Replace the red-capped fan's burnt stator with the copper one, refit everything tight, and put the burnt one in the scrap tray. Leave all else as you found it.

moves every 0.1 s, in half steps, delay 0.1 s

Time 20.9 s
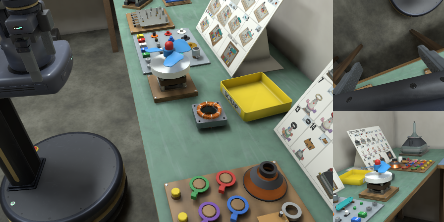C540 R425587398500600499495501600110e384500466

hold
B501497501
B504489504
B508477507
B511466510
B514456514
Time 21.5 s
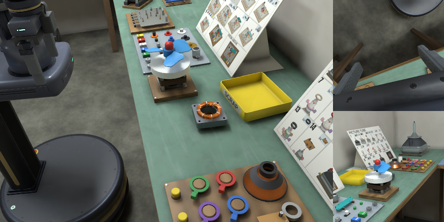C540 R429587393500600499494501600110e386500462

B517449516
B519444517
B521440519
B521439520
B520441519
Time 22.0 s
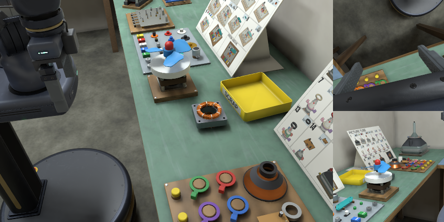C540 R447587368500600499487501599110e399500436

B519444518
B517449516
B515456514
B511466511
B508477507
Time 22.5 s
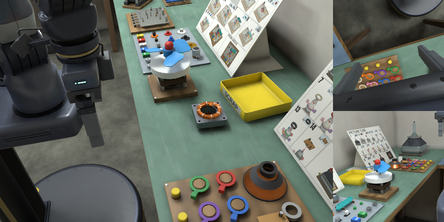C540 R466588346500600499481500598110e414500410

B504488504
hold
hold
hold
hold
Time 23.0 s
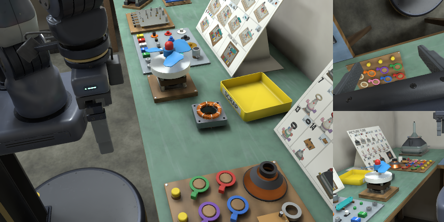C540 R468587343500600499480501598110e417500405

hold
R500510500e500510500
R500526500e500526500
R500540502e500538500
R500548502e502542500
R500548500e502542498
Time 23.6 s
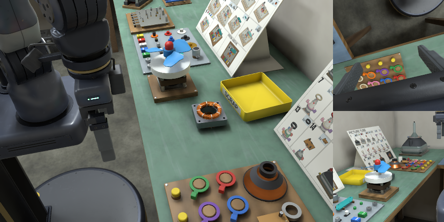C540 R469593343500600499480501598110e417505404

R498544500e500542500
R498534500e498542502
R500520500e496532504
hold
hold
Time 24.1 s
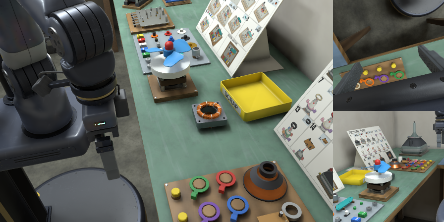C540 R468603343500600499480501598110e417516404

hold
hold
hold
R500480504500500500460
R501462512500500500460
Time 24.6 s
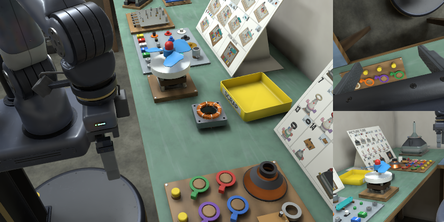C540 R469603343500600499480501598110e417516405

R508452533500500500460
R513454557500500500460
R517468581500500500460
R521486596500500500461
R524496604
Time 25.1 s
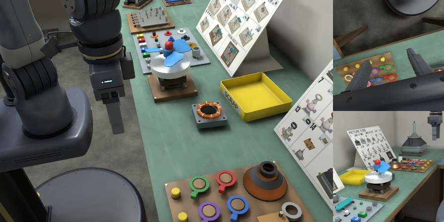C540 R472592358500600499480501598066e412514413

R524498604502500500500
R524500604
R524502604
R526500604
R526500602
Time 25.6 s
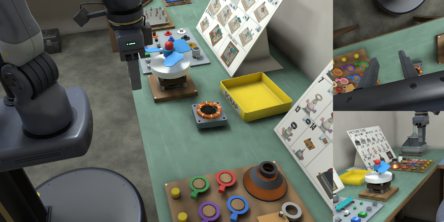C540 R479592386500600499480501598041e405513421

R524500604
R524500604
R526502604
R526502604
R526500602
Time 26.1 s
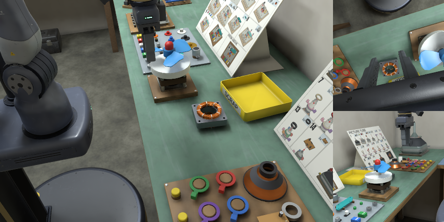C540 R486592414500600499480501598041e403513421

R526500602
R526500604
R526500604
R523504596502498502500
R522508584
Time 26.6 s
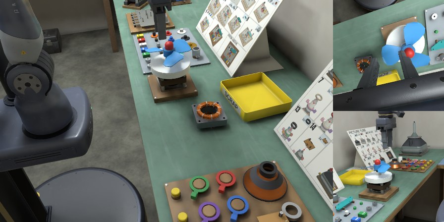C540 R493592442500600499480501598041e411513423

R515516559502500500500
R508524531
R503518512
hold
hold
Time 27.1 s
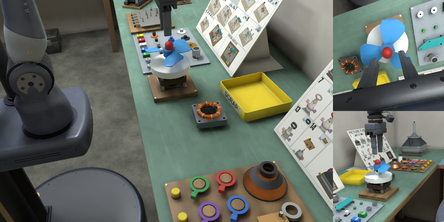C540 R496596454500600500479500598041e418515427

hold
hold
hold
R500498496
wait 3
R504514498
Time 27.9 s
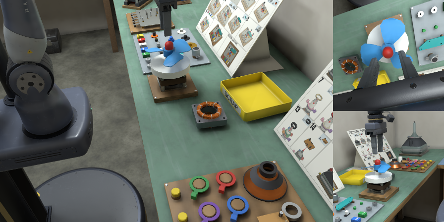C540 R496596453500600500479500598041e418515427

R508530497
R508542497
R505544495
R504538496
R502528498
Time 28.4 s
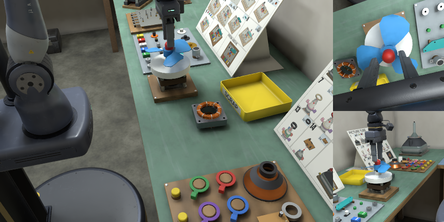C540 R497605453500600500479500598041e422515428

R498514500
hold
hold
R500498498500500500474
hold
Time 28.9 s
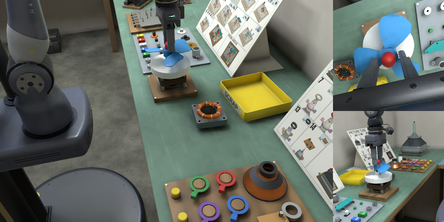C540 R497608453500600500479500598040e424516428

hold
hold
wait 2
R500490498
R500480498
R500474500
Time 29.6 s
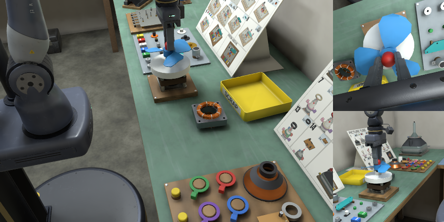C540 R497608453500600500479500598025e423516428

R500474500
R498470498
R498474498
R500478498
R500482498
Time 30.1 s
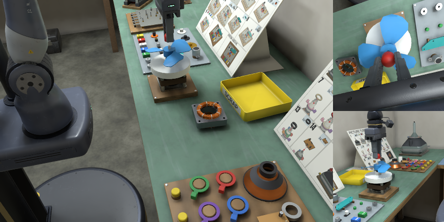C540 R497601453500600500479500598025e421515427

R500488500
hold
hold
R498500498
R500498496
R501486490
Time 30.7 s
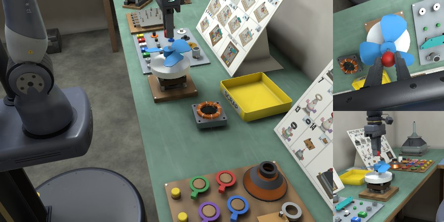C540 R497598453500600500479500598024e420515427

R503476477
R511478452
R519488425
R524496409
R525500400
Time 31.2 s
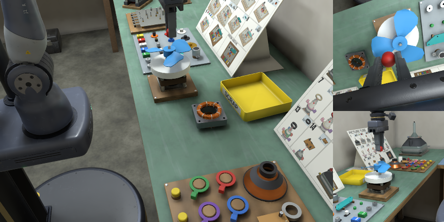C540 R500594443500600500479500598026e420515425

R524500398
R524500398
R524502398
R524506398
R524512398
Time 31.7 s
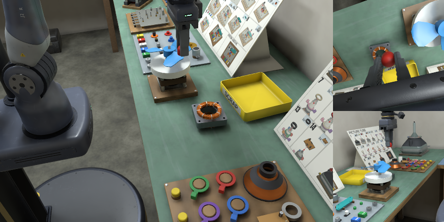C540 R506594415499600500479500598024e425516420

R523524405
R524540409
R522554415500500498500
R516570430
R512582446
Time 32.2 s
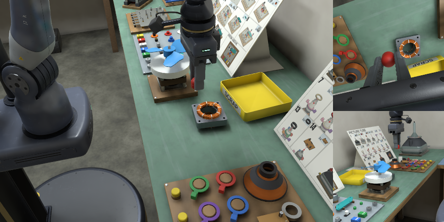C540 R513603389500600500479500598024e435520412

R510592463
R505596475
R503600488
R500596496
R498580500
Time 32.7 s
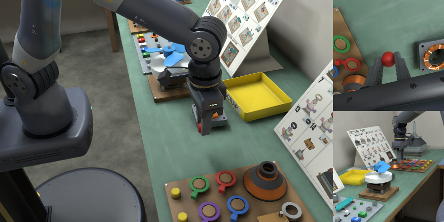C540 R515629380500600500479500598024e447526405

R498556500
R498538500
R500526500
R498514500
hold
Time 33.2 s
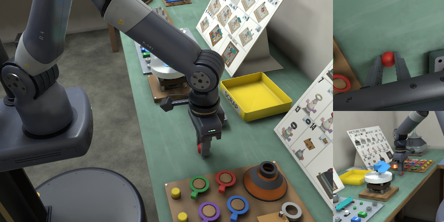C540 R515644380500600500479500598024e454531403

R498502500
hold
R500500500
hold
hold
R498500500
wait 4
R500500500500500500511
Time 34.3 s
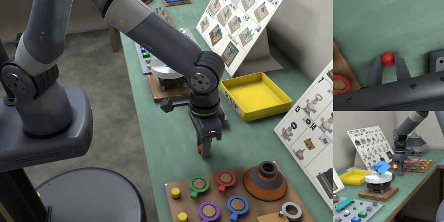C540 R515644380500600500479500598024e454531403

hold
hold
hold
hold
R498486500
R496470500
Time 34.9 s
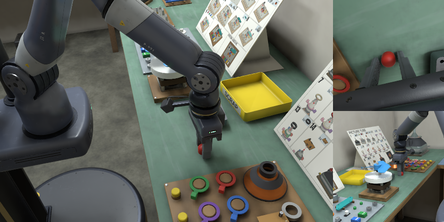C540 R516644380500600500479500598035e454531402

R496446502500502500500
R496420504500504500511
R497404510500506500500
R492400521500506500500
R490406535500508500500
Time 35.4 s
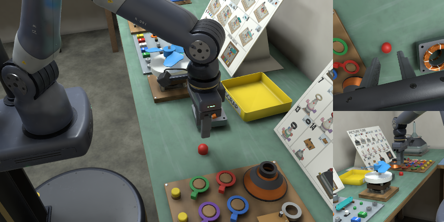C540 R515625381500600500483500598035e446526406

R486414550500510500500
R480428567500510502500
R475440579500510502500
R474458588500510500500
R473472594502512500500
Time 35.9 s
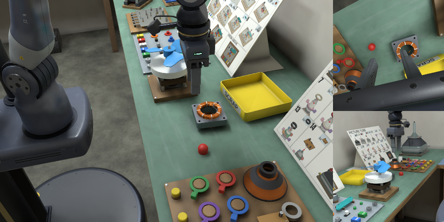C540 R510605399500600499492501600046e433518415

R473482598502512502500
R473492598500512502500
R471498600500510500500
R471498600502510500500
R471498598502510500500
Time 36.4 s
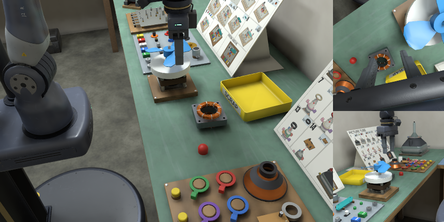C540 R503601426500600499502501600046e423515422

R471500598502508500500
R474502592502508500500
R477508581
R484520556500504502500
R491536529
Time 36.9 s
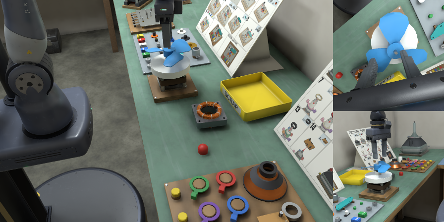C540 R496603450500600499509500600046e420515426

R497540510502502500500
R498534502
R498524498
hold
R500500498
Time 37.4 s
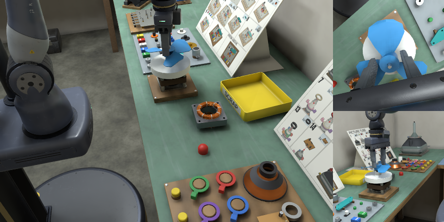C540 R495611453500600500511500599046e423516428

R500498500500500500486
hold
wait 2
R500500498500500500492
hold
hold
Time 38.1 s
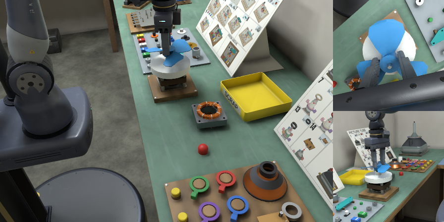C540 R495611453500600500511500599037e423516428

R500484498500500500504
R500468498
R500450498
R498442496
R494448485
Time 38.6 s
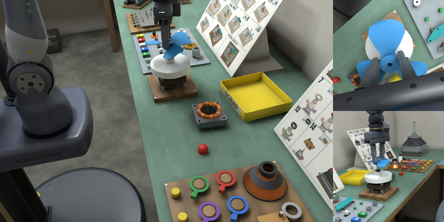C540 R495603453500600500511500599037e421515428

R492462469500502500500
R486478445500506500500
R479490422500508500500
R475502410500510500500
R475510406500512500500
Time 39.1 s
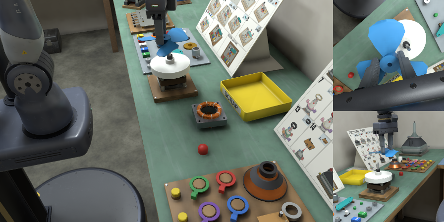C540 R492596439500600500515500599037e413514424

R478526414498512500500
R481546426498512500500
R485570441498512500500
R489586457500512500500
R493594471500512500500
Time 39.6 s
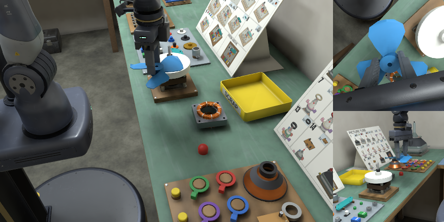C540 R486609419500600500526500596037e409513421

R496596482498512500500
R499594490498510498500
R500588496500508498500
R498572498500506500500
R498554498500504500500
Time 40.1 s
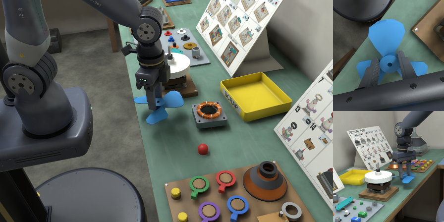C540 R485635416500600500535500594037e424516420

R500536500
R500524500
R500512500
hold
hold
R500500500
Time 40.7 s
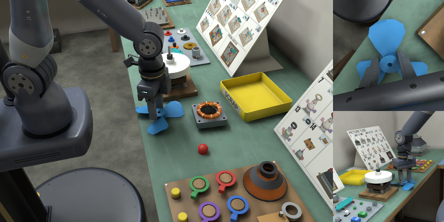C540 R486642416500600500536500593037e432518420

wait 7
R500500500500500500510
hold
hold
hold
R498494498
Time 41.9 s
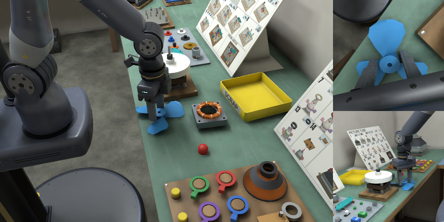C540 R486642416500600500536500593047e432518420

R498480498
R498462500500498500485
R500438502500492500500
R502418504500484500500
R503404508500478500500
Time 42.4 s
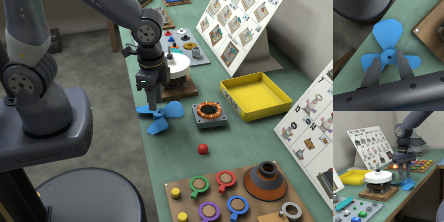C540 R486631416500600500532500595032e425516420

R504402516500476500500
R507406529500474500500
R513416543502470502500
R519432558502470502500
R524452572500472500500
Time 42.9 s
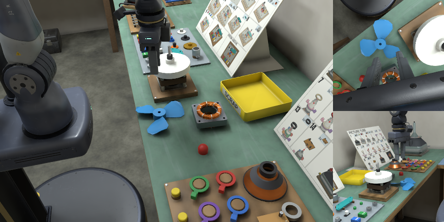C540 R488606424500600500508500600032e411513422

R528476585500472500500
R529492591500474500500
R526500588500478500500
R523508576502482500500
R518524552502488500500
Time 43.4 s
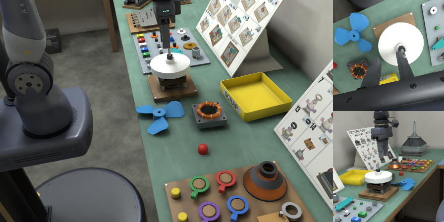C540 R495602447500600499484501599032e417514425

R509540527502494500500
R503552510502496500500
R500556502
R500546498
R500530498
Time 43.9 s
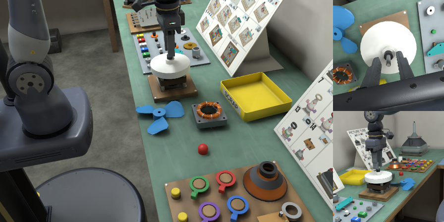C540 R497614453500600500479500598032e426516429

R498516498
hold
hold
R500498498500500500482
hold
hold
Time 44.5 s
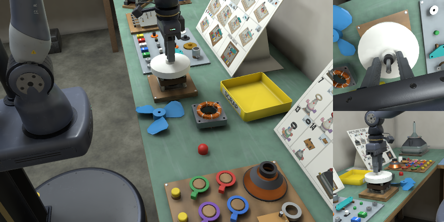C540 R497617453500600500479500598028e427517430

hold
hold
hold
R500480500500500500495
R500460500
R498438498
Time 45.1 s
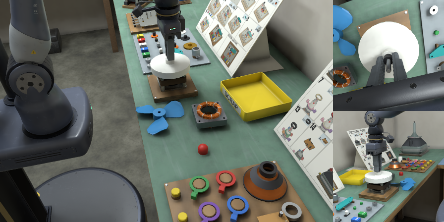C540 R498616453500600500479500598017e427517429

R500428498
R511438491
R526458481
R549478468
R567492456
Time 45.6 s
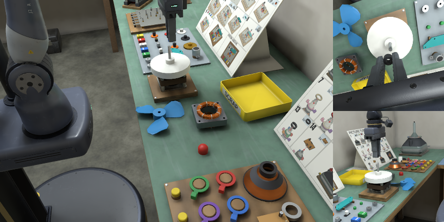C540 R500600451500600500479500598017e423516428

R579502449
R578510447
R573526451
R564546458
R550568466
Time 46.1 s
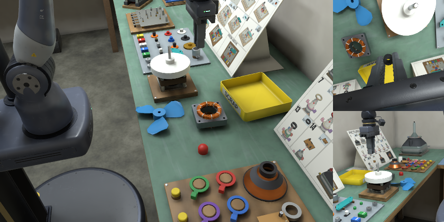C540 R520602438499600500479500598017e440521427

R535584476
R522592483
R513594488
R507594493
R504590498
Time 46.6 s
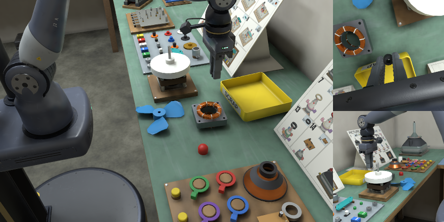C540 R530625432499600500479500598017e454529426

R500572500
R498554500
R498536500
R498524498
R498510498
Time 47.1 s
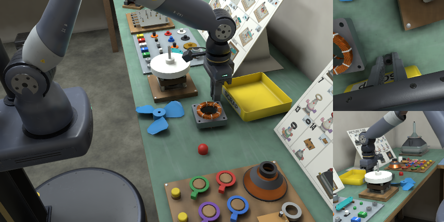C540 R530643431499600500479500598017e462535426

hold
hold
R498500500500500500511
hold
hold
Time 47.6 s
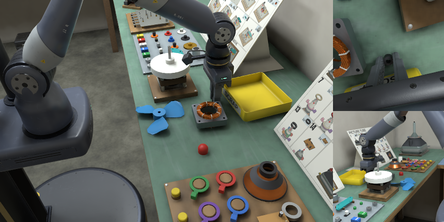C540 R530645431500600500479500598023e462535426

hold
R498488498
R498468498
R498442500500500500515
R498418500
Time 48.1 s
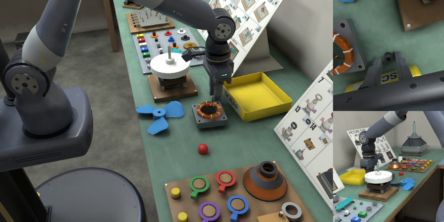C540 R530641431500600500479500598028e461534426

R494402503
R489394505
R479396512
R468402520
R453414528
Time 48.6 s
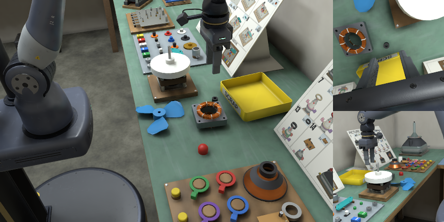C540 R527614434500600500479500598043e449526426

R438436537
R425460547
R416482554
R415498552
R423506547
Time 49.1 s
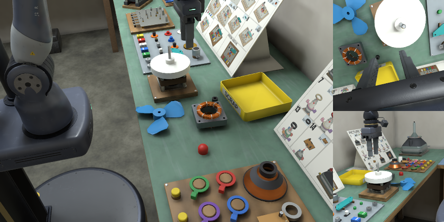C540 R508602446500600500479500598043e431518428

R442520535
R468540520
R487558508
R496568500
R500562498
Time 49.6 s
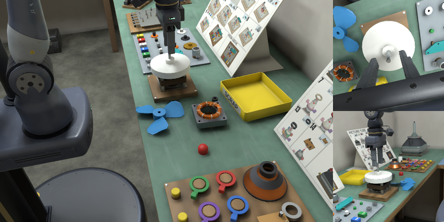C540 R497612453500600500479500598043e424516429

R500546498
R500528500
hold
hold
R500498498500502500480
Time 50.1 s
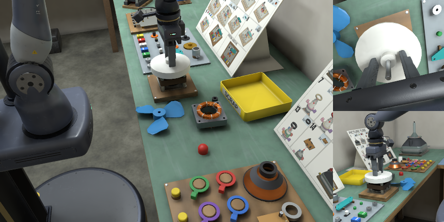C540 R497621453500600500479500598043e429517430

hold
hold
hold
hold
hold
R498500498500500498494
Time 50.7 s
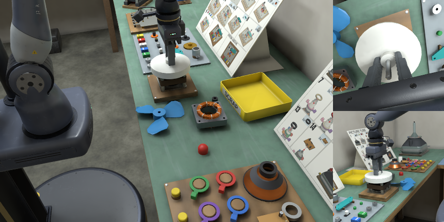C540 R497621453500600500480500598027e429517430

hold
hold
hold
R500486500
R500468500
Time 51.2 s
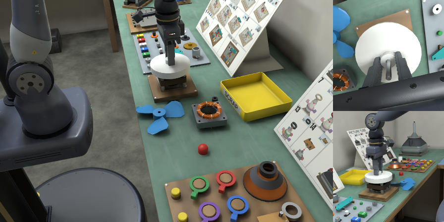C540 R497620453500600500480500598027e429517430

R500448498
R498432498
R500422500
R502418498500498502500
R509426487
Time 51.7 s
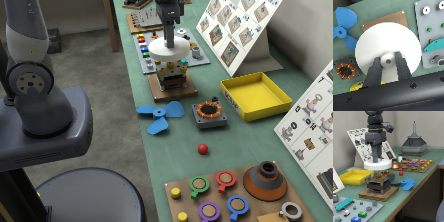C540 R497604453500600500480500598027e423515428

R517442474
R535462452
R550478432
R559492421
R563498416500500498500
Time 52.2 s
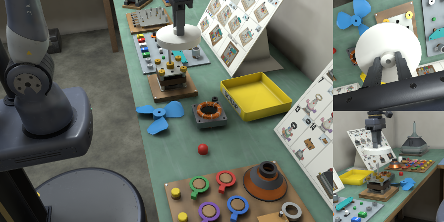C540 R506592441499600500480500598027e424516426

R562500414
R564500414
R564500414
R563504414
R563510414
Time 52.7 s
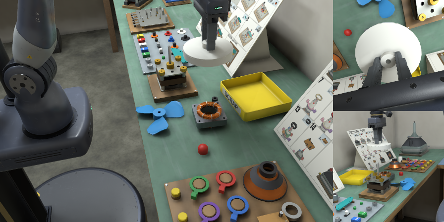C540 R524592417500600500480500598027e439520421

R561518416
R559530421
R556542425
R549558434
R542572443
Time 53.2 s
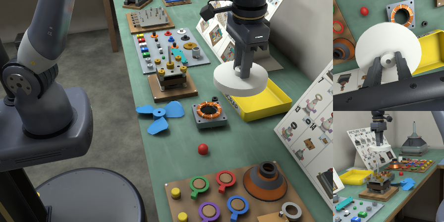C540 R540601395499600500480500598027e456531412

R531586456
R521594471
R510598485
R505598491
R500578498
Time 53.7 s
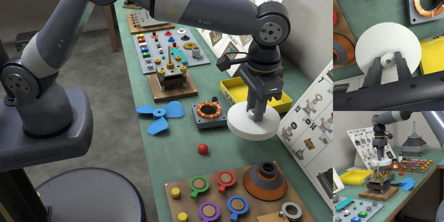C540 R547626386499600500479500598027e468542406

R498560500
R498540500
R498526500
R498512500
hold
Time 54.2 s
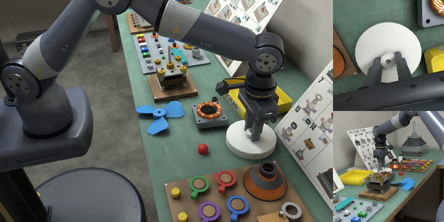C540 R547640386500600500479500598027e472547405

hold
hold
hold
R496498502
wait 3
R498498500500500500511
hold
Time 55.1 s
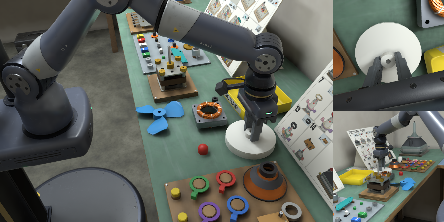C540 R547640387500600500479500598027e472546405

hold
hold
R500488498
R498470498500502500500
R495446505500514500492
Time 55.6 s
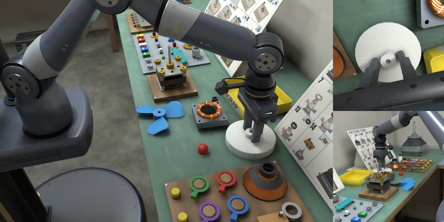C540 R547639387500600500479500598038e471546405

R487422512500536500500
R473414525500558500500
R454422542500574500500
R440438557500586500500
R433456566500594500500
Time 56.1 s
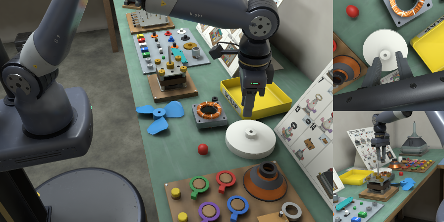C540 R541620392500600500520500598030e462536409

R427472569500600502500
R426484571500606502500
R428494571500608502500
R426498571500608502500
R426498571500608500500
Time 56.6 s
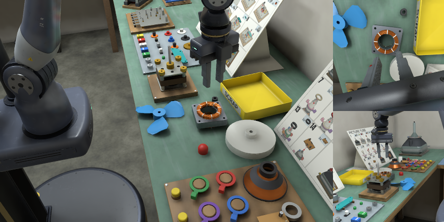C540 R522613411500600499591500541030e444523418

R426498573500606500500
R424500573502602502500
R424500573502598502500
R429504569500588502500
R435514562500572502500
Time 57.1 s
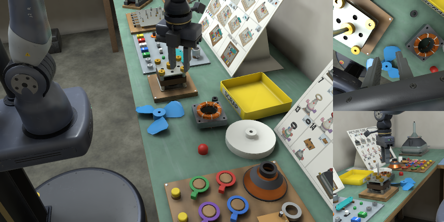C540 R502613431500600500585500447030e427516424

R449528548500556500500
R469542528500540500500
R485546514500524500500
R496538504500510500500
R500526500
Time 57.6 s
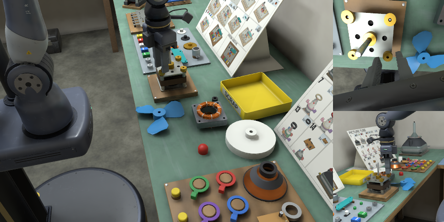C540 R491622443500600500551499414030e422515426

R500510498502500500500
hold
hold
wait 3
R502500498
hold
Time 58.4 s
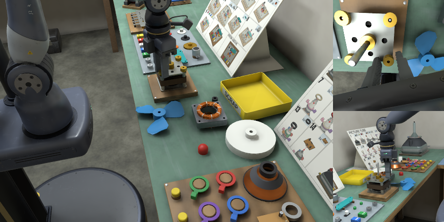C540 R491625443500600500550500414030e424516427

hold
hold
R498500500
R496500500500500500470
hold
hold
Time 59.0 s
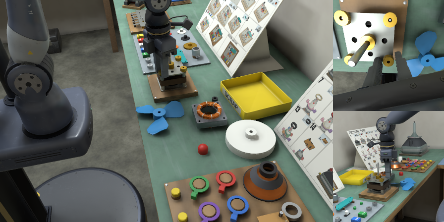C540 R490625443500600500550500414023e424516427

hold
R500498498500496500500
R500498498500474500500
R500498498500448500500
R500498498500418500500
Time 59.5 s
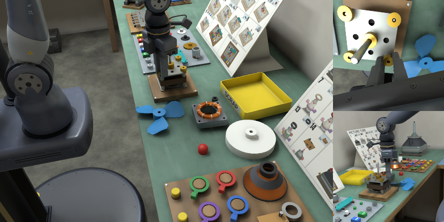C540 R490625443500600500562500421018e424516427

R500498498500394500500
R500498498502386500500
R500500498502386500500
R500500498500384500500
R500500498500382500500
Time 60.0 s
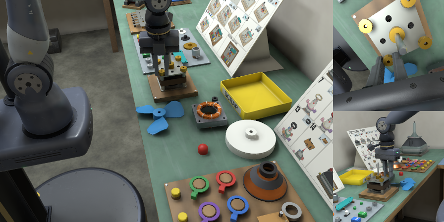C540 R490625443500600500600500509018e425516427

R500500498502384500500
R500500498502382498500
R500500498502384498500
R500500498500384498500
R500500498500382500500
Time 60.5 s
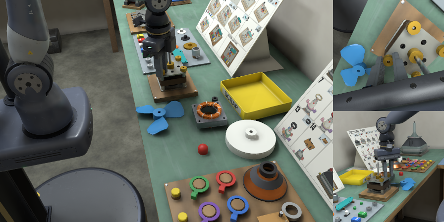C540 R491625443500600500537500593018e425516427

R500500498502382500500
R500500498502384500500
R500500498502386500500
R500500498502382498500
R500500498502384498500
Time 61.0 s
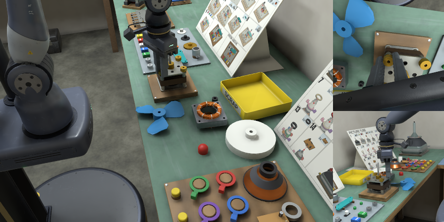C540 R491625443500600500434500575018e425516427

R500500498500384500500
R500500498500384500500
R500500498500384500500
R500500498500384498500
R500500498502382498500
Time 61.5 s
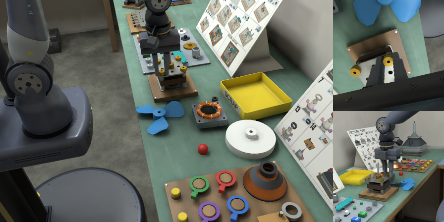C540 R490625443500600500403500475018e425516427

R500500498502382500500
R500500498502384500500
R500500498502388498500
R500500498502406498500
R500500498500434498510
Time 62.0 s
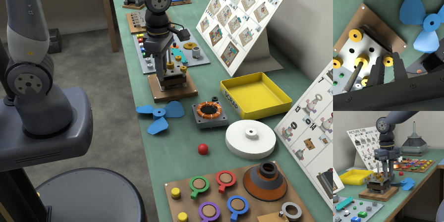C540 R490625443500600500475500403018e425516427

R500500498500490500500
R500500500500546500500
R500500500500586500500
R500500500500608500500
R500498498500616500500
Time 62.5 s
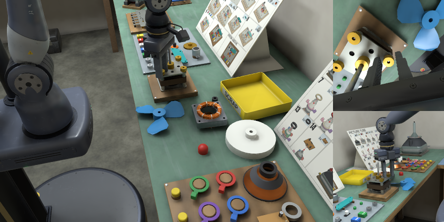C540 R491625443500600500450500413028e425516427

R498498498500616500500
R498500500500616500500
R500500500500616500500
R500500498500614502500
R500498498500618502500
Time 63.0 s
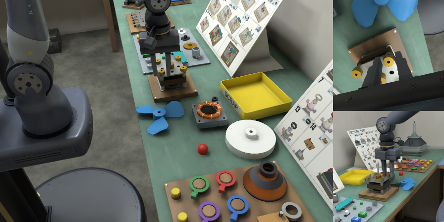C540 R491625443500600500400500504028e424516427

R500498500498618500500
R500500500498616500500
R500500500500614500500
R500500498500616500500
R498500498500618502500
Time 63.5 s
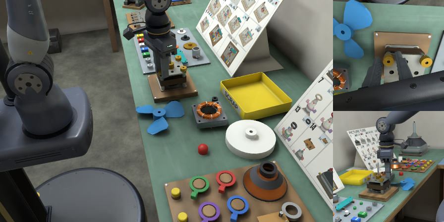C540 R491625443500600500458500591028e425516427

R498500498500618502500
R500498500500618500500
R500498500500616500500
R500500498500614500500
R500500498498616500500
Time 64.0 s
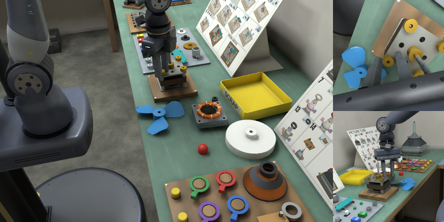C540 R491625443500600500562500578028e424516427

R498500500498618502500
R498498500500614500500
R500498498500598500500
R500500498500572500500
R500500500500542500500
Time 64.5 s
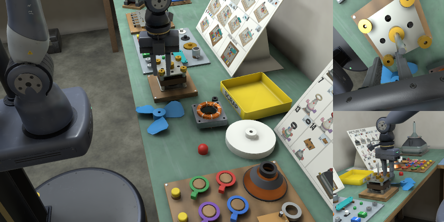C540 R491625443500600500599500490028e424516427

hold
hold
hold
R500500498500470500487
R500500498500438500500
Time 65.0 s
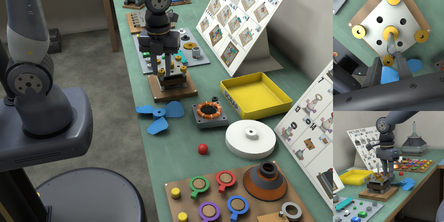C540 R491625443500600500598500481028e425516427

R500500498502412500500
R500498500502394500500
R500498500500386498500
R500498500500384498495
R500498500502384500500
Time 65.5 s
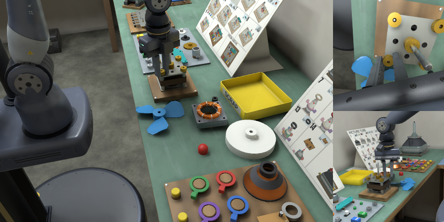C540 R491625443500600500574500567019e425516427

R500498498502384500500
R500498498502384500500
R500498498500384500500
R500498498500384498500
R500498498502384498500
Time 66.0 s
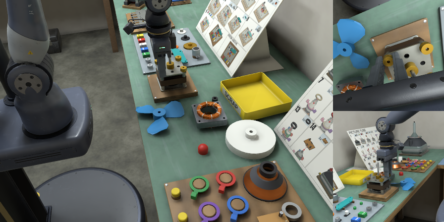C540 R491625443500600500474500597019e425516427

R500498498502384500500
R500498498500382500500
R500498498500384498500
R500498498500382498500
R500498498500384500500
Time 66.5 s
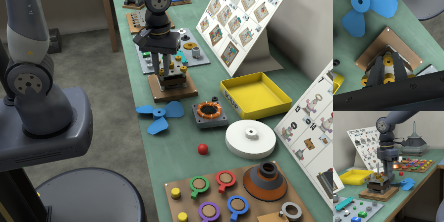C540 R491625443500600500402500521019e424516427

R500498498500382500500
R500498498500384498500
R500498498502384498500
R500498498502384500500
R500498498500386500500
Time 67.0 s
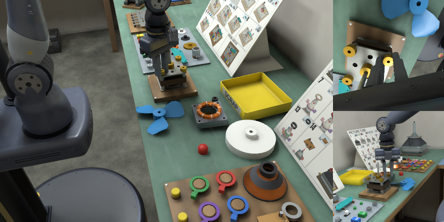C540 R490625443500600500437500422019e424516427

R500498498500404498500
R500498498500430498510
R500498498500486500500
R500500500500544500500
R500500500500586500500
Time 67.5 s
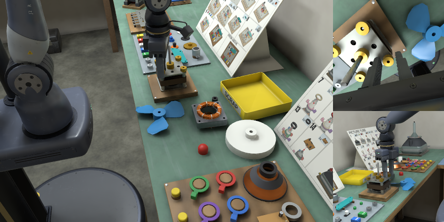C540 R491625443500600500484500401029e424516427

R498500498500608500500
R500498498500616500500
R500500500500616500500
R500500500500616500500
R498500498500614502500
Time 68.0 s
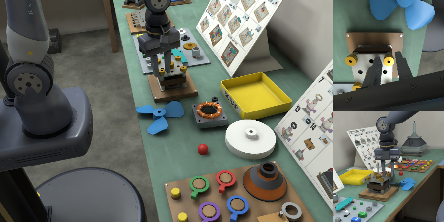C540 R491625443500600500407500462029e424516427

R500498498500616502500
R500498500500618500500
R500500500498616500500
R498500498498618502500
R500500498500616502500
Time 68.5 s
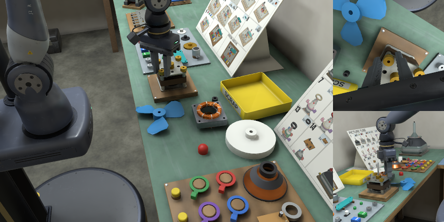C540 R491625443500600499424500565029e424516427

R500500498500616500500
R500500500500616500500
R498498500500618500500
R498498500500616500500
R500500498500614500500
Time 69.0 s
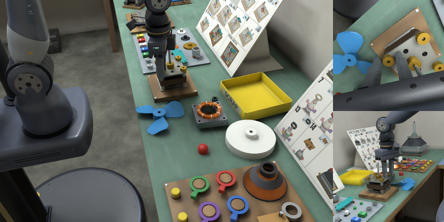C540 R490625443500600500524500597029e424516427

R500500498500616502500
R500500498500616502500
R500498500498618500500
R500498500498612500500
R498500500500596500500
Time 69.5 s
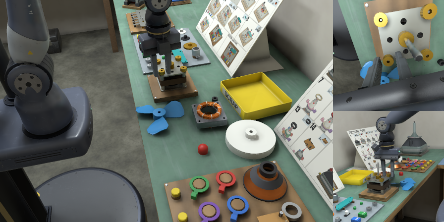C540 R491625443500600500597500523029e424516427

R498500498500568500487
R500498498500512500500
R500498498500456500500
R500500500500416500494
R500500500502392500500
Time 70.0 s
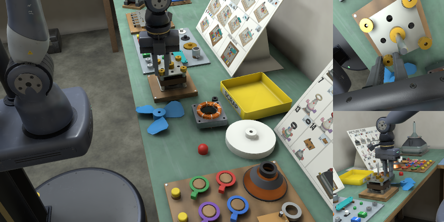C540 R491625443500600500600500509019e424516427

R500498500502386500500
R500498500500384498500
R500498498500384498500
R500498498502384500500
R500498498502382500500
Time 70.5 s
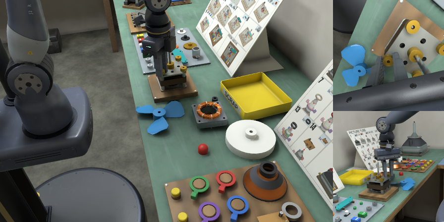C540 R491625443500600500540500592019e424516427

R500498498502382500500
R500498498500382500500
R500498498500384498500
R500498498502384498500
R500498498500384500500
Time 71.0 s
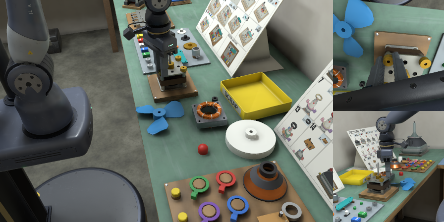C540 R491625443500600500436500577019e424516427

R500498498500384500500
R500498498500382500500
R500498498502384500500
R500498498502384498500
R500498498500384498500
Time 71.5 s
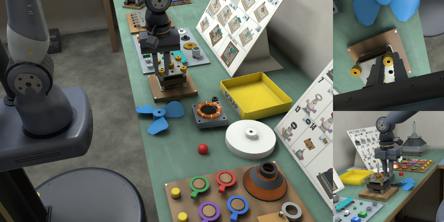C540 R490625443500600500403500477019e424516427

R500498498500384498500
R500498498500384500500
R500498498502386500500
R500498498502402500500
R500498498500428498500
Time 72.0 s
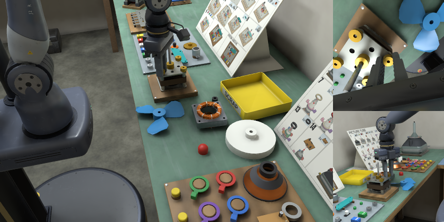C540 R490625443499600500474500404019e424516427

R500498498500460498500
R500498498500486500500
hold
hold
R500498498500528500510
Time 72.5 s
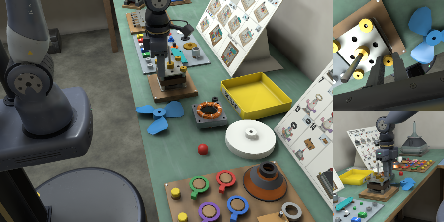C540 R490625443500600500499500400019e424516427

R500498498500560500500
R500500500500588500500
R500500500500606500500
R500500500500616500500
R498500498500618500500
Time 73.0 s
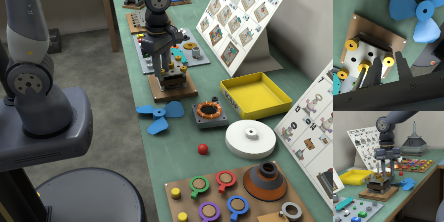C540 R491625443500600500433500426029e424516427

R498500498500618502500
R500498498500616502500
R500498500498616500500
R500500500498618500500
R500500500500616500500
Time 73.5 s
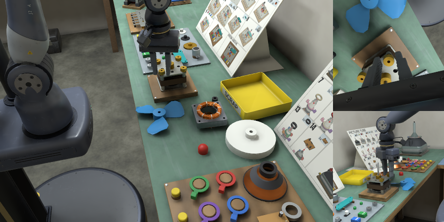C540 R491625443500600500403500526029e424516427

R500500498500616502500
R498500498500616502500
R500500498500616500500
R500498500500616500500
R498498500500618500500
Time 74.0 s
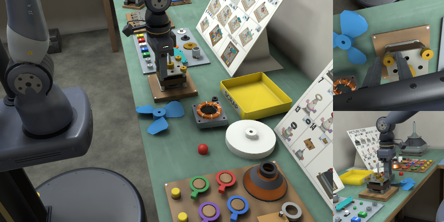C540 R491625443500600500479500598029e424516427

R498498500498616500500
R500500498500616502500
R500500498500616500500
R500500498500616500500
R500500500500616500500
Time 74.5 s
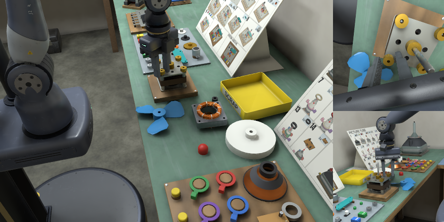C540 R491625443500600500578500563029e424516427

R500500500500614502500
R500498500500596500500
R500498498500568500487
R498498498500512500500
R498500498500456500500
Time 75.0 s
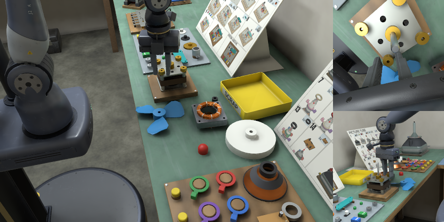C540 R491625443500600500599500485023e424516427

R500500500500416500500
R500500500500394500500
R500500500500386500495
R500500500502382500500
R500500500502382500500
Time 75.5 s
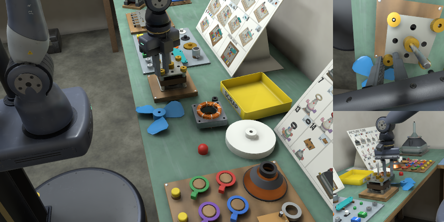C540 R491625443500600500575501566019e424516427

R500500498502384498500
R500500498502384498500
R500500498500382500500
R498500498500382500500
R498498498502382500500
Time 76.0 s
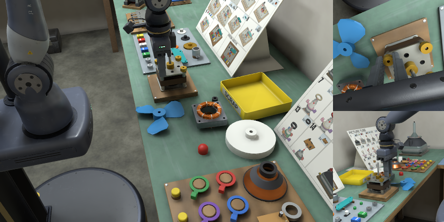C540 R491625443500600500475500597019e424516427

R500498498500384500500
R500498498500382498500
R500498498502382498500
R500498498500384500500
R500498498500384500500
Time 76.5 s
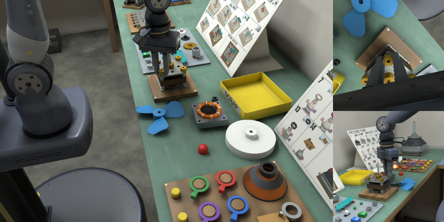C540 R491625443500600500402500521019e424516427

R500498498500382500500
R500498498502382498500
R500498498502384498500
R500500498500384500500
R500500498500388500500
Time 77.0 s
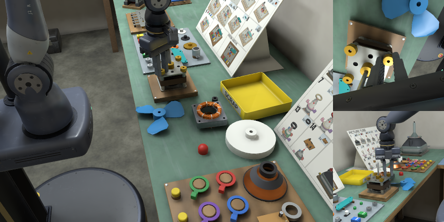C540 R490624443500600500437500423019e424516427

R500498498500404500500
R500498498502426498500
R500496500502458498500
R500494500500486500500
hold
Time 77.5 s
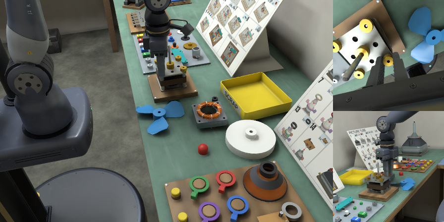C540 R490624443500600500499500400019e424516427

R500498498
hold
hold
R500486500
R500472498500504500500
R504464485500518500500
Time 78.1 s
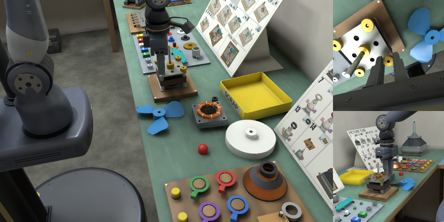C540 R491622443500600500499500400019e423516426

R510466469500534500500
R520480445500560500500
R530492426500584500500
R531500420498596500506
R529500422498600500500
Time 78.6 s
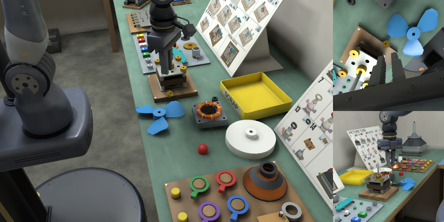C540 R496616429500600501448501415014e422515424

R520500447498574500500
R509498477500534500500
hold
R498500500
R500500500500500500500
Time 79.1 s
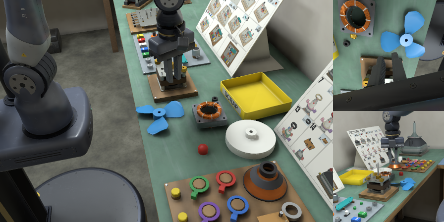C540 R499616420500600501417500445015e425516421

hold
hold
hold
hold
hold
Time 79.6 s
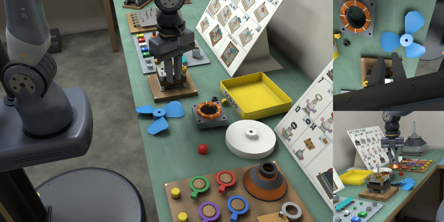C540 R499616420500600501417500445015e425516421

hold
hold
R518498502500516500511
R539498506500534500500
R561500509500562500500
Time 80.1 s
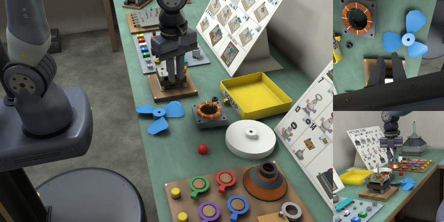C540 R502616421500600501412500452015e427516421

R574500512500586500500
R574500514500598500500
R572500514500604500500
R570500512500606500500
R568504510500604500500
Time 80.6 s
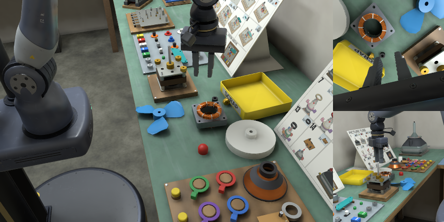C540 R522616424500600500406500534026e442522422

R564518511500600500500
R559536509500596500500
R543558507500578500500
R523570503500552500500
R508562501500528498500
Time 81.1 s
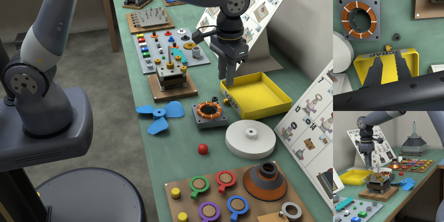C540 R537626427500600500462500593026e458532424

R500544500
R496522500
hold
hold
hold
hold
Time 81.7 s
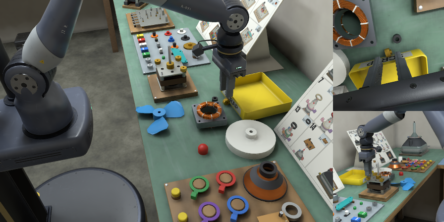C540 R537635427501600499470501595026e462535424

hold
hold
R498498498
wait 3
R498512498505502489500
R496524498508504479500
R496528498506502481500
R498530500503500492500
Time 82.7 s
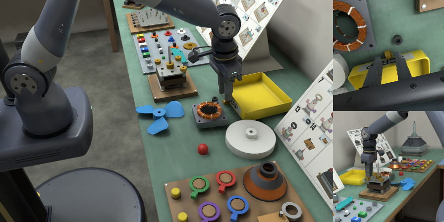C540 R537638427510599503471500596026e460533423

R502530500
R502524500
R500512500
hold
hold
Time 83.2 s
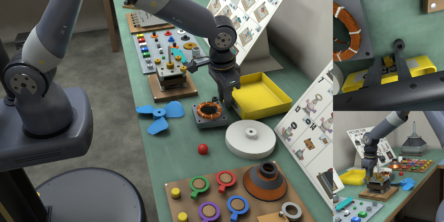C540 R537644427512599504471500596026e462535423

R498498498500500500484
hold
hold
hold
R500498500500500500495
hold
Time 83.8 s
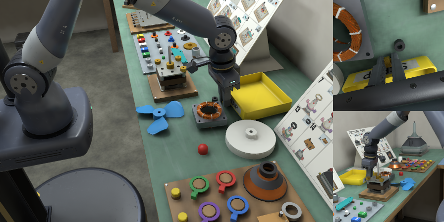C540 R537644427512599504471500596014e462535423

hold
R498500498
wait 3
R496488498
R496476498
R496464498
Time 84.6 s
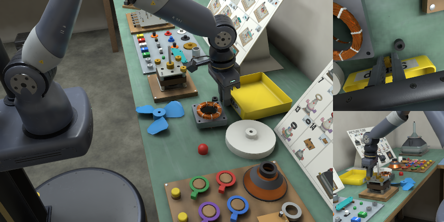C540 R537643427512599504471500596014e462535423

R494458497
R485448490500492500500
R476444481498480500500
R462454464498468500500
R449468445498456502500
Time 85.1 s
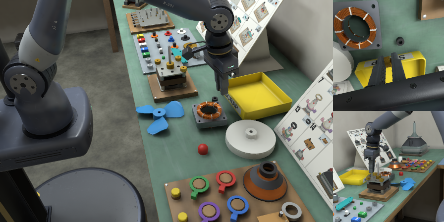C540 R533630424512599504461501592014e454529422

R438482431496446502500
R433494427494438503500
R433498427494432503500
R435500425492430503500
R435500425492430503500
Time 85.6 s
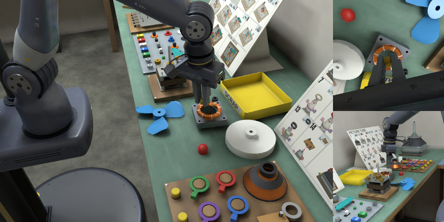C540 R516627405507600505418502558014e443523415

R433502425493430505500
R437510429495434505500
R442522432494440503500
R453540445496450502500
R467552462496462502500
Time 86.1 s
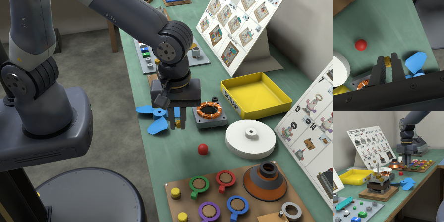C540 R499631385501600502400501500014e436520409

R482552480496474500500
R493546493498484500500
R498536498498492500500
R500524500
R498512502
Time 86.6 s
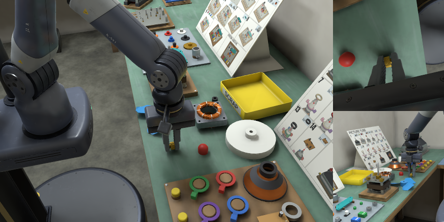C540 R496643381500600500402500482014e441523405

hold
R500500500
hold
R500500500502500500512
hold
hold
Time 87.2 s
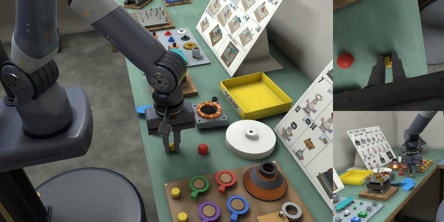C540 R496644382500600500402500482019e442524405

hold
R498496500
R500478500
R500462500496506500507
R504466500487524508500
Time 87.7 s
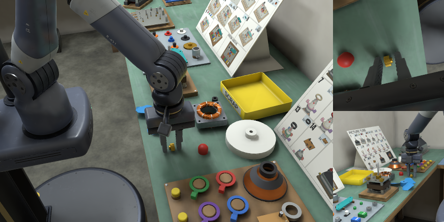C540 R496642382500600501402500482026e441523405

R508480499480544516500
R508492497474554519500
R508498497472556519500
R506500499472556519500
R504500500472558519500
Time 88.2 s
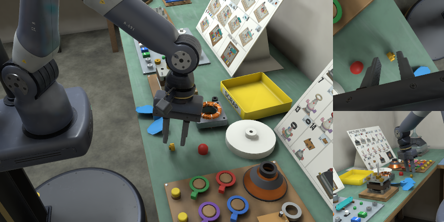C540 R498637381484597484403488522033e446525409

R504498502474558519500
R504498502474556519500
R504500504472554519500
R504500504472556519500
R505498505474556517500
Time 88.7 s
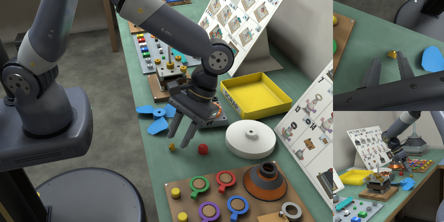C540 R499637381456587476432485572033e460534409

R507498505474556517500
R509498507474554519500
R511500509476548517500
R507500505485528510500
hold
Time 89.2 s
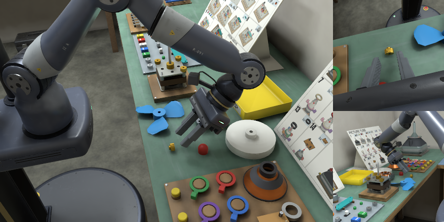C540 R502637383432572486478499597033e473547407

R498498500500502500500
hold
R496502498
R490510497
R481516496
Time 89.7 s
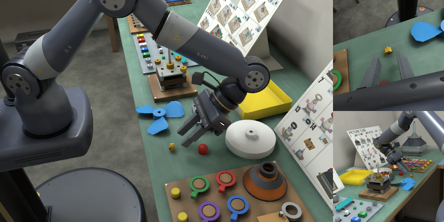C540 R502638383430571487482500598033e474549406

R477520497
R477518495
R481516496
R486512498
R492508499500502500500
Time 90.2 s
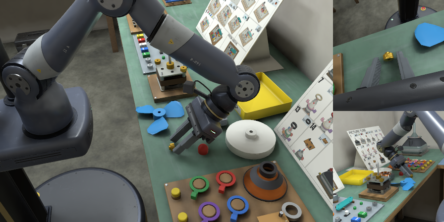C540 R497643382431571487482500598033e473548405

R496502498
hold
R498498500502500500483
hold
hold
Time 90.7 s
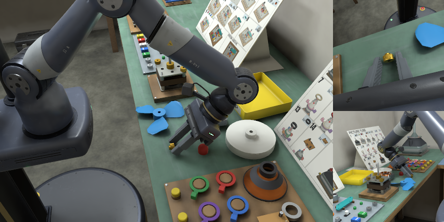C540 R496643382430571488483500599024e473548405

hold
R498498500500500500495
R498498500500500500495
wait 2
R500480500
R500462500500500496500
R502464502502500484500
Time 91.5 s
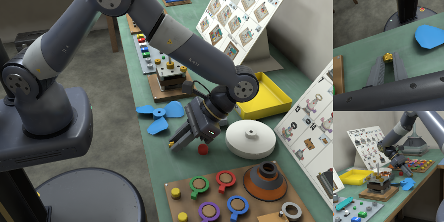C540 R496640382430571488483500599019e472548405

R504476504504500469500
R511484507507500457500
R513490511508500451500
R515496510510500446500
R517498510510500446500
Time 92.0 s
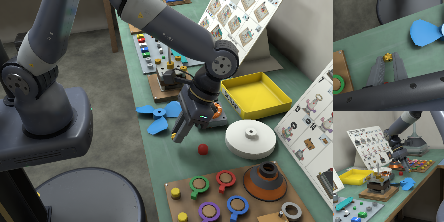C540 R499636384459591493483500599019e459534407

R518498512510500446500
R518500514510500446500
R520500514510500446500
R519498512508502449500
R519498512508502449500
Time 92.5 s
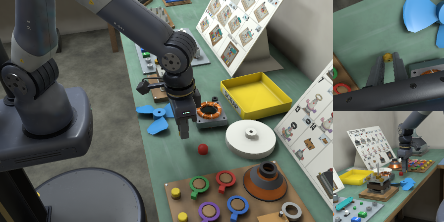C540 R504636388508600502483500598019e441522408

R519498512510500448500
R517498510509500455500
R513498509508500461500
R511500509506500465500
R511500505504500467500
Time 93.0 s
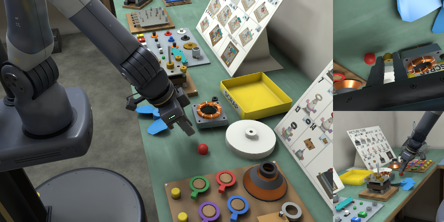C540 R508636391548587509483499598019e432519408

R508502503504500469500
R508504503506500469500
R508508501503500473500
R506520497500500484500
R504528500
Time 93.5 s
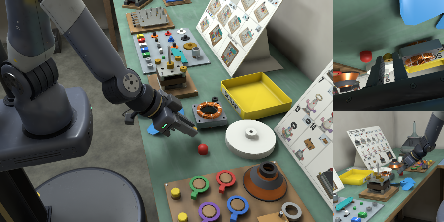C540 R510638391568572512483500599019e435521404

R502526500500500498500
R500516500
R498508500
hold
hold
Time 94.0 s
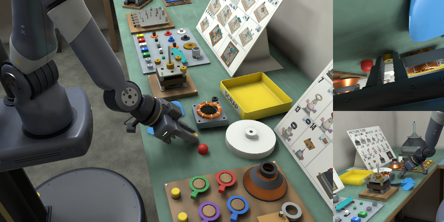C540 R511643391570571512483500599019e440524401

R500500500500500500511
hold
hold
hold
R494496501
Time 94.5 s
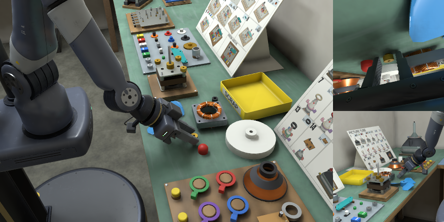C540 R511643391570571512483500599030e440524401

R486486498
R480474498500500504500
R478460499499500512500
R480454498498500520500
R486458500497506525500
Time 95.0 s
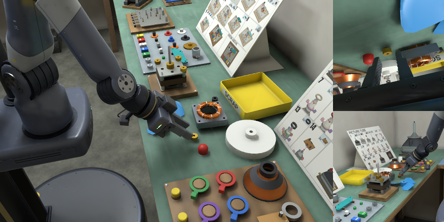C540 R506636391565575512483500599030e433520404

R492462499497510525500
R496464498497510523500
R494464499497510525500
R493466507499518528500
R494468515499526530500
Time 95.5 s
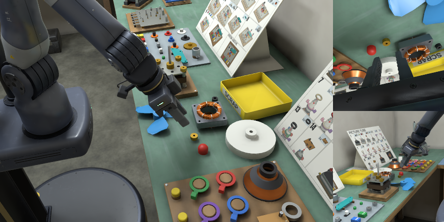C540 R505626391548588504492500600030e422515413

R494470521499532530500
R496472533504540534500
R498476553509556539500
R500482570511568543500
R502488582514580535500
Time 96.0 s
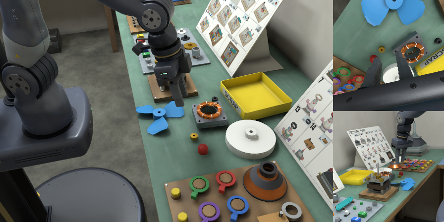C540 R504618401517598495532499595030e422515417

R505494592515590524500
R509498594512596513500
R512500589504598504500
R512500589502596500500
R512500589502596500500
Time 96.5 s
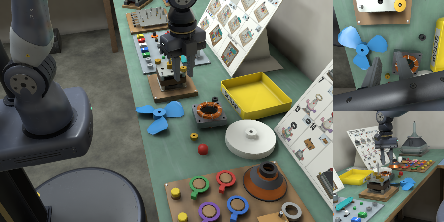C540 R507617426500600499593501537030e432518422

R512500589500598500500
R513500593500598500500
R509498596500592500500
R501500595502584500500
R485500578502570500500
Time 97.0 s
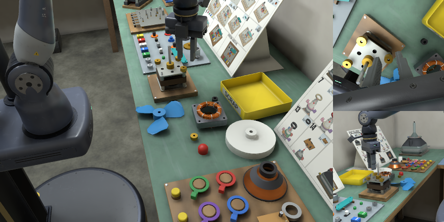C540 R510617452500600499588500452030e437520430

R470502556500552500500
R471516532500536500500
R481532510502526500500
R490536501502514500500
R496530498500504500500
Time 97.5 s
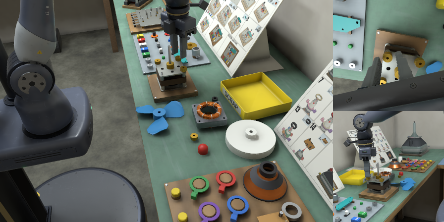C540 R504622463500600500562500422030e436520435

R498518498
R500506498
hold
hold
R498498500
R496498500500500500470
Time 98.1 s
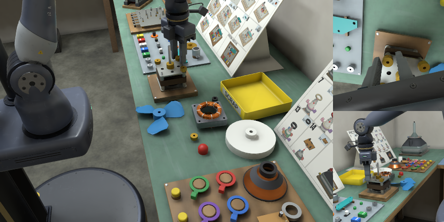C540 R504625463500600500562500421030e438521436

hold
hold
hold
R500498498500496500500
R500498498502474500500
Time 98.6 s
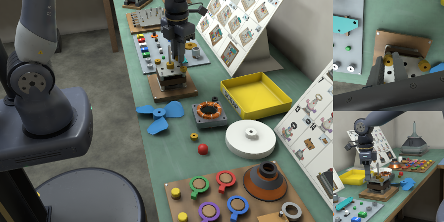C540 R504625463500600500562500421019e438521436

R500498498502446500500
R500498498502416500500
R500498498502394500500
R500498498502386500500
R500498498502384500500
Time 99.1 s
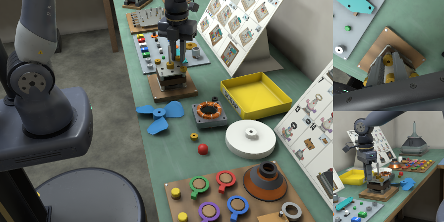C540 R504625463500600500595500470019e438521436

R500498498502382500500
R500498498502384500500
R500498498502384500500
R500498498502384498500
R500498498502384498500
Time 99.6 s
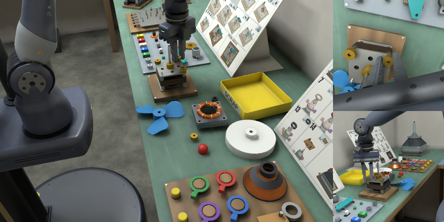C540 R504625463500600500570501572019e438521436

R500498498502382498500
R500498498502384500500
R500498498502384500500
R500498498502384500500
R500498498502384500500
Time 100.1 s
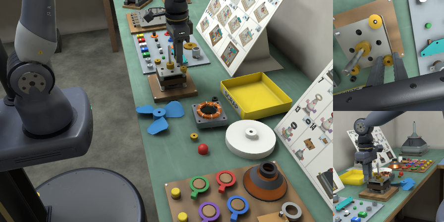C540 R504625463500600500468500595019e438521436

R500498498502384500500
R500498498502382500500
R500500498502382500500
R500500498502382500500
R500500498502384500500
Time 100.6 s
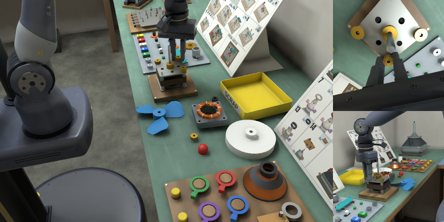C540 R504625463500600500401500514019e438521436

R500500498502384500500
R500500498502384500500
R500500498502382498500
R500500498502382498500
R500500498502388498500
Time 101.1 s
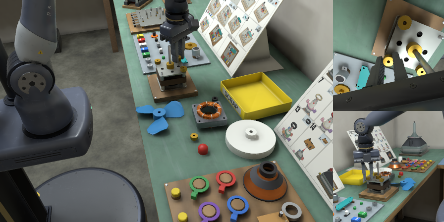C540 R504625463500600500442500418019e438521436

R500500498502406500500
R500500498502436500510
R500500498502490500500
R500500498500544500500
R498498500500584500500
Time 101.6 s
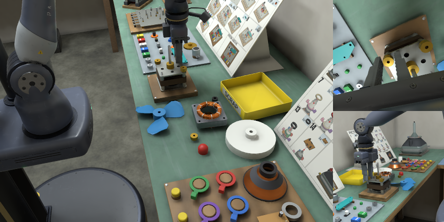C540 R504625463500600500504500400029e438521436

R498498500500606500500
R500498500500614500500
R500500498498618500500
R498500498498616500500
R498498498500616500500
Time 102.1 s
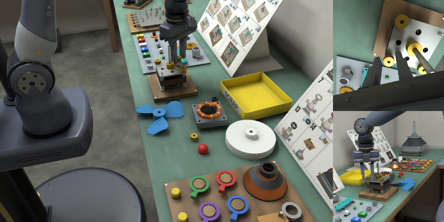C540 R504625463500600500421500439029e438521436

R500498500500616500500
R500500498500616502500
R498500498500616502500
R498498498500618500500
R500498500498618500500
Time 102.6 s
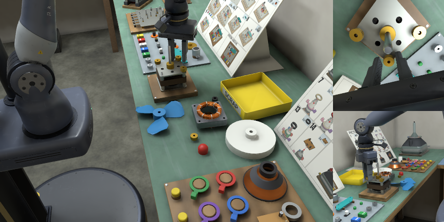C540 R504625463500600500409500542029e438521436

R500498498498616500500
R500500498500614500500
R498500500500614500500
R498500498500616500500
R500498498500618500500
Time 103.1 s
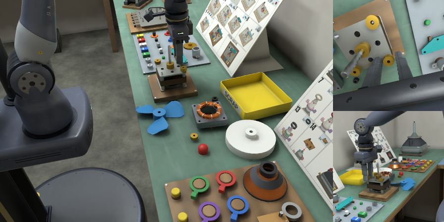C540 R504625463500600500496500600029e437521436

R500498498500616500500
R498498500500616500500
R498500500500616500500
R500500498500612502500
R500498498500596502500
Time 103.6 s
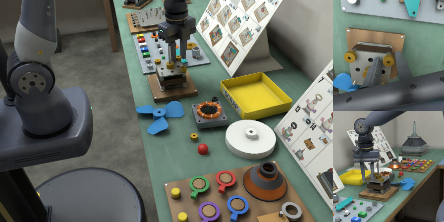C540 R504625463500600500588500548029e437521436

R500498498500574500500
R498498500500542498500
hold
R500500498500502500500
R500500498
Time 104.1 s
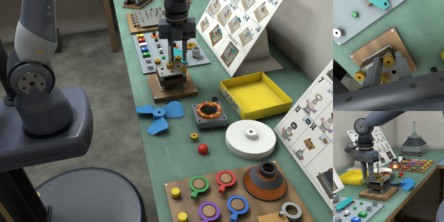C540 R504625463500600500600500494029e437521436

hold
R498498498500494500487
R500498498500470500500
R500498498500442500500
R500498498500414500500
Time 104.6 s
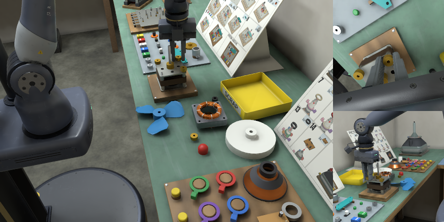C540 R504625463500600500600500503019e438521436

R500498500502394500500
R500498500502384500495
R500498498502384498500
R500498498502382498500
R500498498500382500500
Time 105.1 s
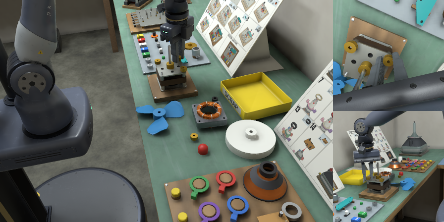C540 R504625463500600500555500584019e437521436

R500498498500384500500
R500498498502382500500
R500498498502382500500
R500498498502384498500
R500498498502384498500
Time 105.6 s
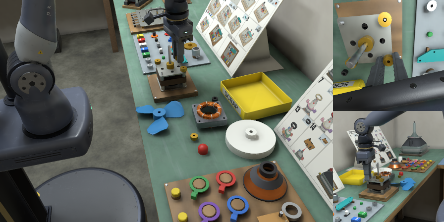C540 R504625463500600500450500586019e438521436

R500498498500384500500
R500498498500384500500
R500498498500382498500
R500498498502382498500
R500498498502384500500
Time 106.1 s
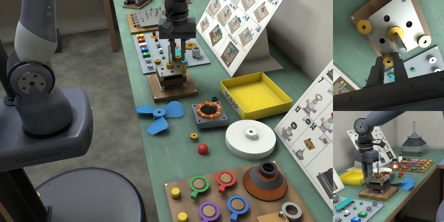C540 R504625463500600500400500494019e437521436

R500498498500384500500
R500498498500384498500
R500498498502384498500
R500498498502386500500
R500498498502404500500
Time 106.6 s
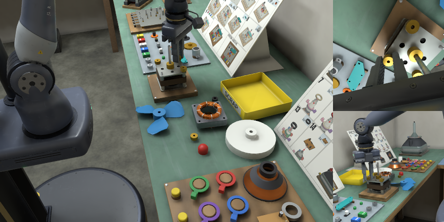C540 R504625463500600500460500409019e438521436

R500498498502430498510
R500498498500488498500
R500498498500544500500
R498500500500584502500
R498500500500606500500
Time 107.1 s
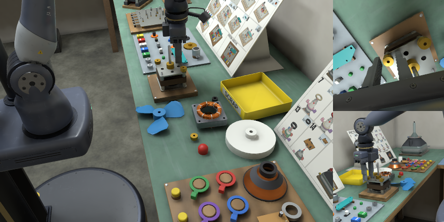C540 R504625463500600500492500400029e437521436

R500500500500614500500
R500498498500616500500
R498498498498618502500
R498500498498616502500
R500500498500616500500
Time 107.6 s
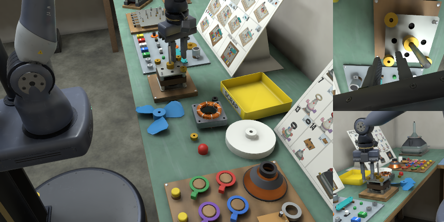C540 R504625463500600500409500458029e437521436

R500498498500616500500
R498498498500616500500
R498500500498616500500
R500500500498616500500
R500500498500618500500
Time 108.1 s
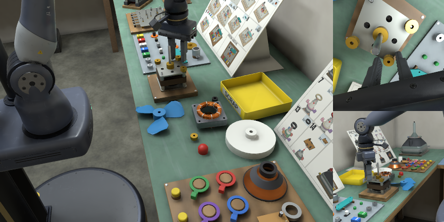C540 R504625463500600500421500561029e437521436

R500498498500618500500
R498498498500616502500
R498498500500616502500
R500498498500614500500
R500500498500614500500
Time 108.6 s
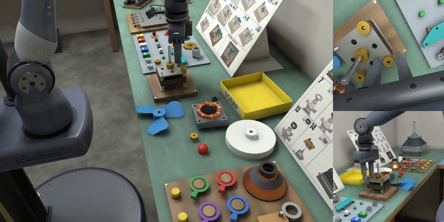C540 R504625463500600500519500598029e437521436

R500500498500618500500
R498500500498618500500
R498498500498612500500
R500498498500596500500
R500498498500570500487
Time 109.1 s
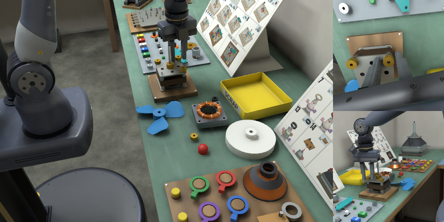C540 R504625463500600499596500529029e437521436

R500500498500512500500
R500500500500456500500
R500500498502416500495
R500500498502392500500
R500500498502384498500
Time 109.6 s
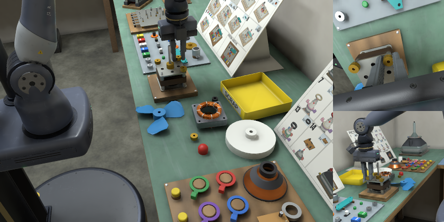C540 R504625463500600500594500533019e438521436

R500500498502382498500
R500498498500382500500
R500498498500384500500
R500498498502384498500
R500498498502382498500
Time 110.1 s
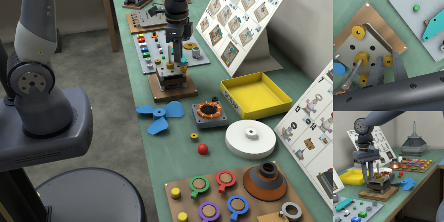C540 R504625463500600500514500599019e437521436

R500498498500384500500
R500498498500384500500
R500498498502382500500
R500498498502382500500
R500498498502384498500
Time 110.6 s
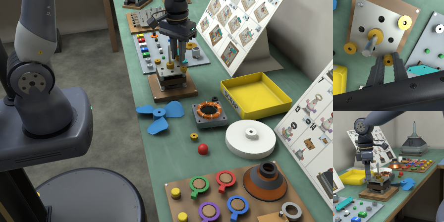C540 R504625463500600500418500557019e437521436

R500498498502384498500
R500498498500384498500
R500498498500384498500
R500498498500382500500
R500498498502382500500
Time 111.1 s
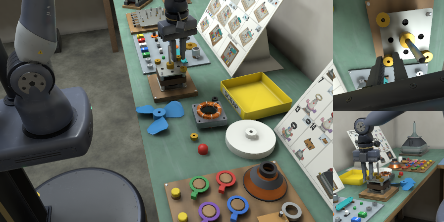C540 R504625463500600500412500453019e437521436

R500498498502382500500
R500498498502388498500
R500498498502404498500
R500498498500426498500
R500498498500458500500
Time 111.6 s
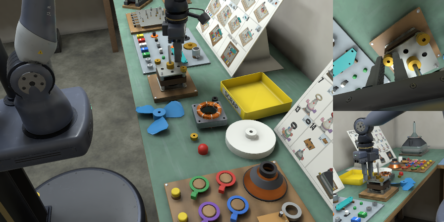C540 R504625463500600500496500400019e437521436

hold
hold
hold
R500498498500530500510
R500498498500562500500
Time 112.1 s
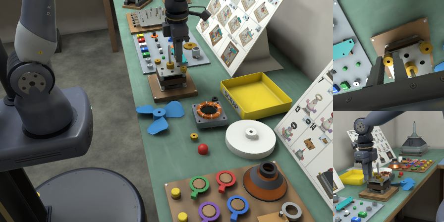C540 R504625463499600500515500401019e438521436

R498498500500588500500
R498500500500606500500
R500500498500614500500
R500500498498616500500
R498498498498614500500
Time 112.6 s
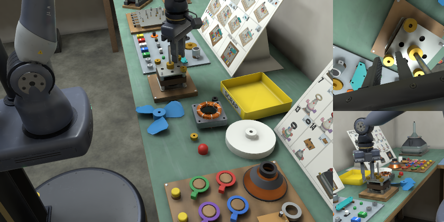C540 R504625463500600500436500423029e437521436

R498498500500616500500
R498500498500616500500
R500500498500616502500
R500498498500616502500
R500498498500618500500
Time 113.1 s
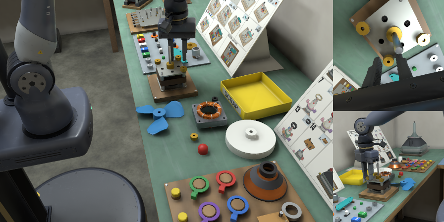C540 R504625463500600500402500521029e437521436

R498500500498616500500
R498500500500616500500
R500498498500616500500
R500498498500618502500
R500500498500618502500
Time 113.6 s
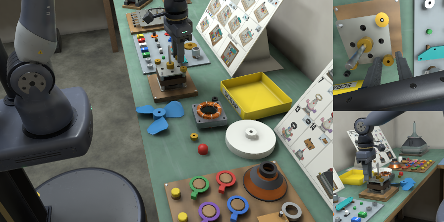C540 R504625463501600500475500597029e437521436

R500500498500616500500
R498498498498616500500
R498498500498618500500
R500500500500614500500
R500500498500612500500
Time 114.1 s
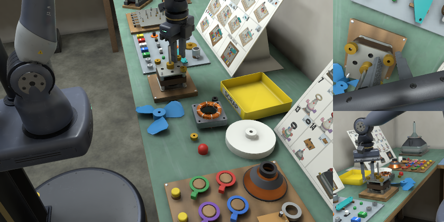C540 R504625463500600499575501566029e437521436

R498498498500596500500
R498498498500570500487
R500498500500514500500
R500500498500456500500
R500498498500414500494
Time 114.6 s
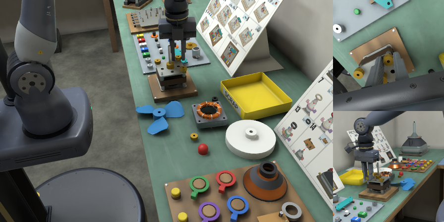C540 R504625463500600500600500503019e437521436

R500498498502394500500
R500498498502386500500
R500498498502384498500
R500498498502382498500
R500498498500382498500
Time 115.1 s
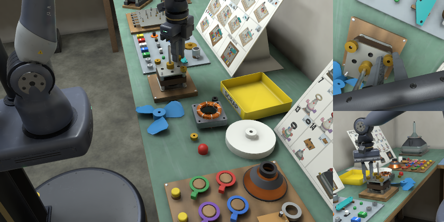C540 R504625463500600500555500584019e437521436

R500498498500382500500
R500498498502384500500
R500498498502384500500
R500498498502384498500
R500498498502384498500
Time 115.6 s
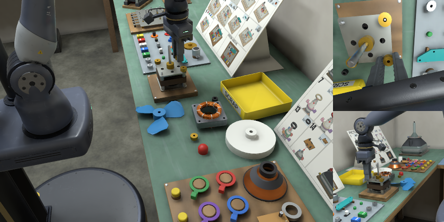C540 R504625463500600500449500586019e437521436

R500498498500384500500
R500498498500384500500
R500498498502384498500
R500498498502382498500
R500498498500384500500
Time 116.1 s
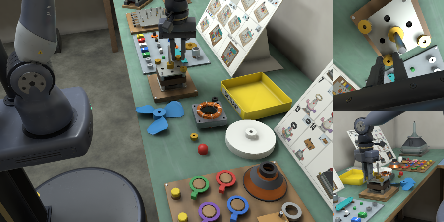C540 R504625463500600500400500494019e437521436

R500498498500384500500
R500498498502384498500
R498498500502384498500
R498498498500388500500
R500500498500402500500
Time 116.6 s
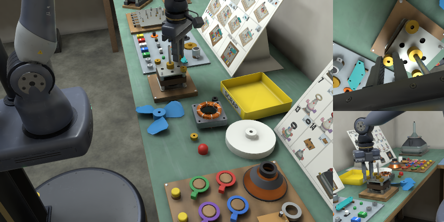C540 R504624463500600500459500409019e437521436

R500500498502424500500
R498496500502460500500
R498492500500486500500
R500494498
hold
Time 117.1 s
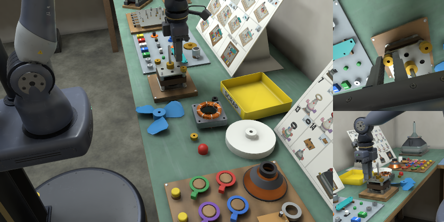C540 R504624463499600500515500401019e437521436

hold
hold
R498486500
R500472500500502500500
R508464497500512500500
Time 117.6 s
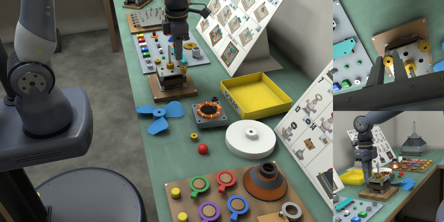C540 R504622463499600500515500401019e437521435

R517466490500526500500
R527478471500540500500
R528492448500554500500
R518498425500572500500
R502498409498590500500
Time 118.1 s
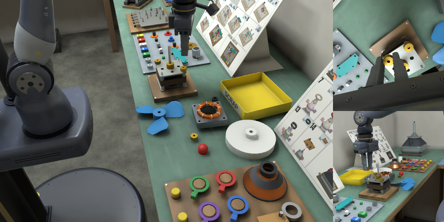C540 R510616455499600500478500402019e437520433

R491498408498598500500
R488500411498602500500
R486500415498604500500
R484498417498606500500
R485500419500604500500
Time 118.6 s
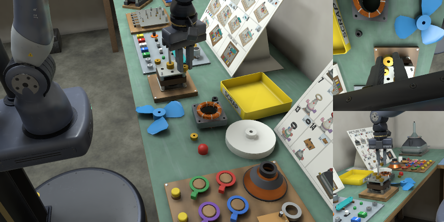C540 R507616431500600500408500462019e433518425

R487504419500604500500
R487514419498604502500
R487524419498606502500
R487540423498604500500
R488556429498604500500
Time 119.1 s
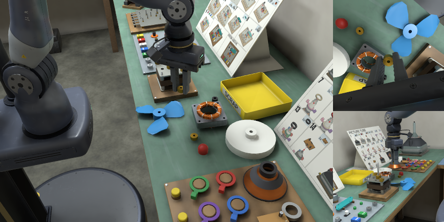C540 R503620408500600500417500556019e431518418

R490572445500596500500
R493582460500582500500
R496572480498558500500
R497558492498536500500
R498540498500516500500
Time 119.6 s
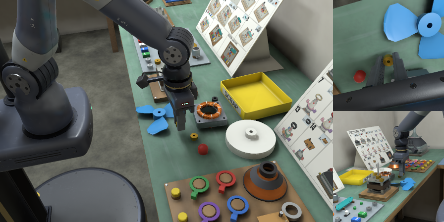C540 R501640397500600500477500597019e441522412

R500526500
R500512500
hold
hold
R500500500500500500500
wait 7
R500500500500500500511
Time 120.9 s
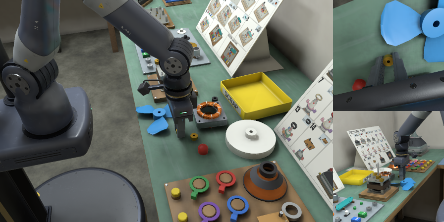C540 R501644397500600500481500598019e445524411

hold
hold
hold
R498494500
R498478500
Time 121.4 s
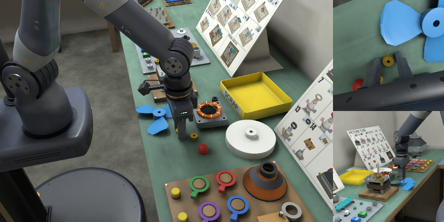C540 R501644397500600500481500598030e445524411

R498458502500508500500
R501432506500538500500
R501414512500570500500
R501412524500590500500
R502422536500600500500
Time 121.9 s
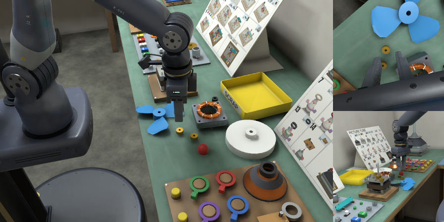C540 R502628399500600500518500598030e436520414

R506434550500608502500
R507450560500608502500
R508468566500606500500
R506480570500608500500
R506490572502606500500
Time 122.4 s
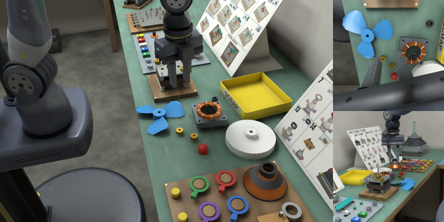C540 R504614415500600499593500538030e428517419

R509496574502606500500
R509498577500608502500
R509502579500606502500
R509510579500598500500
R506522572500586500500
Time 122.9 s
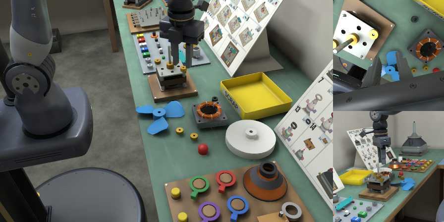C540 R506614436500600499582500443030e431517425

R506538552500566500500
R503548528502544500500
R501542508502522500500
R498530500
R498516498
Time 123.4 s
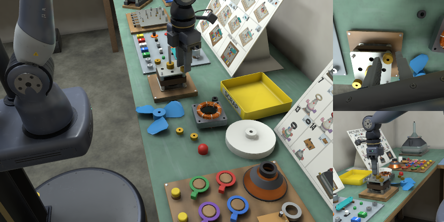C540 R507624446499600500550500413030e437520430

hold
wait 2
R498498500
R498498502500500500470
hold
hold
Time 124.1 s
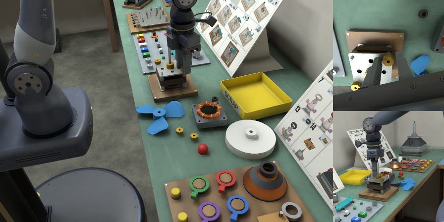C540 R507625446499600500550500413025e438521430

hold
R498500498500496500500
R498500498500474500500
R498500498500448498500
R498500498500418498500
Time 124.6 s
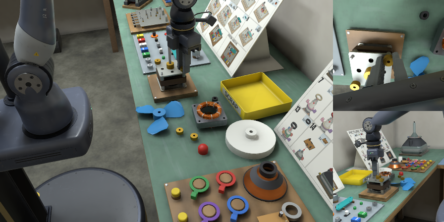C540 R507625446499600500557500418018e438521430

R498500498500394500500
R498500498500384500500
R500500498502384500500
R500500498502382500500
R500500498502384500500
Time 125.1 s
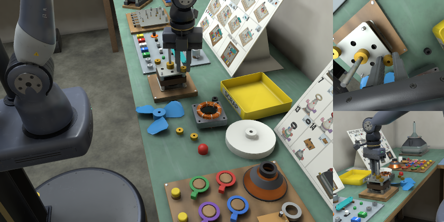C540 R507625446500600500600500498018e438520430

R500500498500384498500
R500500498500384498500
R500500498502384500500
R500500498502384500500
R500500500502382500500
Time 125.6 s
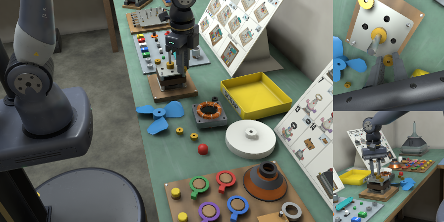C540 R507625446500600500547500588018e438520430

R500500500502384498500
R500500500502386498500
R500500500502384500500
R500500500502384500500
R500500500502382500500
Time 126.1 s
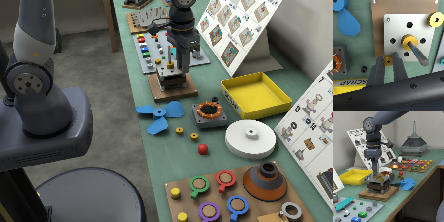C540 R507625446500600500443500582018e438520430

R500500500502384500500
R500500500502384500500
R500500500502382500500
R500500500502384500500
R500500500502384500500
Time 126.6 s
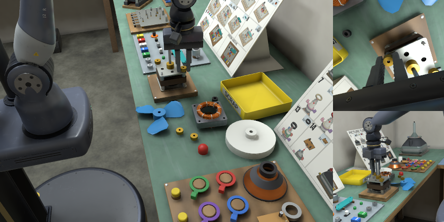C540 R507625446500600500401500486018e438520430

R498500500502384500500
R498500500502382500500
R498500500502388500500
R498500500502406500500
R498502500502434500510
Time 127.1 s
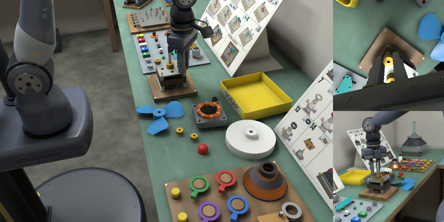C540 R507625446500600499466499406018e438521430

R498502500502490500500
R500500500502546500500
R500498498500586500500
R500498498500606500500
R498498498500614500500
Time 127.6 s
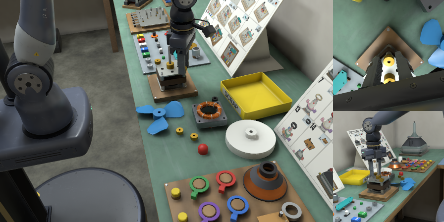C540 R507625446500600500459500409028e438521430

R498498498500616500500
R500500500498618500500
R500500500498616502500
R500500498500616502500
R500498498500616500500
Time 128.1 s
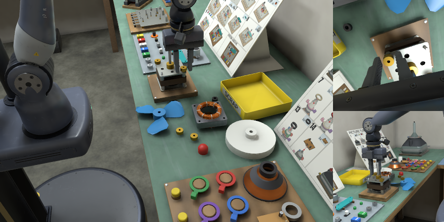C540 R507625446500600500400500495028e438521430

R498498498500616500500
R498500500500614500500
R500500500500616500500
R500500498498616500500
R498498498500616502500
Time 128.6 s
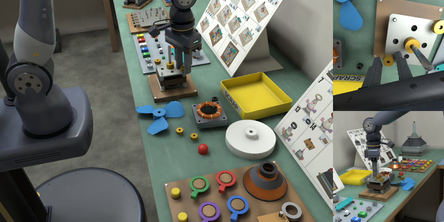C540 R507625446500600500450500586028e438520430

R498498500500618502500
R500500498500616500500
R500500498500616500500
R498498498500616500500
R498498500498616500500
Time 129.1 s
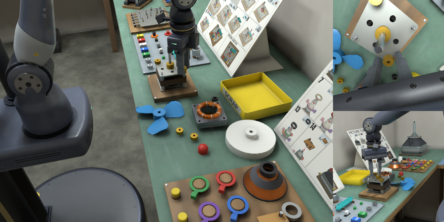C540 R507625446500600500554500584028e438520430

R500500500498616500500
R500500500500614500500
R500498498500596500500
R498498498500574500500
R498500498500540500500
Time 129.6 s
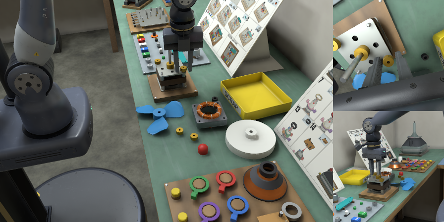C540 R507625446500600499600500496028e438520430

hold
R500500500500502500500
hold
hold
R498498498502470500487
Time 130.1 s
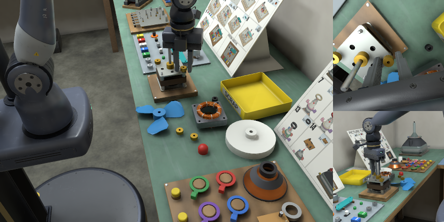C540 R507625446500600499597500477028e438521430

R498498498502438500500
R500498498500412500500
R500498500500394500500
R500498500502386500500
R500498500502382500495
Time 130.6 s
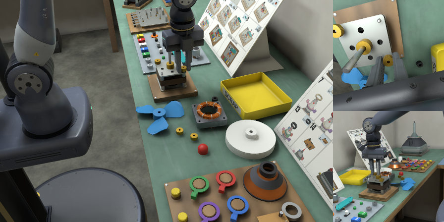C540 R507625446500600500593500538019e438521430

R500498500500382498500
R500498500502384498500
R500498500502386500500
R500498500502384500500
R500498500502384498500
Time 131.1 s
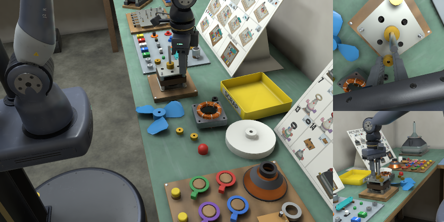C540 R507625446500600500508500600019e438520430

R500498500502382498500
R500498500502384500500
R500498500500384500500
R500498500500384498500
R500498500502382498500
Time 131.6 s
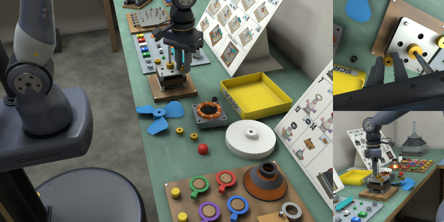C540 R507625446500600500415500552019e438520430

R500498500502384500500
R500498500502386500500
R500498500502384498500
R500498500502384498500
R500498500500384498500
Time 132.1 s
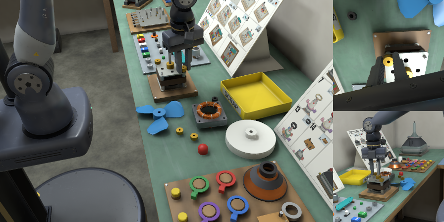C540 R507625446500600500415500448019e438520430

R500498500500388498500
R500498500502402500500
R500498500502430500510
R500498500502488500500
R498500498500544500500
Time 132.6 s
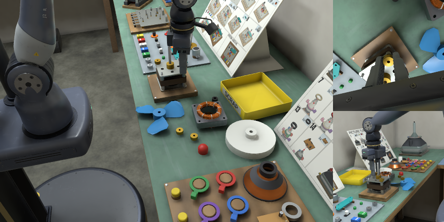C540 R507625446500600500491500400024e438521430

R498500498500584500500
R498500498500606500500
R498498498498616500500
R500498498498616500500
R500500500500616500500
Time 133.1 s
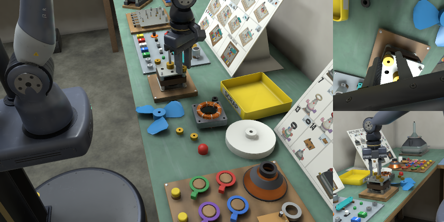C540 R507625446500600500425500434029e438520430

R500500500500616502500
R498500498500616502500
R498498498500618500500
R498498498500618500500
R500500500500616500500
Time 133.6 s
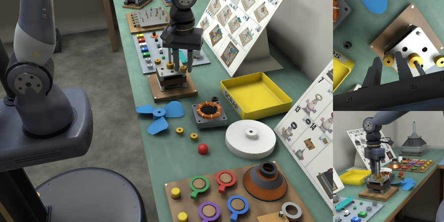C540 R507625446500600500407500537029e438520430

R500500500498616502500
R500500498500616502500
R500498498500616500500
R498498498500616500500
R498498500500616500500
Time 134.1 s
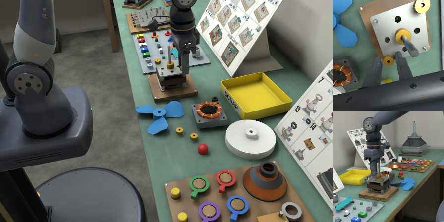C540 R507625446500600500491500600029e438520430

R498500500500618500500
R500500500498616502500
R500500498500616502500
R500498498500616500500
R498498498500612500500
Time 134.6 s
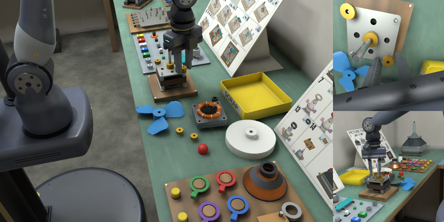C540 R507625446500600500585500553029e438521430

R498498500500598500500
R500500500500570500487
R500500498500512500500
R498500498500456500500
R500498498500416500500
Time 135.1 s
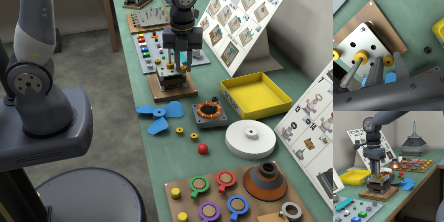C540 R507625446500600500599500488019e438520430

R500498498500392500495
R500498498500384498500
R500498498502382498500
R500498498502382500500
R500498498500384500500
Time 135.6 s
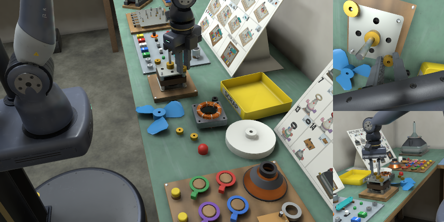C540 R507625446500600500567500574019e438520430

R500498500500384498500
R500498500502384498500
R500498500502382500500
R500498500502382500500
R500498500502384498500
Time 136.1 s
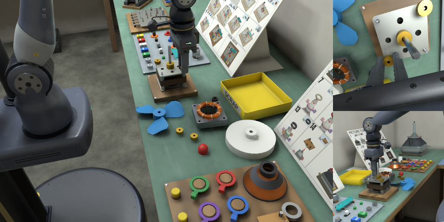C540 R507625446500600500465500594019e438520430

R500498500502384498500
R500498500500382500500
R500498500500384500500
R500498500502382500500
R500498500502382500500
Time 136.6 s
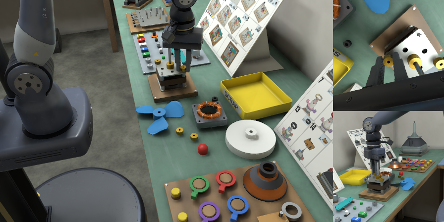C540 R507625446500600500401500511019e438520430

R500498500502384498500
R500498500502384498500
R498498500502384500500
R498498500502386500500
R498498500502404500500
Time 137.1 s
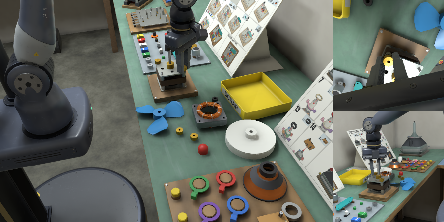C540 R507625446500600500445500416019e438520430

R498498500502426498500
R498498500502458500500
R498498500500486500500
R498498500500498500500
hold
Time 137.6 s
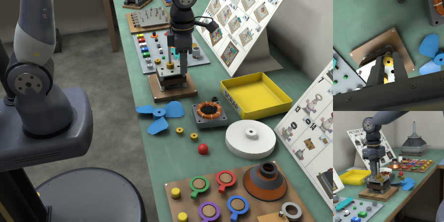C540 R507625446500600500499500400019e438520430

R498498500500506500510
R498498500500530500500
R500498498500558500500
R500498498500586500500
R500500498500606500500
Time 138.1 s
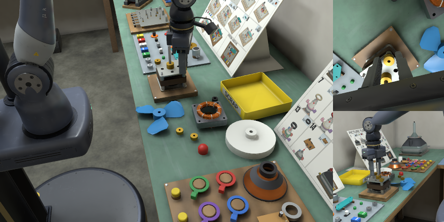C540 R507625446500600500477500403029e438520430

R498500498500616500500
R498500498500616502500
R500498500500618502500
R500498500498616500500
R498500498498618500500
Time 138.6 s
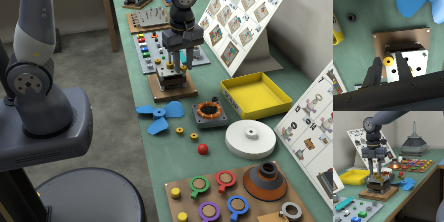C540 R507625446500600500404500472029e438520430

R498500498500616500500
R500498498500616500500
R500498500500616500500
R500500500500618500500
R498500498500618502500
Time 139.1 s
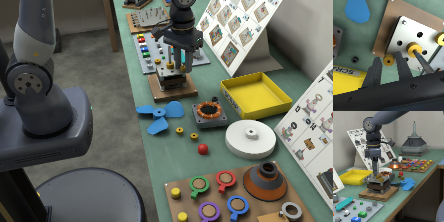C540 R507625446501600500432500573029e437520430

R498498498500616502500
R500498500500616500500
R500500500500616500500
R498500498500616500500
R498498498500616500500
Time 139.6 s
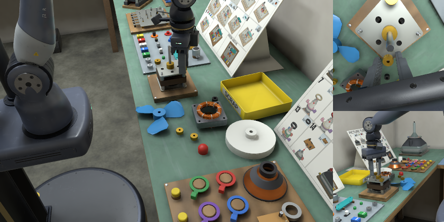C540 R507625446500600500534500594029e438520430

R500498498500616502500
R500500500500616502500
R500500500498614500500
R498498498498598500500
R498498498500568500487
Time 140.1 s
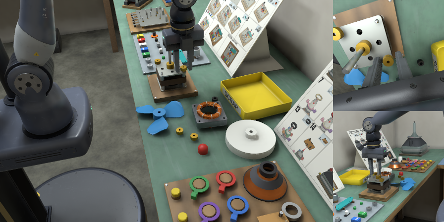C540 R507625446500600500599500512029e438520430

R500500498500512500500
R500500500500456500500
R500500500502414500494
R500500500502392500500
R500500500502384498500
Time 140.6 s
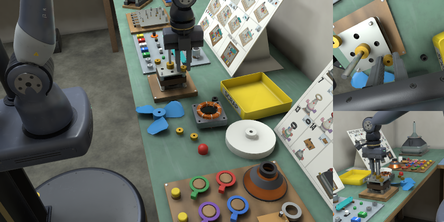C540 R507625446500600500598500518019e438520430

R500500500500382498500
R500498500500384500500
R500498500502384500500
R500498500502384500500
R500498500502384498500
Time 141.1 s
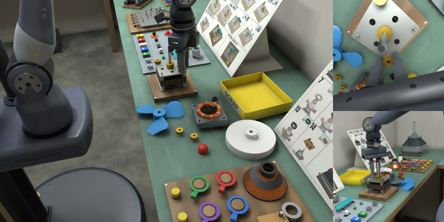C540 R507625446500600500529500596019e438520430

R500498500502384498500
R500498500502384500500
R500498500500384500500
R500498500502384498500
R500498500502382498500
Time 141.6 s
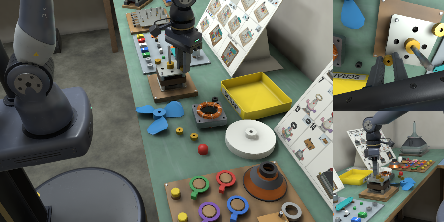C540 R507625446500600500428500570019e438520430

R500498500502382500500
R500498500500384500500
R500498500502384498500
R500498500502384498500
R500498500502384498500
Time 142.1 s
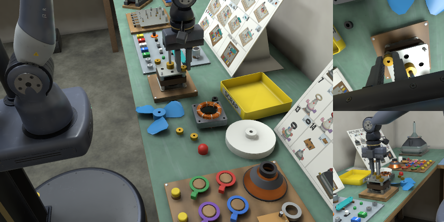C540 R507625446500600500406500467019e438520430

R498498498500382500500
R498498498500386500500
R500500500500404500500
R500500500502428500500
R500496498502458500500
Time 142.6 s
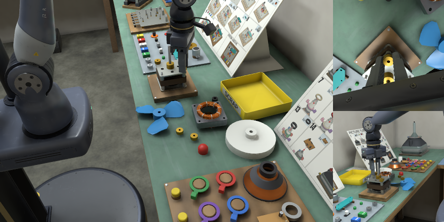C540 R507624446499600500480500402019e438520430

R500494498
hold
R498498500
hold
hold
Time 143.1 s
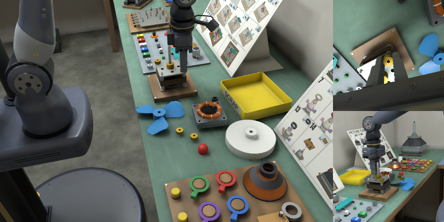C540 R507624446499600500498500400019e437520430

R500484498
R500470496500504500500
R498464482500524500500
R500468464500548500500
R501478439500576500500
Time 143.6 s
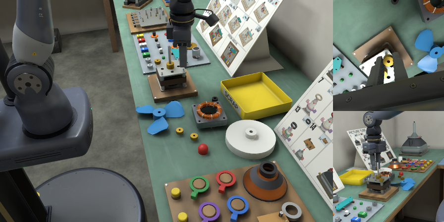C540 R507618444500600500486500401019e435519429

R501490423498598500500
R499498424498608500500
R500502430498610500500
R500504432500612502500
R500506434500612502500
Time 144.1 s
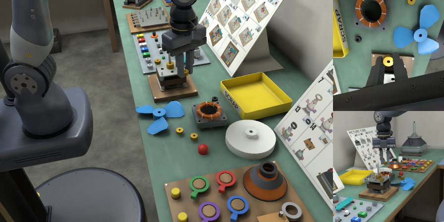C540 R507616424500600500411500454019e432518423

R501514437498612500500
R501526441498612500500
R500538448498612500500
R499550456500612500500
R500564464500614502500
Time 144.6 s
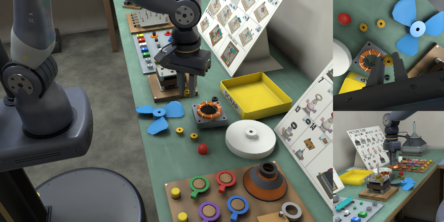C540 R508623409500600500416500555019e436519418

R501574472500608502500
R500570484498584500500
R497560494498558500500
R498546498500530500500
R498530500
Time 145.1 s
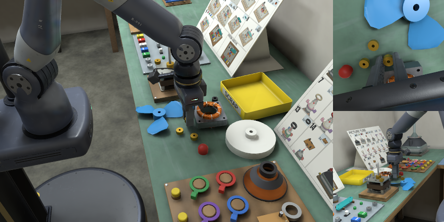C540 R508642404500600500479500598019e446524414

R498514500
hold
R500500500500500500500
hold
R500500500500500500511
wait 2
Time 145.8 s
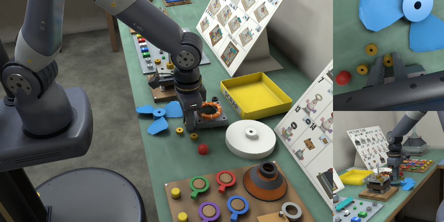C540 R508644404500600500481500598021e449526414

hold
R498496500
R498478500500502500500
R498456500500508500500
R495430507500532500500
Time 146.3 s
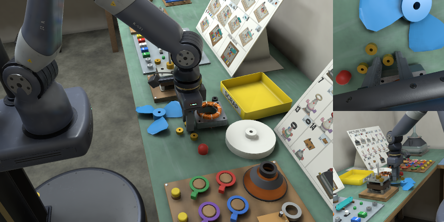C540 R508643404500600500481500598030e448525414

R490414519500558500500
R479412541500582500500
R468426558500598500500
R462446571500606502500
R459464577500610502500
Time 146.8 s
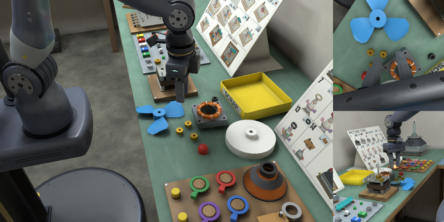C540 R504622412501600500540500592030e432518419

R457480580500612502500
R455492582500612502500
R457498581500610500500
R459500581500608500500
R457500583502604500500
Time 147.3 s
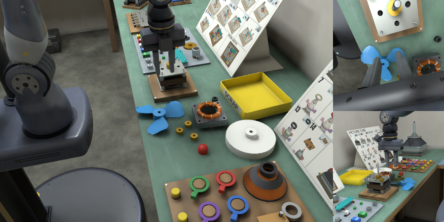C540 R492617434500600499599500512030e420515424

R458500589502602502500
R477500581500586502500
R502502566500564502500
R515516545500546500500
R515532524500532500500
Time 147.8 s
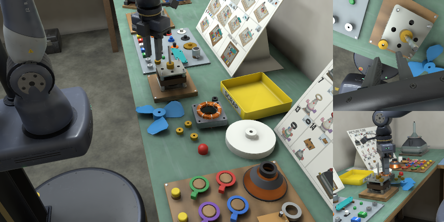C540 R485617456500600499576500435030e419515428

R511536511502518500500
R504532502
R500520498
hold
hold
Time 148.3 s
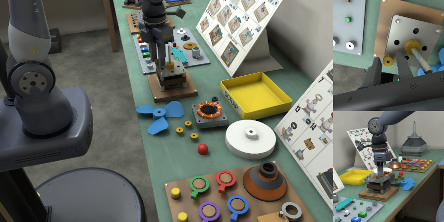C540 R488625460500600500565500424030e425516432

hold
R498500498500500500470
hold
R498498498
hold
R500498498500496500500
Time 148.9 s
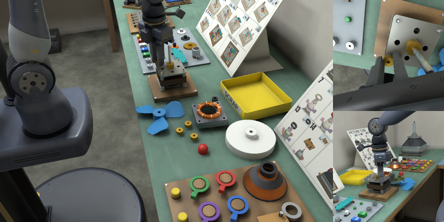C540 R487625460500600500565500424019e425516432

R500498498500474500500
R500498498500446500500
R500498498500416500500
R500498498502394500500
R500498498502386500500
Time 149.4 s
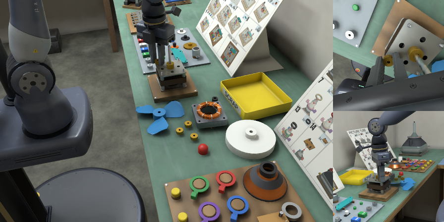C540 R487625460500600500589500454019e425516432

R500498498502384500500
R500498498502384500500
R500498498502384500500
R500498498502384498500
R500498498502384498500
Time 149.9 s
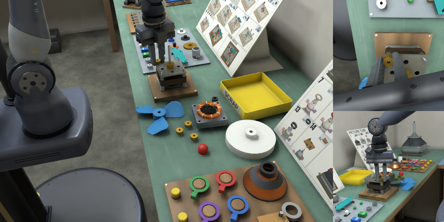C540 R487625460500600500582501558019e425516432

R500498498502382500500
R500498498502382500500
R502498498502384500500
R502498498502384500500
R502498500502384498500
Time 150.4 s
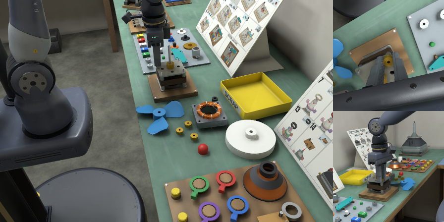C540 R487625460500600500486500599019e425516432

R500498500502382500500
R500498500502384500500
R500500500502384500500
R500500500502382500500
R500500500502384500500
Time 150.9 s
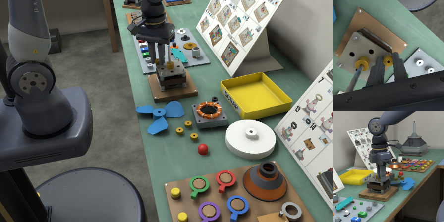C540 R487625459500600499405500532019e425516432

R500500500502384500500
R500500500502384500500
R500500500502384500500
R500500500502384500500
R500500500502384500500
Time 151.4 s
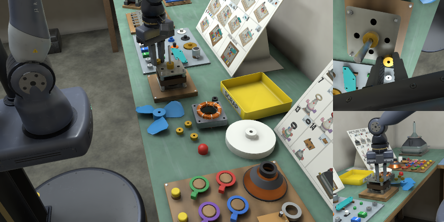C540 R487625459500600499428500430019e425516431

R500500500502388500500
R498500500502406500500
R498500498502434500510
R498500498502490502500
R500500500502544500500
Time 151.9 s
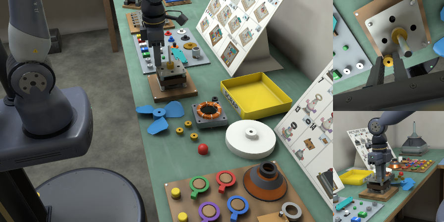C540 R487625460500600499511499401022e425516432

R500498500500586500500
R500498498500608500500
R500500498500614500500
R500500498500616500500
R500498500498618502500
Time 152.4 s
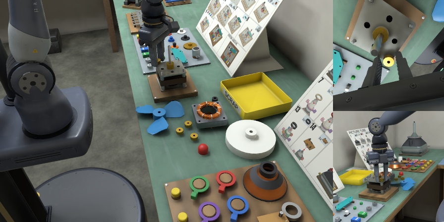C540 R487625460500600500439500420029e425516431

R500498500498618502500
R500500498500616500500
R498500498500616500500
R498500498500616500500
R500500500498616500500
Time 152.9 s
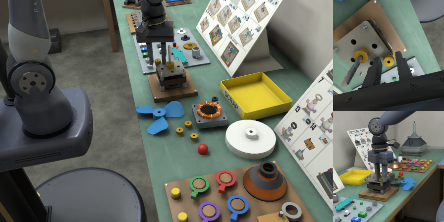C540 R487625460500600500402500519029e425516431

R500498498498618500500
R500498498500616500500
R500500498500616500500
R500500500500618502500
R500498500500616500500
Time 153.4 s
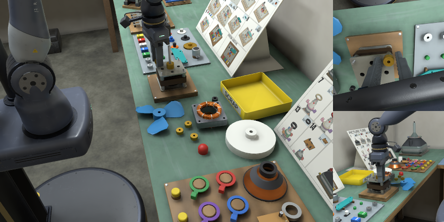C540 R487625459500600500472501596029e425516431

R500498498500616500500
R498500498500616500500
R498500498500618500500
R500500500500618500500
R500498500500614500500
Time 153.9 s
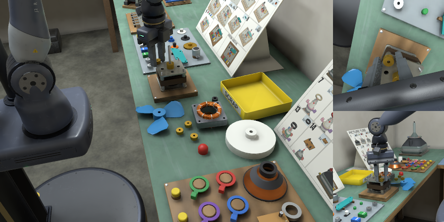C540 R487625459500600500573500569029e425516431

R500498498500596500500
R500500498500572500500
R500500498500542500500
hold
hold
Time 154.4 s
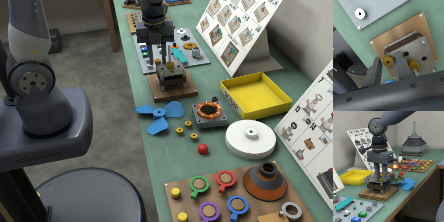C540 R487625460500600500600500498029e425516431

hold
R498500500500470500487
R498500500500438500500
R500498498500412500500
R500498498500394500500
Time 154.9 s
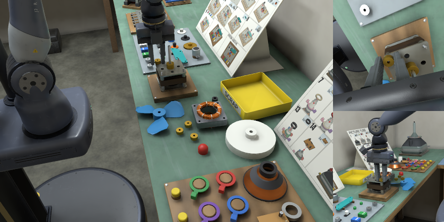C540 R487625460500600500598500519020e425516432

R500498498502386500494
R500498498502382500500
R500498498500382500500
R500498498500384500500
R500498498500384498500
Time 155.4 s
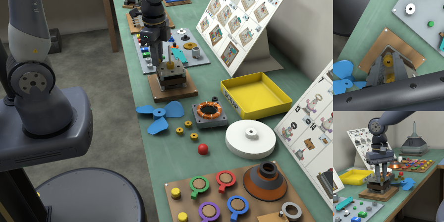C540 R487625460500600500531500595019e425516431

R500498498502384498500
R500498500502384500500
R500498500500384500500
R500498500500384500500
R500498500502384500500
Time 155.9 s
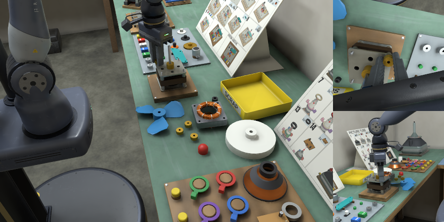C540 R487625459500600500429500571019e425516431

R500498500502384500500
R500498500502384500500
R500498500502384500500
R500498500502384500500
R500498500502382500500
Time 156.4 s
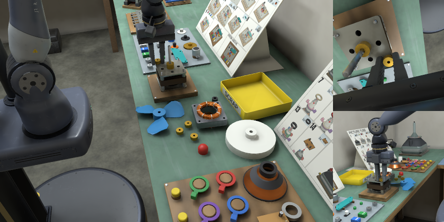C540 R487625459500600500405500470019e425516431

R500498500502384498500
R500498500502382498500
R500498500502386500500
R500498498500404500500
R500498498502432500510
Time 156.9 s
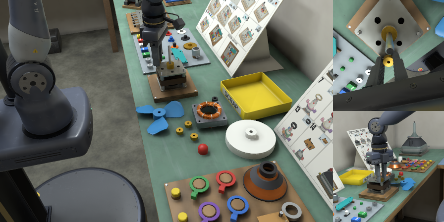C540 R487625460499600500484500401019e425516432

R500498498502488500509
R500498498500544498500
R498500500498584500500
R498500500498606500500
R500500498500616500500
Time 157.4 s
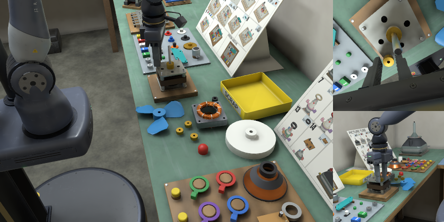C540 R487625460500600500478500402028e425516431

R500498498500618500500
R500498498500618502500
R498500500500616500500
R498500498498616500500
R500498498498618500500
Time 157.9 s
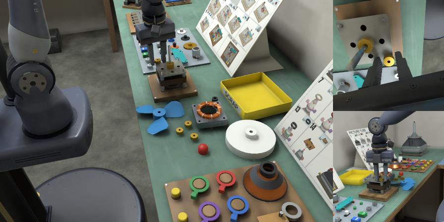C540 R487625460500600500403500474028e425516431

R500498498500618500500
R500500500500618500500
R500500500500616502500
R500500498500614502500
R500500498500618500500
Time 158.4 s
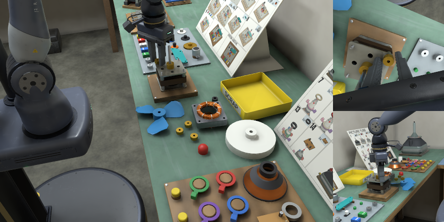C540 R487625460500600500433500575028e425516431

R498498498500618500500
R498498498500616500500
R500500498498614500500
R500500500498616500500
R500498500500616500500
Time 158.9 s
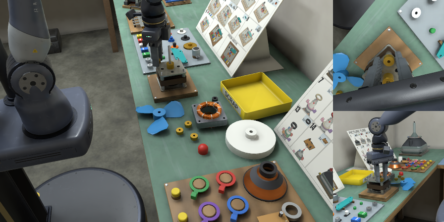C540 R487625459500600500537500593028e425516431

R500498498500616500500
R500500498500612500500
R500500500500596500500
R498500500500570500488
R498498498500514500500
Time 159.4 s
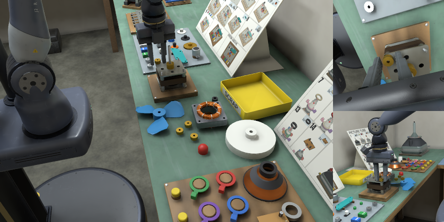C540 R487625460500600500599500516028e425516431

R500498498500456500500
R500498498502414500500
R500498498502392500494
R500498498500384500500
R500498498500384500500
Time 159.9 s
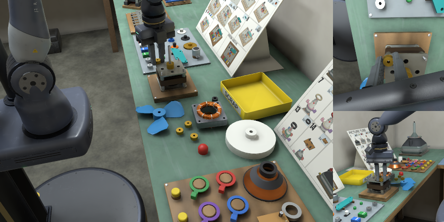C540 R487625460500600500583500556019e425516431

R500498498502384500500
R500498498502384498500
R500498498502382498500
R500498498500382500500
R500498500500382500500
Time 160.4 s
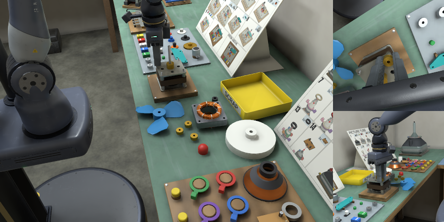C540 R487625460500600500488500599019e425516431

R500498500502384500500
R500498500502384500500
R500498500502386500500
R500498500502384500500
R500498500502384500500
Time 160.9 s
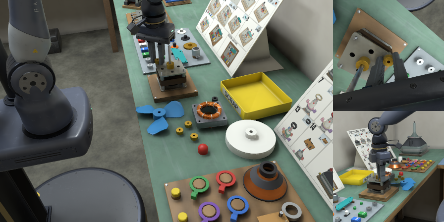C540 R487625460500600500406500534019e425516431

R500498500502384500500
R500498500502384500500
R500498500502382500500
R500498500502384500500
R500498500502382498500
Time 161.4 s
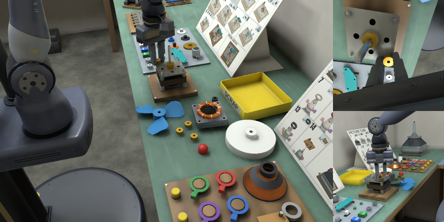C540 R487625460499600500426499432019e425516431

R500498500502388498500
R500498498502404500500
R500498498502426500500
R500498498502458500500
hold
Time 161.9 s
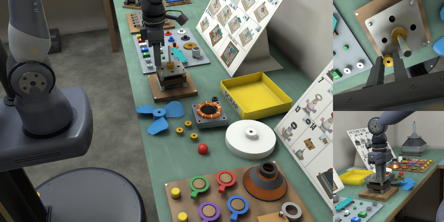C540 R487625460500600500512500401019e425516431

R500498498500498500500
hold
R500498498500504500510
R500498498500528500509
R500498498500558500500
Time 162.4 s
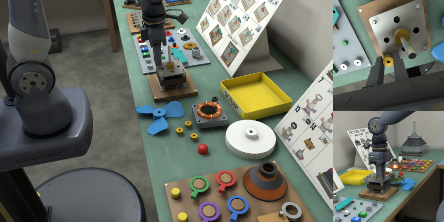C540 R487625460500600500514500401024e425516431

R498500500500588500500
R498500500500608500500
R500500498498616500500
R500500498498616502500
R500500500500616502500
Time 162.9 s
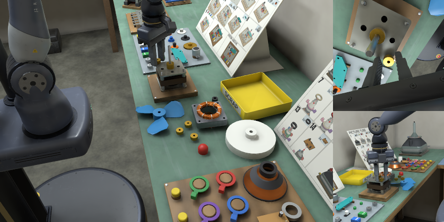C540 R487625459500600500430500428028e425516431

R500498498500614500500
R498498498498616500500
R498498498498618500500
R500500500500618500500
R500500500500616500500
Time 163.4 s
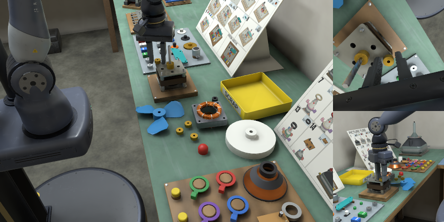C540 R487625460500600500404500529028e425516431

R500500498500616500500
R500498498500614500500
R500498498500616502500
R500500500500618502500
R500500500500618500500
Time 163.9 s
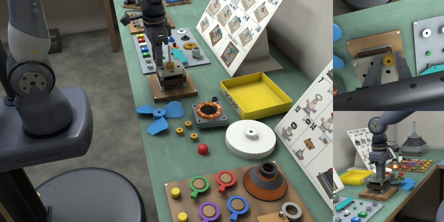C540 R487625460500600500483500598028e425516431

R498498498498616500500
R498498498498616500500
R500500498500618500500
R500500498500616500500
R500500498500612500500
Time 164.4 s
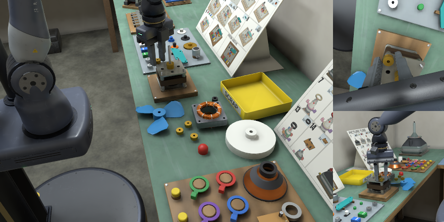C540 R487625459500600500580500560028e425516431

R500500500500596500500
R498498500500570500488
R500498500500512500500
R500500498500456500500
R500500498500416500494
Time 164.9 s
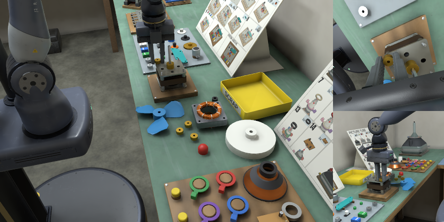C540 R487625460500600500599500513019e425516431

R500500498502394500500
R500500498502386500500
R500500498500382500500
R500500498500382498500
R500500498502382498500
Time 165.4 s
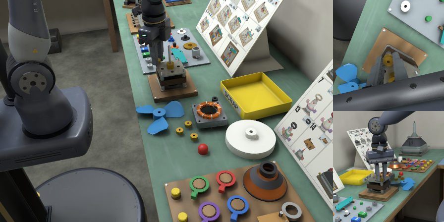C540 R487624460500600500542500591019e425516431

R500500498502384500500
R500500498500384500500
R500500498500382500500
R500500500502382500500
R500498500502384500500
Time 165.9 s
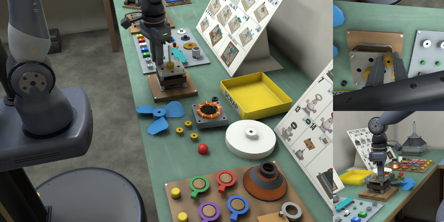C540 R487624460500600500438500578019e424516431

R500498500502384500500
R500498500502384500500
R500498500502384500500
R500498500502384498500
R500498500502384498500
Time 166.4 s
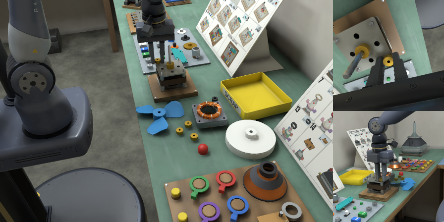C540 R487624460500600500402500480019e425516431

R500498500502384500500
R500498500502382500500
R500500498502384498500
R500500498500386498500
R498498498500404500500
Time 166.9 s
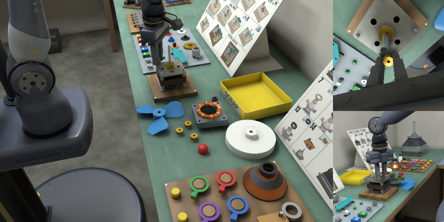C540 R487624460500600500473500404019e425516431

R498498498500426500500
R500496498502460500500
R500494500500486500500
R500496500500498500500
hold
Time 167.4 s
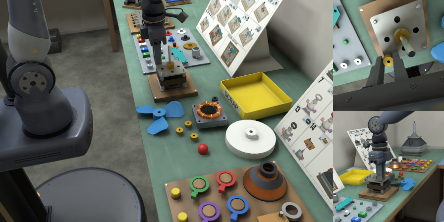C540 R487624460500600500518500402019e424516431

R500498498
hold
R500496498
R500486498
R500474500500502500500
R503466510500518500500
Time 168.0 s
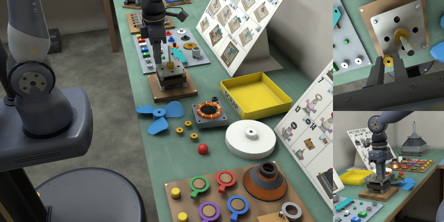C540 R487622460500600500518500402019e423516431

R512466521500536500500
R535478528500558500500
R557492526500576502500
R571500506500592502500
R573500483500604500500
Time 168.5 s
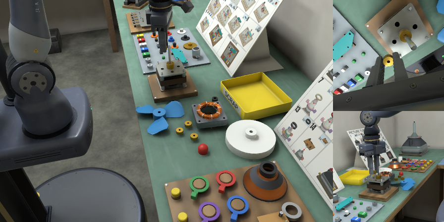C540 R495616465499600500476500403019e427517433

R569500468498610500500
R564500460498612500500
R559500457498612498500
R555500457498608498500
R553508458500610500500
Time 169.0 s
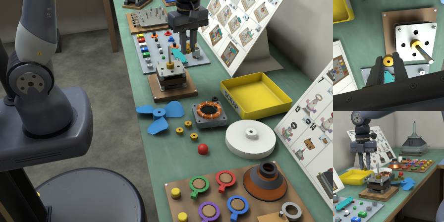C540 R513616457500600500405500470019e440522433

R551520458500612500500
R548536462500612500500
R542552467498610500500
R531572474498610500500
R520582482500604500500
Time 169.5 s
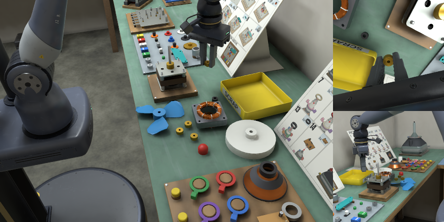C540 R527624447500600500426500567019e452528432

R509576491500580498500
R504562496500552498500
R500544498500526500500
R498530498
R498512498
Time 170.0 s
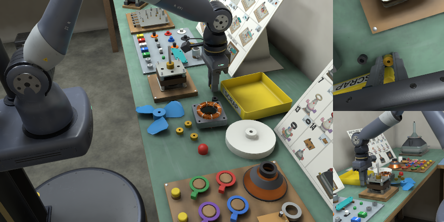C540 R530643444500600500481500598019e462535432

hold
hold
R498502500500500500511
hold
hold
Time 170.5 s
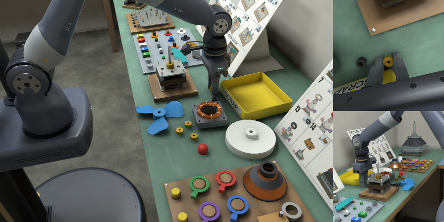C540 R530645444500600500481500598026e462536432

hold
R498486498
R498466498
R498440498500500500508
R498414500
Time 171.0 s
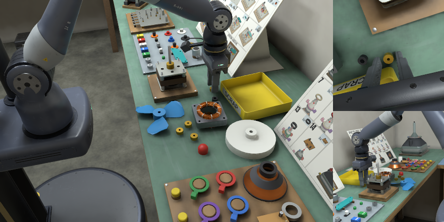C540 R530640444500600500481500598030e461535432

R494398501
R488392501
R476396505
R463400508
R449416512
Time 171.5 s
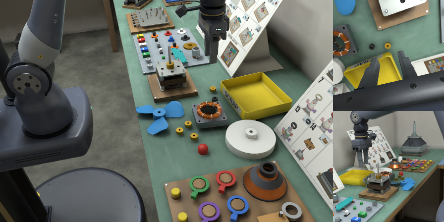C540 R526613445500600500482500598038e449526430

R437440515
R422466519
R408486523
R408500523500502500500
R426512519
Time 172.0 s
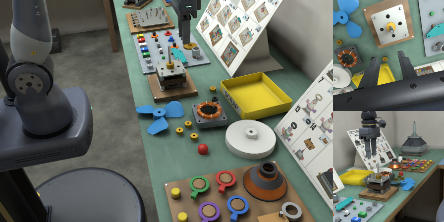C540 R506602451500600500482500598038e430518429

R451534512
R476560505
R494576501
R500578498
R500566498
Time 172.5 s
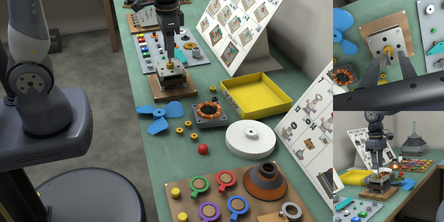C540 R497616453500600500482500598038e425516429

R500548498
R500528500
hold
hold
R500498498500500500480
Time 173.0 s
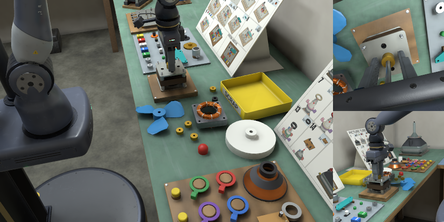C540 R497625453500600500482500598038e431518431

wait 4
R498498498500500500492
hold
hold
hold
R500482500
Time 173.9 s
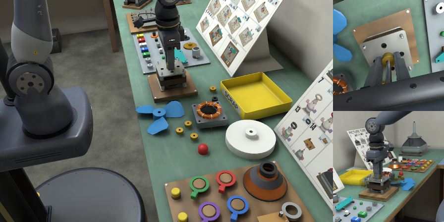C540 R497625453500600500482500598023e431518431

R500462500
R498444498
R498428498
R500408500
R502398500
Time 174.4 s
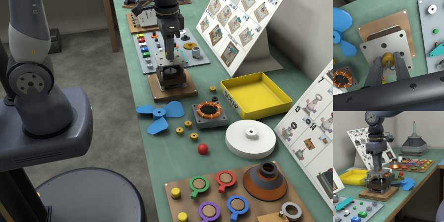C540 R497614453500600500482500598023e425516429

R510414503
R525436509
R550460518
R571480526
R580496529
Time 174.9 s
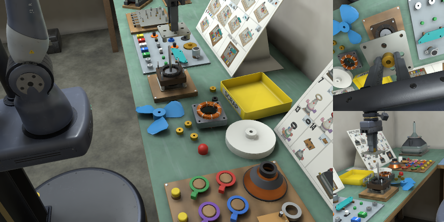C540 R503593455500600500482500598023e425516429

R580510527
R569532524
R555552520
R542572515
R531588510
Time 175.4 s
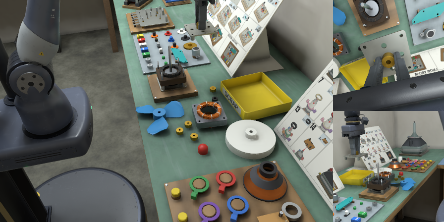C540 R523599462500600499482500598023e444524436

R519596506
R510598503
R504592500
R500590498
R500572498
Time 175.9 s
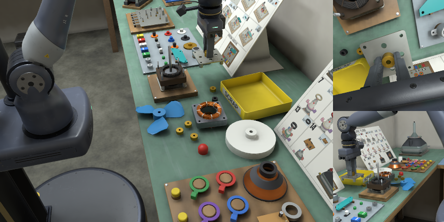C540 R528626464500600500482500598023e455532440

R500552498
R498534498
R498522500
R498512500
R498502498
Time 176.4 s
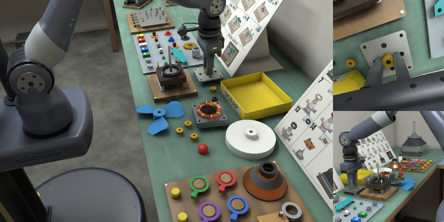C540 R528640464500600500482500598023e460536441

hold
hold
R498500498500500500511
hold
hold
hold
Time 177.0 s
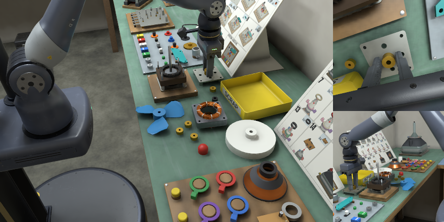C540 R528640464500600500482500598034e460536441

R500488498
R500470498
R498446498502500496500
R498422498503500490500
R496406498504500483540
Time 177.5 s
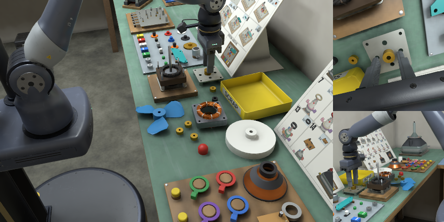C540 R528634464501600500482500598034e458534440

R489400495504500479540
R481400492503500475540
R468406488505500473540
R454420481505500473540
R439442475505500475540
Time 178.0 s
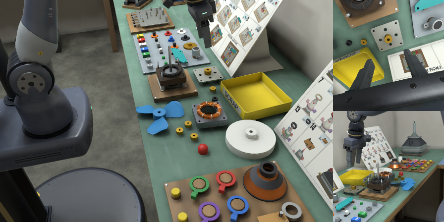C540 R524608463522598504482500598064e437521434

R426466472505500475500
R414484468505500475500
R414498468504500479500
R424506471502500484500
R447520480503502490500
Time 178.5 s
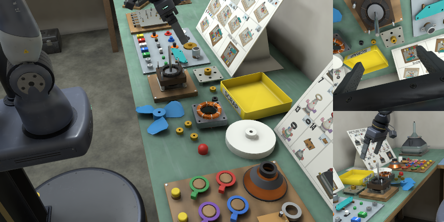C540 R504600455544590508482500598104e406513423

R473542489501500494500
R489564495500500498500
R498580498
R500578498
R500560498
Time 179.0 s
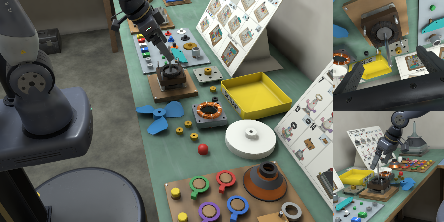C540 R496613453549587509482500598104e404513422

R500534498
R500514498
hold
hold
R500498500
R500502500
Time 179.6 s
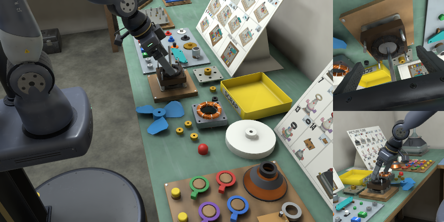C540 R496622453549587509482500598104e410513424

R500516500
R500530500500498498500
R500540500500496500500
R500544500
R500538500
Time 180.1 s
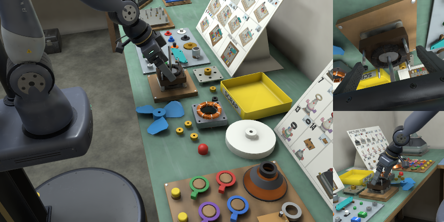C540 R496629453549587510480500598104e415514426

R500528498500500498500
R500514498
R500504500500500500500
hold
R500500498500500500468
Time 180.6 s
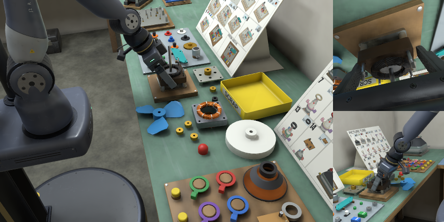C540 R496634453549587510480500598104e421515429

hold
hold
hold
hold
hold
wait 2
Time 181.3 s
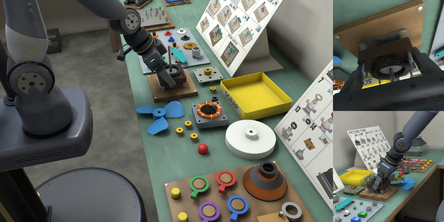C540 R496634453549587510480500598084e421515429

hold
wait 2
R498484500
R498468500
R500454500
R498448498
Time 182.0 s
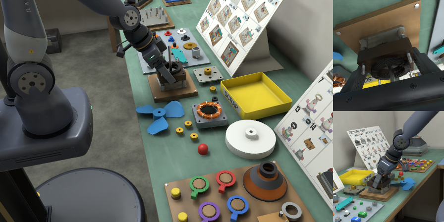C540 R496631453548587510480500598084e418515428

R498450498
R500450498
R498440498
R498424500
R500408500
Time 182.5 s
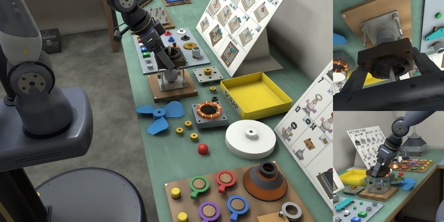C540 R496617453549587509480500598084e407513423

R502400498
R500412486
R501434470
R501456443
R501474421
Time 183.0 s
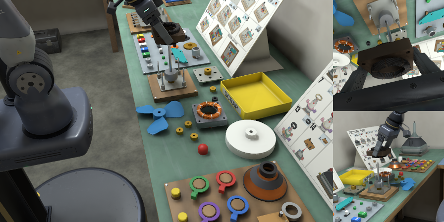C540 R496596448549587510480500598084e394514418

R501486405
R500494399500500498500
R500496397
R500496395
R500498397500500500500
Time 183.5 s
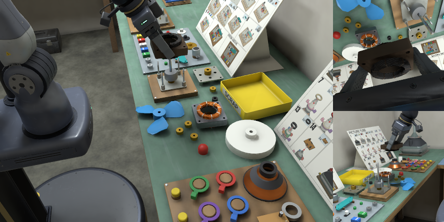C540 R496594422549587510480500598084e388514422

R502502395
R502508397
R500518399
R501532405
R502546411
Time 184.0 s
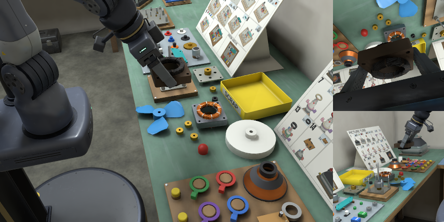C540 R496598394548587510480500598084e397513424

R501562423500500498500
R499576438
R499590456
R499594472
R498596484500502500500
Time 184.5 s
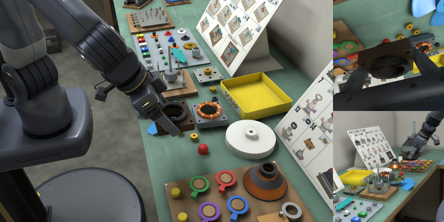C540 R497618377549587510480500598084e414514413

R497592494
R496574500
R496556502
R498538502
R498524500
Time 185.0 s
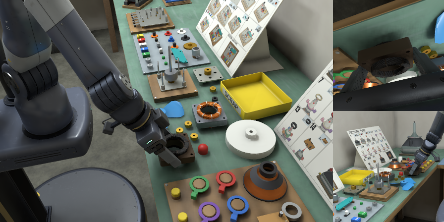C540 R496640376549587510480500598084e429519401

hold
R498506502
hold
hold
R498496500500500500500
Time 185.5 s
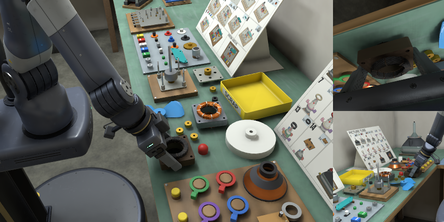C540 R497642376549587510480500598084e431520399

hold
hold
hold
R500502500500500500510
hold
hold
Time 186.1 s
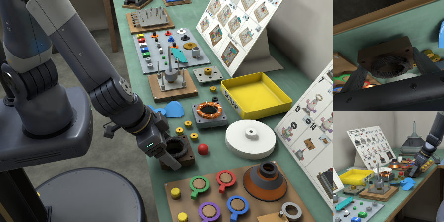C540 R496641376549587510480500598086e431520400

hold
hold
R500486502
R498468502
R498446502
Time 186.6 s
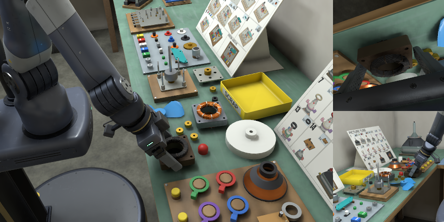C540 R496639376549587510480500598094e430520400

R502432504502500500510
R514438520
R529458539500502502500
R545478559500506502500
R559492574500506500500
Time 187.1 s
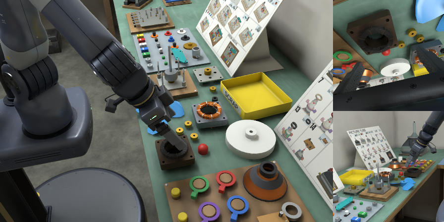C540 R501625382549587509482500598104e421516409

R564500583500506500500
R564500585500506500500
R560500580500506500500
R553504572502506500500
R538514552
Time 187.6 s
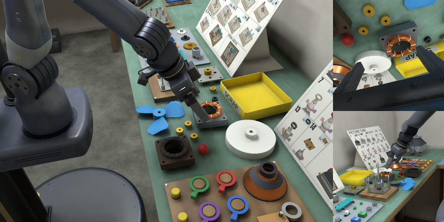C540 R518625403549587506487501599104e428517415

R521522528
R509518511
hold
hold
R498500498
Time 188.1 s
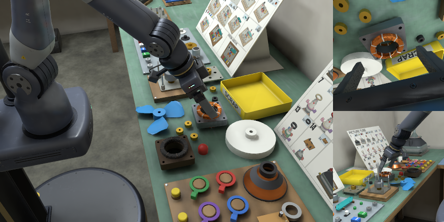C540 R522629409549587506488500599104e434519416

hold
R498512500
R494528501
R494542501
R498546500
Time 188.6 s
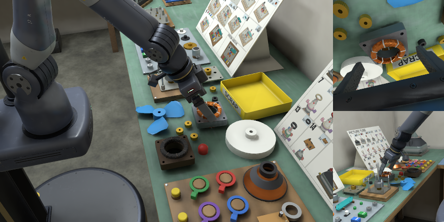C540 R522633409549587506488500599104e436519416

R500540500
R498530500
R498516500498502500500
hold
hold
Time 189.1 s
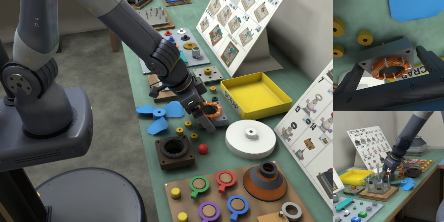C540 R522642410549587505489500599104e443523415

R500500498500500500468
hold
hold
hold
hold
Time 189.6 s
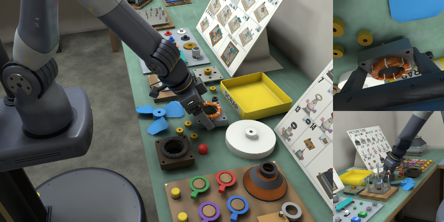C540 R522642410549587505489500599084e443523415

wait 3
R500480500
R500460500
R500430500502498498500
R496406500
R498392500500498496500
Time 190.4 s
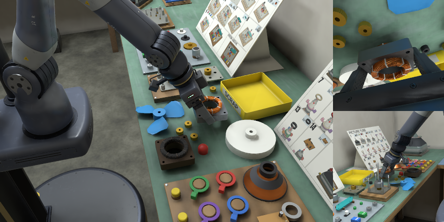C540 R522635410548587506488500599084e437520416

R500388500
R500386500500498498500
R498388500500496500500
R497396506500496498500
R492410517
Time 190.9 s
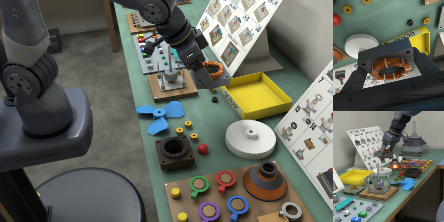C540 R521606410548587506486500599084e419515419

R478432539502496498500
R463452561
R453474578
R446486589500496498500
R444494591
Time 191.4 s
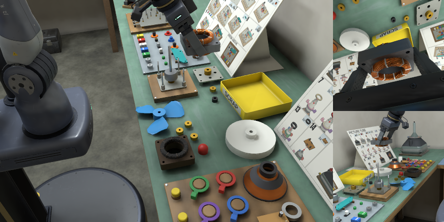C540 R514591422549587508484500599084e405513421

R444496591502496500500
R446504589502496500500
R449514582
R459532565500498500500
R475550541
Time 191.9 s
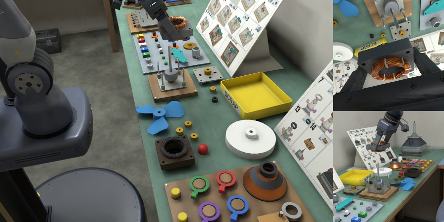C540 R500592447549587509481500598084e394514419

R486576522
R495588505
R498582498
R500566496
R500548496
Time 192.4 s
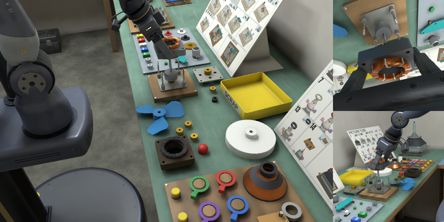C540 R496613453549587510481500598084e403513422

R498530498
R498512498
hold
hold
hold
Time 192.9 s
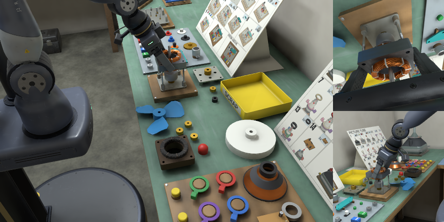C540 R496621453548587510480500598084e409513424

R500496498
R500500498
R498502498
R498504498
R500506498502500498500
R500506498
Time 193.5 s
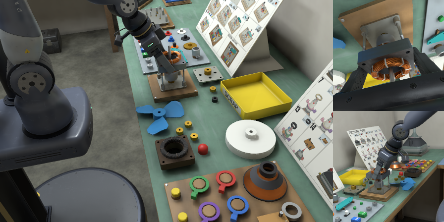C540 R496622453548587510480500598084e410513424

R498506498500500498500
R498506498
R498506498
R498506498
R498506498
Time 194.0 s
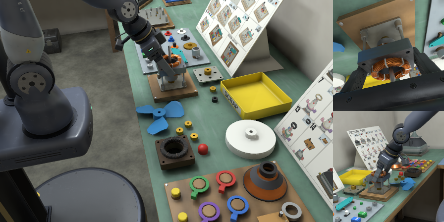C540 R496626453549587510480500598084e413514425

R500506498
R500504498
R498504498
R498506498
R498506500
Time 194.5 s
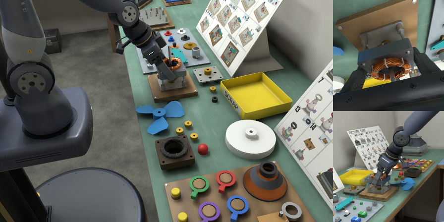C540 R496629453549587510480500598084e415514426

R500506500
R500506498
R498506498
R498506498
R498506498
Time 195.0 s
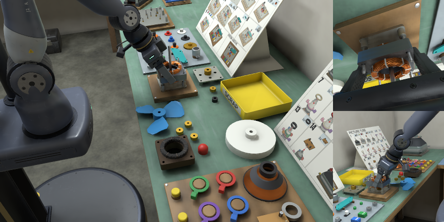C540 R496632453549587510480500598084e419515428

R498504498
R500504498
R500506498
R498504498
R498502498
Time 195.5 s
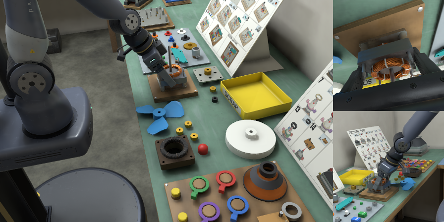C540 R496634453549586510480500598084e421515429

R498496498
hold
hold
hold
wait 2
R500496500500500500510
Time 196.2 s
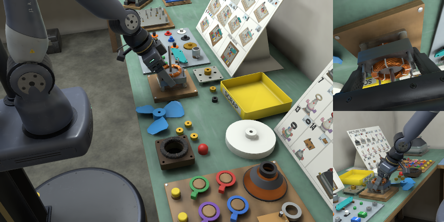C540 R496634453549586510480500598084e421515429

R500500500
R498502498
R498492498
R498474498
R500456498500500504500
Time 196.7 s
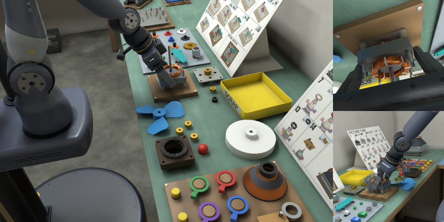C540 R496633453549586510480500598094e420515428

R500440500499500510500
R500432500495500523500
R500432498492502539500
R500432500492502549500
R502432502490500552500
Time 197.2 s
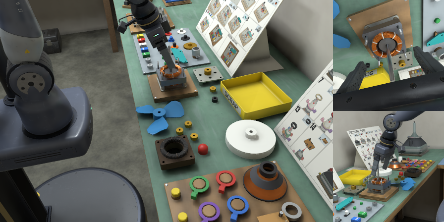C540 R496616453529595506481500598094e412514425

R504440500491500543500
R506454497494502531500
R504470498498502516500
R502488498499500506500
hold
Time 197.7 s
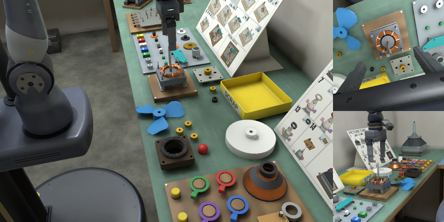C540 R497603453501600501482500598094e421515428

hold
hold
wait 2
R500502500
hold
hold
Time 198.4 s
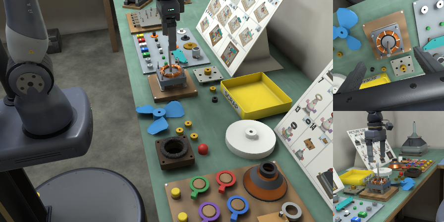C540 R498604453500600500482500598094e422515428

R500496498
R504482500
R515470504500500500460
R540474513500500500460
R565486525500500500460
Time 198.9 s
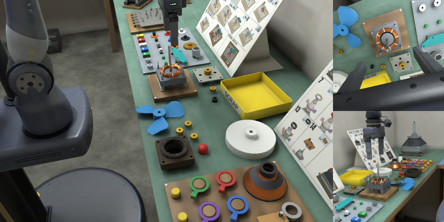C540 R500600454501600500482500598088e422515428

R580498531500500500460
R586506532500498500464
R578528529
R563550523
R548574517
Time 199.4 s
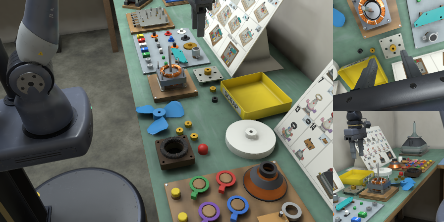C540 R521603462500600500481500598043e441523435

R536592512
R521600508502498498500
R508594503
R502574500
R500548498
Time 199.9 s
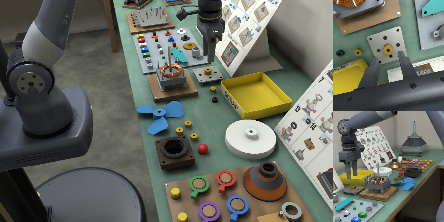C540 R528628464500600500480500598038e455532439

R500522498
R500506498
hold
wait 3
R498496498
hold
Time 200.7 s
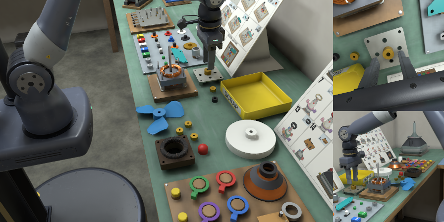C540 R529633464501600500480500598038e458534440

hold
R498498500
hold
hold
R498516498
R498532498
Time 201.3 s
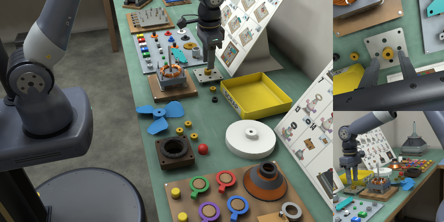C540 R528633464501600500480500598038e457534440

R498534498
R498526498
R498514498500500500500
hold
hold
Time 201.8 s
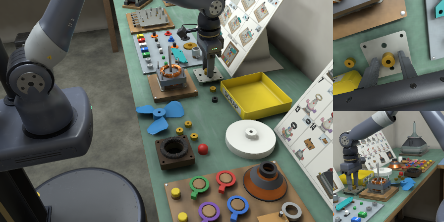C540 R528640464501600500480500598038e460536441

R500498498500500500480
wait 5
R498500498500500500492
hold
hold
hold
hold
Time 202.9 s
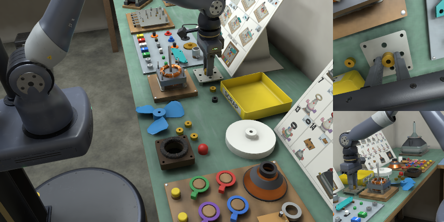C540 R528640464500600500480500598023e460536441

R498482500
R498460500
R500432498
R498412498
R496398498
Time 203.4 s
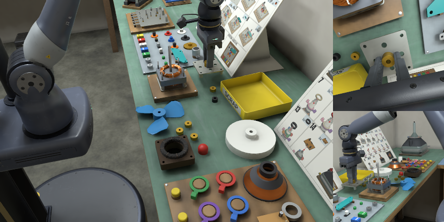C540 R528630464500600500480500598023e457533440

R492396497
R485396494
R477400491
R464408484
R451422479
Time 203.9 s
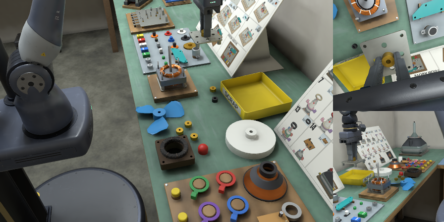C540 R524602463501600500480500598023e447526437

R437448475
R426474472
R418492467
R416508468
R433528474
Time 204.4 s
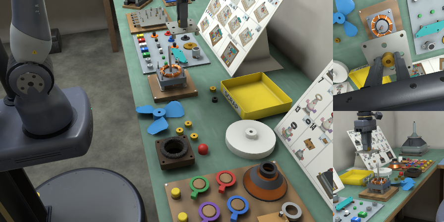C540 R505593456501600500480500598023e429517430

R458542485
R481544492
R494534497
R498520498
R500506500500502500500
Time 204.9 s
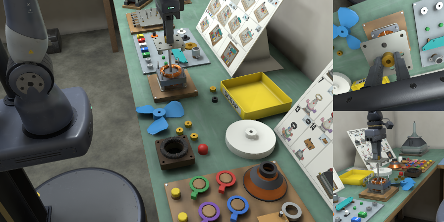C540 R497603453500600500480500598023e421515428

hold
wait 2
R500500498
R500504498
R500508498
R500508498
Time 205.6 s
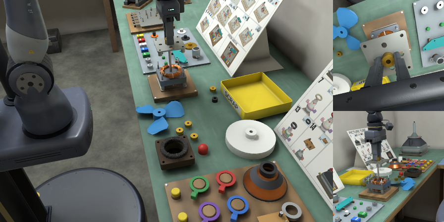C540 R497604453500600500481500598023e422515428

R500506498
R498506498
R498506498
R500508500
R500508500
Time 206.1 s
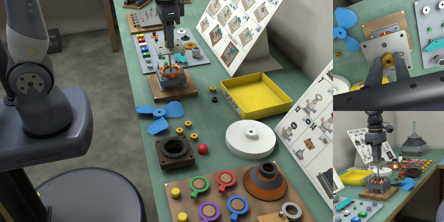C540 R497607453500600500481500598023e423516428

R500508498
R498508498
R498508498
R500508500
R500508498
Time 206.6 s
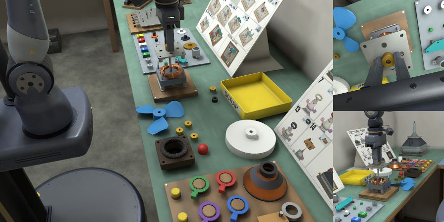C540 R497609453500600500481500598023e424516428

R498510498
R498510498
R500508500
R500508500
R500508498
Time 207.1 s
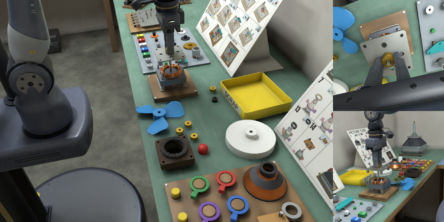C540 R497612453500600500481500598023e425516429

R498508498
R498508498
R498508500
R500508498
R500508498
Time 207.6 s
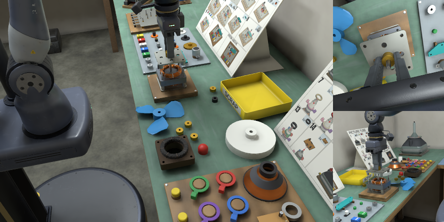C540 R497615453500600500481500598023e426516429

R500510498
R498510500
R498508500
R500508498
R500508498
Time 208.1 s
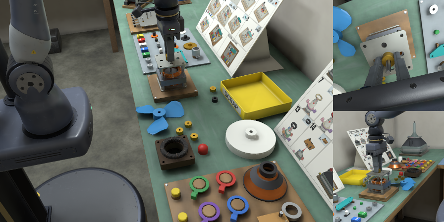C540 R497618453500600500481500598023e427517430

R498508498
R498508498
R500508498
R500508498
R498508500
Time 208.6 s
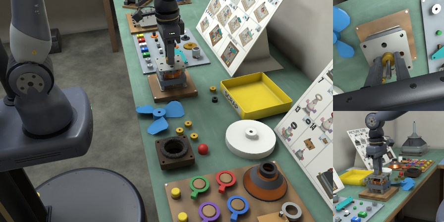C540 R497620453501600500481500598023e428517430

R498508500
R500508498
R500508498
R500508498
R498508500
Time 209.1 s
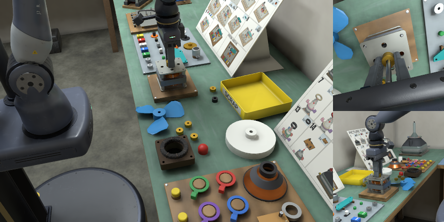C540 R497623453500600500481500598023e430518431

R498508500
hold
R500500498
hold
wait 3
R498500498500500500511
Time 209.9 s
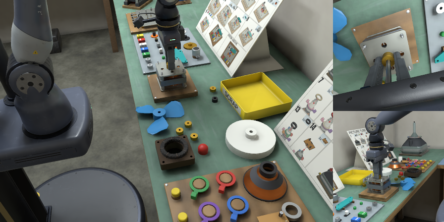C540 R497625453500600500481500598023e431518431

hold
hold
hold
R500488500
R500468500
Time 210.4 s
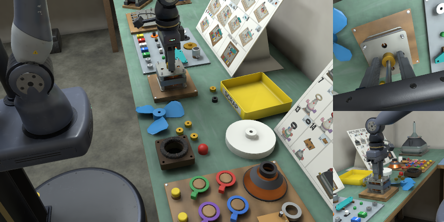C540 R497625453500600500481500598034e431518431

R500442498
R500418498
R500414496
R501426492
R505448471500500500496
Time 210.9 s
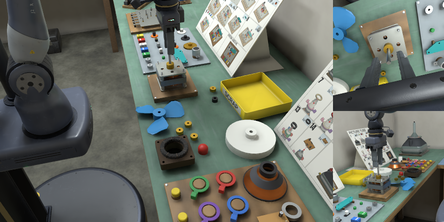C540 R497609453500600500481500598034e423516428

R511472442
R518490415
R523496401
R524500397
R524502395
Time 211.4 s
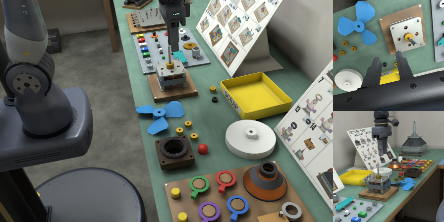C540 R501601435500600500481500598030e421515424

R524506393
R522514395
R523528401
R521548407500502498500
R519566419
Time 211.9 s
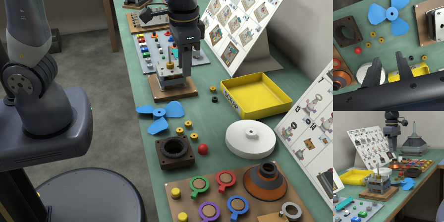C540 R507604407500600500481500598030e428517418

R513584436
R509594457
R505598475
R502586486
R499562494
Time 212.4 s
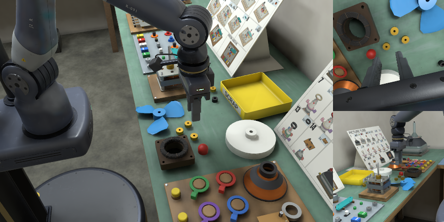C540 R511628392500600501482500598030e442523411

R500536498
hold
hold
hold
hold
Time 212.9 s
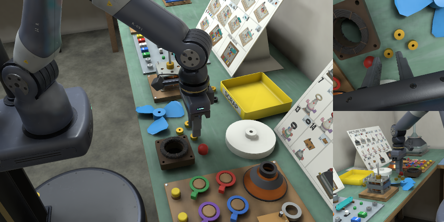C540 R511637391501600500482500598030e447525409

hold
hold
R500500502
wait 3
R498516500
R498534498500502502500
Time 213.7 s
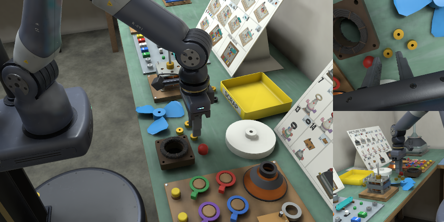C540 R511637391501600500482500598030e447525409

R498536498
R498526500
R498514500
hold
hold
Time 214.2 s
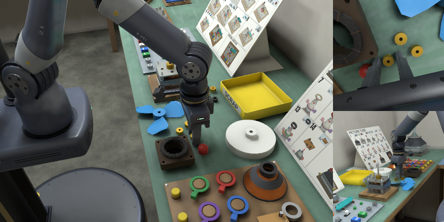C540 R511644391500600500482500598030e451528408

R498498500500500500483
hold
hold
hold
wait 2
R500484500500498498490
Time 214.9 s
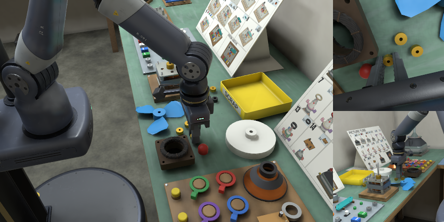C540 R511644391500600500482500598019e451528408

R500464500500492498500
R496440504500468500500
R493424513500440500500
R487420528500418500500
R483428540500406500500
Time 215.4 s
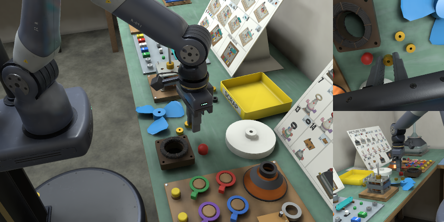C540 R510633392500600500459500591018e444524410

R478444551500400500500
R476458557500398500500
R475472561500398500500
R475482561502400500500
R475490561502398500500
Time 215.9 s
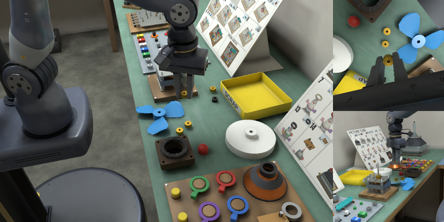C540 R505619406500600499402500522018e432518417

R473494562500398500500
R473496564500400500500
R472498568502400500500
R472500572502400500500
R470500574502400500500
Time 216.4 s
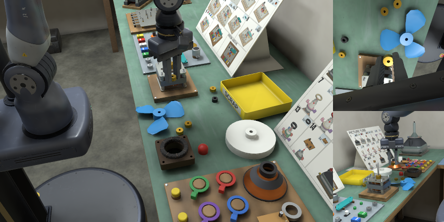C540 R498617424500600500426500433018e425516422

R470502572502412500500
R473508566502430500500
R481516544500452500500
R490522521500474500500
R497516506502490500500
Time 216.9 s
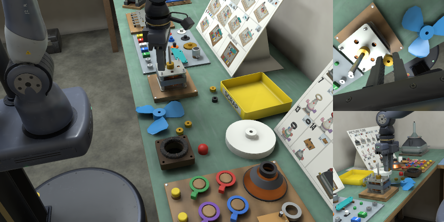C540 R491619442500600499490499400018e421515426

R498504500
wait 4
R500500498
hold
hold
hold
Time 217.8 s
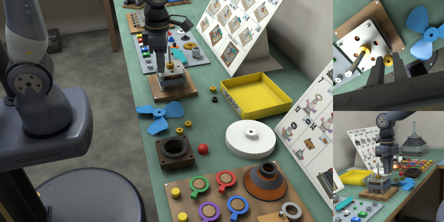C540 R490621443500600500494500400018e422515426

R500502498
R500506500
R500508500
R500510500
R500512498
R500512498500504500500
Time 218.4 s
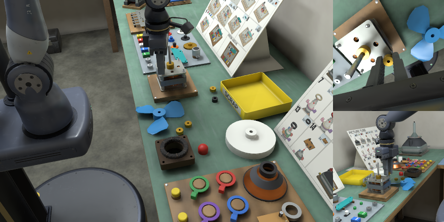C540 R491623443500600500494500400018e423516426

R498506498500524500500
R500502498500552500500
R500502498500582500500
R500502498498606500500
R500502498498614502500
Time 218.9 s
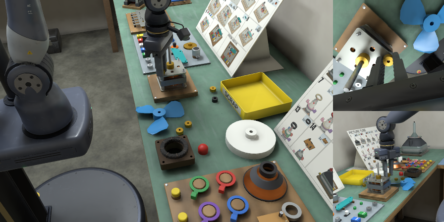C540 R490624443500600500458500409018e424516427

R500502498500616502500
R500502498500618502500
R500502498498616502500
R500502498498616502500
R500502498500616502500
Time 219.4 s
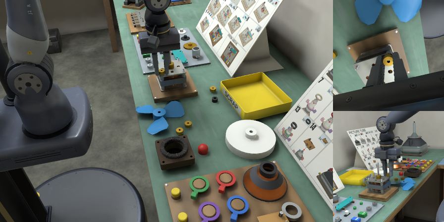C540 R491624443500600500400500495018e424516427

R500502498500618502500
R500502498500618502500
R500502498500616502500
R500502498500616502500
R500502498500616502500
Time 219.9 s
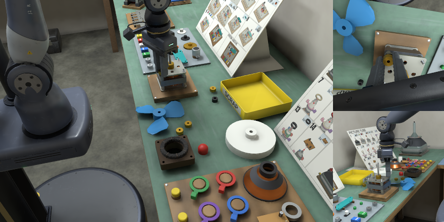C540 R491625443501600500450500586018e424516427

R500502498500618502500
R500502498500618502500
R500502498500618502500
R500504498500616502500
R500504498498618502500
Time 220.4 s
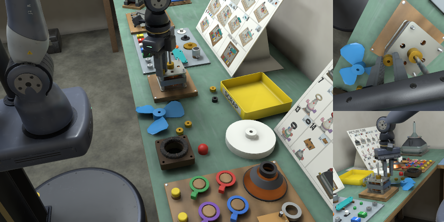C540 R491625443500600500554500584018e424516427

R500504498498620502500
R500504498498618500500
R500504498498616500500
R500504498500618502500
R500504498500618502500
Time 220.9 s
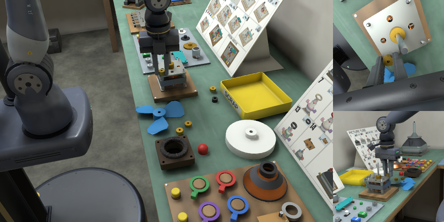C540 R491625443500600500599500490018e424516427

R500504498498614502500
R500504498498594502500
R500504498500568500500
R500502498500538500500
hold
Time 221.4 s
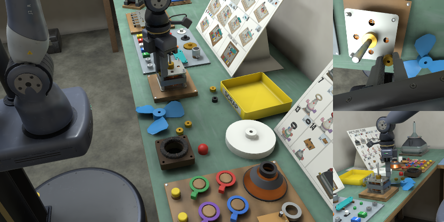C540 R490625443500600500553500415018e424516427

hold
R500500498
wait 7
R500500498500496500510
R500502498500472500500
R500502500500442500500
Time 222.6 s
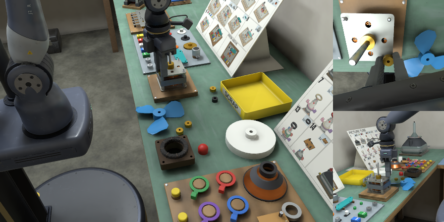C540 R491625443500600500551500414025e424516427

R500502500500412500500
R500500500500394500500
R498498498500386500500
R498498498502384500500
R500500500502386500500
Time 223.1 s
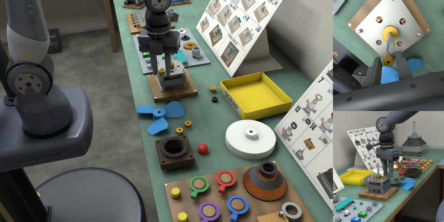C540 R490625443500600500599500488028e424516427

R500500500500384500500
R500500500500382500500
R500498498502382500500
R500498498502386500500
R498500498502386498500
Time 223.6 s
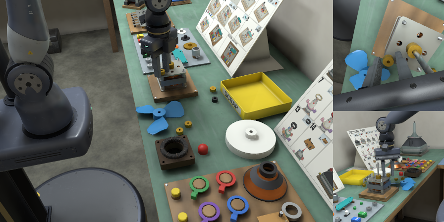C540 R491625443500600500556500583028e425516427

R498500500500384498500
R500498500500382500500
R500498500500382500500
R500500498502384500500
R500500498502384500500
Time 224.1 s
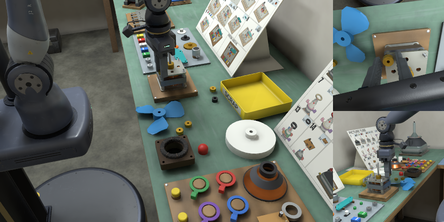C540 R490625443500600500452500588028e424516427

R500500498500384500500
R498500498500384498500
R498498500500384498500
R500498500500384500500
R500500500502388500500
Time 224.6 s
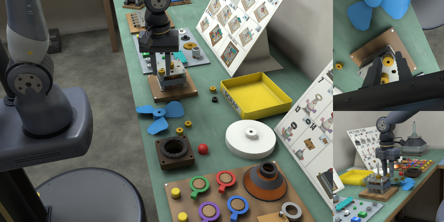C540 R490625443500600500400500496028e424516427

R500500498502404500500
R500498498500432500487
R500498498500486500500
R500500500500544500500
R500500500500584500500
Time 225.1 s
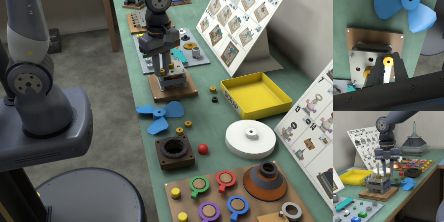C540 R491625443500600500415500447019e424516427

R500500500500606500500
R500500500498616500495
R500500500498616500500
R500500500500618500500
R500500500500618500500
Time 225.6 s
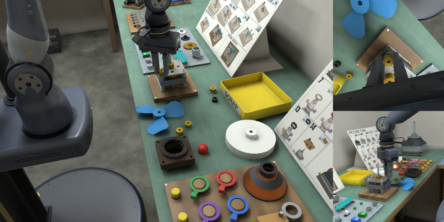C540 R490625443500600500410500544019e424516427

R500500500500616500500
R500500500500616500500
R500500498500616500500
R500500498500616500500
R500500498500618502500
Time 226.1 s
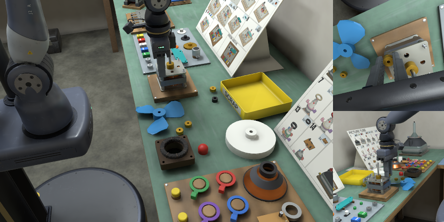C540 R490625443500600500499500600019e424516427

R500500498500616502500
R500500498500618500500
R500500498498618500500
R500500498498616500500
R500500498500616500500
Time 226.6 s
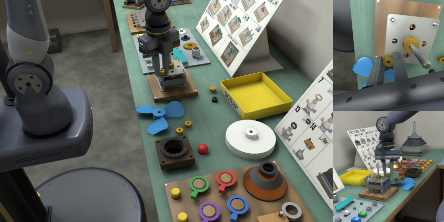C540 R490625443500600500589500546019e424516427

R500500498500616500500
R500500498498616500500
R500500498498616502500
R500500498500612502500
R500500498500596500500
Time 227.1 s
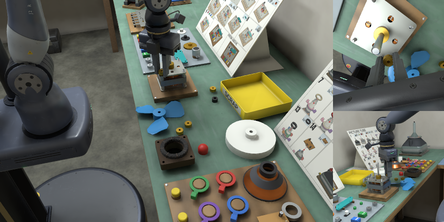C540 R491625443500600500582500442019e424516427

R500500498500570500510
R500500498500514500500
R500500498500456500500
R500500500500416500500
R498500500500394500500
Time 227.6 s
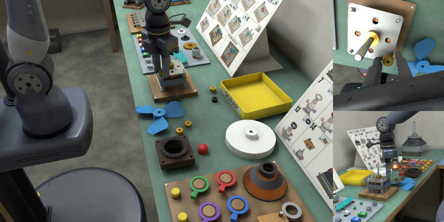C540 R491625443500600500572500431029e424516427

R498500500500386498500
R500498500502382498500
R500498498502384500500
R500500498500384500500
R500500500500384500500
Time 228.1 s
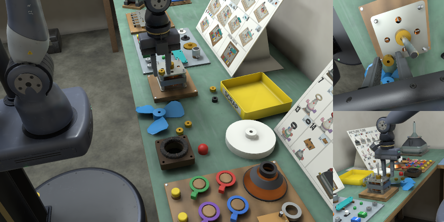C540 R491625443500600500595500531029e424516427

R500500500500382500500
R500500498502384500500
R498498498502384500500
R498498498500382498500
R500500500500384498500
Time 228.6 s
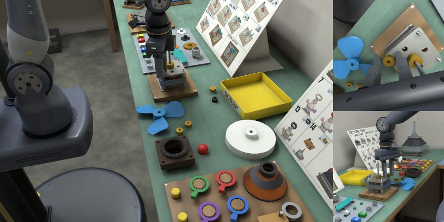C540 R490625443500600500515500599029e424516427

R500500500500384500500
R500500500500384500500
R500500498502384500500
R500500498502384500500
R500498498500384500500
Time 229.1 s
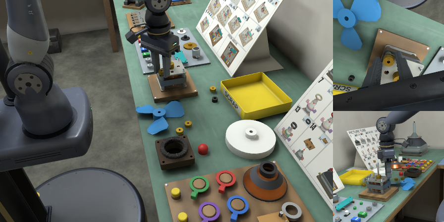C540 R491625443500600500419500559029e425516427

R498498500500384498500
R498500500500384498500
R500500498500386500500
R500500498500402500500
R500498500502426500500
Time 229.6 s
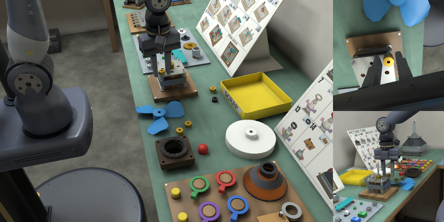C540 R491625443500600500410500457029e425516427

R498498500502460500500
R500500498500488500500
R500500498
hold
R500498500500504500487
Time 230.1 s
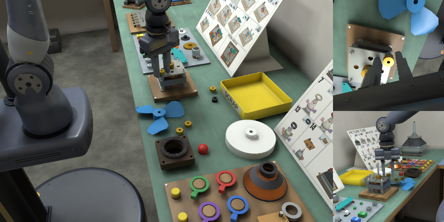C540 R491625443500600500424500435029e425516427

R500500500500528500500
R498500498500558500500
R500500498500586500500
R500500498500608500495
R500500498498616500500
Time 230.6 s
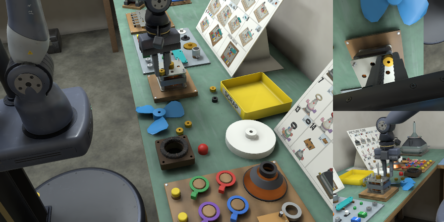C540 R490625443500600500402500480019e424516427

R500500498498616502500
R500500498500616500500
R500500498500618500500
R500500498500618500500
R500500498500616502500
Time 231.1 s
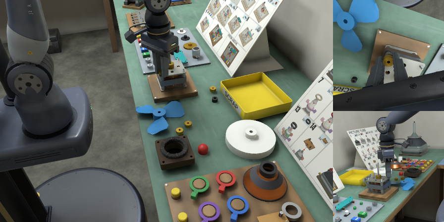C540 R491625443500600500438500579019e424516427

R500500498500616502500
R500500498500616500500
R500500498498618500500
R500500498498616502500
R500500498500616500500
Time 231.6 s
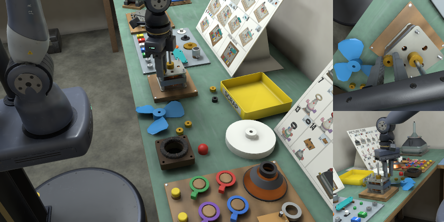C540 R490625443500600500542500591019e424516427

R500500498500618500500
R500500498500618500500
R500500498498616500500
R500500498498616502500
R500500498500616502500
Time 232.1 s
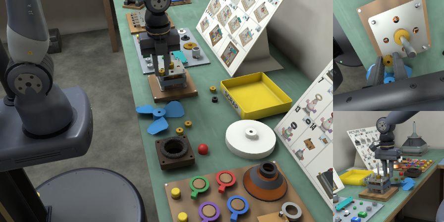C540 R491625443500600500600500504019e424516427

R500500498500618500500
R500500498498614500500
R500500498498598500500
R500500498500568500510
R500500498500512500500
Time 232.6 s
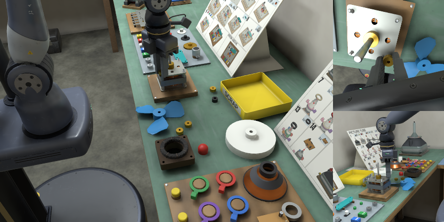C540 R490625443500600500558500419019e425516427

R500500500500456500500
R500498500500416500500
R498498500500392500500
R498500498500384500500
R500500498502384500500
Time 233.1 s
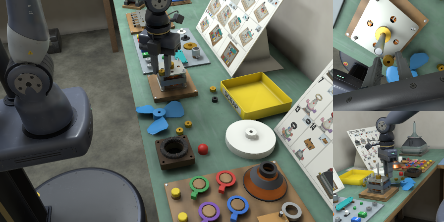C540 R490625443500600500594500466029e425516427

R500500500502384500500
R500500500502384498500
R500500498500384498500
R500498498500384500500
R500498500500384500500
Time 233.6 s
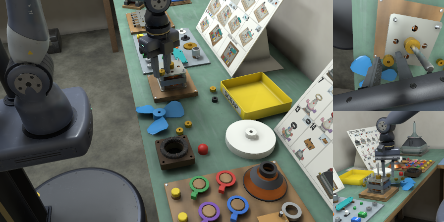C540 R491625443500600500573500569029e424516427

R500500500502384500500
R498500498502384500500
R498500498500384500500
R500498500500384498500
R500498500500384500500
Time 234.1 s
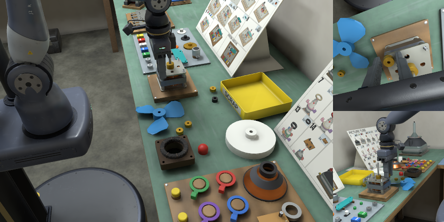C540 R490625443500600500472500596029e425516427

R500500498500384500500
R500500498502384500500
R498500498502382500500
R500498500500384498500
R500500500500382498500
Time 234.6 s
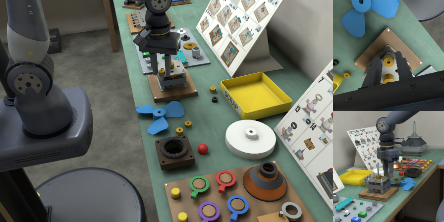C540 R490625443500600500402500518029e425516427

R500500498500388500500
R498500498500406500500
R500498500502426500500
R500498500502458500500
hold
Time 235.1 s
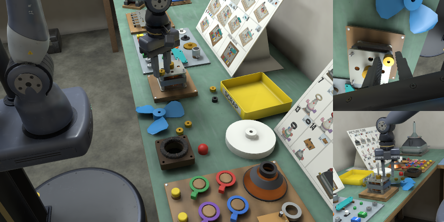C540 R491625443500600500423500437029e425516427

hold
hold
R500500498500522500471
R500500498500548500500
R498500498498574500500
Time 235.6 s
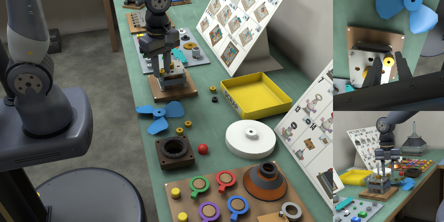C540 R491625443500600500417500444023e425516427

R498500500498594500500
R498500500500604500500
R500500500500606500500
R500498500500606502500
R500498500500602502500
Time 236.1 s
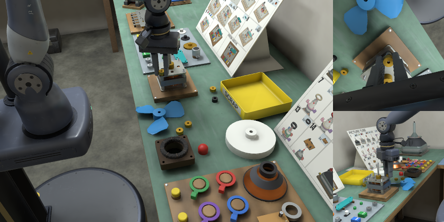C540 R490625443500600500405500531018e424516427

R500498500500604502500
R500498500500604502500
R500498500500606500500
R500498500500604500500
R500498500500604500500
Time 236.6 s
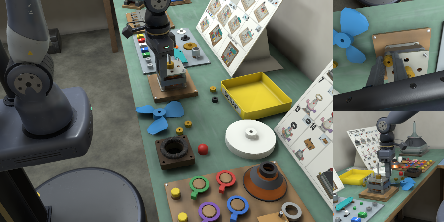C540 R490625443500600500473500596018e424516427

R500498500500606502500
R500498498500606502500
R500498498500604500500
R500498498498604500500
R500498498498604500500
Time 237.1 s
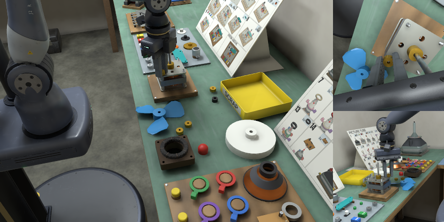C540 R490625443500600500566500576018e424516427

R500498498498592500500
R500498498500582500500
R500498498500568502500
R500498498500558502500
R500498498500548500500
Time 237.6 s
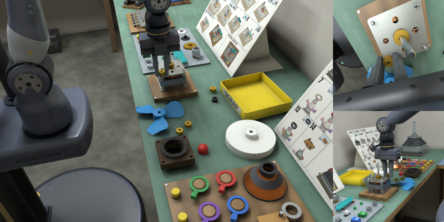C540 R490625443500600500600500508018e424516427

R500498498500540500500
R500498498500524500500
hold
hold
R500498498500502500511
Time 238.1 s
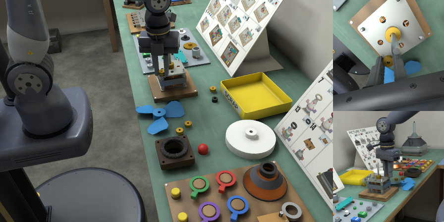C540 R491625443500600500599500485018e424516427

hold
hold
hold
R498496498
R498482498
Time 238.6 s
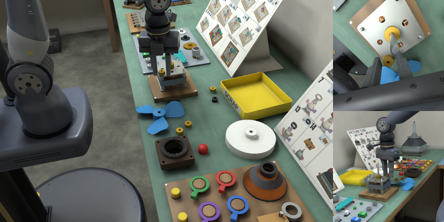C540 R491625443500600500599500484029e424516427

R500466496500496500500
R504462481500484500500
R508468463500468500500
R515482438500444500500
R521492417500422500500
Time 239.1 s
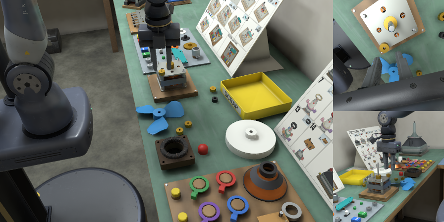C540 R492617437500600500600500502029e420515425

R522500409500408500500
R521502407500398500500
R522506409500394498500
R520514413500396498500
R517528422498402498500
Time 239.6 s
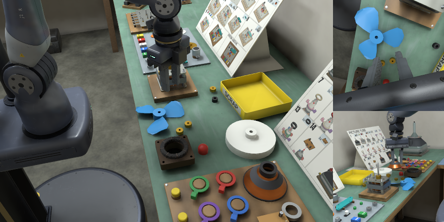C540 R498618412500600501560499580029e425516420

R516544430498408498500
R514558446500420498500
R508566465500432500500
R504560481498452500500
R501544494498474498500
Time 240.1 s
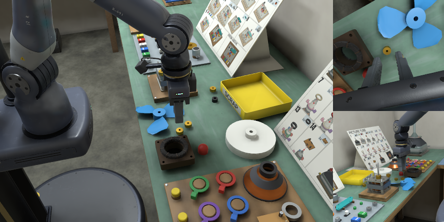C540 R501633397499600501489499599029e436520413

R500522500500488498500
R498506500
hold
hold
hold
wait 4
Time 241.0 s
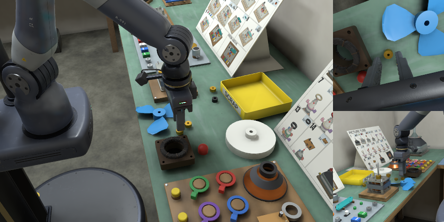C540 R501637397500600500481500598029e440521412

R500516500
R500534500
R500536500
R500528500
R500514500
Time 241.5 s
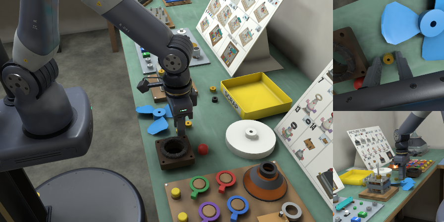C540 R501643397500600500481500598029e444523411

R500504500
hold
R498500500500500500484
hold
hold
hold
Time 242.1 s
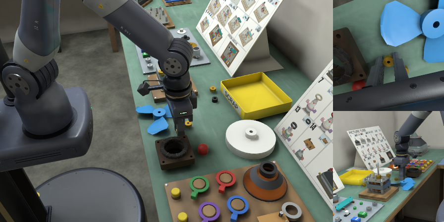C540 R501645397500600500481500598019e445524411

hold
hold
R500498500500500500490
hold
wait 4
R498482500
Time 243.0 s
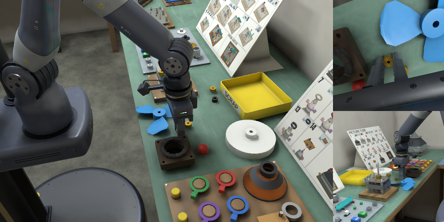C540 R501644397500600500481500598018e445524411

R498462500500494500500
R501440506500472500500
R502424516500450500500
R504420534500428500500
R508424551500410500500
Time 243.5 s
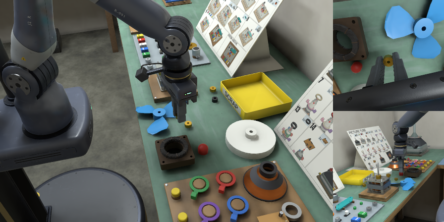C540 R502630400500600500455500589018e437520414

R510440565500402500500
R513458575502400500500
R513476577502400500500
R511486577502398500500
R511492579502398498500
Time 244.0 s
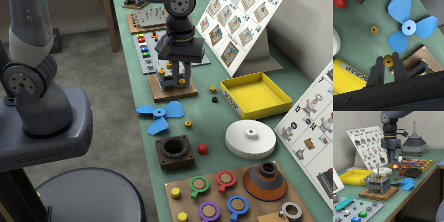C540 R505618419500600500401500517018e431518420

R513496577502398498500
R513498577500398500500
R511500579500400500500
R512500583502400500500
R510498585502400500500
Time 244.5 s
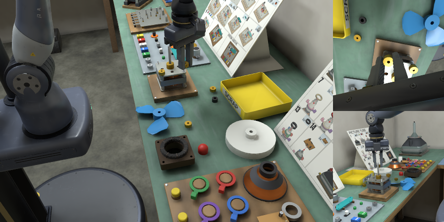C540 R509617441500600499430499429018e435519427

R502500584502408500500
R491500580502418500500
R477502561502436500500
R466506538502456500500
R474514517502472500500
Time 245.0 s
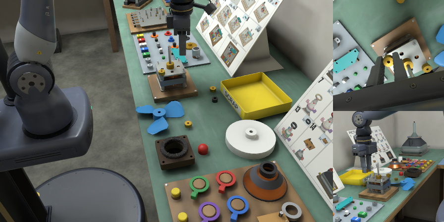C540 R507618461500600499497499400018e437521434

R484522504500482500500
R494516499
hold
R500500498502500500500
hold
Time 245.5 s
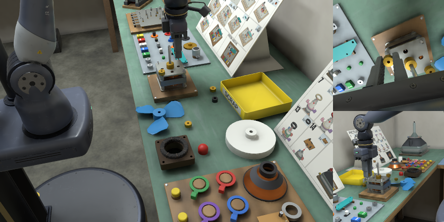C540 R504621463500600500509500400018e436520435

hold
R500500500
R500504500
R500508498
R500508498
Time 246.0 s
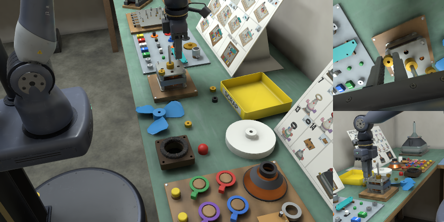C540 R504622463500600500509500400018e436520435

R500508498
R498508498
R498510498
R500508500500504500500
R500504500500526500500
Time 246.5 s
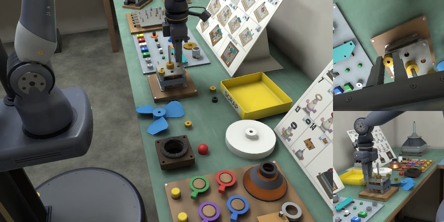C540 R504625463500600500509500400018e437521436

R498502500500552500500
R498502500500582500500
R498502500500604500500
R498502500498616500500
R498504500498618502500
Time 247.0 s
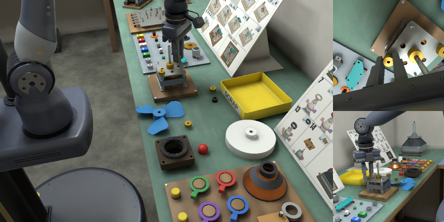C540 R504625463500600500444500417018e437521436

R498504500500618502500
R498504500500618502500
R498504500500618502500
R498504500500618502500
R500504500500618502500
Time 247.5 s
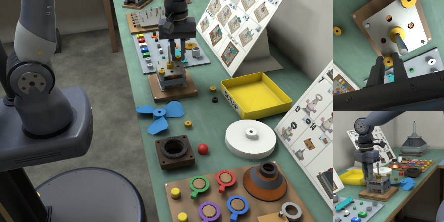C540 R504625463501600500401501512018e437521436

R500504500500618502500
R500504500500620502500
R500504500500618502500
R500504500500618502500
R500504500500618502500
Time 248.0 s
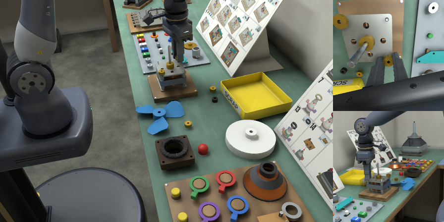C540 R504625463501600500466500594018e437521436

R500504500500618502500
R500504500500618502500
R500504500500618500500
R500504500500620500500
R500504500500618502500
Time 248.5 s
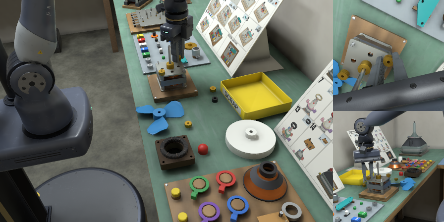C540 R504625463500600500569500573018e437521436

R500504500500616502500
R500504500498618502500
R500504500498618502500
R500504500500618500500
R500504500500614500500
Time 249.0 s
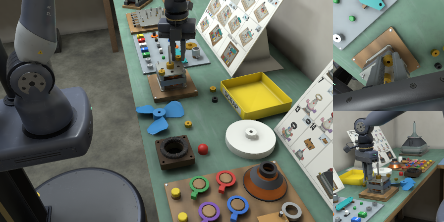C540 R504625463500600500596500472018e438521436

R500504500500594500500
R498504500500570500500
R498504500500538502500
hold
R498504500500504500500
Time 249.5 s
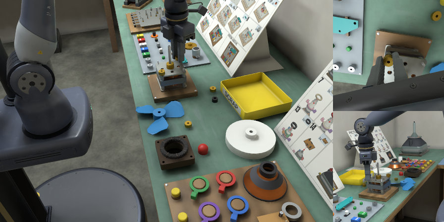C540 R504625463500600500561500421018e437521436

R498504500500502500500
hold
R500500500
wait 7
R500500500500496500510
R500502500500472500500
R498502498500442500500
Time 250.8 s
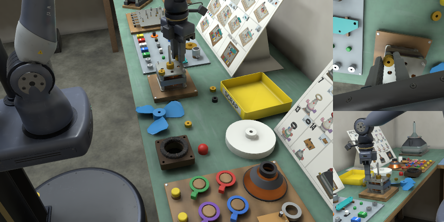C540 R504625463500600500563500422026e437521436

R498500498500412500500
R498500498500392500500
R500500500502384500500
R500498498502384500500
R500498498500384500500
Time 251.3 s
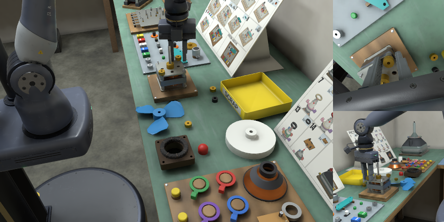C540 R504626463500600500600500502028e438521436

R498498498500384500500
R498498500502384500500
R500498498502384500500
R500498498500384500500
R500500498500382498500
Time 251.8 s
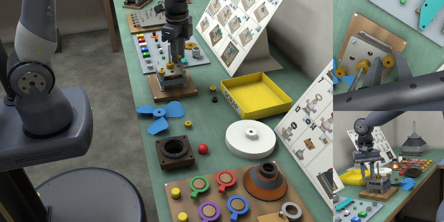C540 R504625463500600500543500590028e438521436

R498500500502384500500
R498498498502386500500
R500498498500384500500
R500498498500384498500
R500498500502382500500
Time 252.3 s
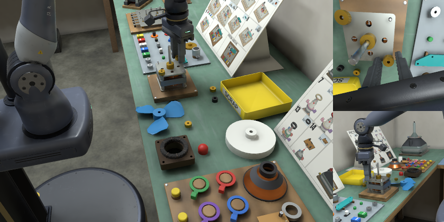C540 R504625463500600500440500580028e438521436

R498498498502384500500
R498500498500384500500
R500498498500384498500
R500498500502382498500
R498498500502386500500
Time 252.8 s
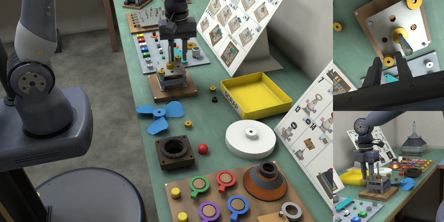C540 R504625463500600500402500483028e437521436

R498500498500402500500
R500500498500430500487
R500498498500488500500
R500498498500544500500
R500498500500584500500
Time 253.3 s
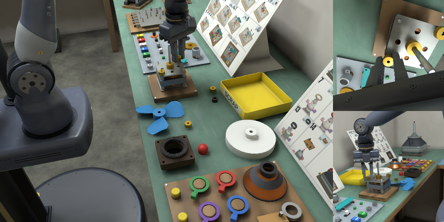C540 R504625463500600500424500436019e438521436

R500498500500608500500
R500498500498616500495
R500498498498616500500
R500498498500616500500
R500498498500618500500
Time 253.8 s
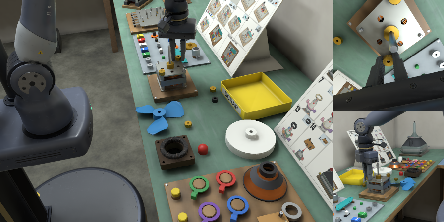C540 R504625463500600500405500531019e437521436

R498498500500616500500
R498498500500616500500
R498498500500616502500
R498498500500616502500
R498498500500616500500
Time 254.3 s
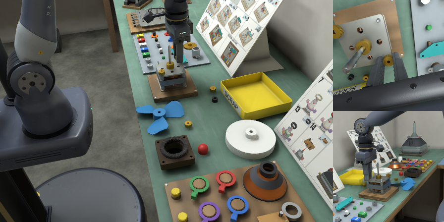C540 R504625463500600500485500599019e437521436

R498498500500616500500
R498498500500618500500
R498498500500618502500
R498500500500616502500
R498500500500616500500
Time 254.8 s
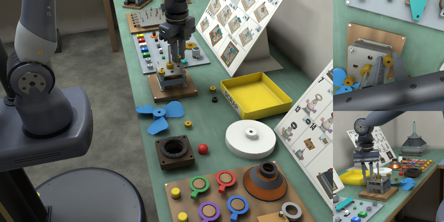C540 R504625463500600500581500558019e438521436

R498500500500616500500
R498500500500616500500
R498500500500616502500
R500500500500614502500
R500500500498598500500
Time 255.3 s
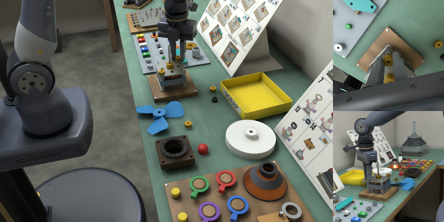C540 R504625463500600500589500455019e437521436

R500500500498570500510
R500500500500512500500
R500500500502456500500
R498498498502416500500
R498498498500392500500
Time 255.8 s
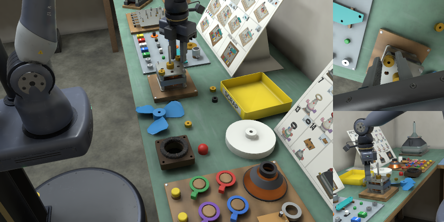C540 R504625463500600500581500441029e438521436

R498498498500384500500
R500500498502384500500
R500500498502384500500
R500500498500384500500
R498498500500384500500
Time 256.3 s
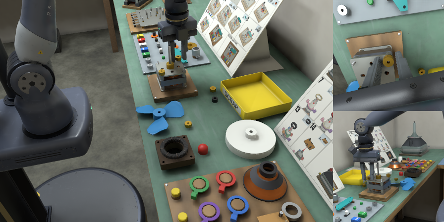C540 R504625463500600500589500545029e438521436

R498498500502384500500
R500498498502384500500
R500500498502386498500
R500500498502384498500
R498498498500384500500
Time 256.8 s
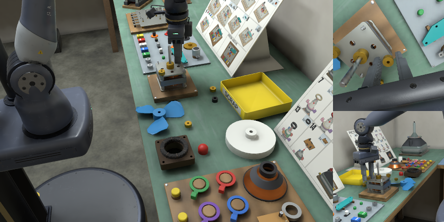C540 R504625463500600500501500600029e437521436

R500498498500384500500
R500500500500382500500
R500500500500384500500
R498498498502384500500
R498498498502382500500
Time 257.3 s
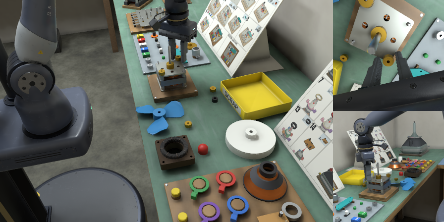C540 R504625463500600500411500546029e438521436

R500498498502382498500
R500500500500384498500
R498500498500386500500
R498498498500404500500
R500498498502428500500
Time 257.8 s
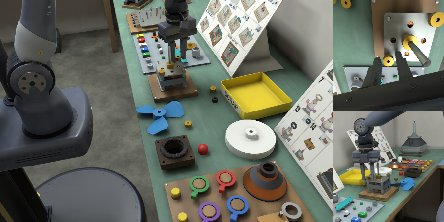C540 R504625463500600500417500444029e438521436

R500500500502458500500
R500500498
hold
hold
hold
hold
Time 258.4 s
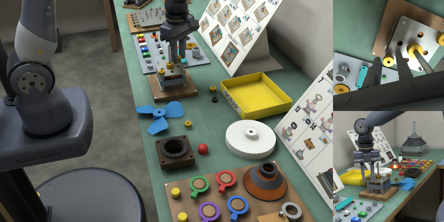C540 R504625463500600500434500425029e438521436

R498498500500528500487
R498498500498560500500
R500500498498588500500
R500500498500606500500
R500500498500616500495
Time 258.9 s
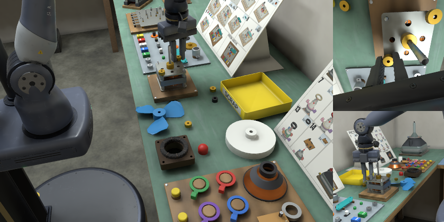C540 R504625463500600500406500466019e438521436

R500500498500618500500
R500500498498616500500
R498500498498616502500
R498500498500616502500
R498500498500618500500
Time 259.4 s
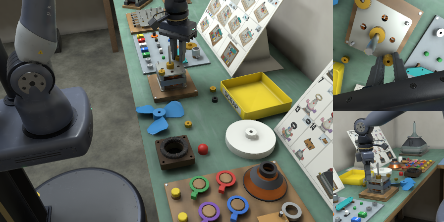C540 R504625463500600500427500569019e438521436

R498500498500616500500
R498500498500614502500
R498500498500616502500
R498500500500616502500
R498500500500618500500
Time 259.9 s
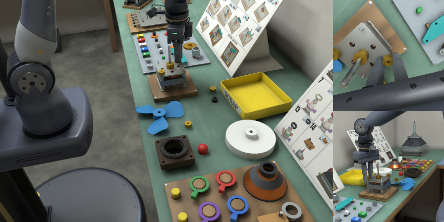C540 R504625463500600500528500596019e438521436

R498500500500618500500
R498500500500616502500
R498500500500614502500
R498500500498616500500
R498500502498616500500
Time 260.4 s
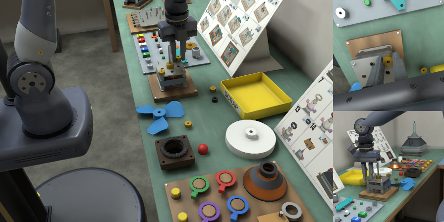C540 R504625463500600500598500519019e438521436

R498500502500618500500
R500500502500614500500
R500500502500598500500
R500500502502570500510
R500500502502512500500
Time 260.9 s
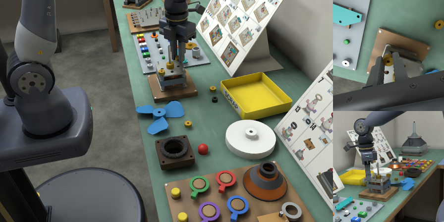C540 R504625463500600500569500428020e438521436

R500500498500456500500
R500498498500416500500
R500498498502394500500
R500500500502386500500
R500500498502382498500
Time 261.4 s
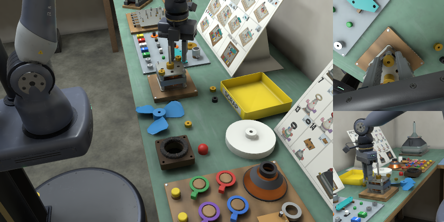C540 R504625463500600500598501480029e438521436

R498498498500384498500
R498498498500384500500
R500500500502384500500
R500500498502384500500
R498498498500384500500
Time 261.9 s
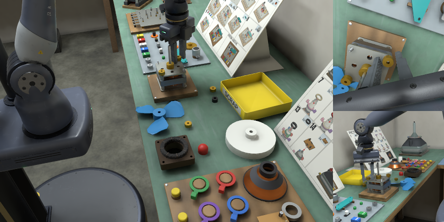C540 R504626463500600500562500578029e438521436

R498498498500384500500
R500498500502382500500
R500500498502382500500
R500500498500384498500
R500498498500384498500
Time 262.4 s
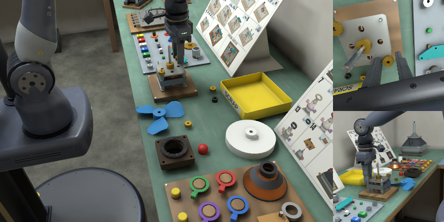C540 R504626463500600500458500591029e438521436

R498498500502384500500
R498500498502384500500
R500500498500386500500
R500498498500384500500
R498498500502382500500
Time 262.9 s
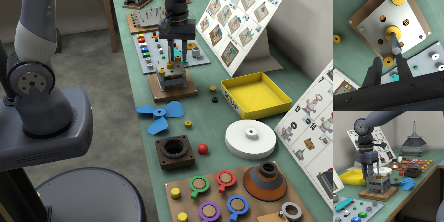C540 R504625463500600500400500504029e438521436

R498498500502388498500
R500500498500404498500
R500500498500426500500
R500500498500458500500
hold
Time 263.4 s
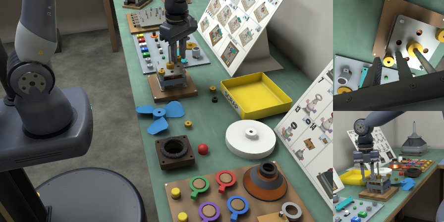C540 R504626463500600500432500426029e438521436

hold
hold
hold
R498498498
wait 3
R500498498500522500471
R500498498500548500500
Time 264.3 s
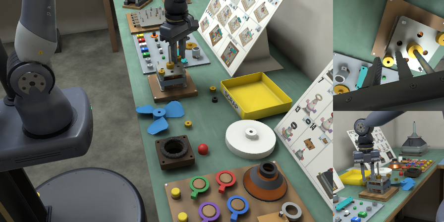C540 R504625463500600500434500425029e438521436

R500500498500574500500
R498500498500594500500
R498500498500602500500
R498500498500604500500
R498500498500604500500
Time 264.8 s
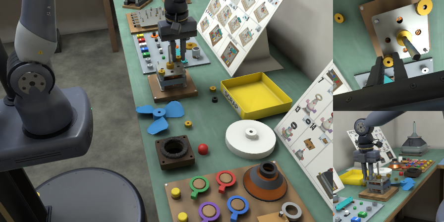C540 R504625463500600500401500487018e437521436

R498500498500604502500
R498500498498604502500
R498500498498606502500
R498500498500604502500
R498500498500604500500
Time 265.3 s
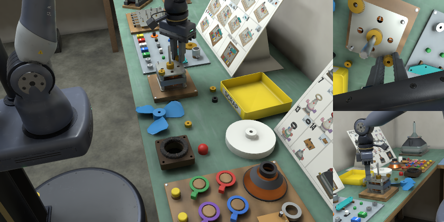C540 R504625463500600500434500575018e438521436

R500500498500604500500
R498500498500604502500
R498500498500604502500
R498500498500606500500
R498498498498604500500
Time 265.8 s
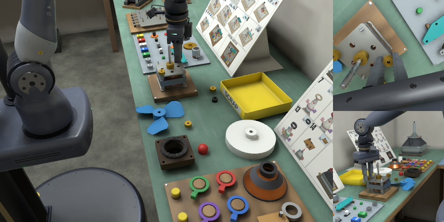C540 R504625463500600500527500596018e438521436

R498498498498602502500
R498498498500594502500
R498498498500584500500
R498498498500568500500
R498498498500558500500
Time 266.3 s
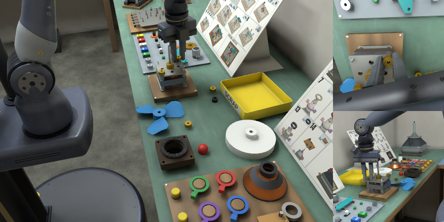C540 R504625463500600500592500538018e437521436

R498498498500548502500
R498498498500540502500
R498498498500524502500
hold
hold
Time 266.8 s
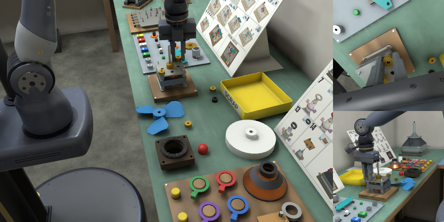C540 R504625463500600500600500499018e437521436

R498498498500502500511
hold
hold
hold
R500496498
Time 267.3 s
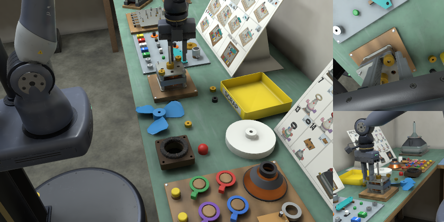C540 R504625463500600500600500498029e437521436

R500480498500498500500
R502464498500496500500
R515460492500488500500
R528470483500478500500
R528484461500468500500
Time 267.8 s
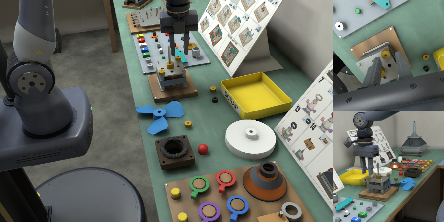C540 R506618462500600500600500505029e436520435

R521494437500458500500
R512498416500442500500
R503500401500428500500
R496500394500418498500
R491500392500412498500
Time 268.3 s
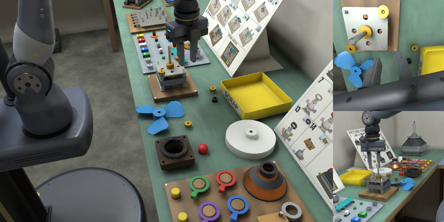C540 R510617441500600500584500554029e436520428

R491504392500408500500
R494512394500408500500
R494526400500416498500
R493542408500422498500
R496558432498434500500
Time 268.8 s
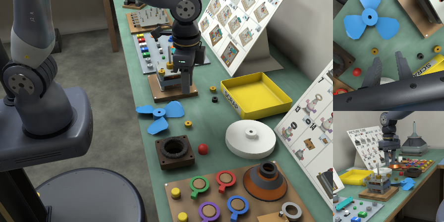C540 R508622412500600501518499598029e435519419

R497570454498448500500
R497562474498464498500
R497546490500480498500
R500524498500492500500
hold
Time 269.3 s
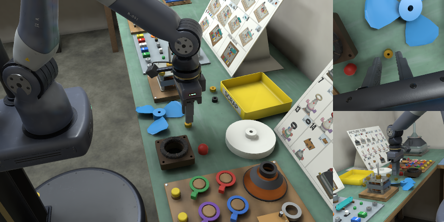C540 R507637404500600501481499598029e443523415

hold
hold
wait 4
R500516500
R500532500500498500500
R500536500
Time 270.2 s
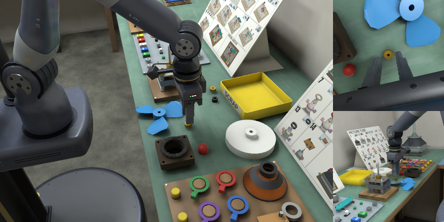C540 R507638404500600500481500598029e445524414

R500528500
R498516500
hold
hold
R500498498500500500484
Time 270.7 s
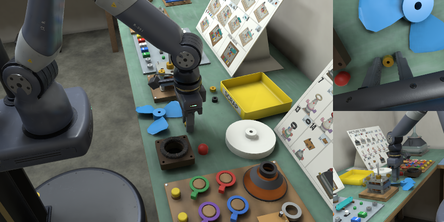C540 R507645404500600500480500598029e449526414

hold
hold
hold
hold
hold
R498480500500498500490
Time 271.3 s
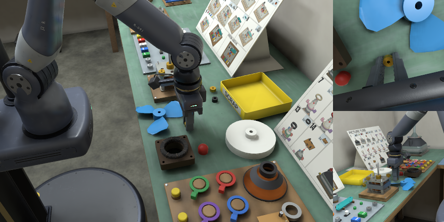C540 R508645404500600500480500598019e449526414

R498458502500488500500
R499436506500456498500
R499424512500424498500
R498424520500404500500
R499434530500396500500
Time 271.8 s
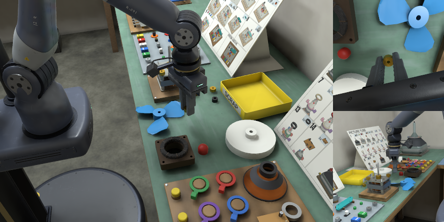C540 R507630406500600500443500582018e441522416

R499448540500392500500
R500458548500392500500
R498472555502392500500
R497480559502392500500
R499490559502392500500
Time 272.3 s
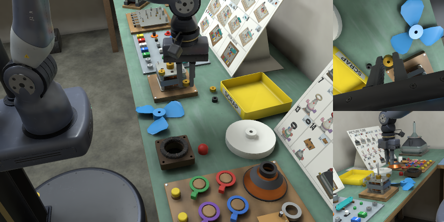C540 R507618418500600500400500494018e434518420

R499496563502390500500
R498498567502392498500
R498498569500394498500
R498502571500400500500
R498508571502410500500
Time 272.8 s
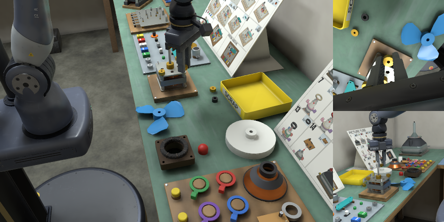C540 R507617437500600499453499412018e433518425

R498516551502436500500
R499522526502464500500
R499516510502484500500
hold
hold
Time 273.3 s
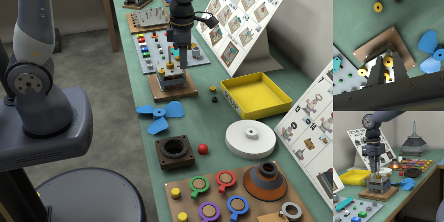C540 R507621446500600500493500400018e436520429

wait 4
R498498496
hold
R500500498
hold
hold
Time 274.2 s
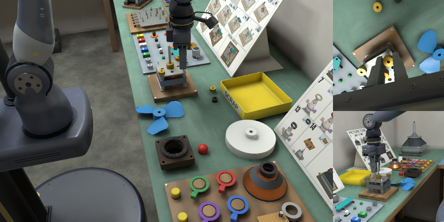C540 R507621446500600500493500400018e436520429

R498502500
R498504500
R498506500
R500508498
R500510498
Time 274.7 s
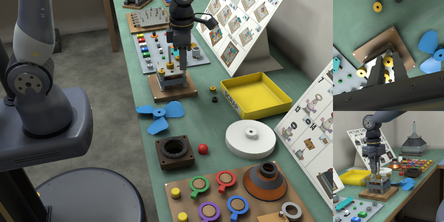C540 R507622446500600500493500400018e436520429

R500510498
R500508500
R498508500500504500500
R498504500500524500500
R498504500500550500500
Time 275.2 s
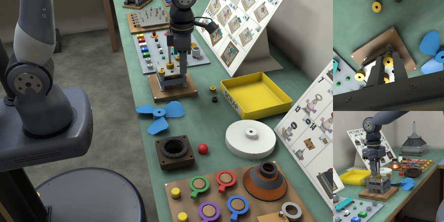C540 R507625446500600500492500400018e438520430

R498504500500580500500
R498504500500604500500
R498504500500616502500
R498504500500618502500
R498504500500618502500
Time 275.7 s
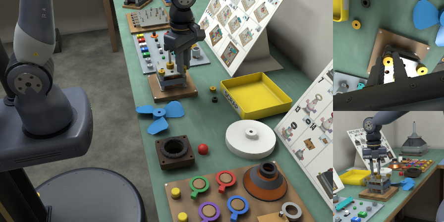C540 R507625446500600500424500435018e438520430

R498504500500616502500
R498504500500618502500
R498504500500618502500
R498504500500618502500
R498504500500618502500
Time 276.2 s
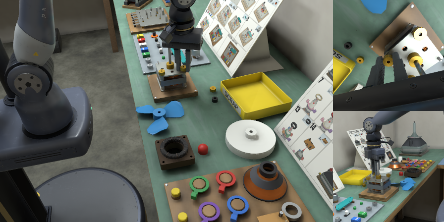C540 R507625446501600500408501538018e437520430

R498504500500616502500
R498504500500616502500
R498504500500618502500
R498504500502618502500
R498504500502616502500
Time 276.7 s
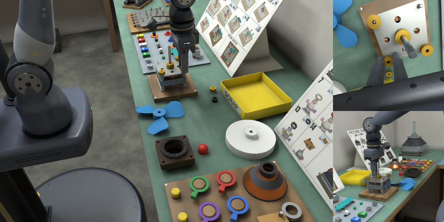C540 R507625446501600499492501600018e437520430

R498504500502616502500
R498504500500620502500
R498504500500618502500
R498504500500618502500
R498504500500618502500
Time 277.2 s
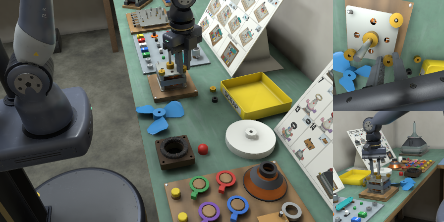C540 R507625446500600499585500552018e438520430

R498504500500618502500
R498504500500618502500
R498504500500618502500
R498504500500614502500
R498504500500594502500
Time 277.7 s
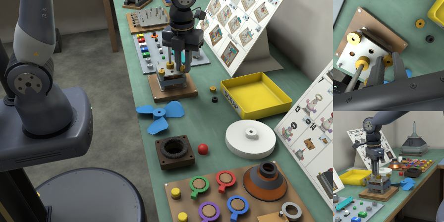C540 R507625446500600500585499448018e438520430

R498504500500570502500
R498504500500536502500
R498504500500512500500
hold
hold
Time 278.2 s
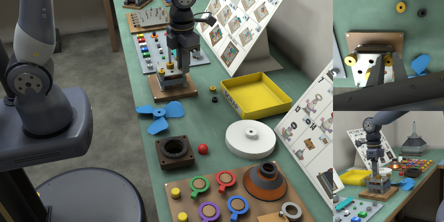C540 R507625446500600500548499412018e438520430

R500500500
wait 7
R500500500500496500510
R498502500502472500500
R498504500502442500500
R498502498500414500500
R500500498500394500500
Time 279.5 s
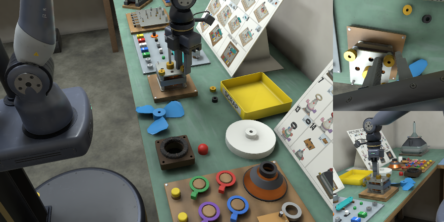C540 R507626446500600500566500425028e438520430

R500498498500386500500
R500498498500386500500
R498498500502384500500
R498500500502382500500
R500500498502382498500
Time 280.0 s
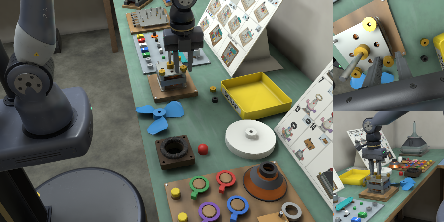C540 R507626446500600500598500519028e438521430

R500498498500384498500
R498498498500384500500
R498498500500384500500
R500500500502384500500
R500498500502384500500
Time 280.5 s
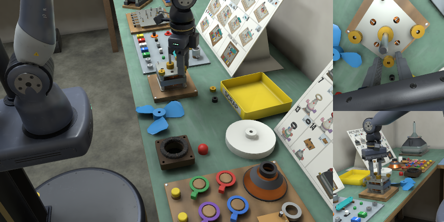C540 R507625446500600500527500596028e438520430

R500498498500382500500
R498498498500384498500
R498500498500384498500
R500500498500382500500
R500498500500382500500
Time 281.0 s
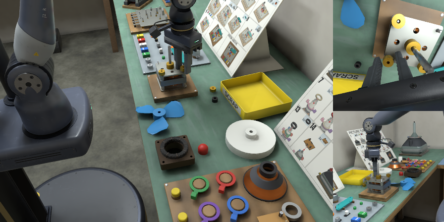C540 R507625446500600500427500568028e438520430

R500498500502384500500
R498498498502384500500
R498500498500386500500
R498498500500404498500
R500498500502430498487
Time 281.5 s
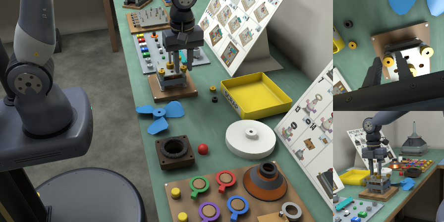C540 R507625446500600500406500466028e438520430

R500498498500486500500
R500500498500544500500
R500500498500586500500
R500500498500608500500
R498500498500616502495
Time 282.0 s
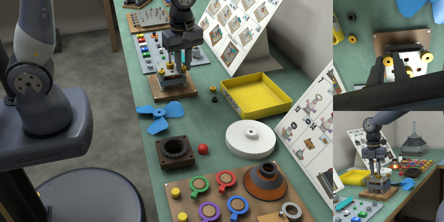C540 R507625446500600500404500470019e438520430

R498500498500616502500
R498500498498616502500
R498500498498616502500
R498500498500616502500
R498500498500618502500
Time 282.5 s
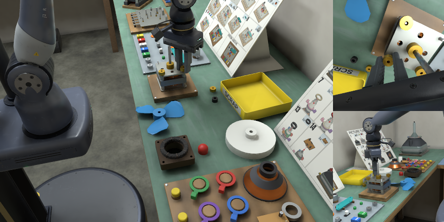C540 R507625446500600500430500571019e438520430

R498500498500616502500
R498500500500616500500
R498500500500616500500
R498500500500616502500
R498500500500616502500
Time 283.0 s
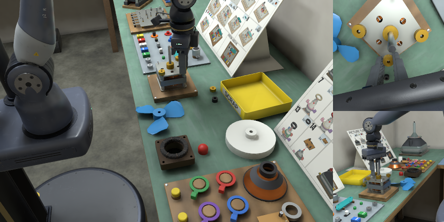C540 R507625446500600500533500595019e438520430

R498500500500618500500
R498500500500616500500
R498500500500616502500
R498500500500618502500
R498500500498618502500
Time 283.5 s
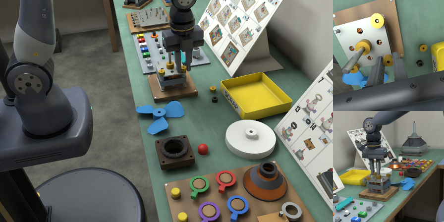C540 R507625446500600500599500515019e438520430

R498500500498616502500
R498500500500612500500
R498500500500598500500
R498500500500570500510
R500500500500512500500
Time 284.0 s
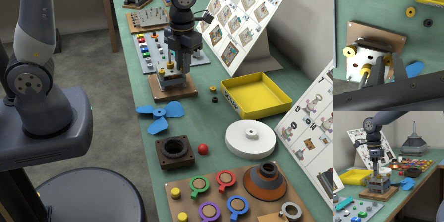C540 R507625446500600500563500422019e438520430

R500500500500456500500
R500500500500416500500
R500498498502394500500
R500498498502384500500
R498498498500384498500
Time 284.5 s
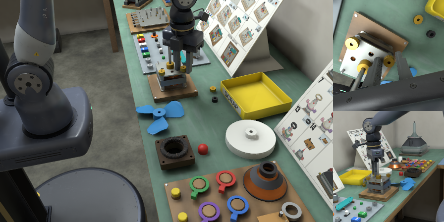C540 R507625446500600500590500456029e438521430

R498500500500384498500
R500500500502384500500
R500500498502382500500
R500498498500384500500
R498498498500384500500
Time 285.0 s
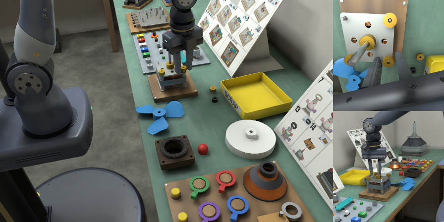C540 R507626446500600500580500560029e438520430

R498500500500384500500
R500500498502384498500
R500498498502384498500
R498498498500384500500
R498500500500384500500
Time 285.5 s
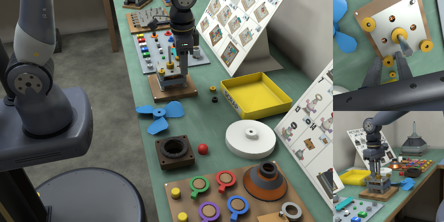C540 R507625446500600500483500599029e438520430

R500500500500384500500
R500498498500384500500
R500498498502382500500
R498500500502384498500
R498500500500386498500
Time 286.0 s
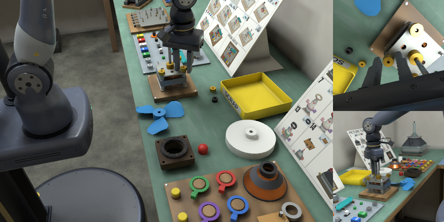C540 R507625446500600500404500529029e438521430

R500498498500388500500
R500498498500402500500
R498500498502426500500
R498500500502458500500
hold
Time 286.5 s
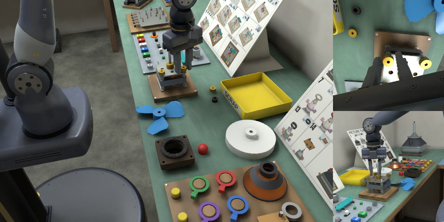C540 R507625446500600500420500440029e438520430

hold
R500498498500530500487
R500498498498562500500
R500498498498588500500
R498500500500606500494
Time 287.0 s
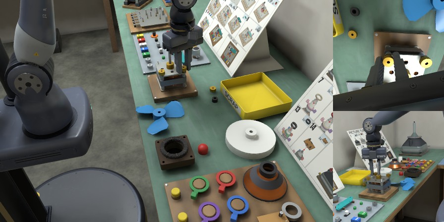C540 R507625446500600500411500454019e438521430

R498500500500614500500
R498500500500618500500
R498500500500616500500
R498500500500616502500
R498500500500616502500
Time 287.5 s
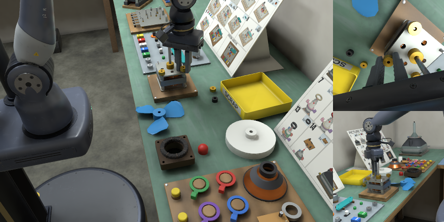C540 R507625446500600500416500554019e438520430

R498500500500618502500
R498500500500618502500
R498500500500618502500
R498500500500618502500
R498500500500616500500
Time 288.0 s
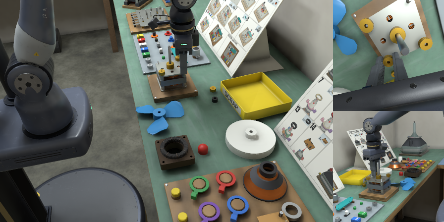C540 R507625446500600500511500599019e438520430

R498500500500616500500
R498500500500616502500
R498500500500618502500
R498500500500616502500
R498500500500616502500
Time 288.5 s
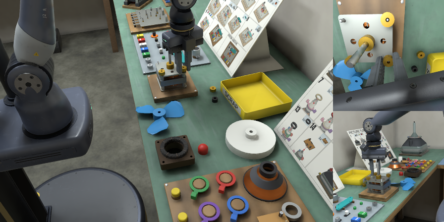C540 R507625446500600500593500535019e438520430

R498500500498616502500
R498500500498616502500
R498500500500614500500
R498500500500596500500
R498500500500568500510
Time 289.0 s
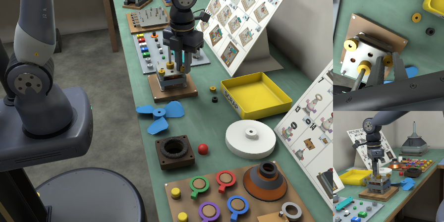C540 R507626446500600500575500433019e438520430

R498500500500514500500
R500500500500456500500
R500498498500414500500
R500498498502394500500
R500498498502386500500
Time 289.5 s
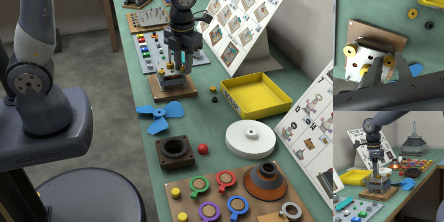C540 R507626446500600500579500438029e438521430

R500500498500384500500
R498500498500384500500
R498500500502386500500
R498498500502384498500
R500498498502382498500
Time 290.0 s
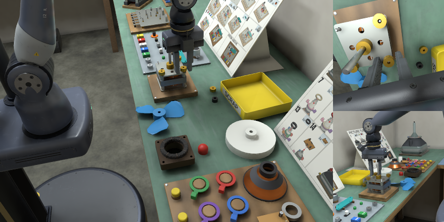C540 R507626446500600500592500540029e438521430

R500498498500382500500
R500500498500384500500
R498500500500384500500
R498500500500384500500
R500498500502384500500
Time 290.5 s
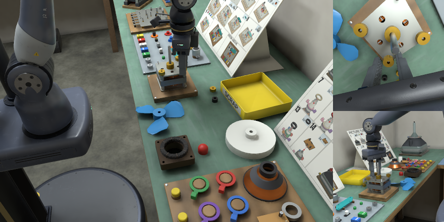C540 R507626446500600500505500600029e438521430

R500498498502382500500
R500500498502384498500
R498500498500384498500
R498498498500384498500
R500498500500382500500
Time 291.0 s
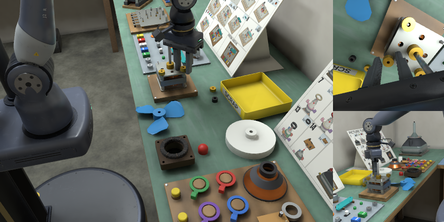C540 R507626446500600500414500550029e438521430

R500500500500382500500
R498500498502388500500
R498498498502404500500
R500498498500426498500
R500500500500458498500
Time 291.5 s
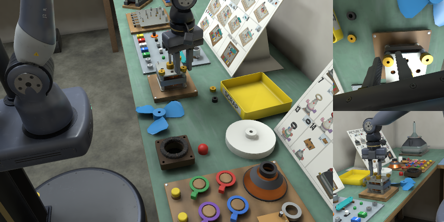C540 R507626446500600500413500451029e438521430

hold
hold
hold
R500498498500522500471
R500498498500548500500
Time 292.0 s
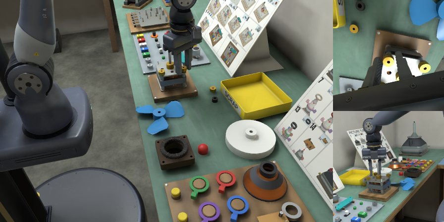C540 R507626446500600500424500436029e438520430

R498500498500576502500
R498500500500594502500
R498500500500602500500
R498500500498606500500
R498500500498606502500
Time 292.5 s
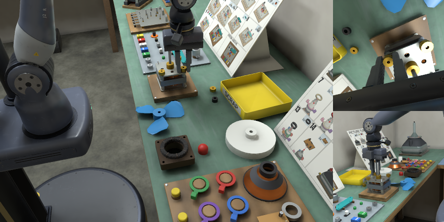C540 R507626446501600500400501502018e438520430

R498500500500604502500
R498500500500604502500
R498500500500604502500
R498500500500606502500
R498500500500606500500
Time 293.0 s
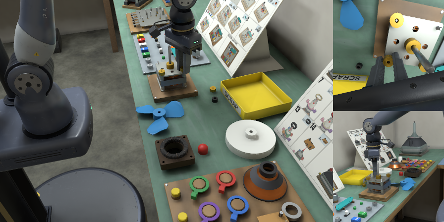C540 R507626446500600500446501584018e438521430

R498500500500606500500
R498500500500606500500
R498498500500604502500
R498498500500604502500
R498498500500604500500
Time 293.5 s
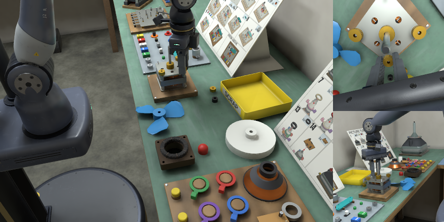C540 R507626446500600500542500591018e438521430

R498498500500604500500
R498498500500594500500
R498498500500584502500
R498498500500570502500
R498498500500558500500
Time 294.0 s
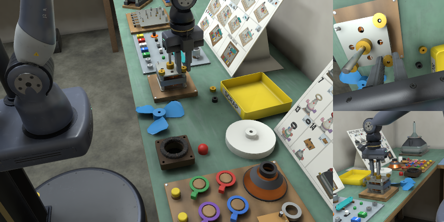C540 R507626446500600500597500524018e438520430

R498498500500548500500
R498498500500540502500
R498498500500524502500
hold
hold
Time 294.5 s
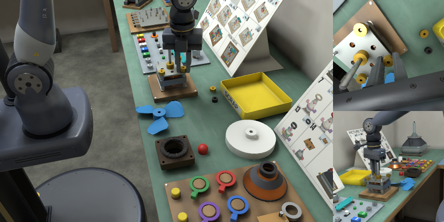C540 R507626446500600500599500484018e438521430

R498498500500502500511
hold
hold
hold
R500496498
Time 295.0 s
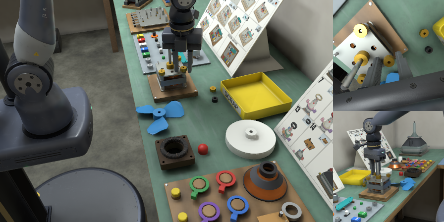C540 R507626446500600500598500482029e438520430

R500482498500498500500
R502466498500492500500
R516462498500472500500
R534466496500446500500
R552482494500422500500
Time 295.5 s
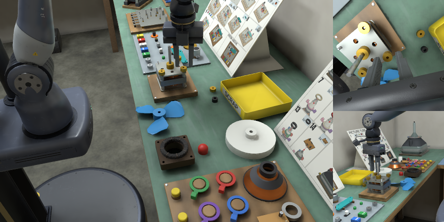C540 R509620446500600500600500492029e436520429

R562494495502404500500
R560508495502398500500
R554518494500396498500
R544532495500394498500
R534542496500396498500
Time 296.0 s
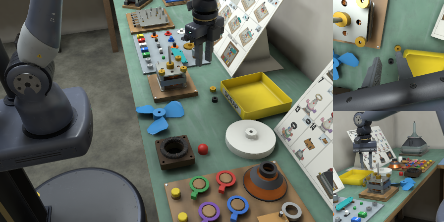C540 R524620445500600500570500571029e448526430

R524556497502398498500
R514562498502404500500
R506558497500428500500
R502544498500456498500
R498522498500478498500
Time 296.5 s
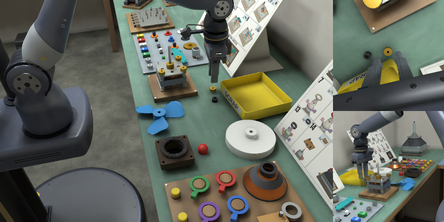C540 R530634444499600500491500600029e458532432

hold
hold
hold
R500516500
R500532500
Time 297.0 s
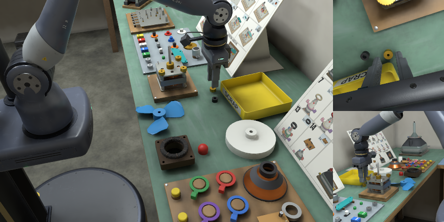C540 R530638444500600500481500598029e459533432

R500536498
R500526498
R498514498
hold
hold
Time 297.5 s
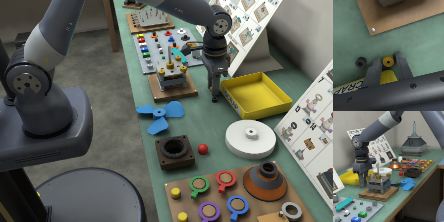C540 R530645444500600500481500598029e462536432

R500498500500500500484
hold
hold
hold
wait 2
R498480498500498500490
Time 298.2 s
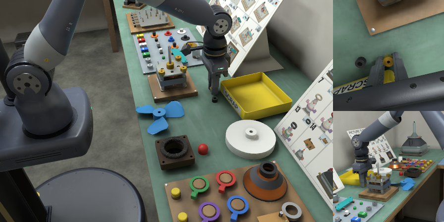C540 R530645444500600500481500598019e463536432

R498458498502490500500
R494434503502460500500
R489418507500430500500
R480416514500408500500
R470426520500398500500
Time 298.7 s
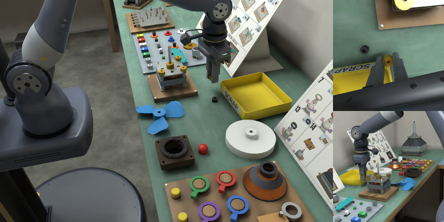C540 R529632445500600500454500589019e456531432

R459440529500392500500
R452458534500392500500
R448476536502392500500
R446488538502392500500
R444494541500392500500
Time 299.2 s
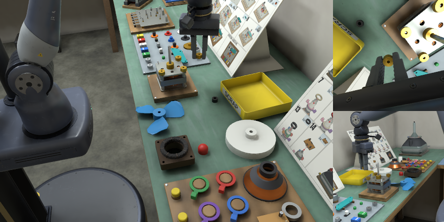C540 R518618453500600500400500509019e444524433

R442498541500392500500
R440500537502392500500
R437500533502394500500
R428498520502394500500
R424498503502396500500
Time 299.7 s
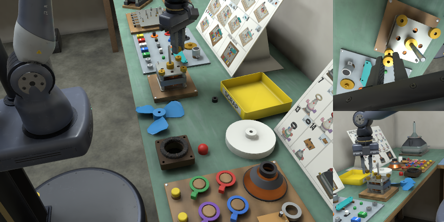C540 R502618464500600500440500420019e433519435

R433500482500414500500
R452504467500434500500
R474516471500456500500
R488524483500474502500
R497516492500488500500
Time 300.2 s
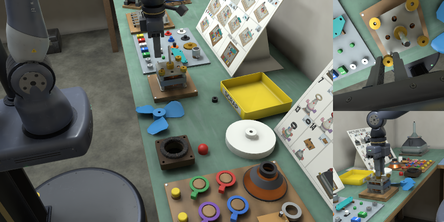C540 R487619460500600500508500400019e422516430

R500506496500496500500
hold
hold
R500502500
R498504500
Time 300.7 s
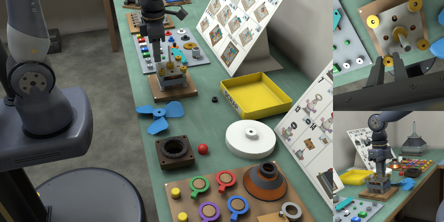C540 R487621459500600500513500401019e423516431

R498506500
R500508498
R500510498
R500510498
R500510500
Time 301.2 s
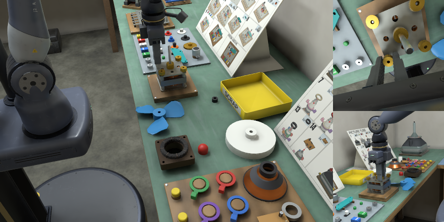C540 R487624460500600500513500401019e424516431

R500508500500504500500
R498504498500526500500
R498504500500552500500
R498504500500582500500
R498504498500606500500
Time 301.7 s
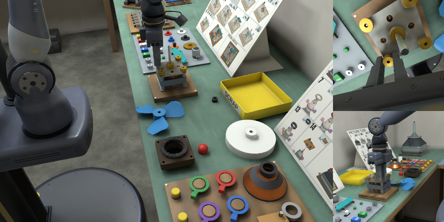C540 R487625460500600500494500400019e425516432

R498504498500614500500
R498504498500618500500
R498504498500618502500
R498504498500618502500
R498504498498618502500
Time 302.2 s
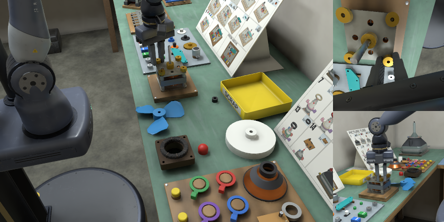C540 R487625460500600500411500455019e425516431

R498504498498618502500
R498504498500618502500
R498504498500618502500
R498504498500618502500
R496504498500618502500
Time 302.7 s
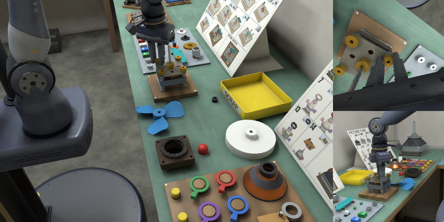C540 R487625460501600500419501559019e425516431

R496504498500618502500
R496504498500618502500
R496504498500618504500
R496504498500618504500
R496504500500618502500
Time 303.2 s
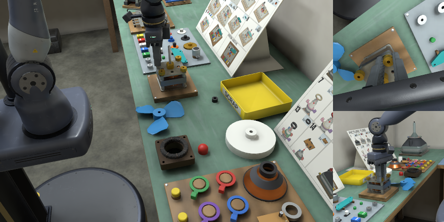C540 R487625460501600500516500599019e425516431

R496504500500618502500
R496504500500618502500
R498504500500618502500
R498504500500618502500
R498504500500618502500
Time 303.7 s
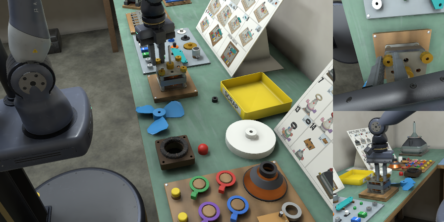C540 R487625459501600500595499530019e425516431

R498504500500618502500
R498504500500614502500
R498504500500594502500
R498504500500570502500
R498504500500538502500
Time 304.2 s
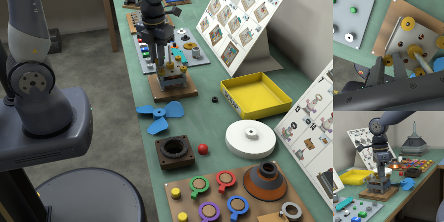C540 R487625459501600500575500434019e425516431

hold
hold
R500500500500500500500
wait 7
R500500500500496500510
R500502500500472500500
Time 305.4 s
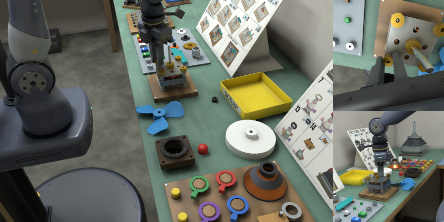C540 R487625459501600500564500423019e425516431

R498504498500442500500
R498502498500414500500
R500498498500396500500
R500498500500386500500
R500498500502384500500
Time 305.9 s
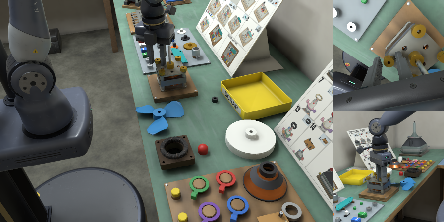C540 R487626460500600500596500474029e425516432

R500500498502382500500
R500500498500384500500
R500498498500384500500
R500498498500384500500
R500498498502384500500
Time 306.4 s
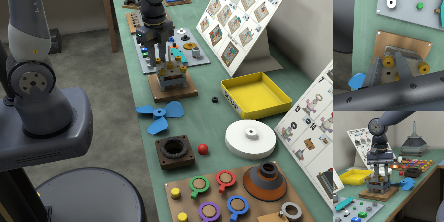C540 R487625460500600500567500574029e425516432

R498498500502384500500
R500498500500382500500
R500500498500382500500
R500500498502384500500
R498498498502384500500
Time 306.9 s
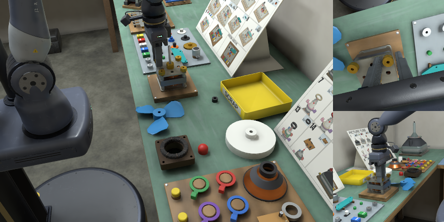C540 R487625460500600500464500593029e425516432

R500498498500384498500
R500498500500384498500
R500498500502384500500
R500498498502384500500
R500500498500384500500
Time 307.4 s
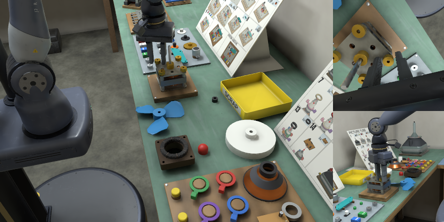C540 R487625460500600500401500511029e425516431

R500500498500386500500
R500498500500402500500
R500498498502432498487
R500500498502488498500
R498500498500544500500
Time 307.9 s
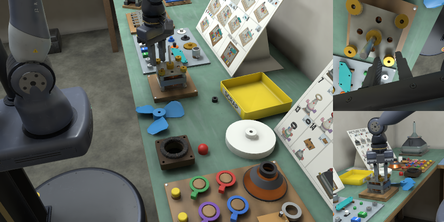C540 R487625460500600500432500427026e425516431

R500498500498584502500
R500500500500606502500
R500500500500616500494
R500500500500618500500
R500500500498616500500
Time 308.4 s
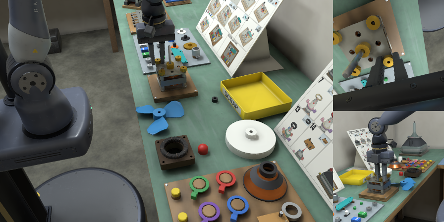C540 R487625459500600500400500495019e425516431

R500500500498618500500
R500500500500616500500
R500500500500616500500
R500500500500616500500
R500500500500618500500
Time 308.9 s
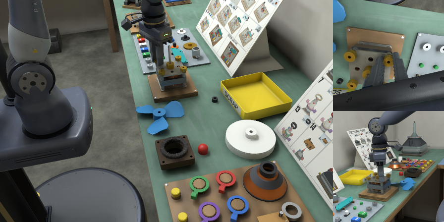C540 R487625459500600500450500586019e425516431

R500500500500618500500
R500500500500616500500
R502500500500614500500
R500500500500616502500
R500500498498616502500
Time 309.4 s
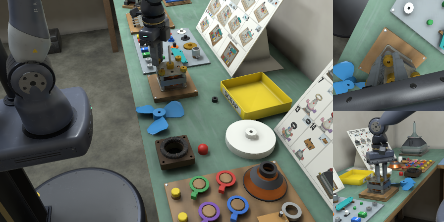C540 R487625460500600500554500584019e425516431

R500500498498618500500
R500500498498618500500
R500500498500616500500
R500500498500616500500
R500500498500614500500
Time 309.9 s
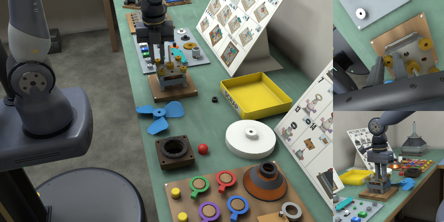C540 R487625460500600500599500490019e425516431

R500500498500598502500
R500500498500570502510
R500500498500514500509
R500500498500456500500
R498498500500414500500
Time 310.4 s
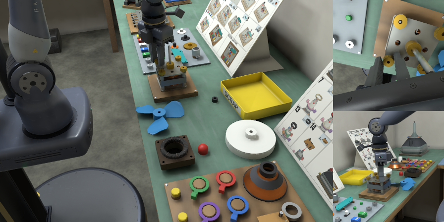C540 R487625460500600500570500429028e425516431

R500498500500392500500
R500500498500384500500
R500500498502384500500
R498500500502384500500
R500498500500384500500
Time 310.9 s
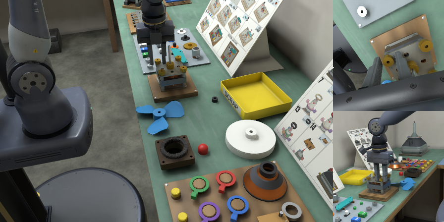C540 R487625460500600500599500517028e425516431

R500500498500384500500
R500500498502382500500
R498500498502384500500
R500498498502384500500
R500498500500384500500
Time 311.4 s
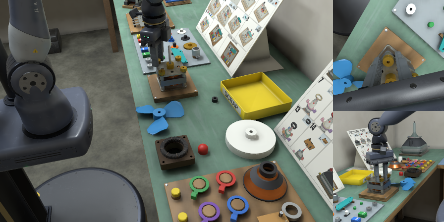C540 R487625460500600500529500596028e425516431

R500500500500384498500
R498500498502382498500
R498498498502384500500
R500498498500384500500
R500500500500382500500
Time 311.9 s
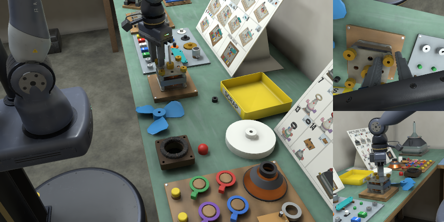C540 R487625460500600500429500570028e425516431

R500500500500384500500
R500500498502384500500
R500500498502384500500
R500498498500388498500
R500498498500404498500
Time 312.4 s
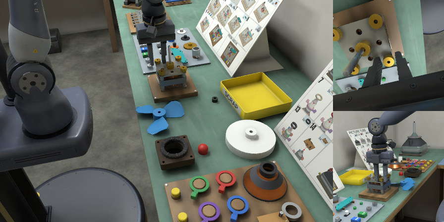C540 R487625460499600500405500467028e425516432

R498500498502426500500
R500500500500458500500
R500498500500486500500
hold
hold
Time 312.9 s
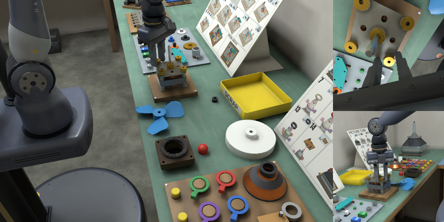C540 R487625460500600500438500422028e425516432

R500500498500530500488
R500500498500562500500
R500500498500588500500
R500500500500606500500
R500500500498614500494
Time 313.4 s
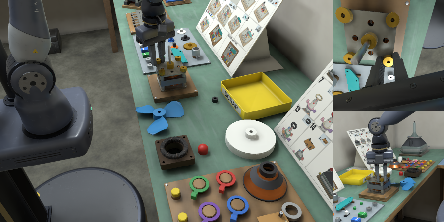C540 R487625460500600500411500454019e425516431

R500500500498618500500
R500500500500616500500
R500500500500616500500
R500500500500616500500
R500500500500616500500
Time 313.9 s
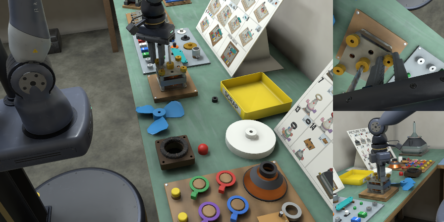C540 R487625460500600500418500557019e425516431

R500500500500616500500
R500500500500616500500
R500500500500618502500
R500500500500618502500
R500500500500616500500
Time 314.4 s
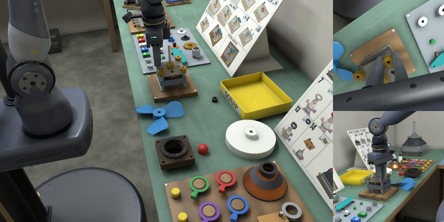C540 R487625460500600500514500599019e425516431

R500500500500616500500
R500500500498616500500
R500500500498618500500
R500500500500616500500
R500500500500616500500
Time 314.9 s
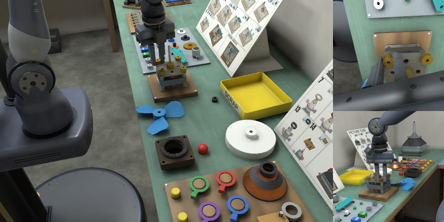C540 R487625460500600500594500533019e425516432

R500500500500616500500
R500500500500614500500
R500500500500598500500
R500500500500570500510
R500500500500514500509
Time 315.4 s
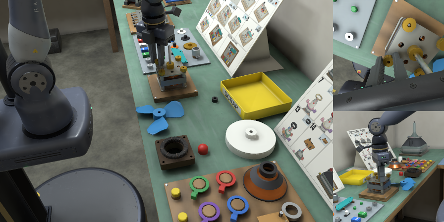C540 R487625460500600500577500436019e425516432

R500500498500456500500
R500500498500414500500
R500500498500392500500
R500498498502386500500
R498498498502384500500
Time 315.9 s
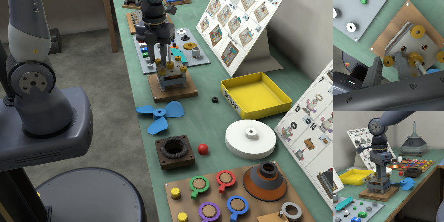C540 R487625460500600500596500474028e425516432

R498500498500384500500
R500500500500384500500
R500500500500384500500
R500500498502384500500
R500498498502382500500
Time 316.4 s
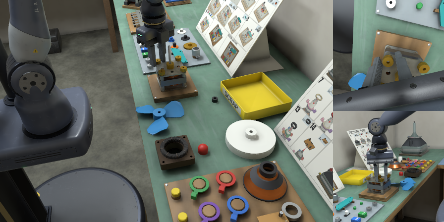C540 R487625460500600500568500573028e425516432

R500498498500382500500
R498500500500382498500
R498500500502384500500
R500498498502384500500
R500498498500384500500
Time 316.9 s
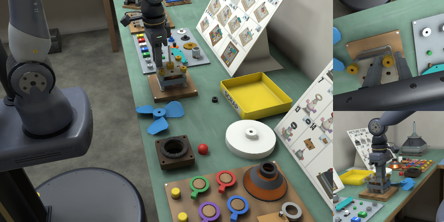C540 R487625460500600500465500594028e425516432

R500500498500384500500
R500500498500382500500
R500500498502382498500
R498500500502382498500
R500498500500384500500
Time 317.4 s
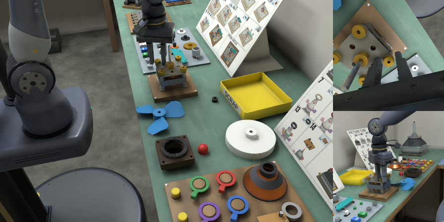C540 R487625460500600500401500511028e425516432

R500498498500388500500
R500500498502402500500
R500500498502426500500
R500500498500460500500
R498498500500486500500
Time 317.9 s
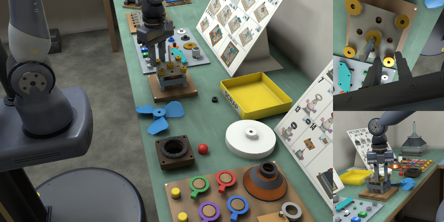C540 R487625460500600500433500426028e425516432

R498498500
hold
R500500498500506500472
R500500498500524500500
R500500498500546500500
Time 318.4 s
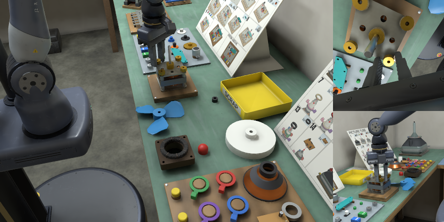C540 R487625460500600500436500423023e425516432

R500500500500572500500
R500500500498592500500
R500500498498602500500
R500500498500604500500
R500500498500606500500
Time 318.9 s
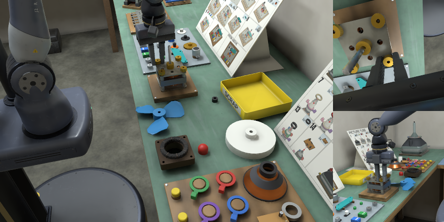C540 R487625460500600500402500482019e425516432

R500500498500604500500
R500500500500604502500
R500500500498606502500
R500498500498604502500
R500498500500604500500
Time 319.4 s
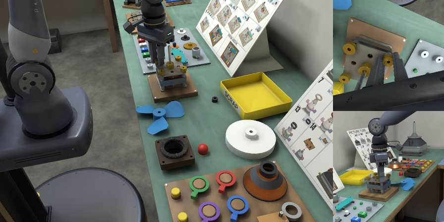C540 R487625460500600500432500573019e425516432

R500498500500604500500
R500498500500604500500
R500498500500604500500
R500498500500604500500
R500498500498604500500
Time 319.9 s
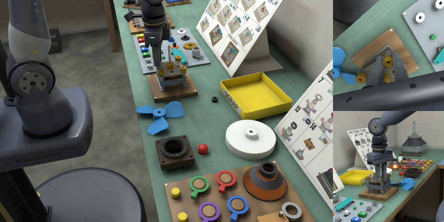C540 R487625460500600500523500597019e425516431

R500498500498602500500
R500498500500594500500
R500498500500584500500
R500498500500568500500
R500498500500556500500
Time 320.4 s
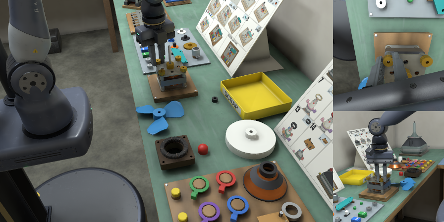C540 R487625460500600500591500542019e425516432

R500498500500550500500
R500498500500542500500
R500498500500524500500
hold
hold
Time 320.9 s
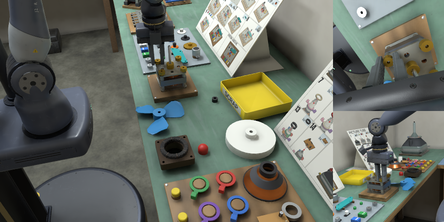C540 R487625460500600500600500504019e425516432

R500498498500520500500
R500498498500536500500
R500498498500528500500
hold
hold
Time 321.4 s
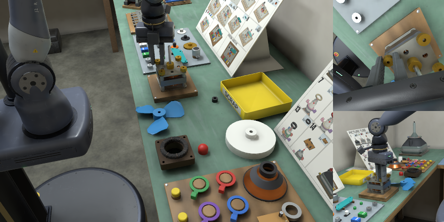C540 R487625460500600500599500487019e425516432

R500498500500516500500
R500498500500532500500
R500498498500540500500
R500498498500538500500
R500500498500524500500
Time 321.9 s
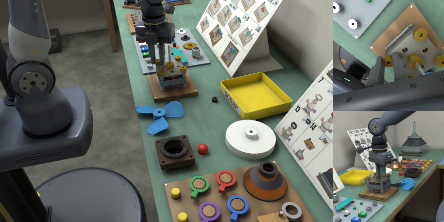C540 R487625460500600500595500468019e425516432

R500500498500510500500
hold
hold
R500500498500502500511
hold
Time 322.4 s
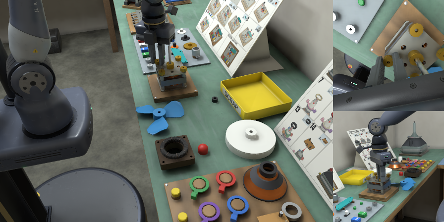C540 R487625460500600500591500458019e425516432

hold
hold
R498488500
R498468500
R493460493500494500514
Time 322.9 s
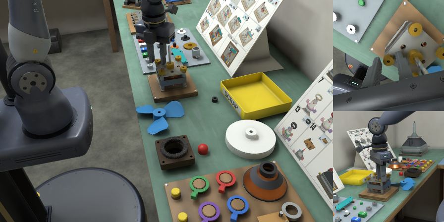C540 R487624460500600500591500458030e425516431

R486464482500486500500
R486476463500480500500
R495488442500472500500
R516498426502462500500
R543500420502450500500
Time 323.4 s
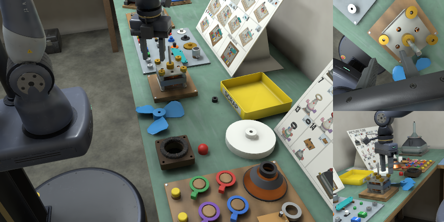C540 R485617450500600500597500476044e417514427

R563500420500442500500
R573500421498434500500
R576500425498428498500
R578500425500426498500
R580500424500424498500
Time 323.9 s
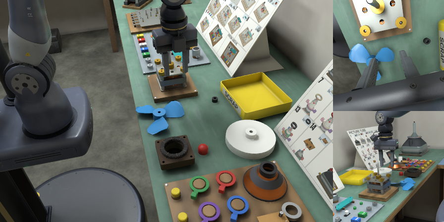C540 R503617429500600500594500534044e428517424

R578500425500422498500
R576500427500422498500
R576498427500424500500
R578500425498424498500
R576502425500428498500
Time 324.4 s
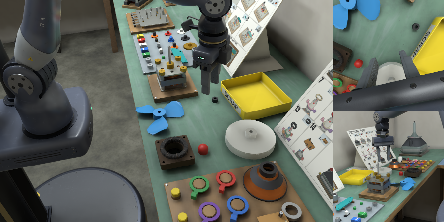C540 R525617408499600501548500588044e446524417

R574508427500432498500
R571518431500440498500
R562532440500450498500
R547548452500458498500
R529554470498468498500
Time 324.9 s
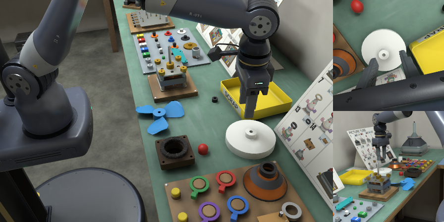C540 R544623389500600501493499600044e464538408

R513550486498480498500
R504534496500490498500
hold
R498502500500500500500
R498498502
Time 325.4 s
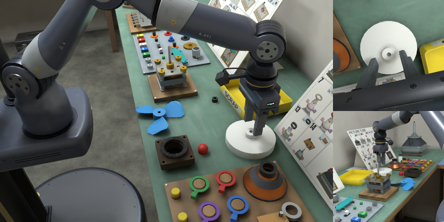C540 R547632386500600500480500598044e470544405

hold
hold
hold
R496498500
hold
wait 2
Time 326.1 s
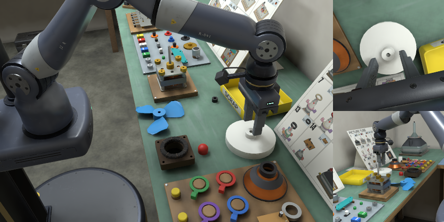C540 R547632387500600500480500598044e469544405

R498514500
R498530500
R500534500
R498526500
R498514500
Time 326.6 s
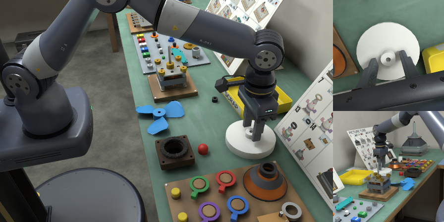C540 R547638387500600500480500598044e471546405

hold
hold
R498498500500500500480
hold
hold
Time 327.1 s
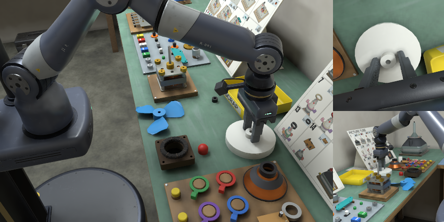C540 R547640387500600500480500598033e471546405

hold
R498498500500500500494
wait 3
R498480500
R498458500
R500432500
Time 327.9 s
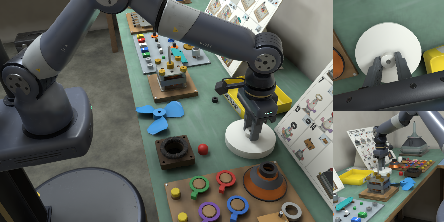C540 R547638387499600500480500598027e471546405

R498414500
R494400503
R491396507
R484398518500498500500
R475402531
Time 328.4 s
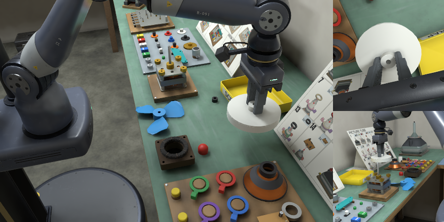C540 R546615387500600500480500598027e465539407

R465412546
R454424558
R446440569
R442456575
R439470580
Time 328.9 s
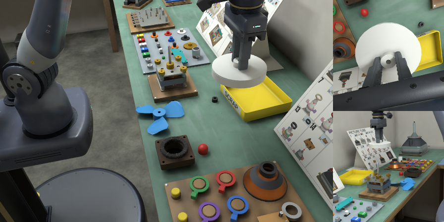C540 R536593401500600500479500598027e452528414

R437480582
R437490582
R435496582
R435498582
R435498584
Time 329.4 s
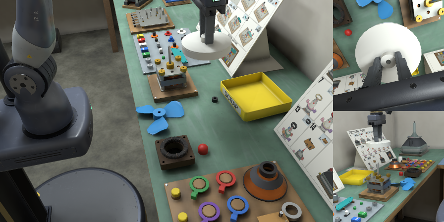C540 R519589424500600500479500598027e435519422

R435500582
R437504580
R442516573
R451532564
R465550544
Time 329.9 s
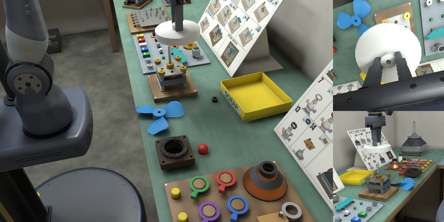C540 R502590446501600500479500598027e421515426

R481560524
R491554509
R498540502
R500520498
hold
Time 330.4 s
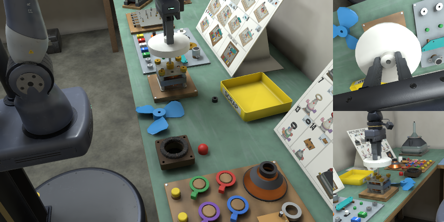C540 R497604453500600500479500598027e422515428

hold
hold
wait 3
R502500498
hold
hold
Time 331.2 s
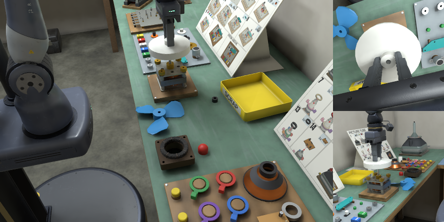C540 R498605453500600500479500598027e422515428

hold
R498500498
R498504498
R498508500
R498510500
R498508498
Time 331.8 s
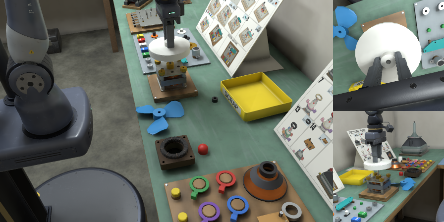C540 R497606453500600500479500598027e423516428

R500508498500502500500
R500510498
R500510500
R500510500
R500510498
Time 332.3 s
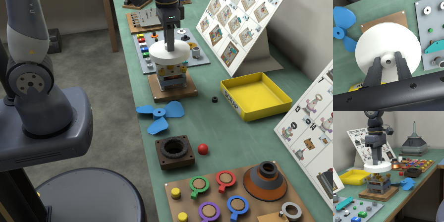C540 R497609453500600500480500598027e424516428

R500510498
R498510498
R498510498
R500510500
R500510500
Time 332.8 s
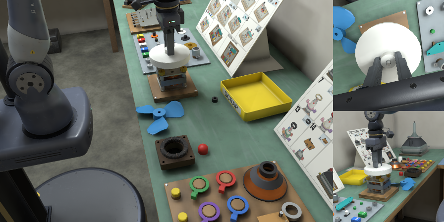C540 R497612453500600500480500598027e425516429

R500508498
R500508498
R498510498
R498510500
R500510500
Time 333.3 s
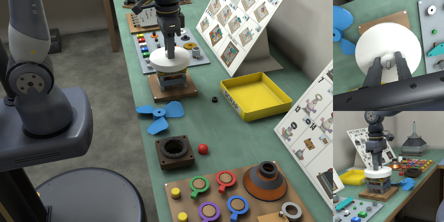C540 R497615453500600500480500598027e426516429

R500510498
R500510498
R500508498
R500508500
R498510498
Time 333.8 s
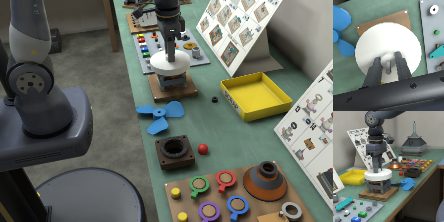C540 R497618453500600500480500598027e428517430

R498510498
R500510498
R500510500
R500508500
hold
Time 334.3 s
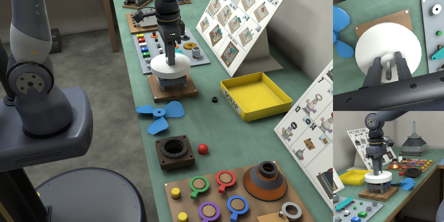C540 R497621453500600500480500598027e429517430

R500500500
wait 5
R498500498500500500511
hold
hold
hold
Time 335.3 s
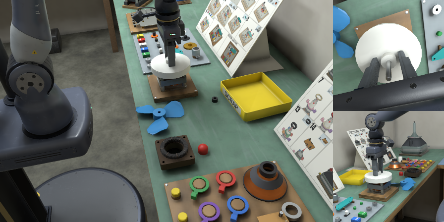C540 R497621453500600500480500598038e429517430

R500498500
R500486500
R500466498
R500444498
R500424498
R505426495
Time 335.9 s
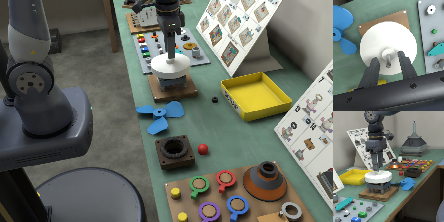C540 R497612453500600500480500598038e426516429

R518446486500500500494
R543468471
R565486456
R580500446
R586508442
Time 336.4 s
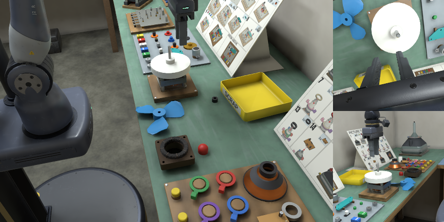C540 R508601446500600500480500598032e428517428

R580526446
R571550453
R554574465
R537590474
R522598483
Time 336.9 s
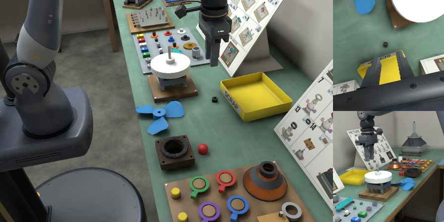C540 R528614433499600500480500598032e447525426

R511598491
R505584495
R502560498
R500534498
hold
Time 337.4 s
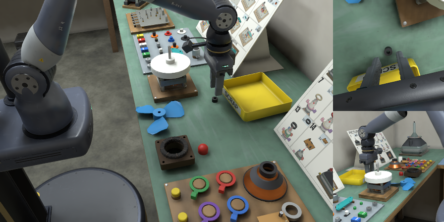C540 R530636431500600500480500598032e458532426

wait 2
R498498500
hold
R496498500
hold
R498498500
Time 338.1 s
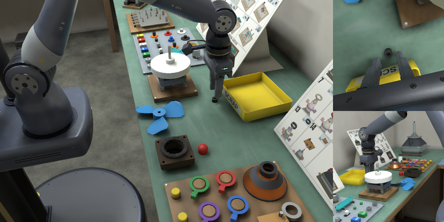C540 R530637431500600500480500598032e459532426

hold
hold
R500516498
R500532498
R498534498
R498526500
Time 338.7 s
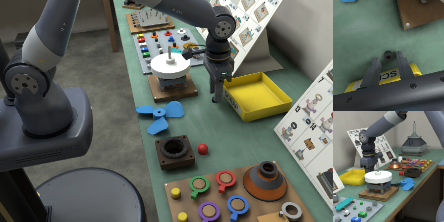C540 R530642431500600500480500598032e461534426

R498516500
hold
hold
R500498498500498500482
hold
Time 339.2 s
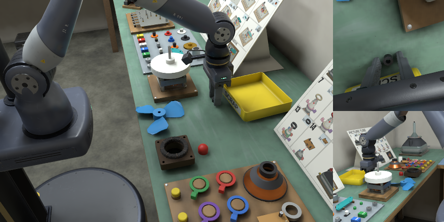C540 R530645431500600500479500598032e462535426

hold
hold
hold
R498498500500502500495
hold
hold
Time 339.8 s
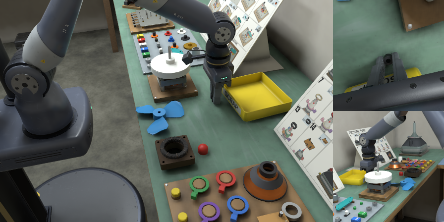C540 R530645431500600500480500598017e462535426

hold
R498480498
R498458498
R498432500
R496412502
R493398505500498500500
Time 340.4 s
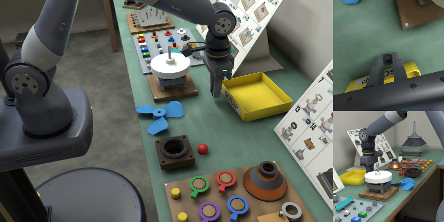C540 R530636431500600500480500598018e459532426

R487396506
R475396513
R464404522
R447422532
R432444542
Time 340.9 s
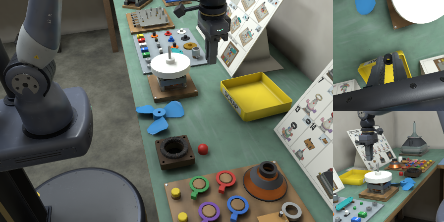C540 R525609435500600500479500598017e445523426

R419468550
R414488554
R417500552
R429506547
R451516530
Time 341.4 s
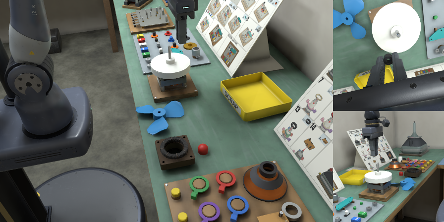C540 R504601448500600500479501598017e426516428

R474522515
R491516505
hold
hold
hold
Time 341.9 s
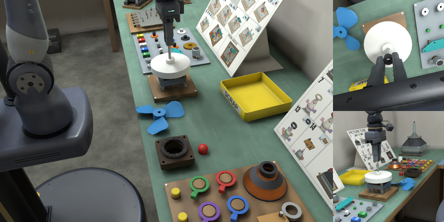C540 R497605453500600500479500598017e422515428

hold
hold
R502500496
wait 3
R500500500
R500504500
R498508500
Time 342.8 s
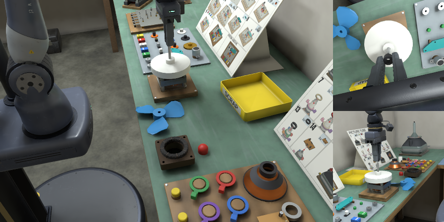C540 R498605453500600500479500598017e423515428

R498510498
R500510498
R500508498
R500508500
R500510500
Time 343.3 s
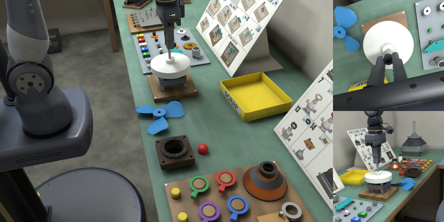C540 R497608453500600500479500598017e423516428

R500510498
R498510498
R498510498
R500510500
R500510500
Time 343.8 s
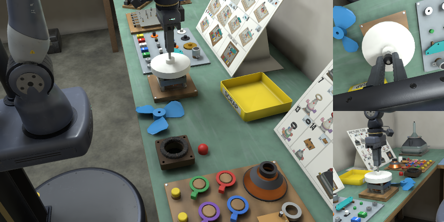C540 R497611453500600500479500598017e425516429

R500510498
R500508498
R500508498
R498510500
R498510500
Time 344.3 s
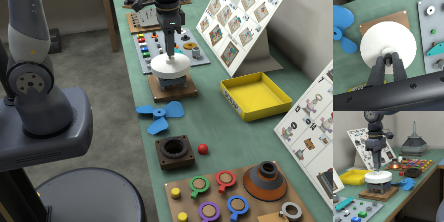C540 R498613453500600500479500598017e426516429

R500510498
R500510498
R500510498
R498508500
R498506498
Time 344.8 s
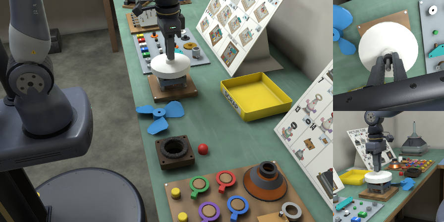C540 R498616453500600500479500598017e427517430

hold
R500502498
hold
hold
R500500498
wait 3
R500500500500500500511
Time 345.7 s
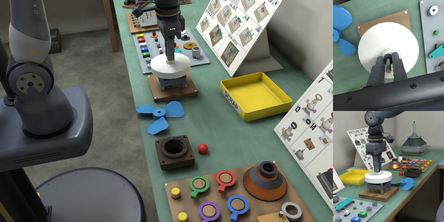C540 R497617453500600500479500598017e427517430

hold
hold
hold
R498492498
R500476498
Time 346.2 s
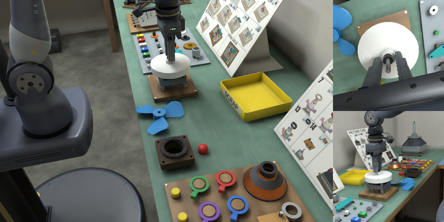C540 R497617453500600500479500598028e427517430

R500458498
R500442498
R497436492500504500519
R491452475500508500500
R484472451500512500500
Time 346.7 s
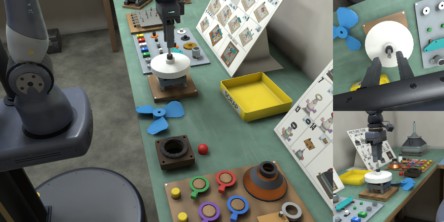C540 R497604452500600500481500598036e422515428

R478488428500518500500
R472498413500522500500
R471506407500526500500
R471518411500530500500
R475538420498530500500
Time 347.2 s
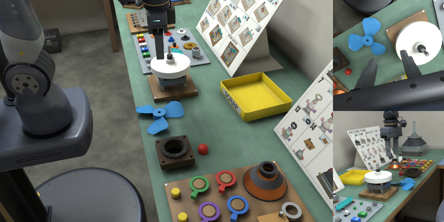C540 R490603430500600501501499600047e412514423

R480558434498530500500
R486578451498530500500
R490590467498528500500
R494592481500524500500
R497582490500520500500
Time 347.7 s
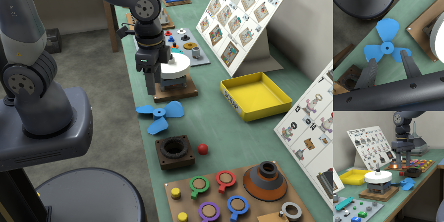C540 R486622416500600500528500596047e416514421

R500560496500512500500
R500538498500506500500
hold
hold
R498498500
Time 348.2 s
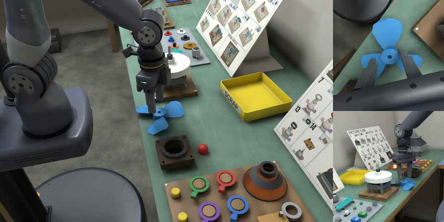C540 R486634415500600500536500593047e426516420

hold
R500506500
R500522500
R500534500
R502532498
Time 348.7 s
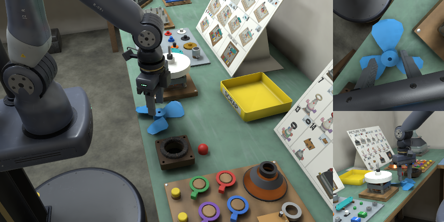C540 R486637416500600500536500593047e427516420

R500524498
R498512500
hold
hold
R500498498498500500485
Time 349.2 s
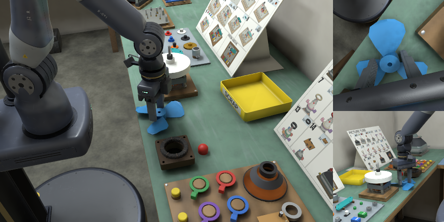C540 R486642416500600500536500593047e432518419

hold
hold
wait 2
R500500500502500498493
hold
R498500500500500500504
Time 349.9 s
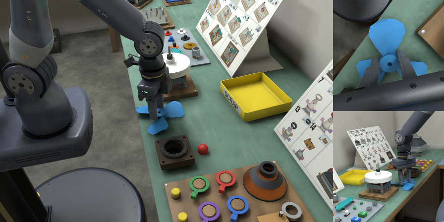C540 R486642415500600500536500593037e432518419

hold
hold
hold
R500482500
R500458500
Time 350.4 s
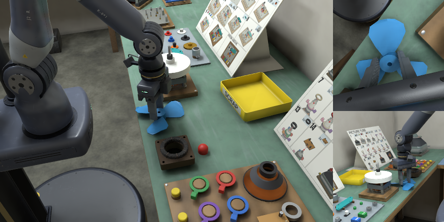C540 R486641416500600500536500593037e432518420

R500432500500496500500
R500414502500492500500
R501402508500490500500
R504396514500488500500
R507398525500486500500
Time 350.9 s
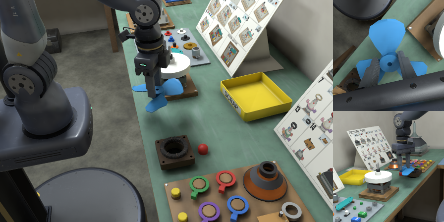C540 R486620417501600500531500595037e417514421

R511404539500486500500
R515422557500486502500
R519444574502488502500
R522470588502488500500
R523490596500488500500
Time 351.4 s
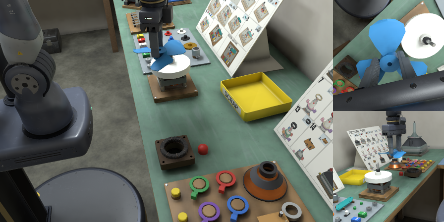C540 R490599432500600500518500598037e410513422

R523502592500490500500
R520508582502492500500
R512516555502494500500
R507524527
R503516508
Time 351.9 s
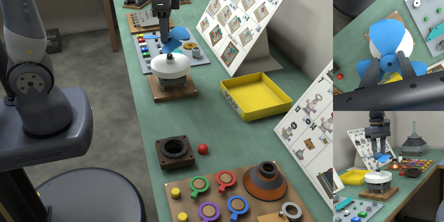C540 R495601453500600499511501599037e418515427

R500506500
hold
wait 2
R500502498
R502506498
R500508498
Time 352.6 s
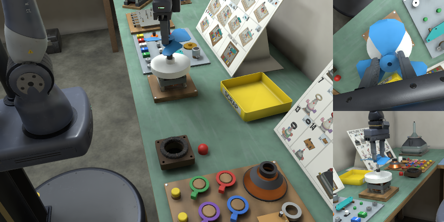C540 R495602453500600500511500599037e420515427

R500508498
R500510498
R500510500
R500510500
R500510498
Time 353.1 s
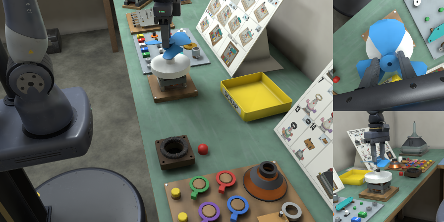C540 R496605453500600500511500599037e421515428

R500510498
R498510498
R498510500
R500510500
R500510498
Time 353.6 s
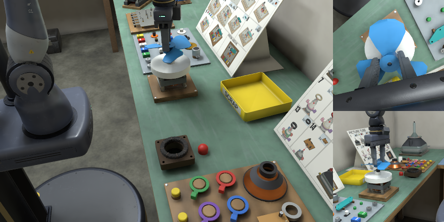C540 R495608453500600500511500599037e422515428

R500510498
R500510498
R500510500
hold
hold
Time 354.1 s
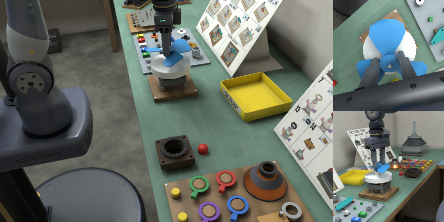C540 R496611453500600500511500599037e423516428

R498502498500500500510
hold
hold
R500500500
R500496500
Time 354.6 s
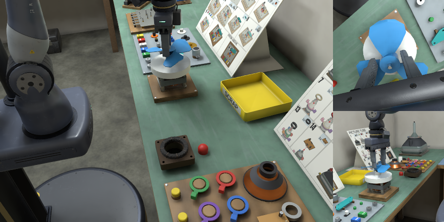C540 R495612453500600499511501599047e423516429

R500480500
R500462496
R503456488502498500500
R507458473502498500493
R514472446500496500500
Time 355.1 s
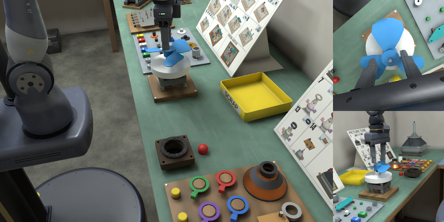C540 R496605452500600500510500599047e421515427

R521488421500494500500
R525498406500492500500
R527500400500490500500
R528500398498490500500
R529500400498490498500
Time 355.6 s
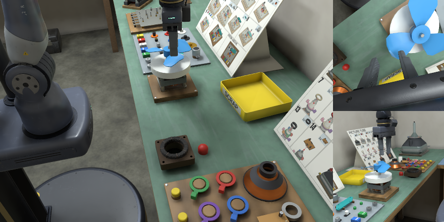C540 R501601431500600501504499600040e422515423

R527504400500488498500
R526506398500488500500
R527514400498488500500
R527524402498488500500
R526538408498488498500
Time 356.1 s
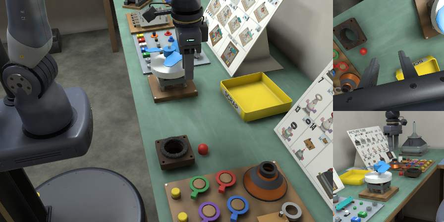C540 R509603403500600501493499600040e430517417

R522554415500490498500
R518572431500490500500
R516584446498490500500
R510590465498492498500
R504588479500494498500
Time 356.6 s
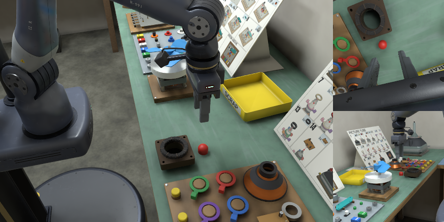C540 R515620382500600500482500598040e443524407

R501568490
R500548496498498500500
R498522500
R498506502
hold
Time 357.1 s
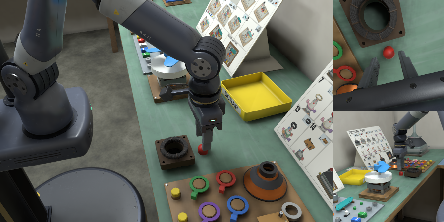C540 R515636379500600500479500598040e451529404

hold
hold
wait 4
R498518500
R498536500
R498538500
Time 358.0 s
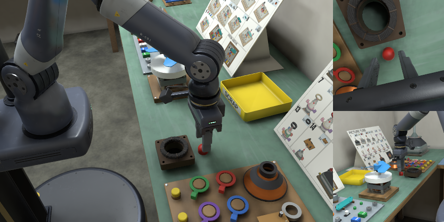C540 R515639380500600500479500598040e451529404

R500528500
R500516500
hold
hold
R498498500502500500475
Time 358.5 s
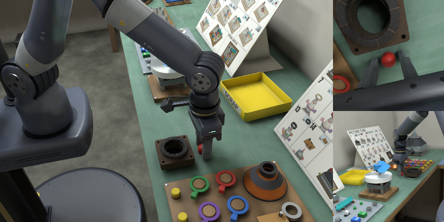C540 R515644380500600500479500598040e454531403

hold
R498500498500500500500
hold
hold
hold
R498482500
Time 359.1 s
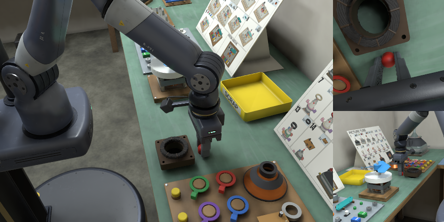C540 R515644379500600500479500598024e454531402

R498460500
R500434502
R498416504
R495404513
R493400523
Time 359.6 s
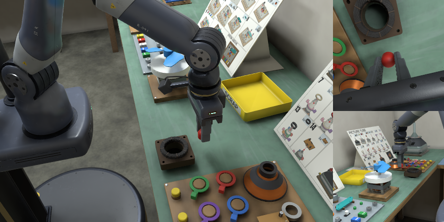C540 R515629380500600500479500598024e448527405

R490408539
R486414554
R482428569
R477444583
R476462591
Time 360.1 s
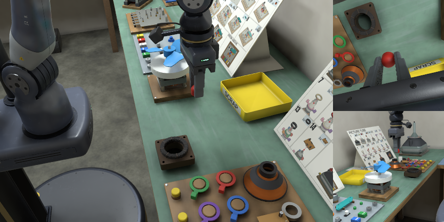C540 R512606394500600500479500598024e435519413

R475474596
R473484598
R473492600
R473498600
R473500600
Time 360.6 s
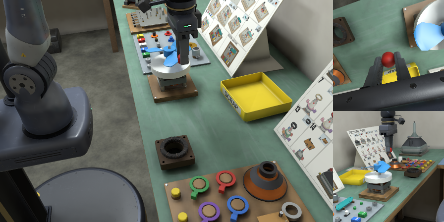C540 R505601421500600500479500598024e425516421

R473500600
R475500600
R476502587
R479506575
R488516552
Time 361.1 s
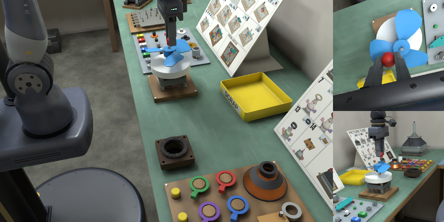C540 R498601447500600500479500598024e421515426

R495524527
R497516508
R498504500
hold
R500500498
hold
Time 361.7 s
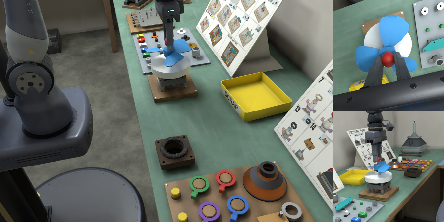C540 R497605453500600500479500598024e422515428

hold
R500500498
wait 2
R500500498
R500502498
R500506498
R500508498
R500506498
R500506498
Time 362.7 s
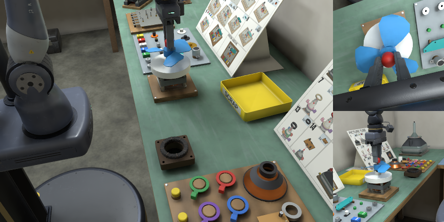C540 R497606453500600500479500598024e423515428

R500506498
R500506498
R500506500
R500504500
hold
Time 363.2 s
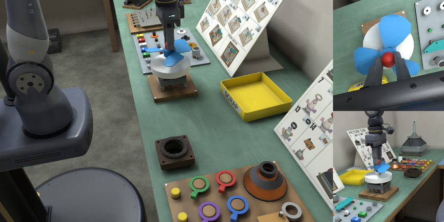C540 R497608453500600500479500598024e423516428

hold
R500508498
R500512498
R500518498
R500522498
R500526498
R500528498
R500530498
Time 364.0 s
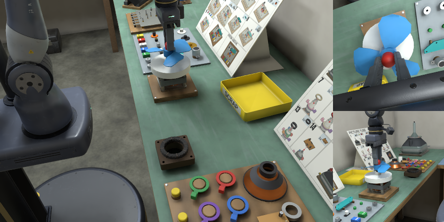C540 R497608453501600501479499598024e423516428

R500528498
R500518498
R500510498
R500500498
R500492498
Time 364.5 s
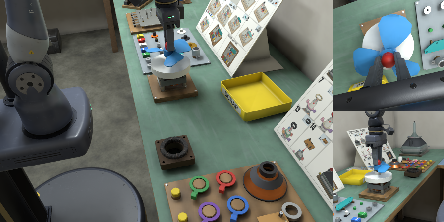C540 R497609453501600501479500598024e423516428

hold
hold
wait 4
R500500498
hold
R500502500
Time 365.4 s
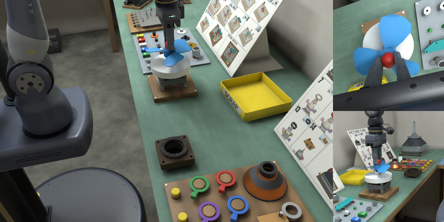C540 R497608453500600501479499598024e423516428

hold
hold
hold
R500498498500500500511
hold
hold
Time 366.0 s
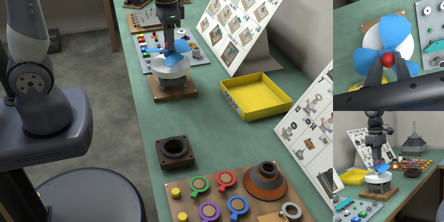C540 R497608453500600500479500598029e424516428

hold
R498490498
R498472498
R499458494
R500454484500500498500
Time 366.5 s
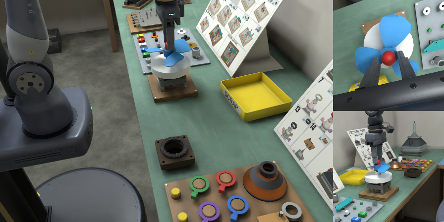C540 R497606453500600500479500598035e422515428

R499464460502500496540
R498482432503500492540
R498494412503500488540
R497498402502500486540
R498500396502500484540
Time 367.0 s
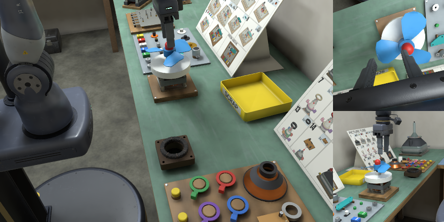C540 R497598439506600502479499598054e414514424

R498500396502500484540
R498500396502500482532
R500500397504502481500
R500504395504502479500
R500514397502500480500
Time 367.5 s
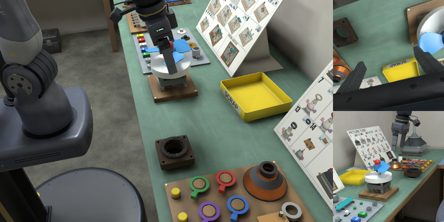C540 R497598411522597505479499598099e405513421

R500524399502500480500
R501536403502502482500
R500552413502502484500
R501568425502500484500
R502582445502500486500
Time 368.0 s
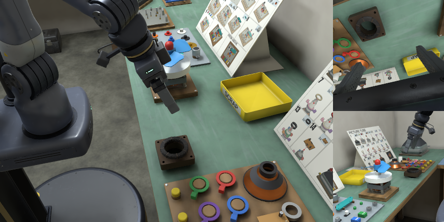C540 R496606384539592508480500598104e409513418

R502588466503502488500
R502578480501502490500
R499558492499500494500
R498536498
R500514500
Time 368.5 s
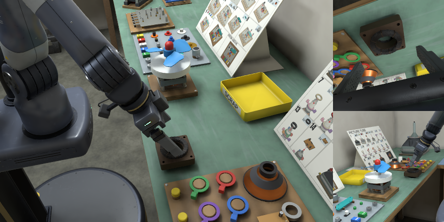C540 R496627375548587510480500598104e421516407

hold
hold
hold
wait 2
R500500502
hold
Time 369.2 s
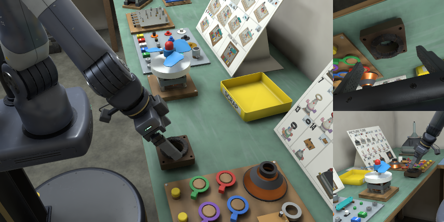C540 R497629375548587510480500598104e422517406

hold
hold
R498514500
R498532500500502498500
R498544500
R498548498
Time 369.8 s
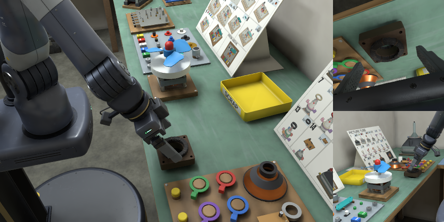C540 R496632376549587510480500598104e425517404

R498540498
R498528500
R498514500
hold
hold
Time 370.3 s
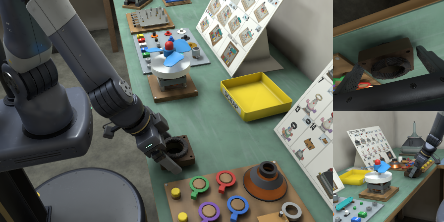C540 R496642375549587509481500598104e431520399

R500500502500500500468
hold
hold
hold
hold
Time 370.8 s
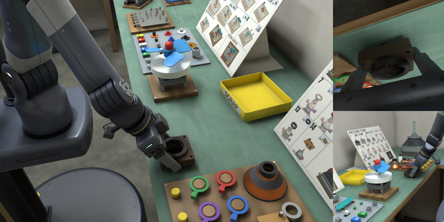C540 R496642375549587509481500598084e431520399

hold
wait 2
R500482500
R500464502
R509442507
R518430516500498500500
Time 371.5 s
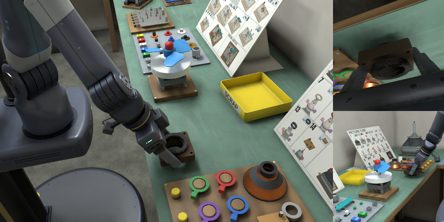C540 R496637376548587509481500598084e429519401

R536436532
R554454550502498498500
R568474563502496498500
R572486566
R574492568500496498500
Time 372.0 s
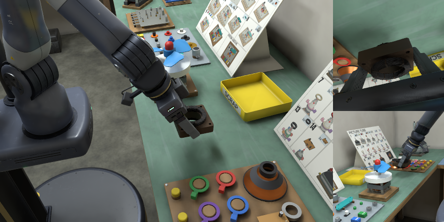C540 R510626388548587511478500598084e426517409

R577494570
R577496570502496498500
R577494570502496498500
R574494568500496498500
R575494570500496498500
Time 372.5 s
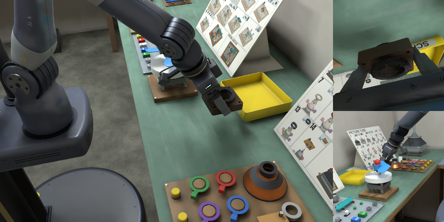C540 R531626407548587512475500597084e438520413

R574494568502496498500
R574494568
R570496562500498498500
R561500555500498498500
R540510536
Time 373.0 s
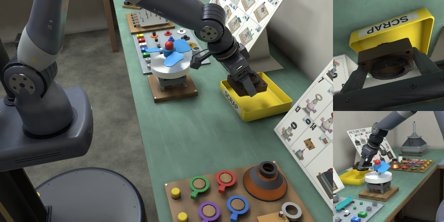C540 R551626425547587513473500596084e452527419

R520516518502498498500
R507510505
hold
hold
hold
hold
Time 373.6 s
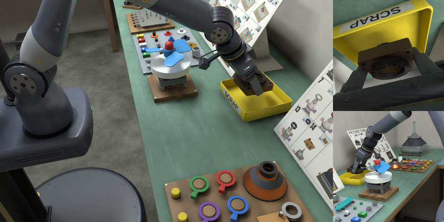C540 R556630429547587514472500596084e458531421

hold
R498492496
R498492496500500498500
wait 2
R498514500
R498532500
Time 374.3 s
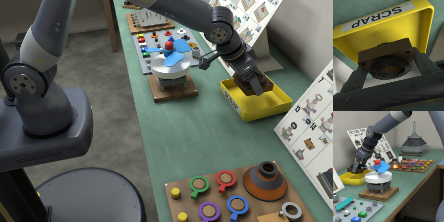C540 R556630429547587514472500596084e457531421

R498540500
R498530500
R498522500
R498516500
R498506500
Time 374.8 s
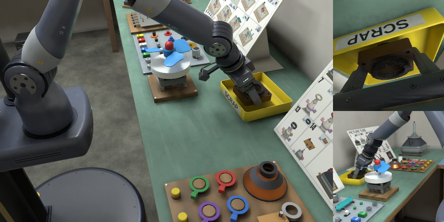C540 R556640429547587514472500596084e462535421

hold
hold
R498494498500500498500
hold
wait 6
R498498500500500500510
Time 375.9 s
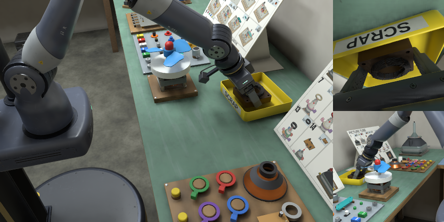C540 R556641429548586514472501596084e463535421

hold
hold
hold
R498496498
R498480500502500502500
R498460500
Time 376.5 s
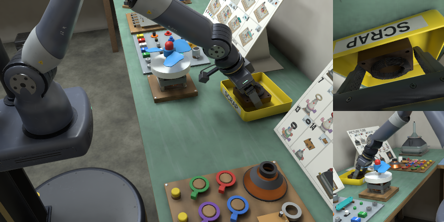C540 R556640429548586514472501596094e462535421

R498432498
R494410499
R480400498
R468402498
R455404497
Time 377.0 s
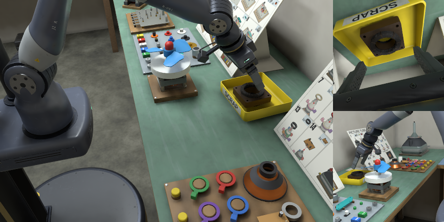C540 R554622429548587514472500596094e453528421

R449410498
R447412496
R453418497
R464438498
R476460499
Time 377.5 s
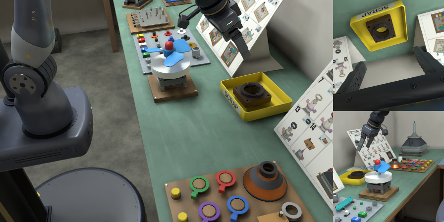C540 R542597428548587514472500596094e433518421

R488480497
hold
hold
hold
hold
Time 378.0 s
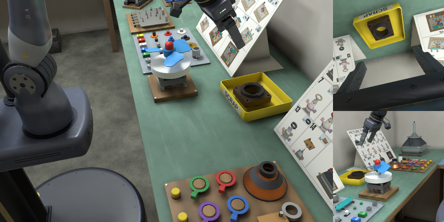C540 R538591428548587514472500596094e429517421

hold
R500500500
hold
hold
hold
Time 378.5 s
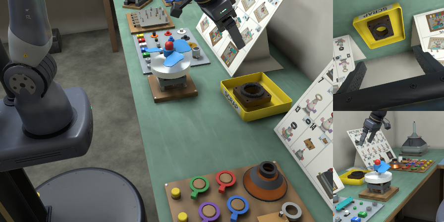C540 R539592428548587514472500596094e429517421

done
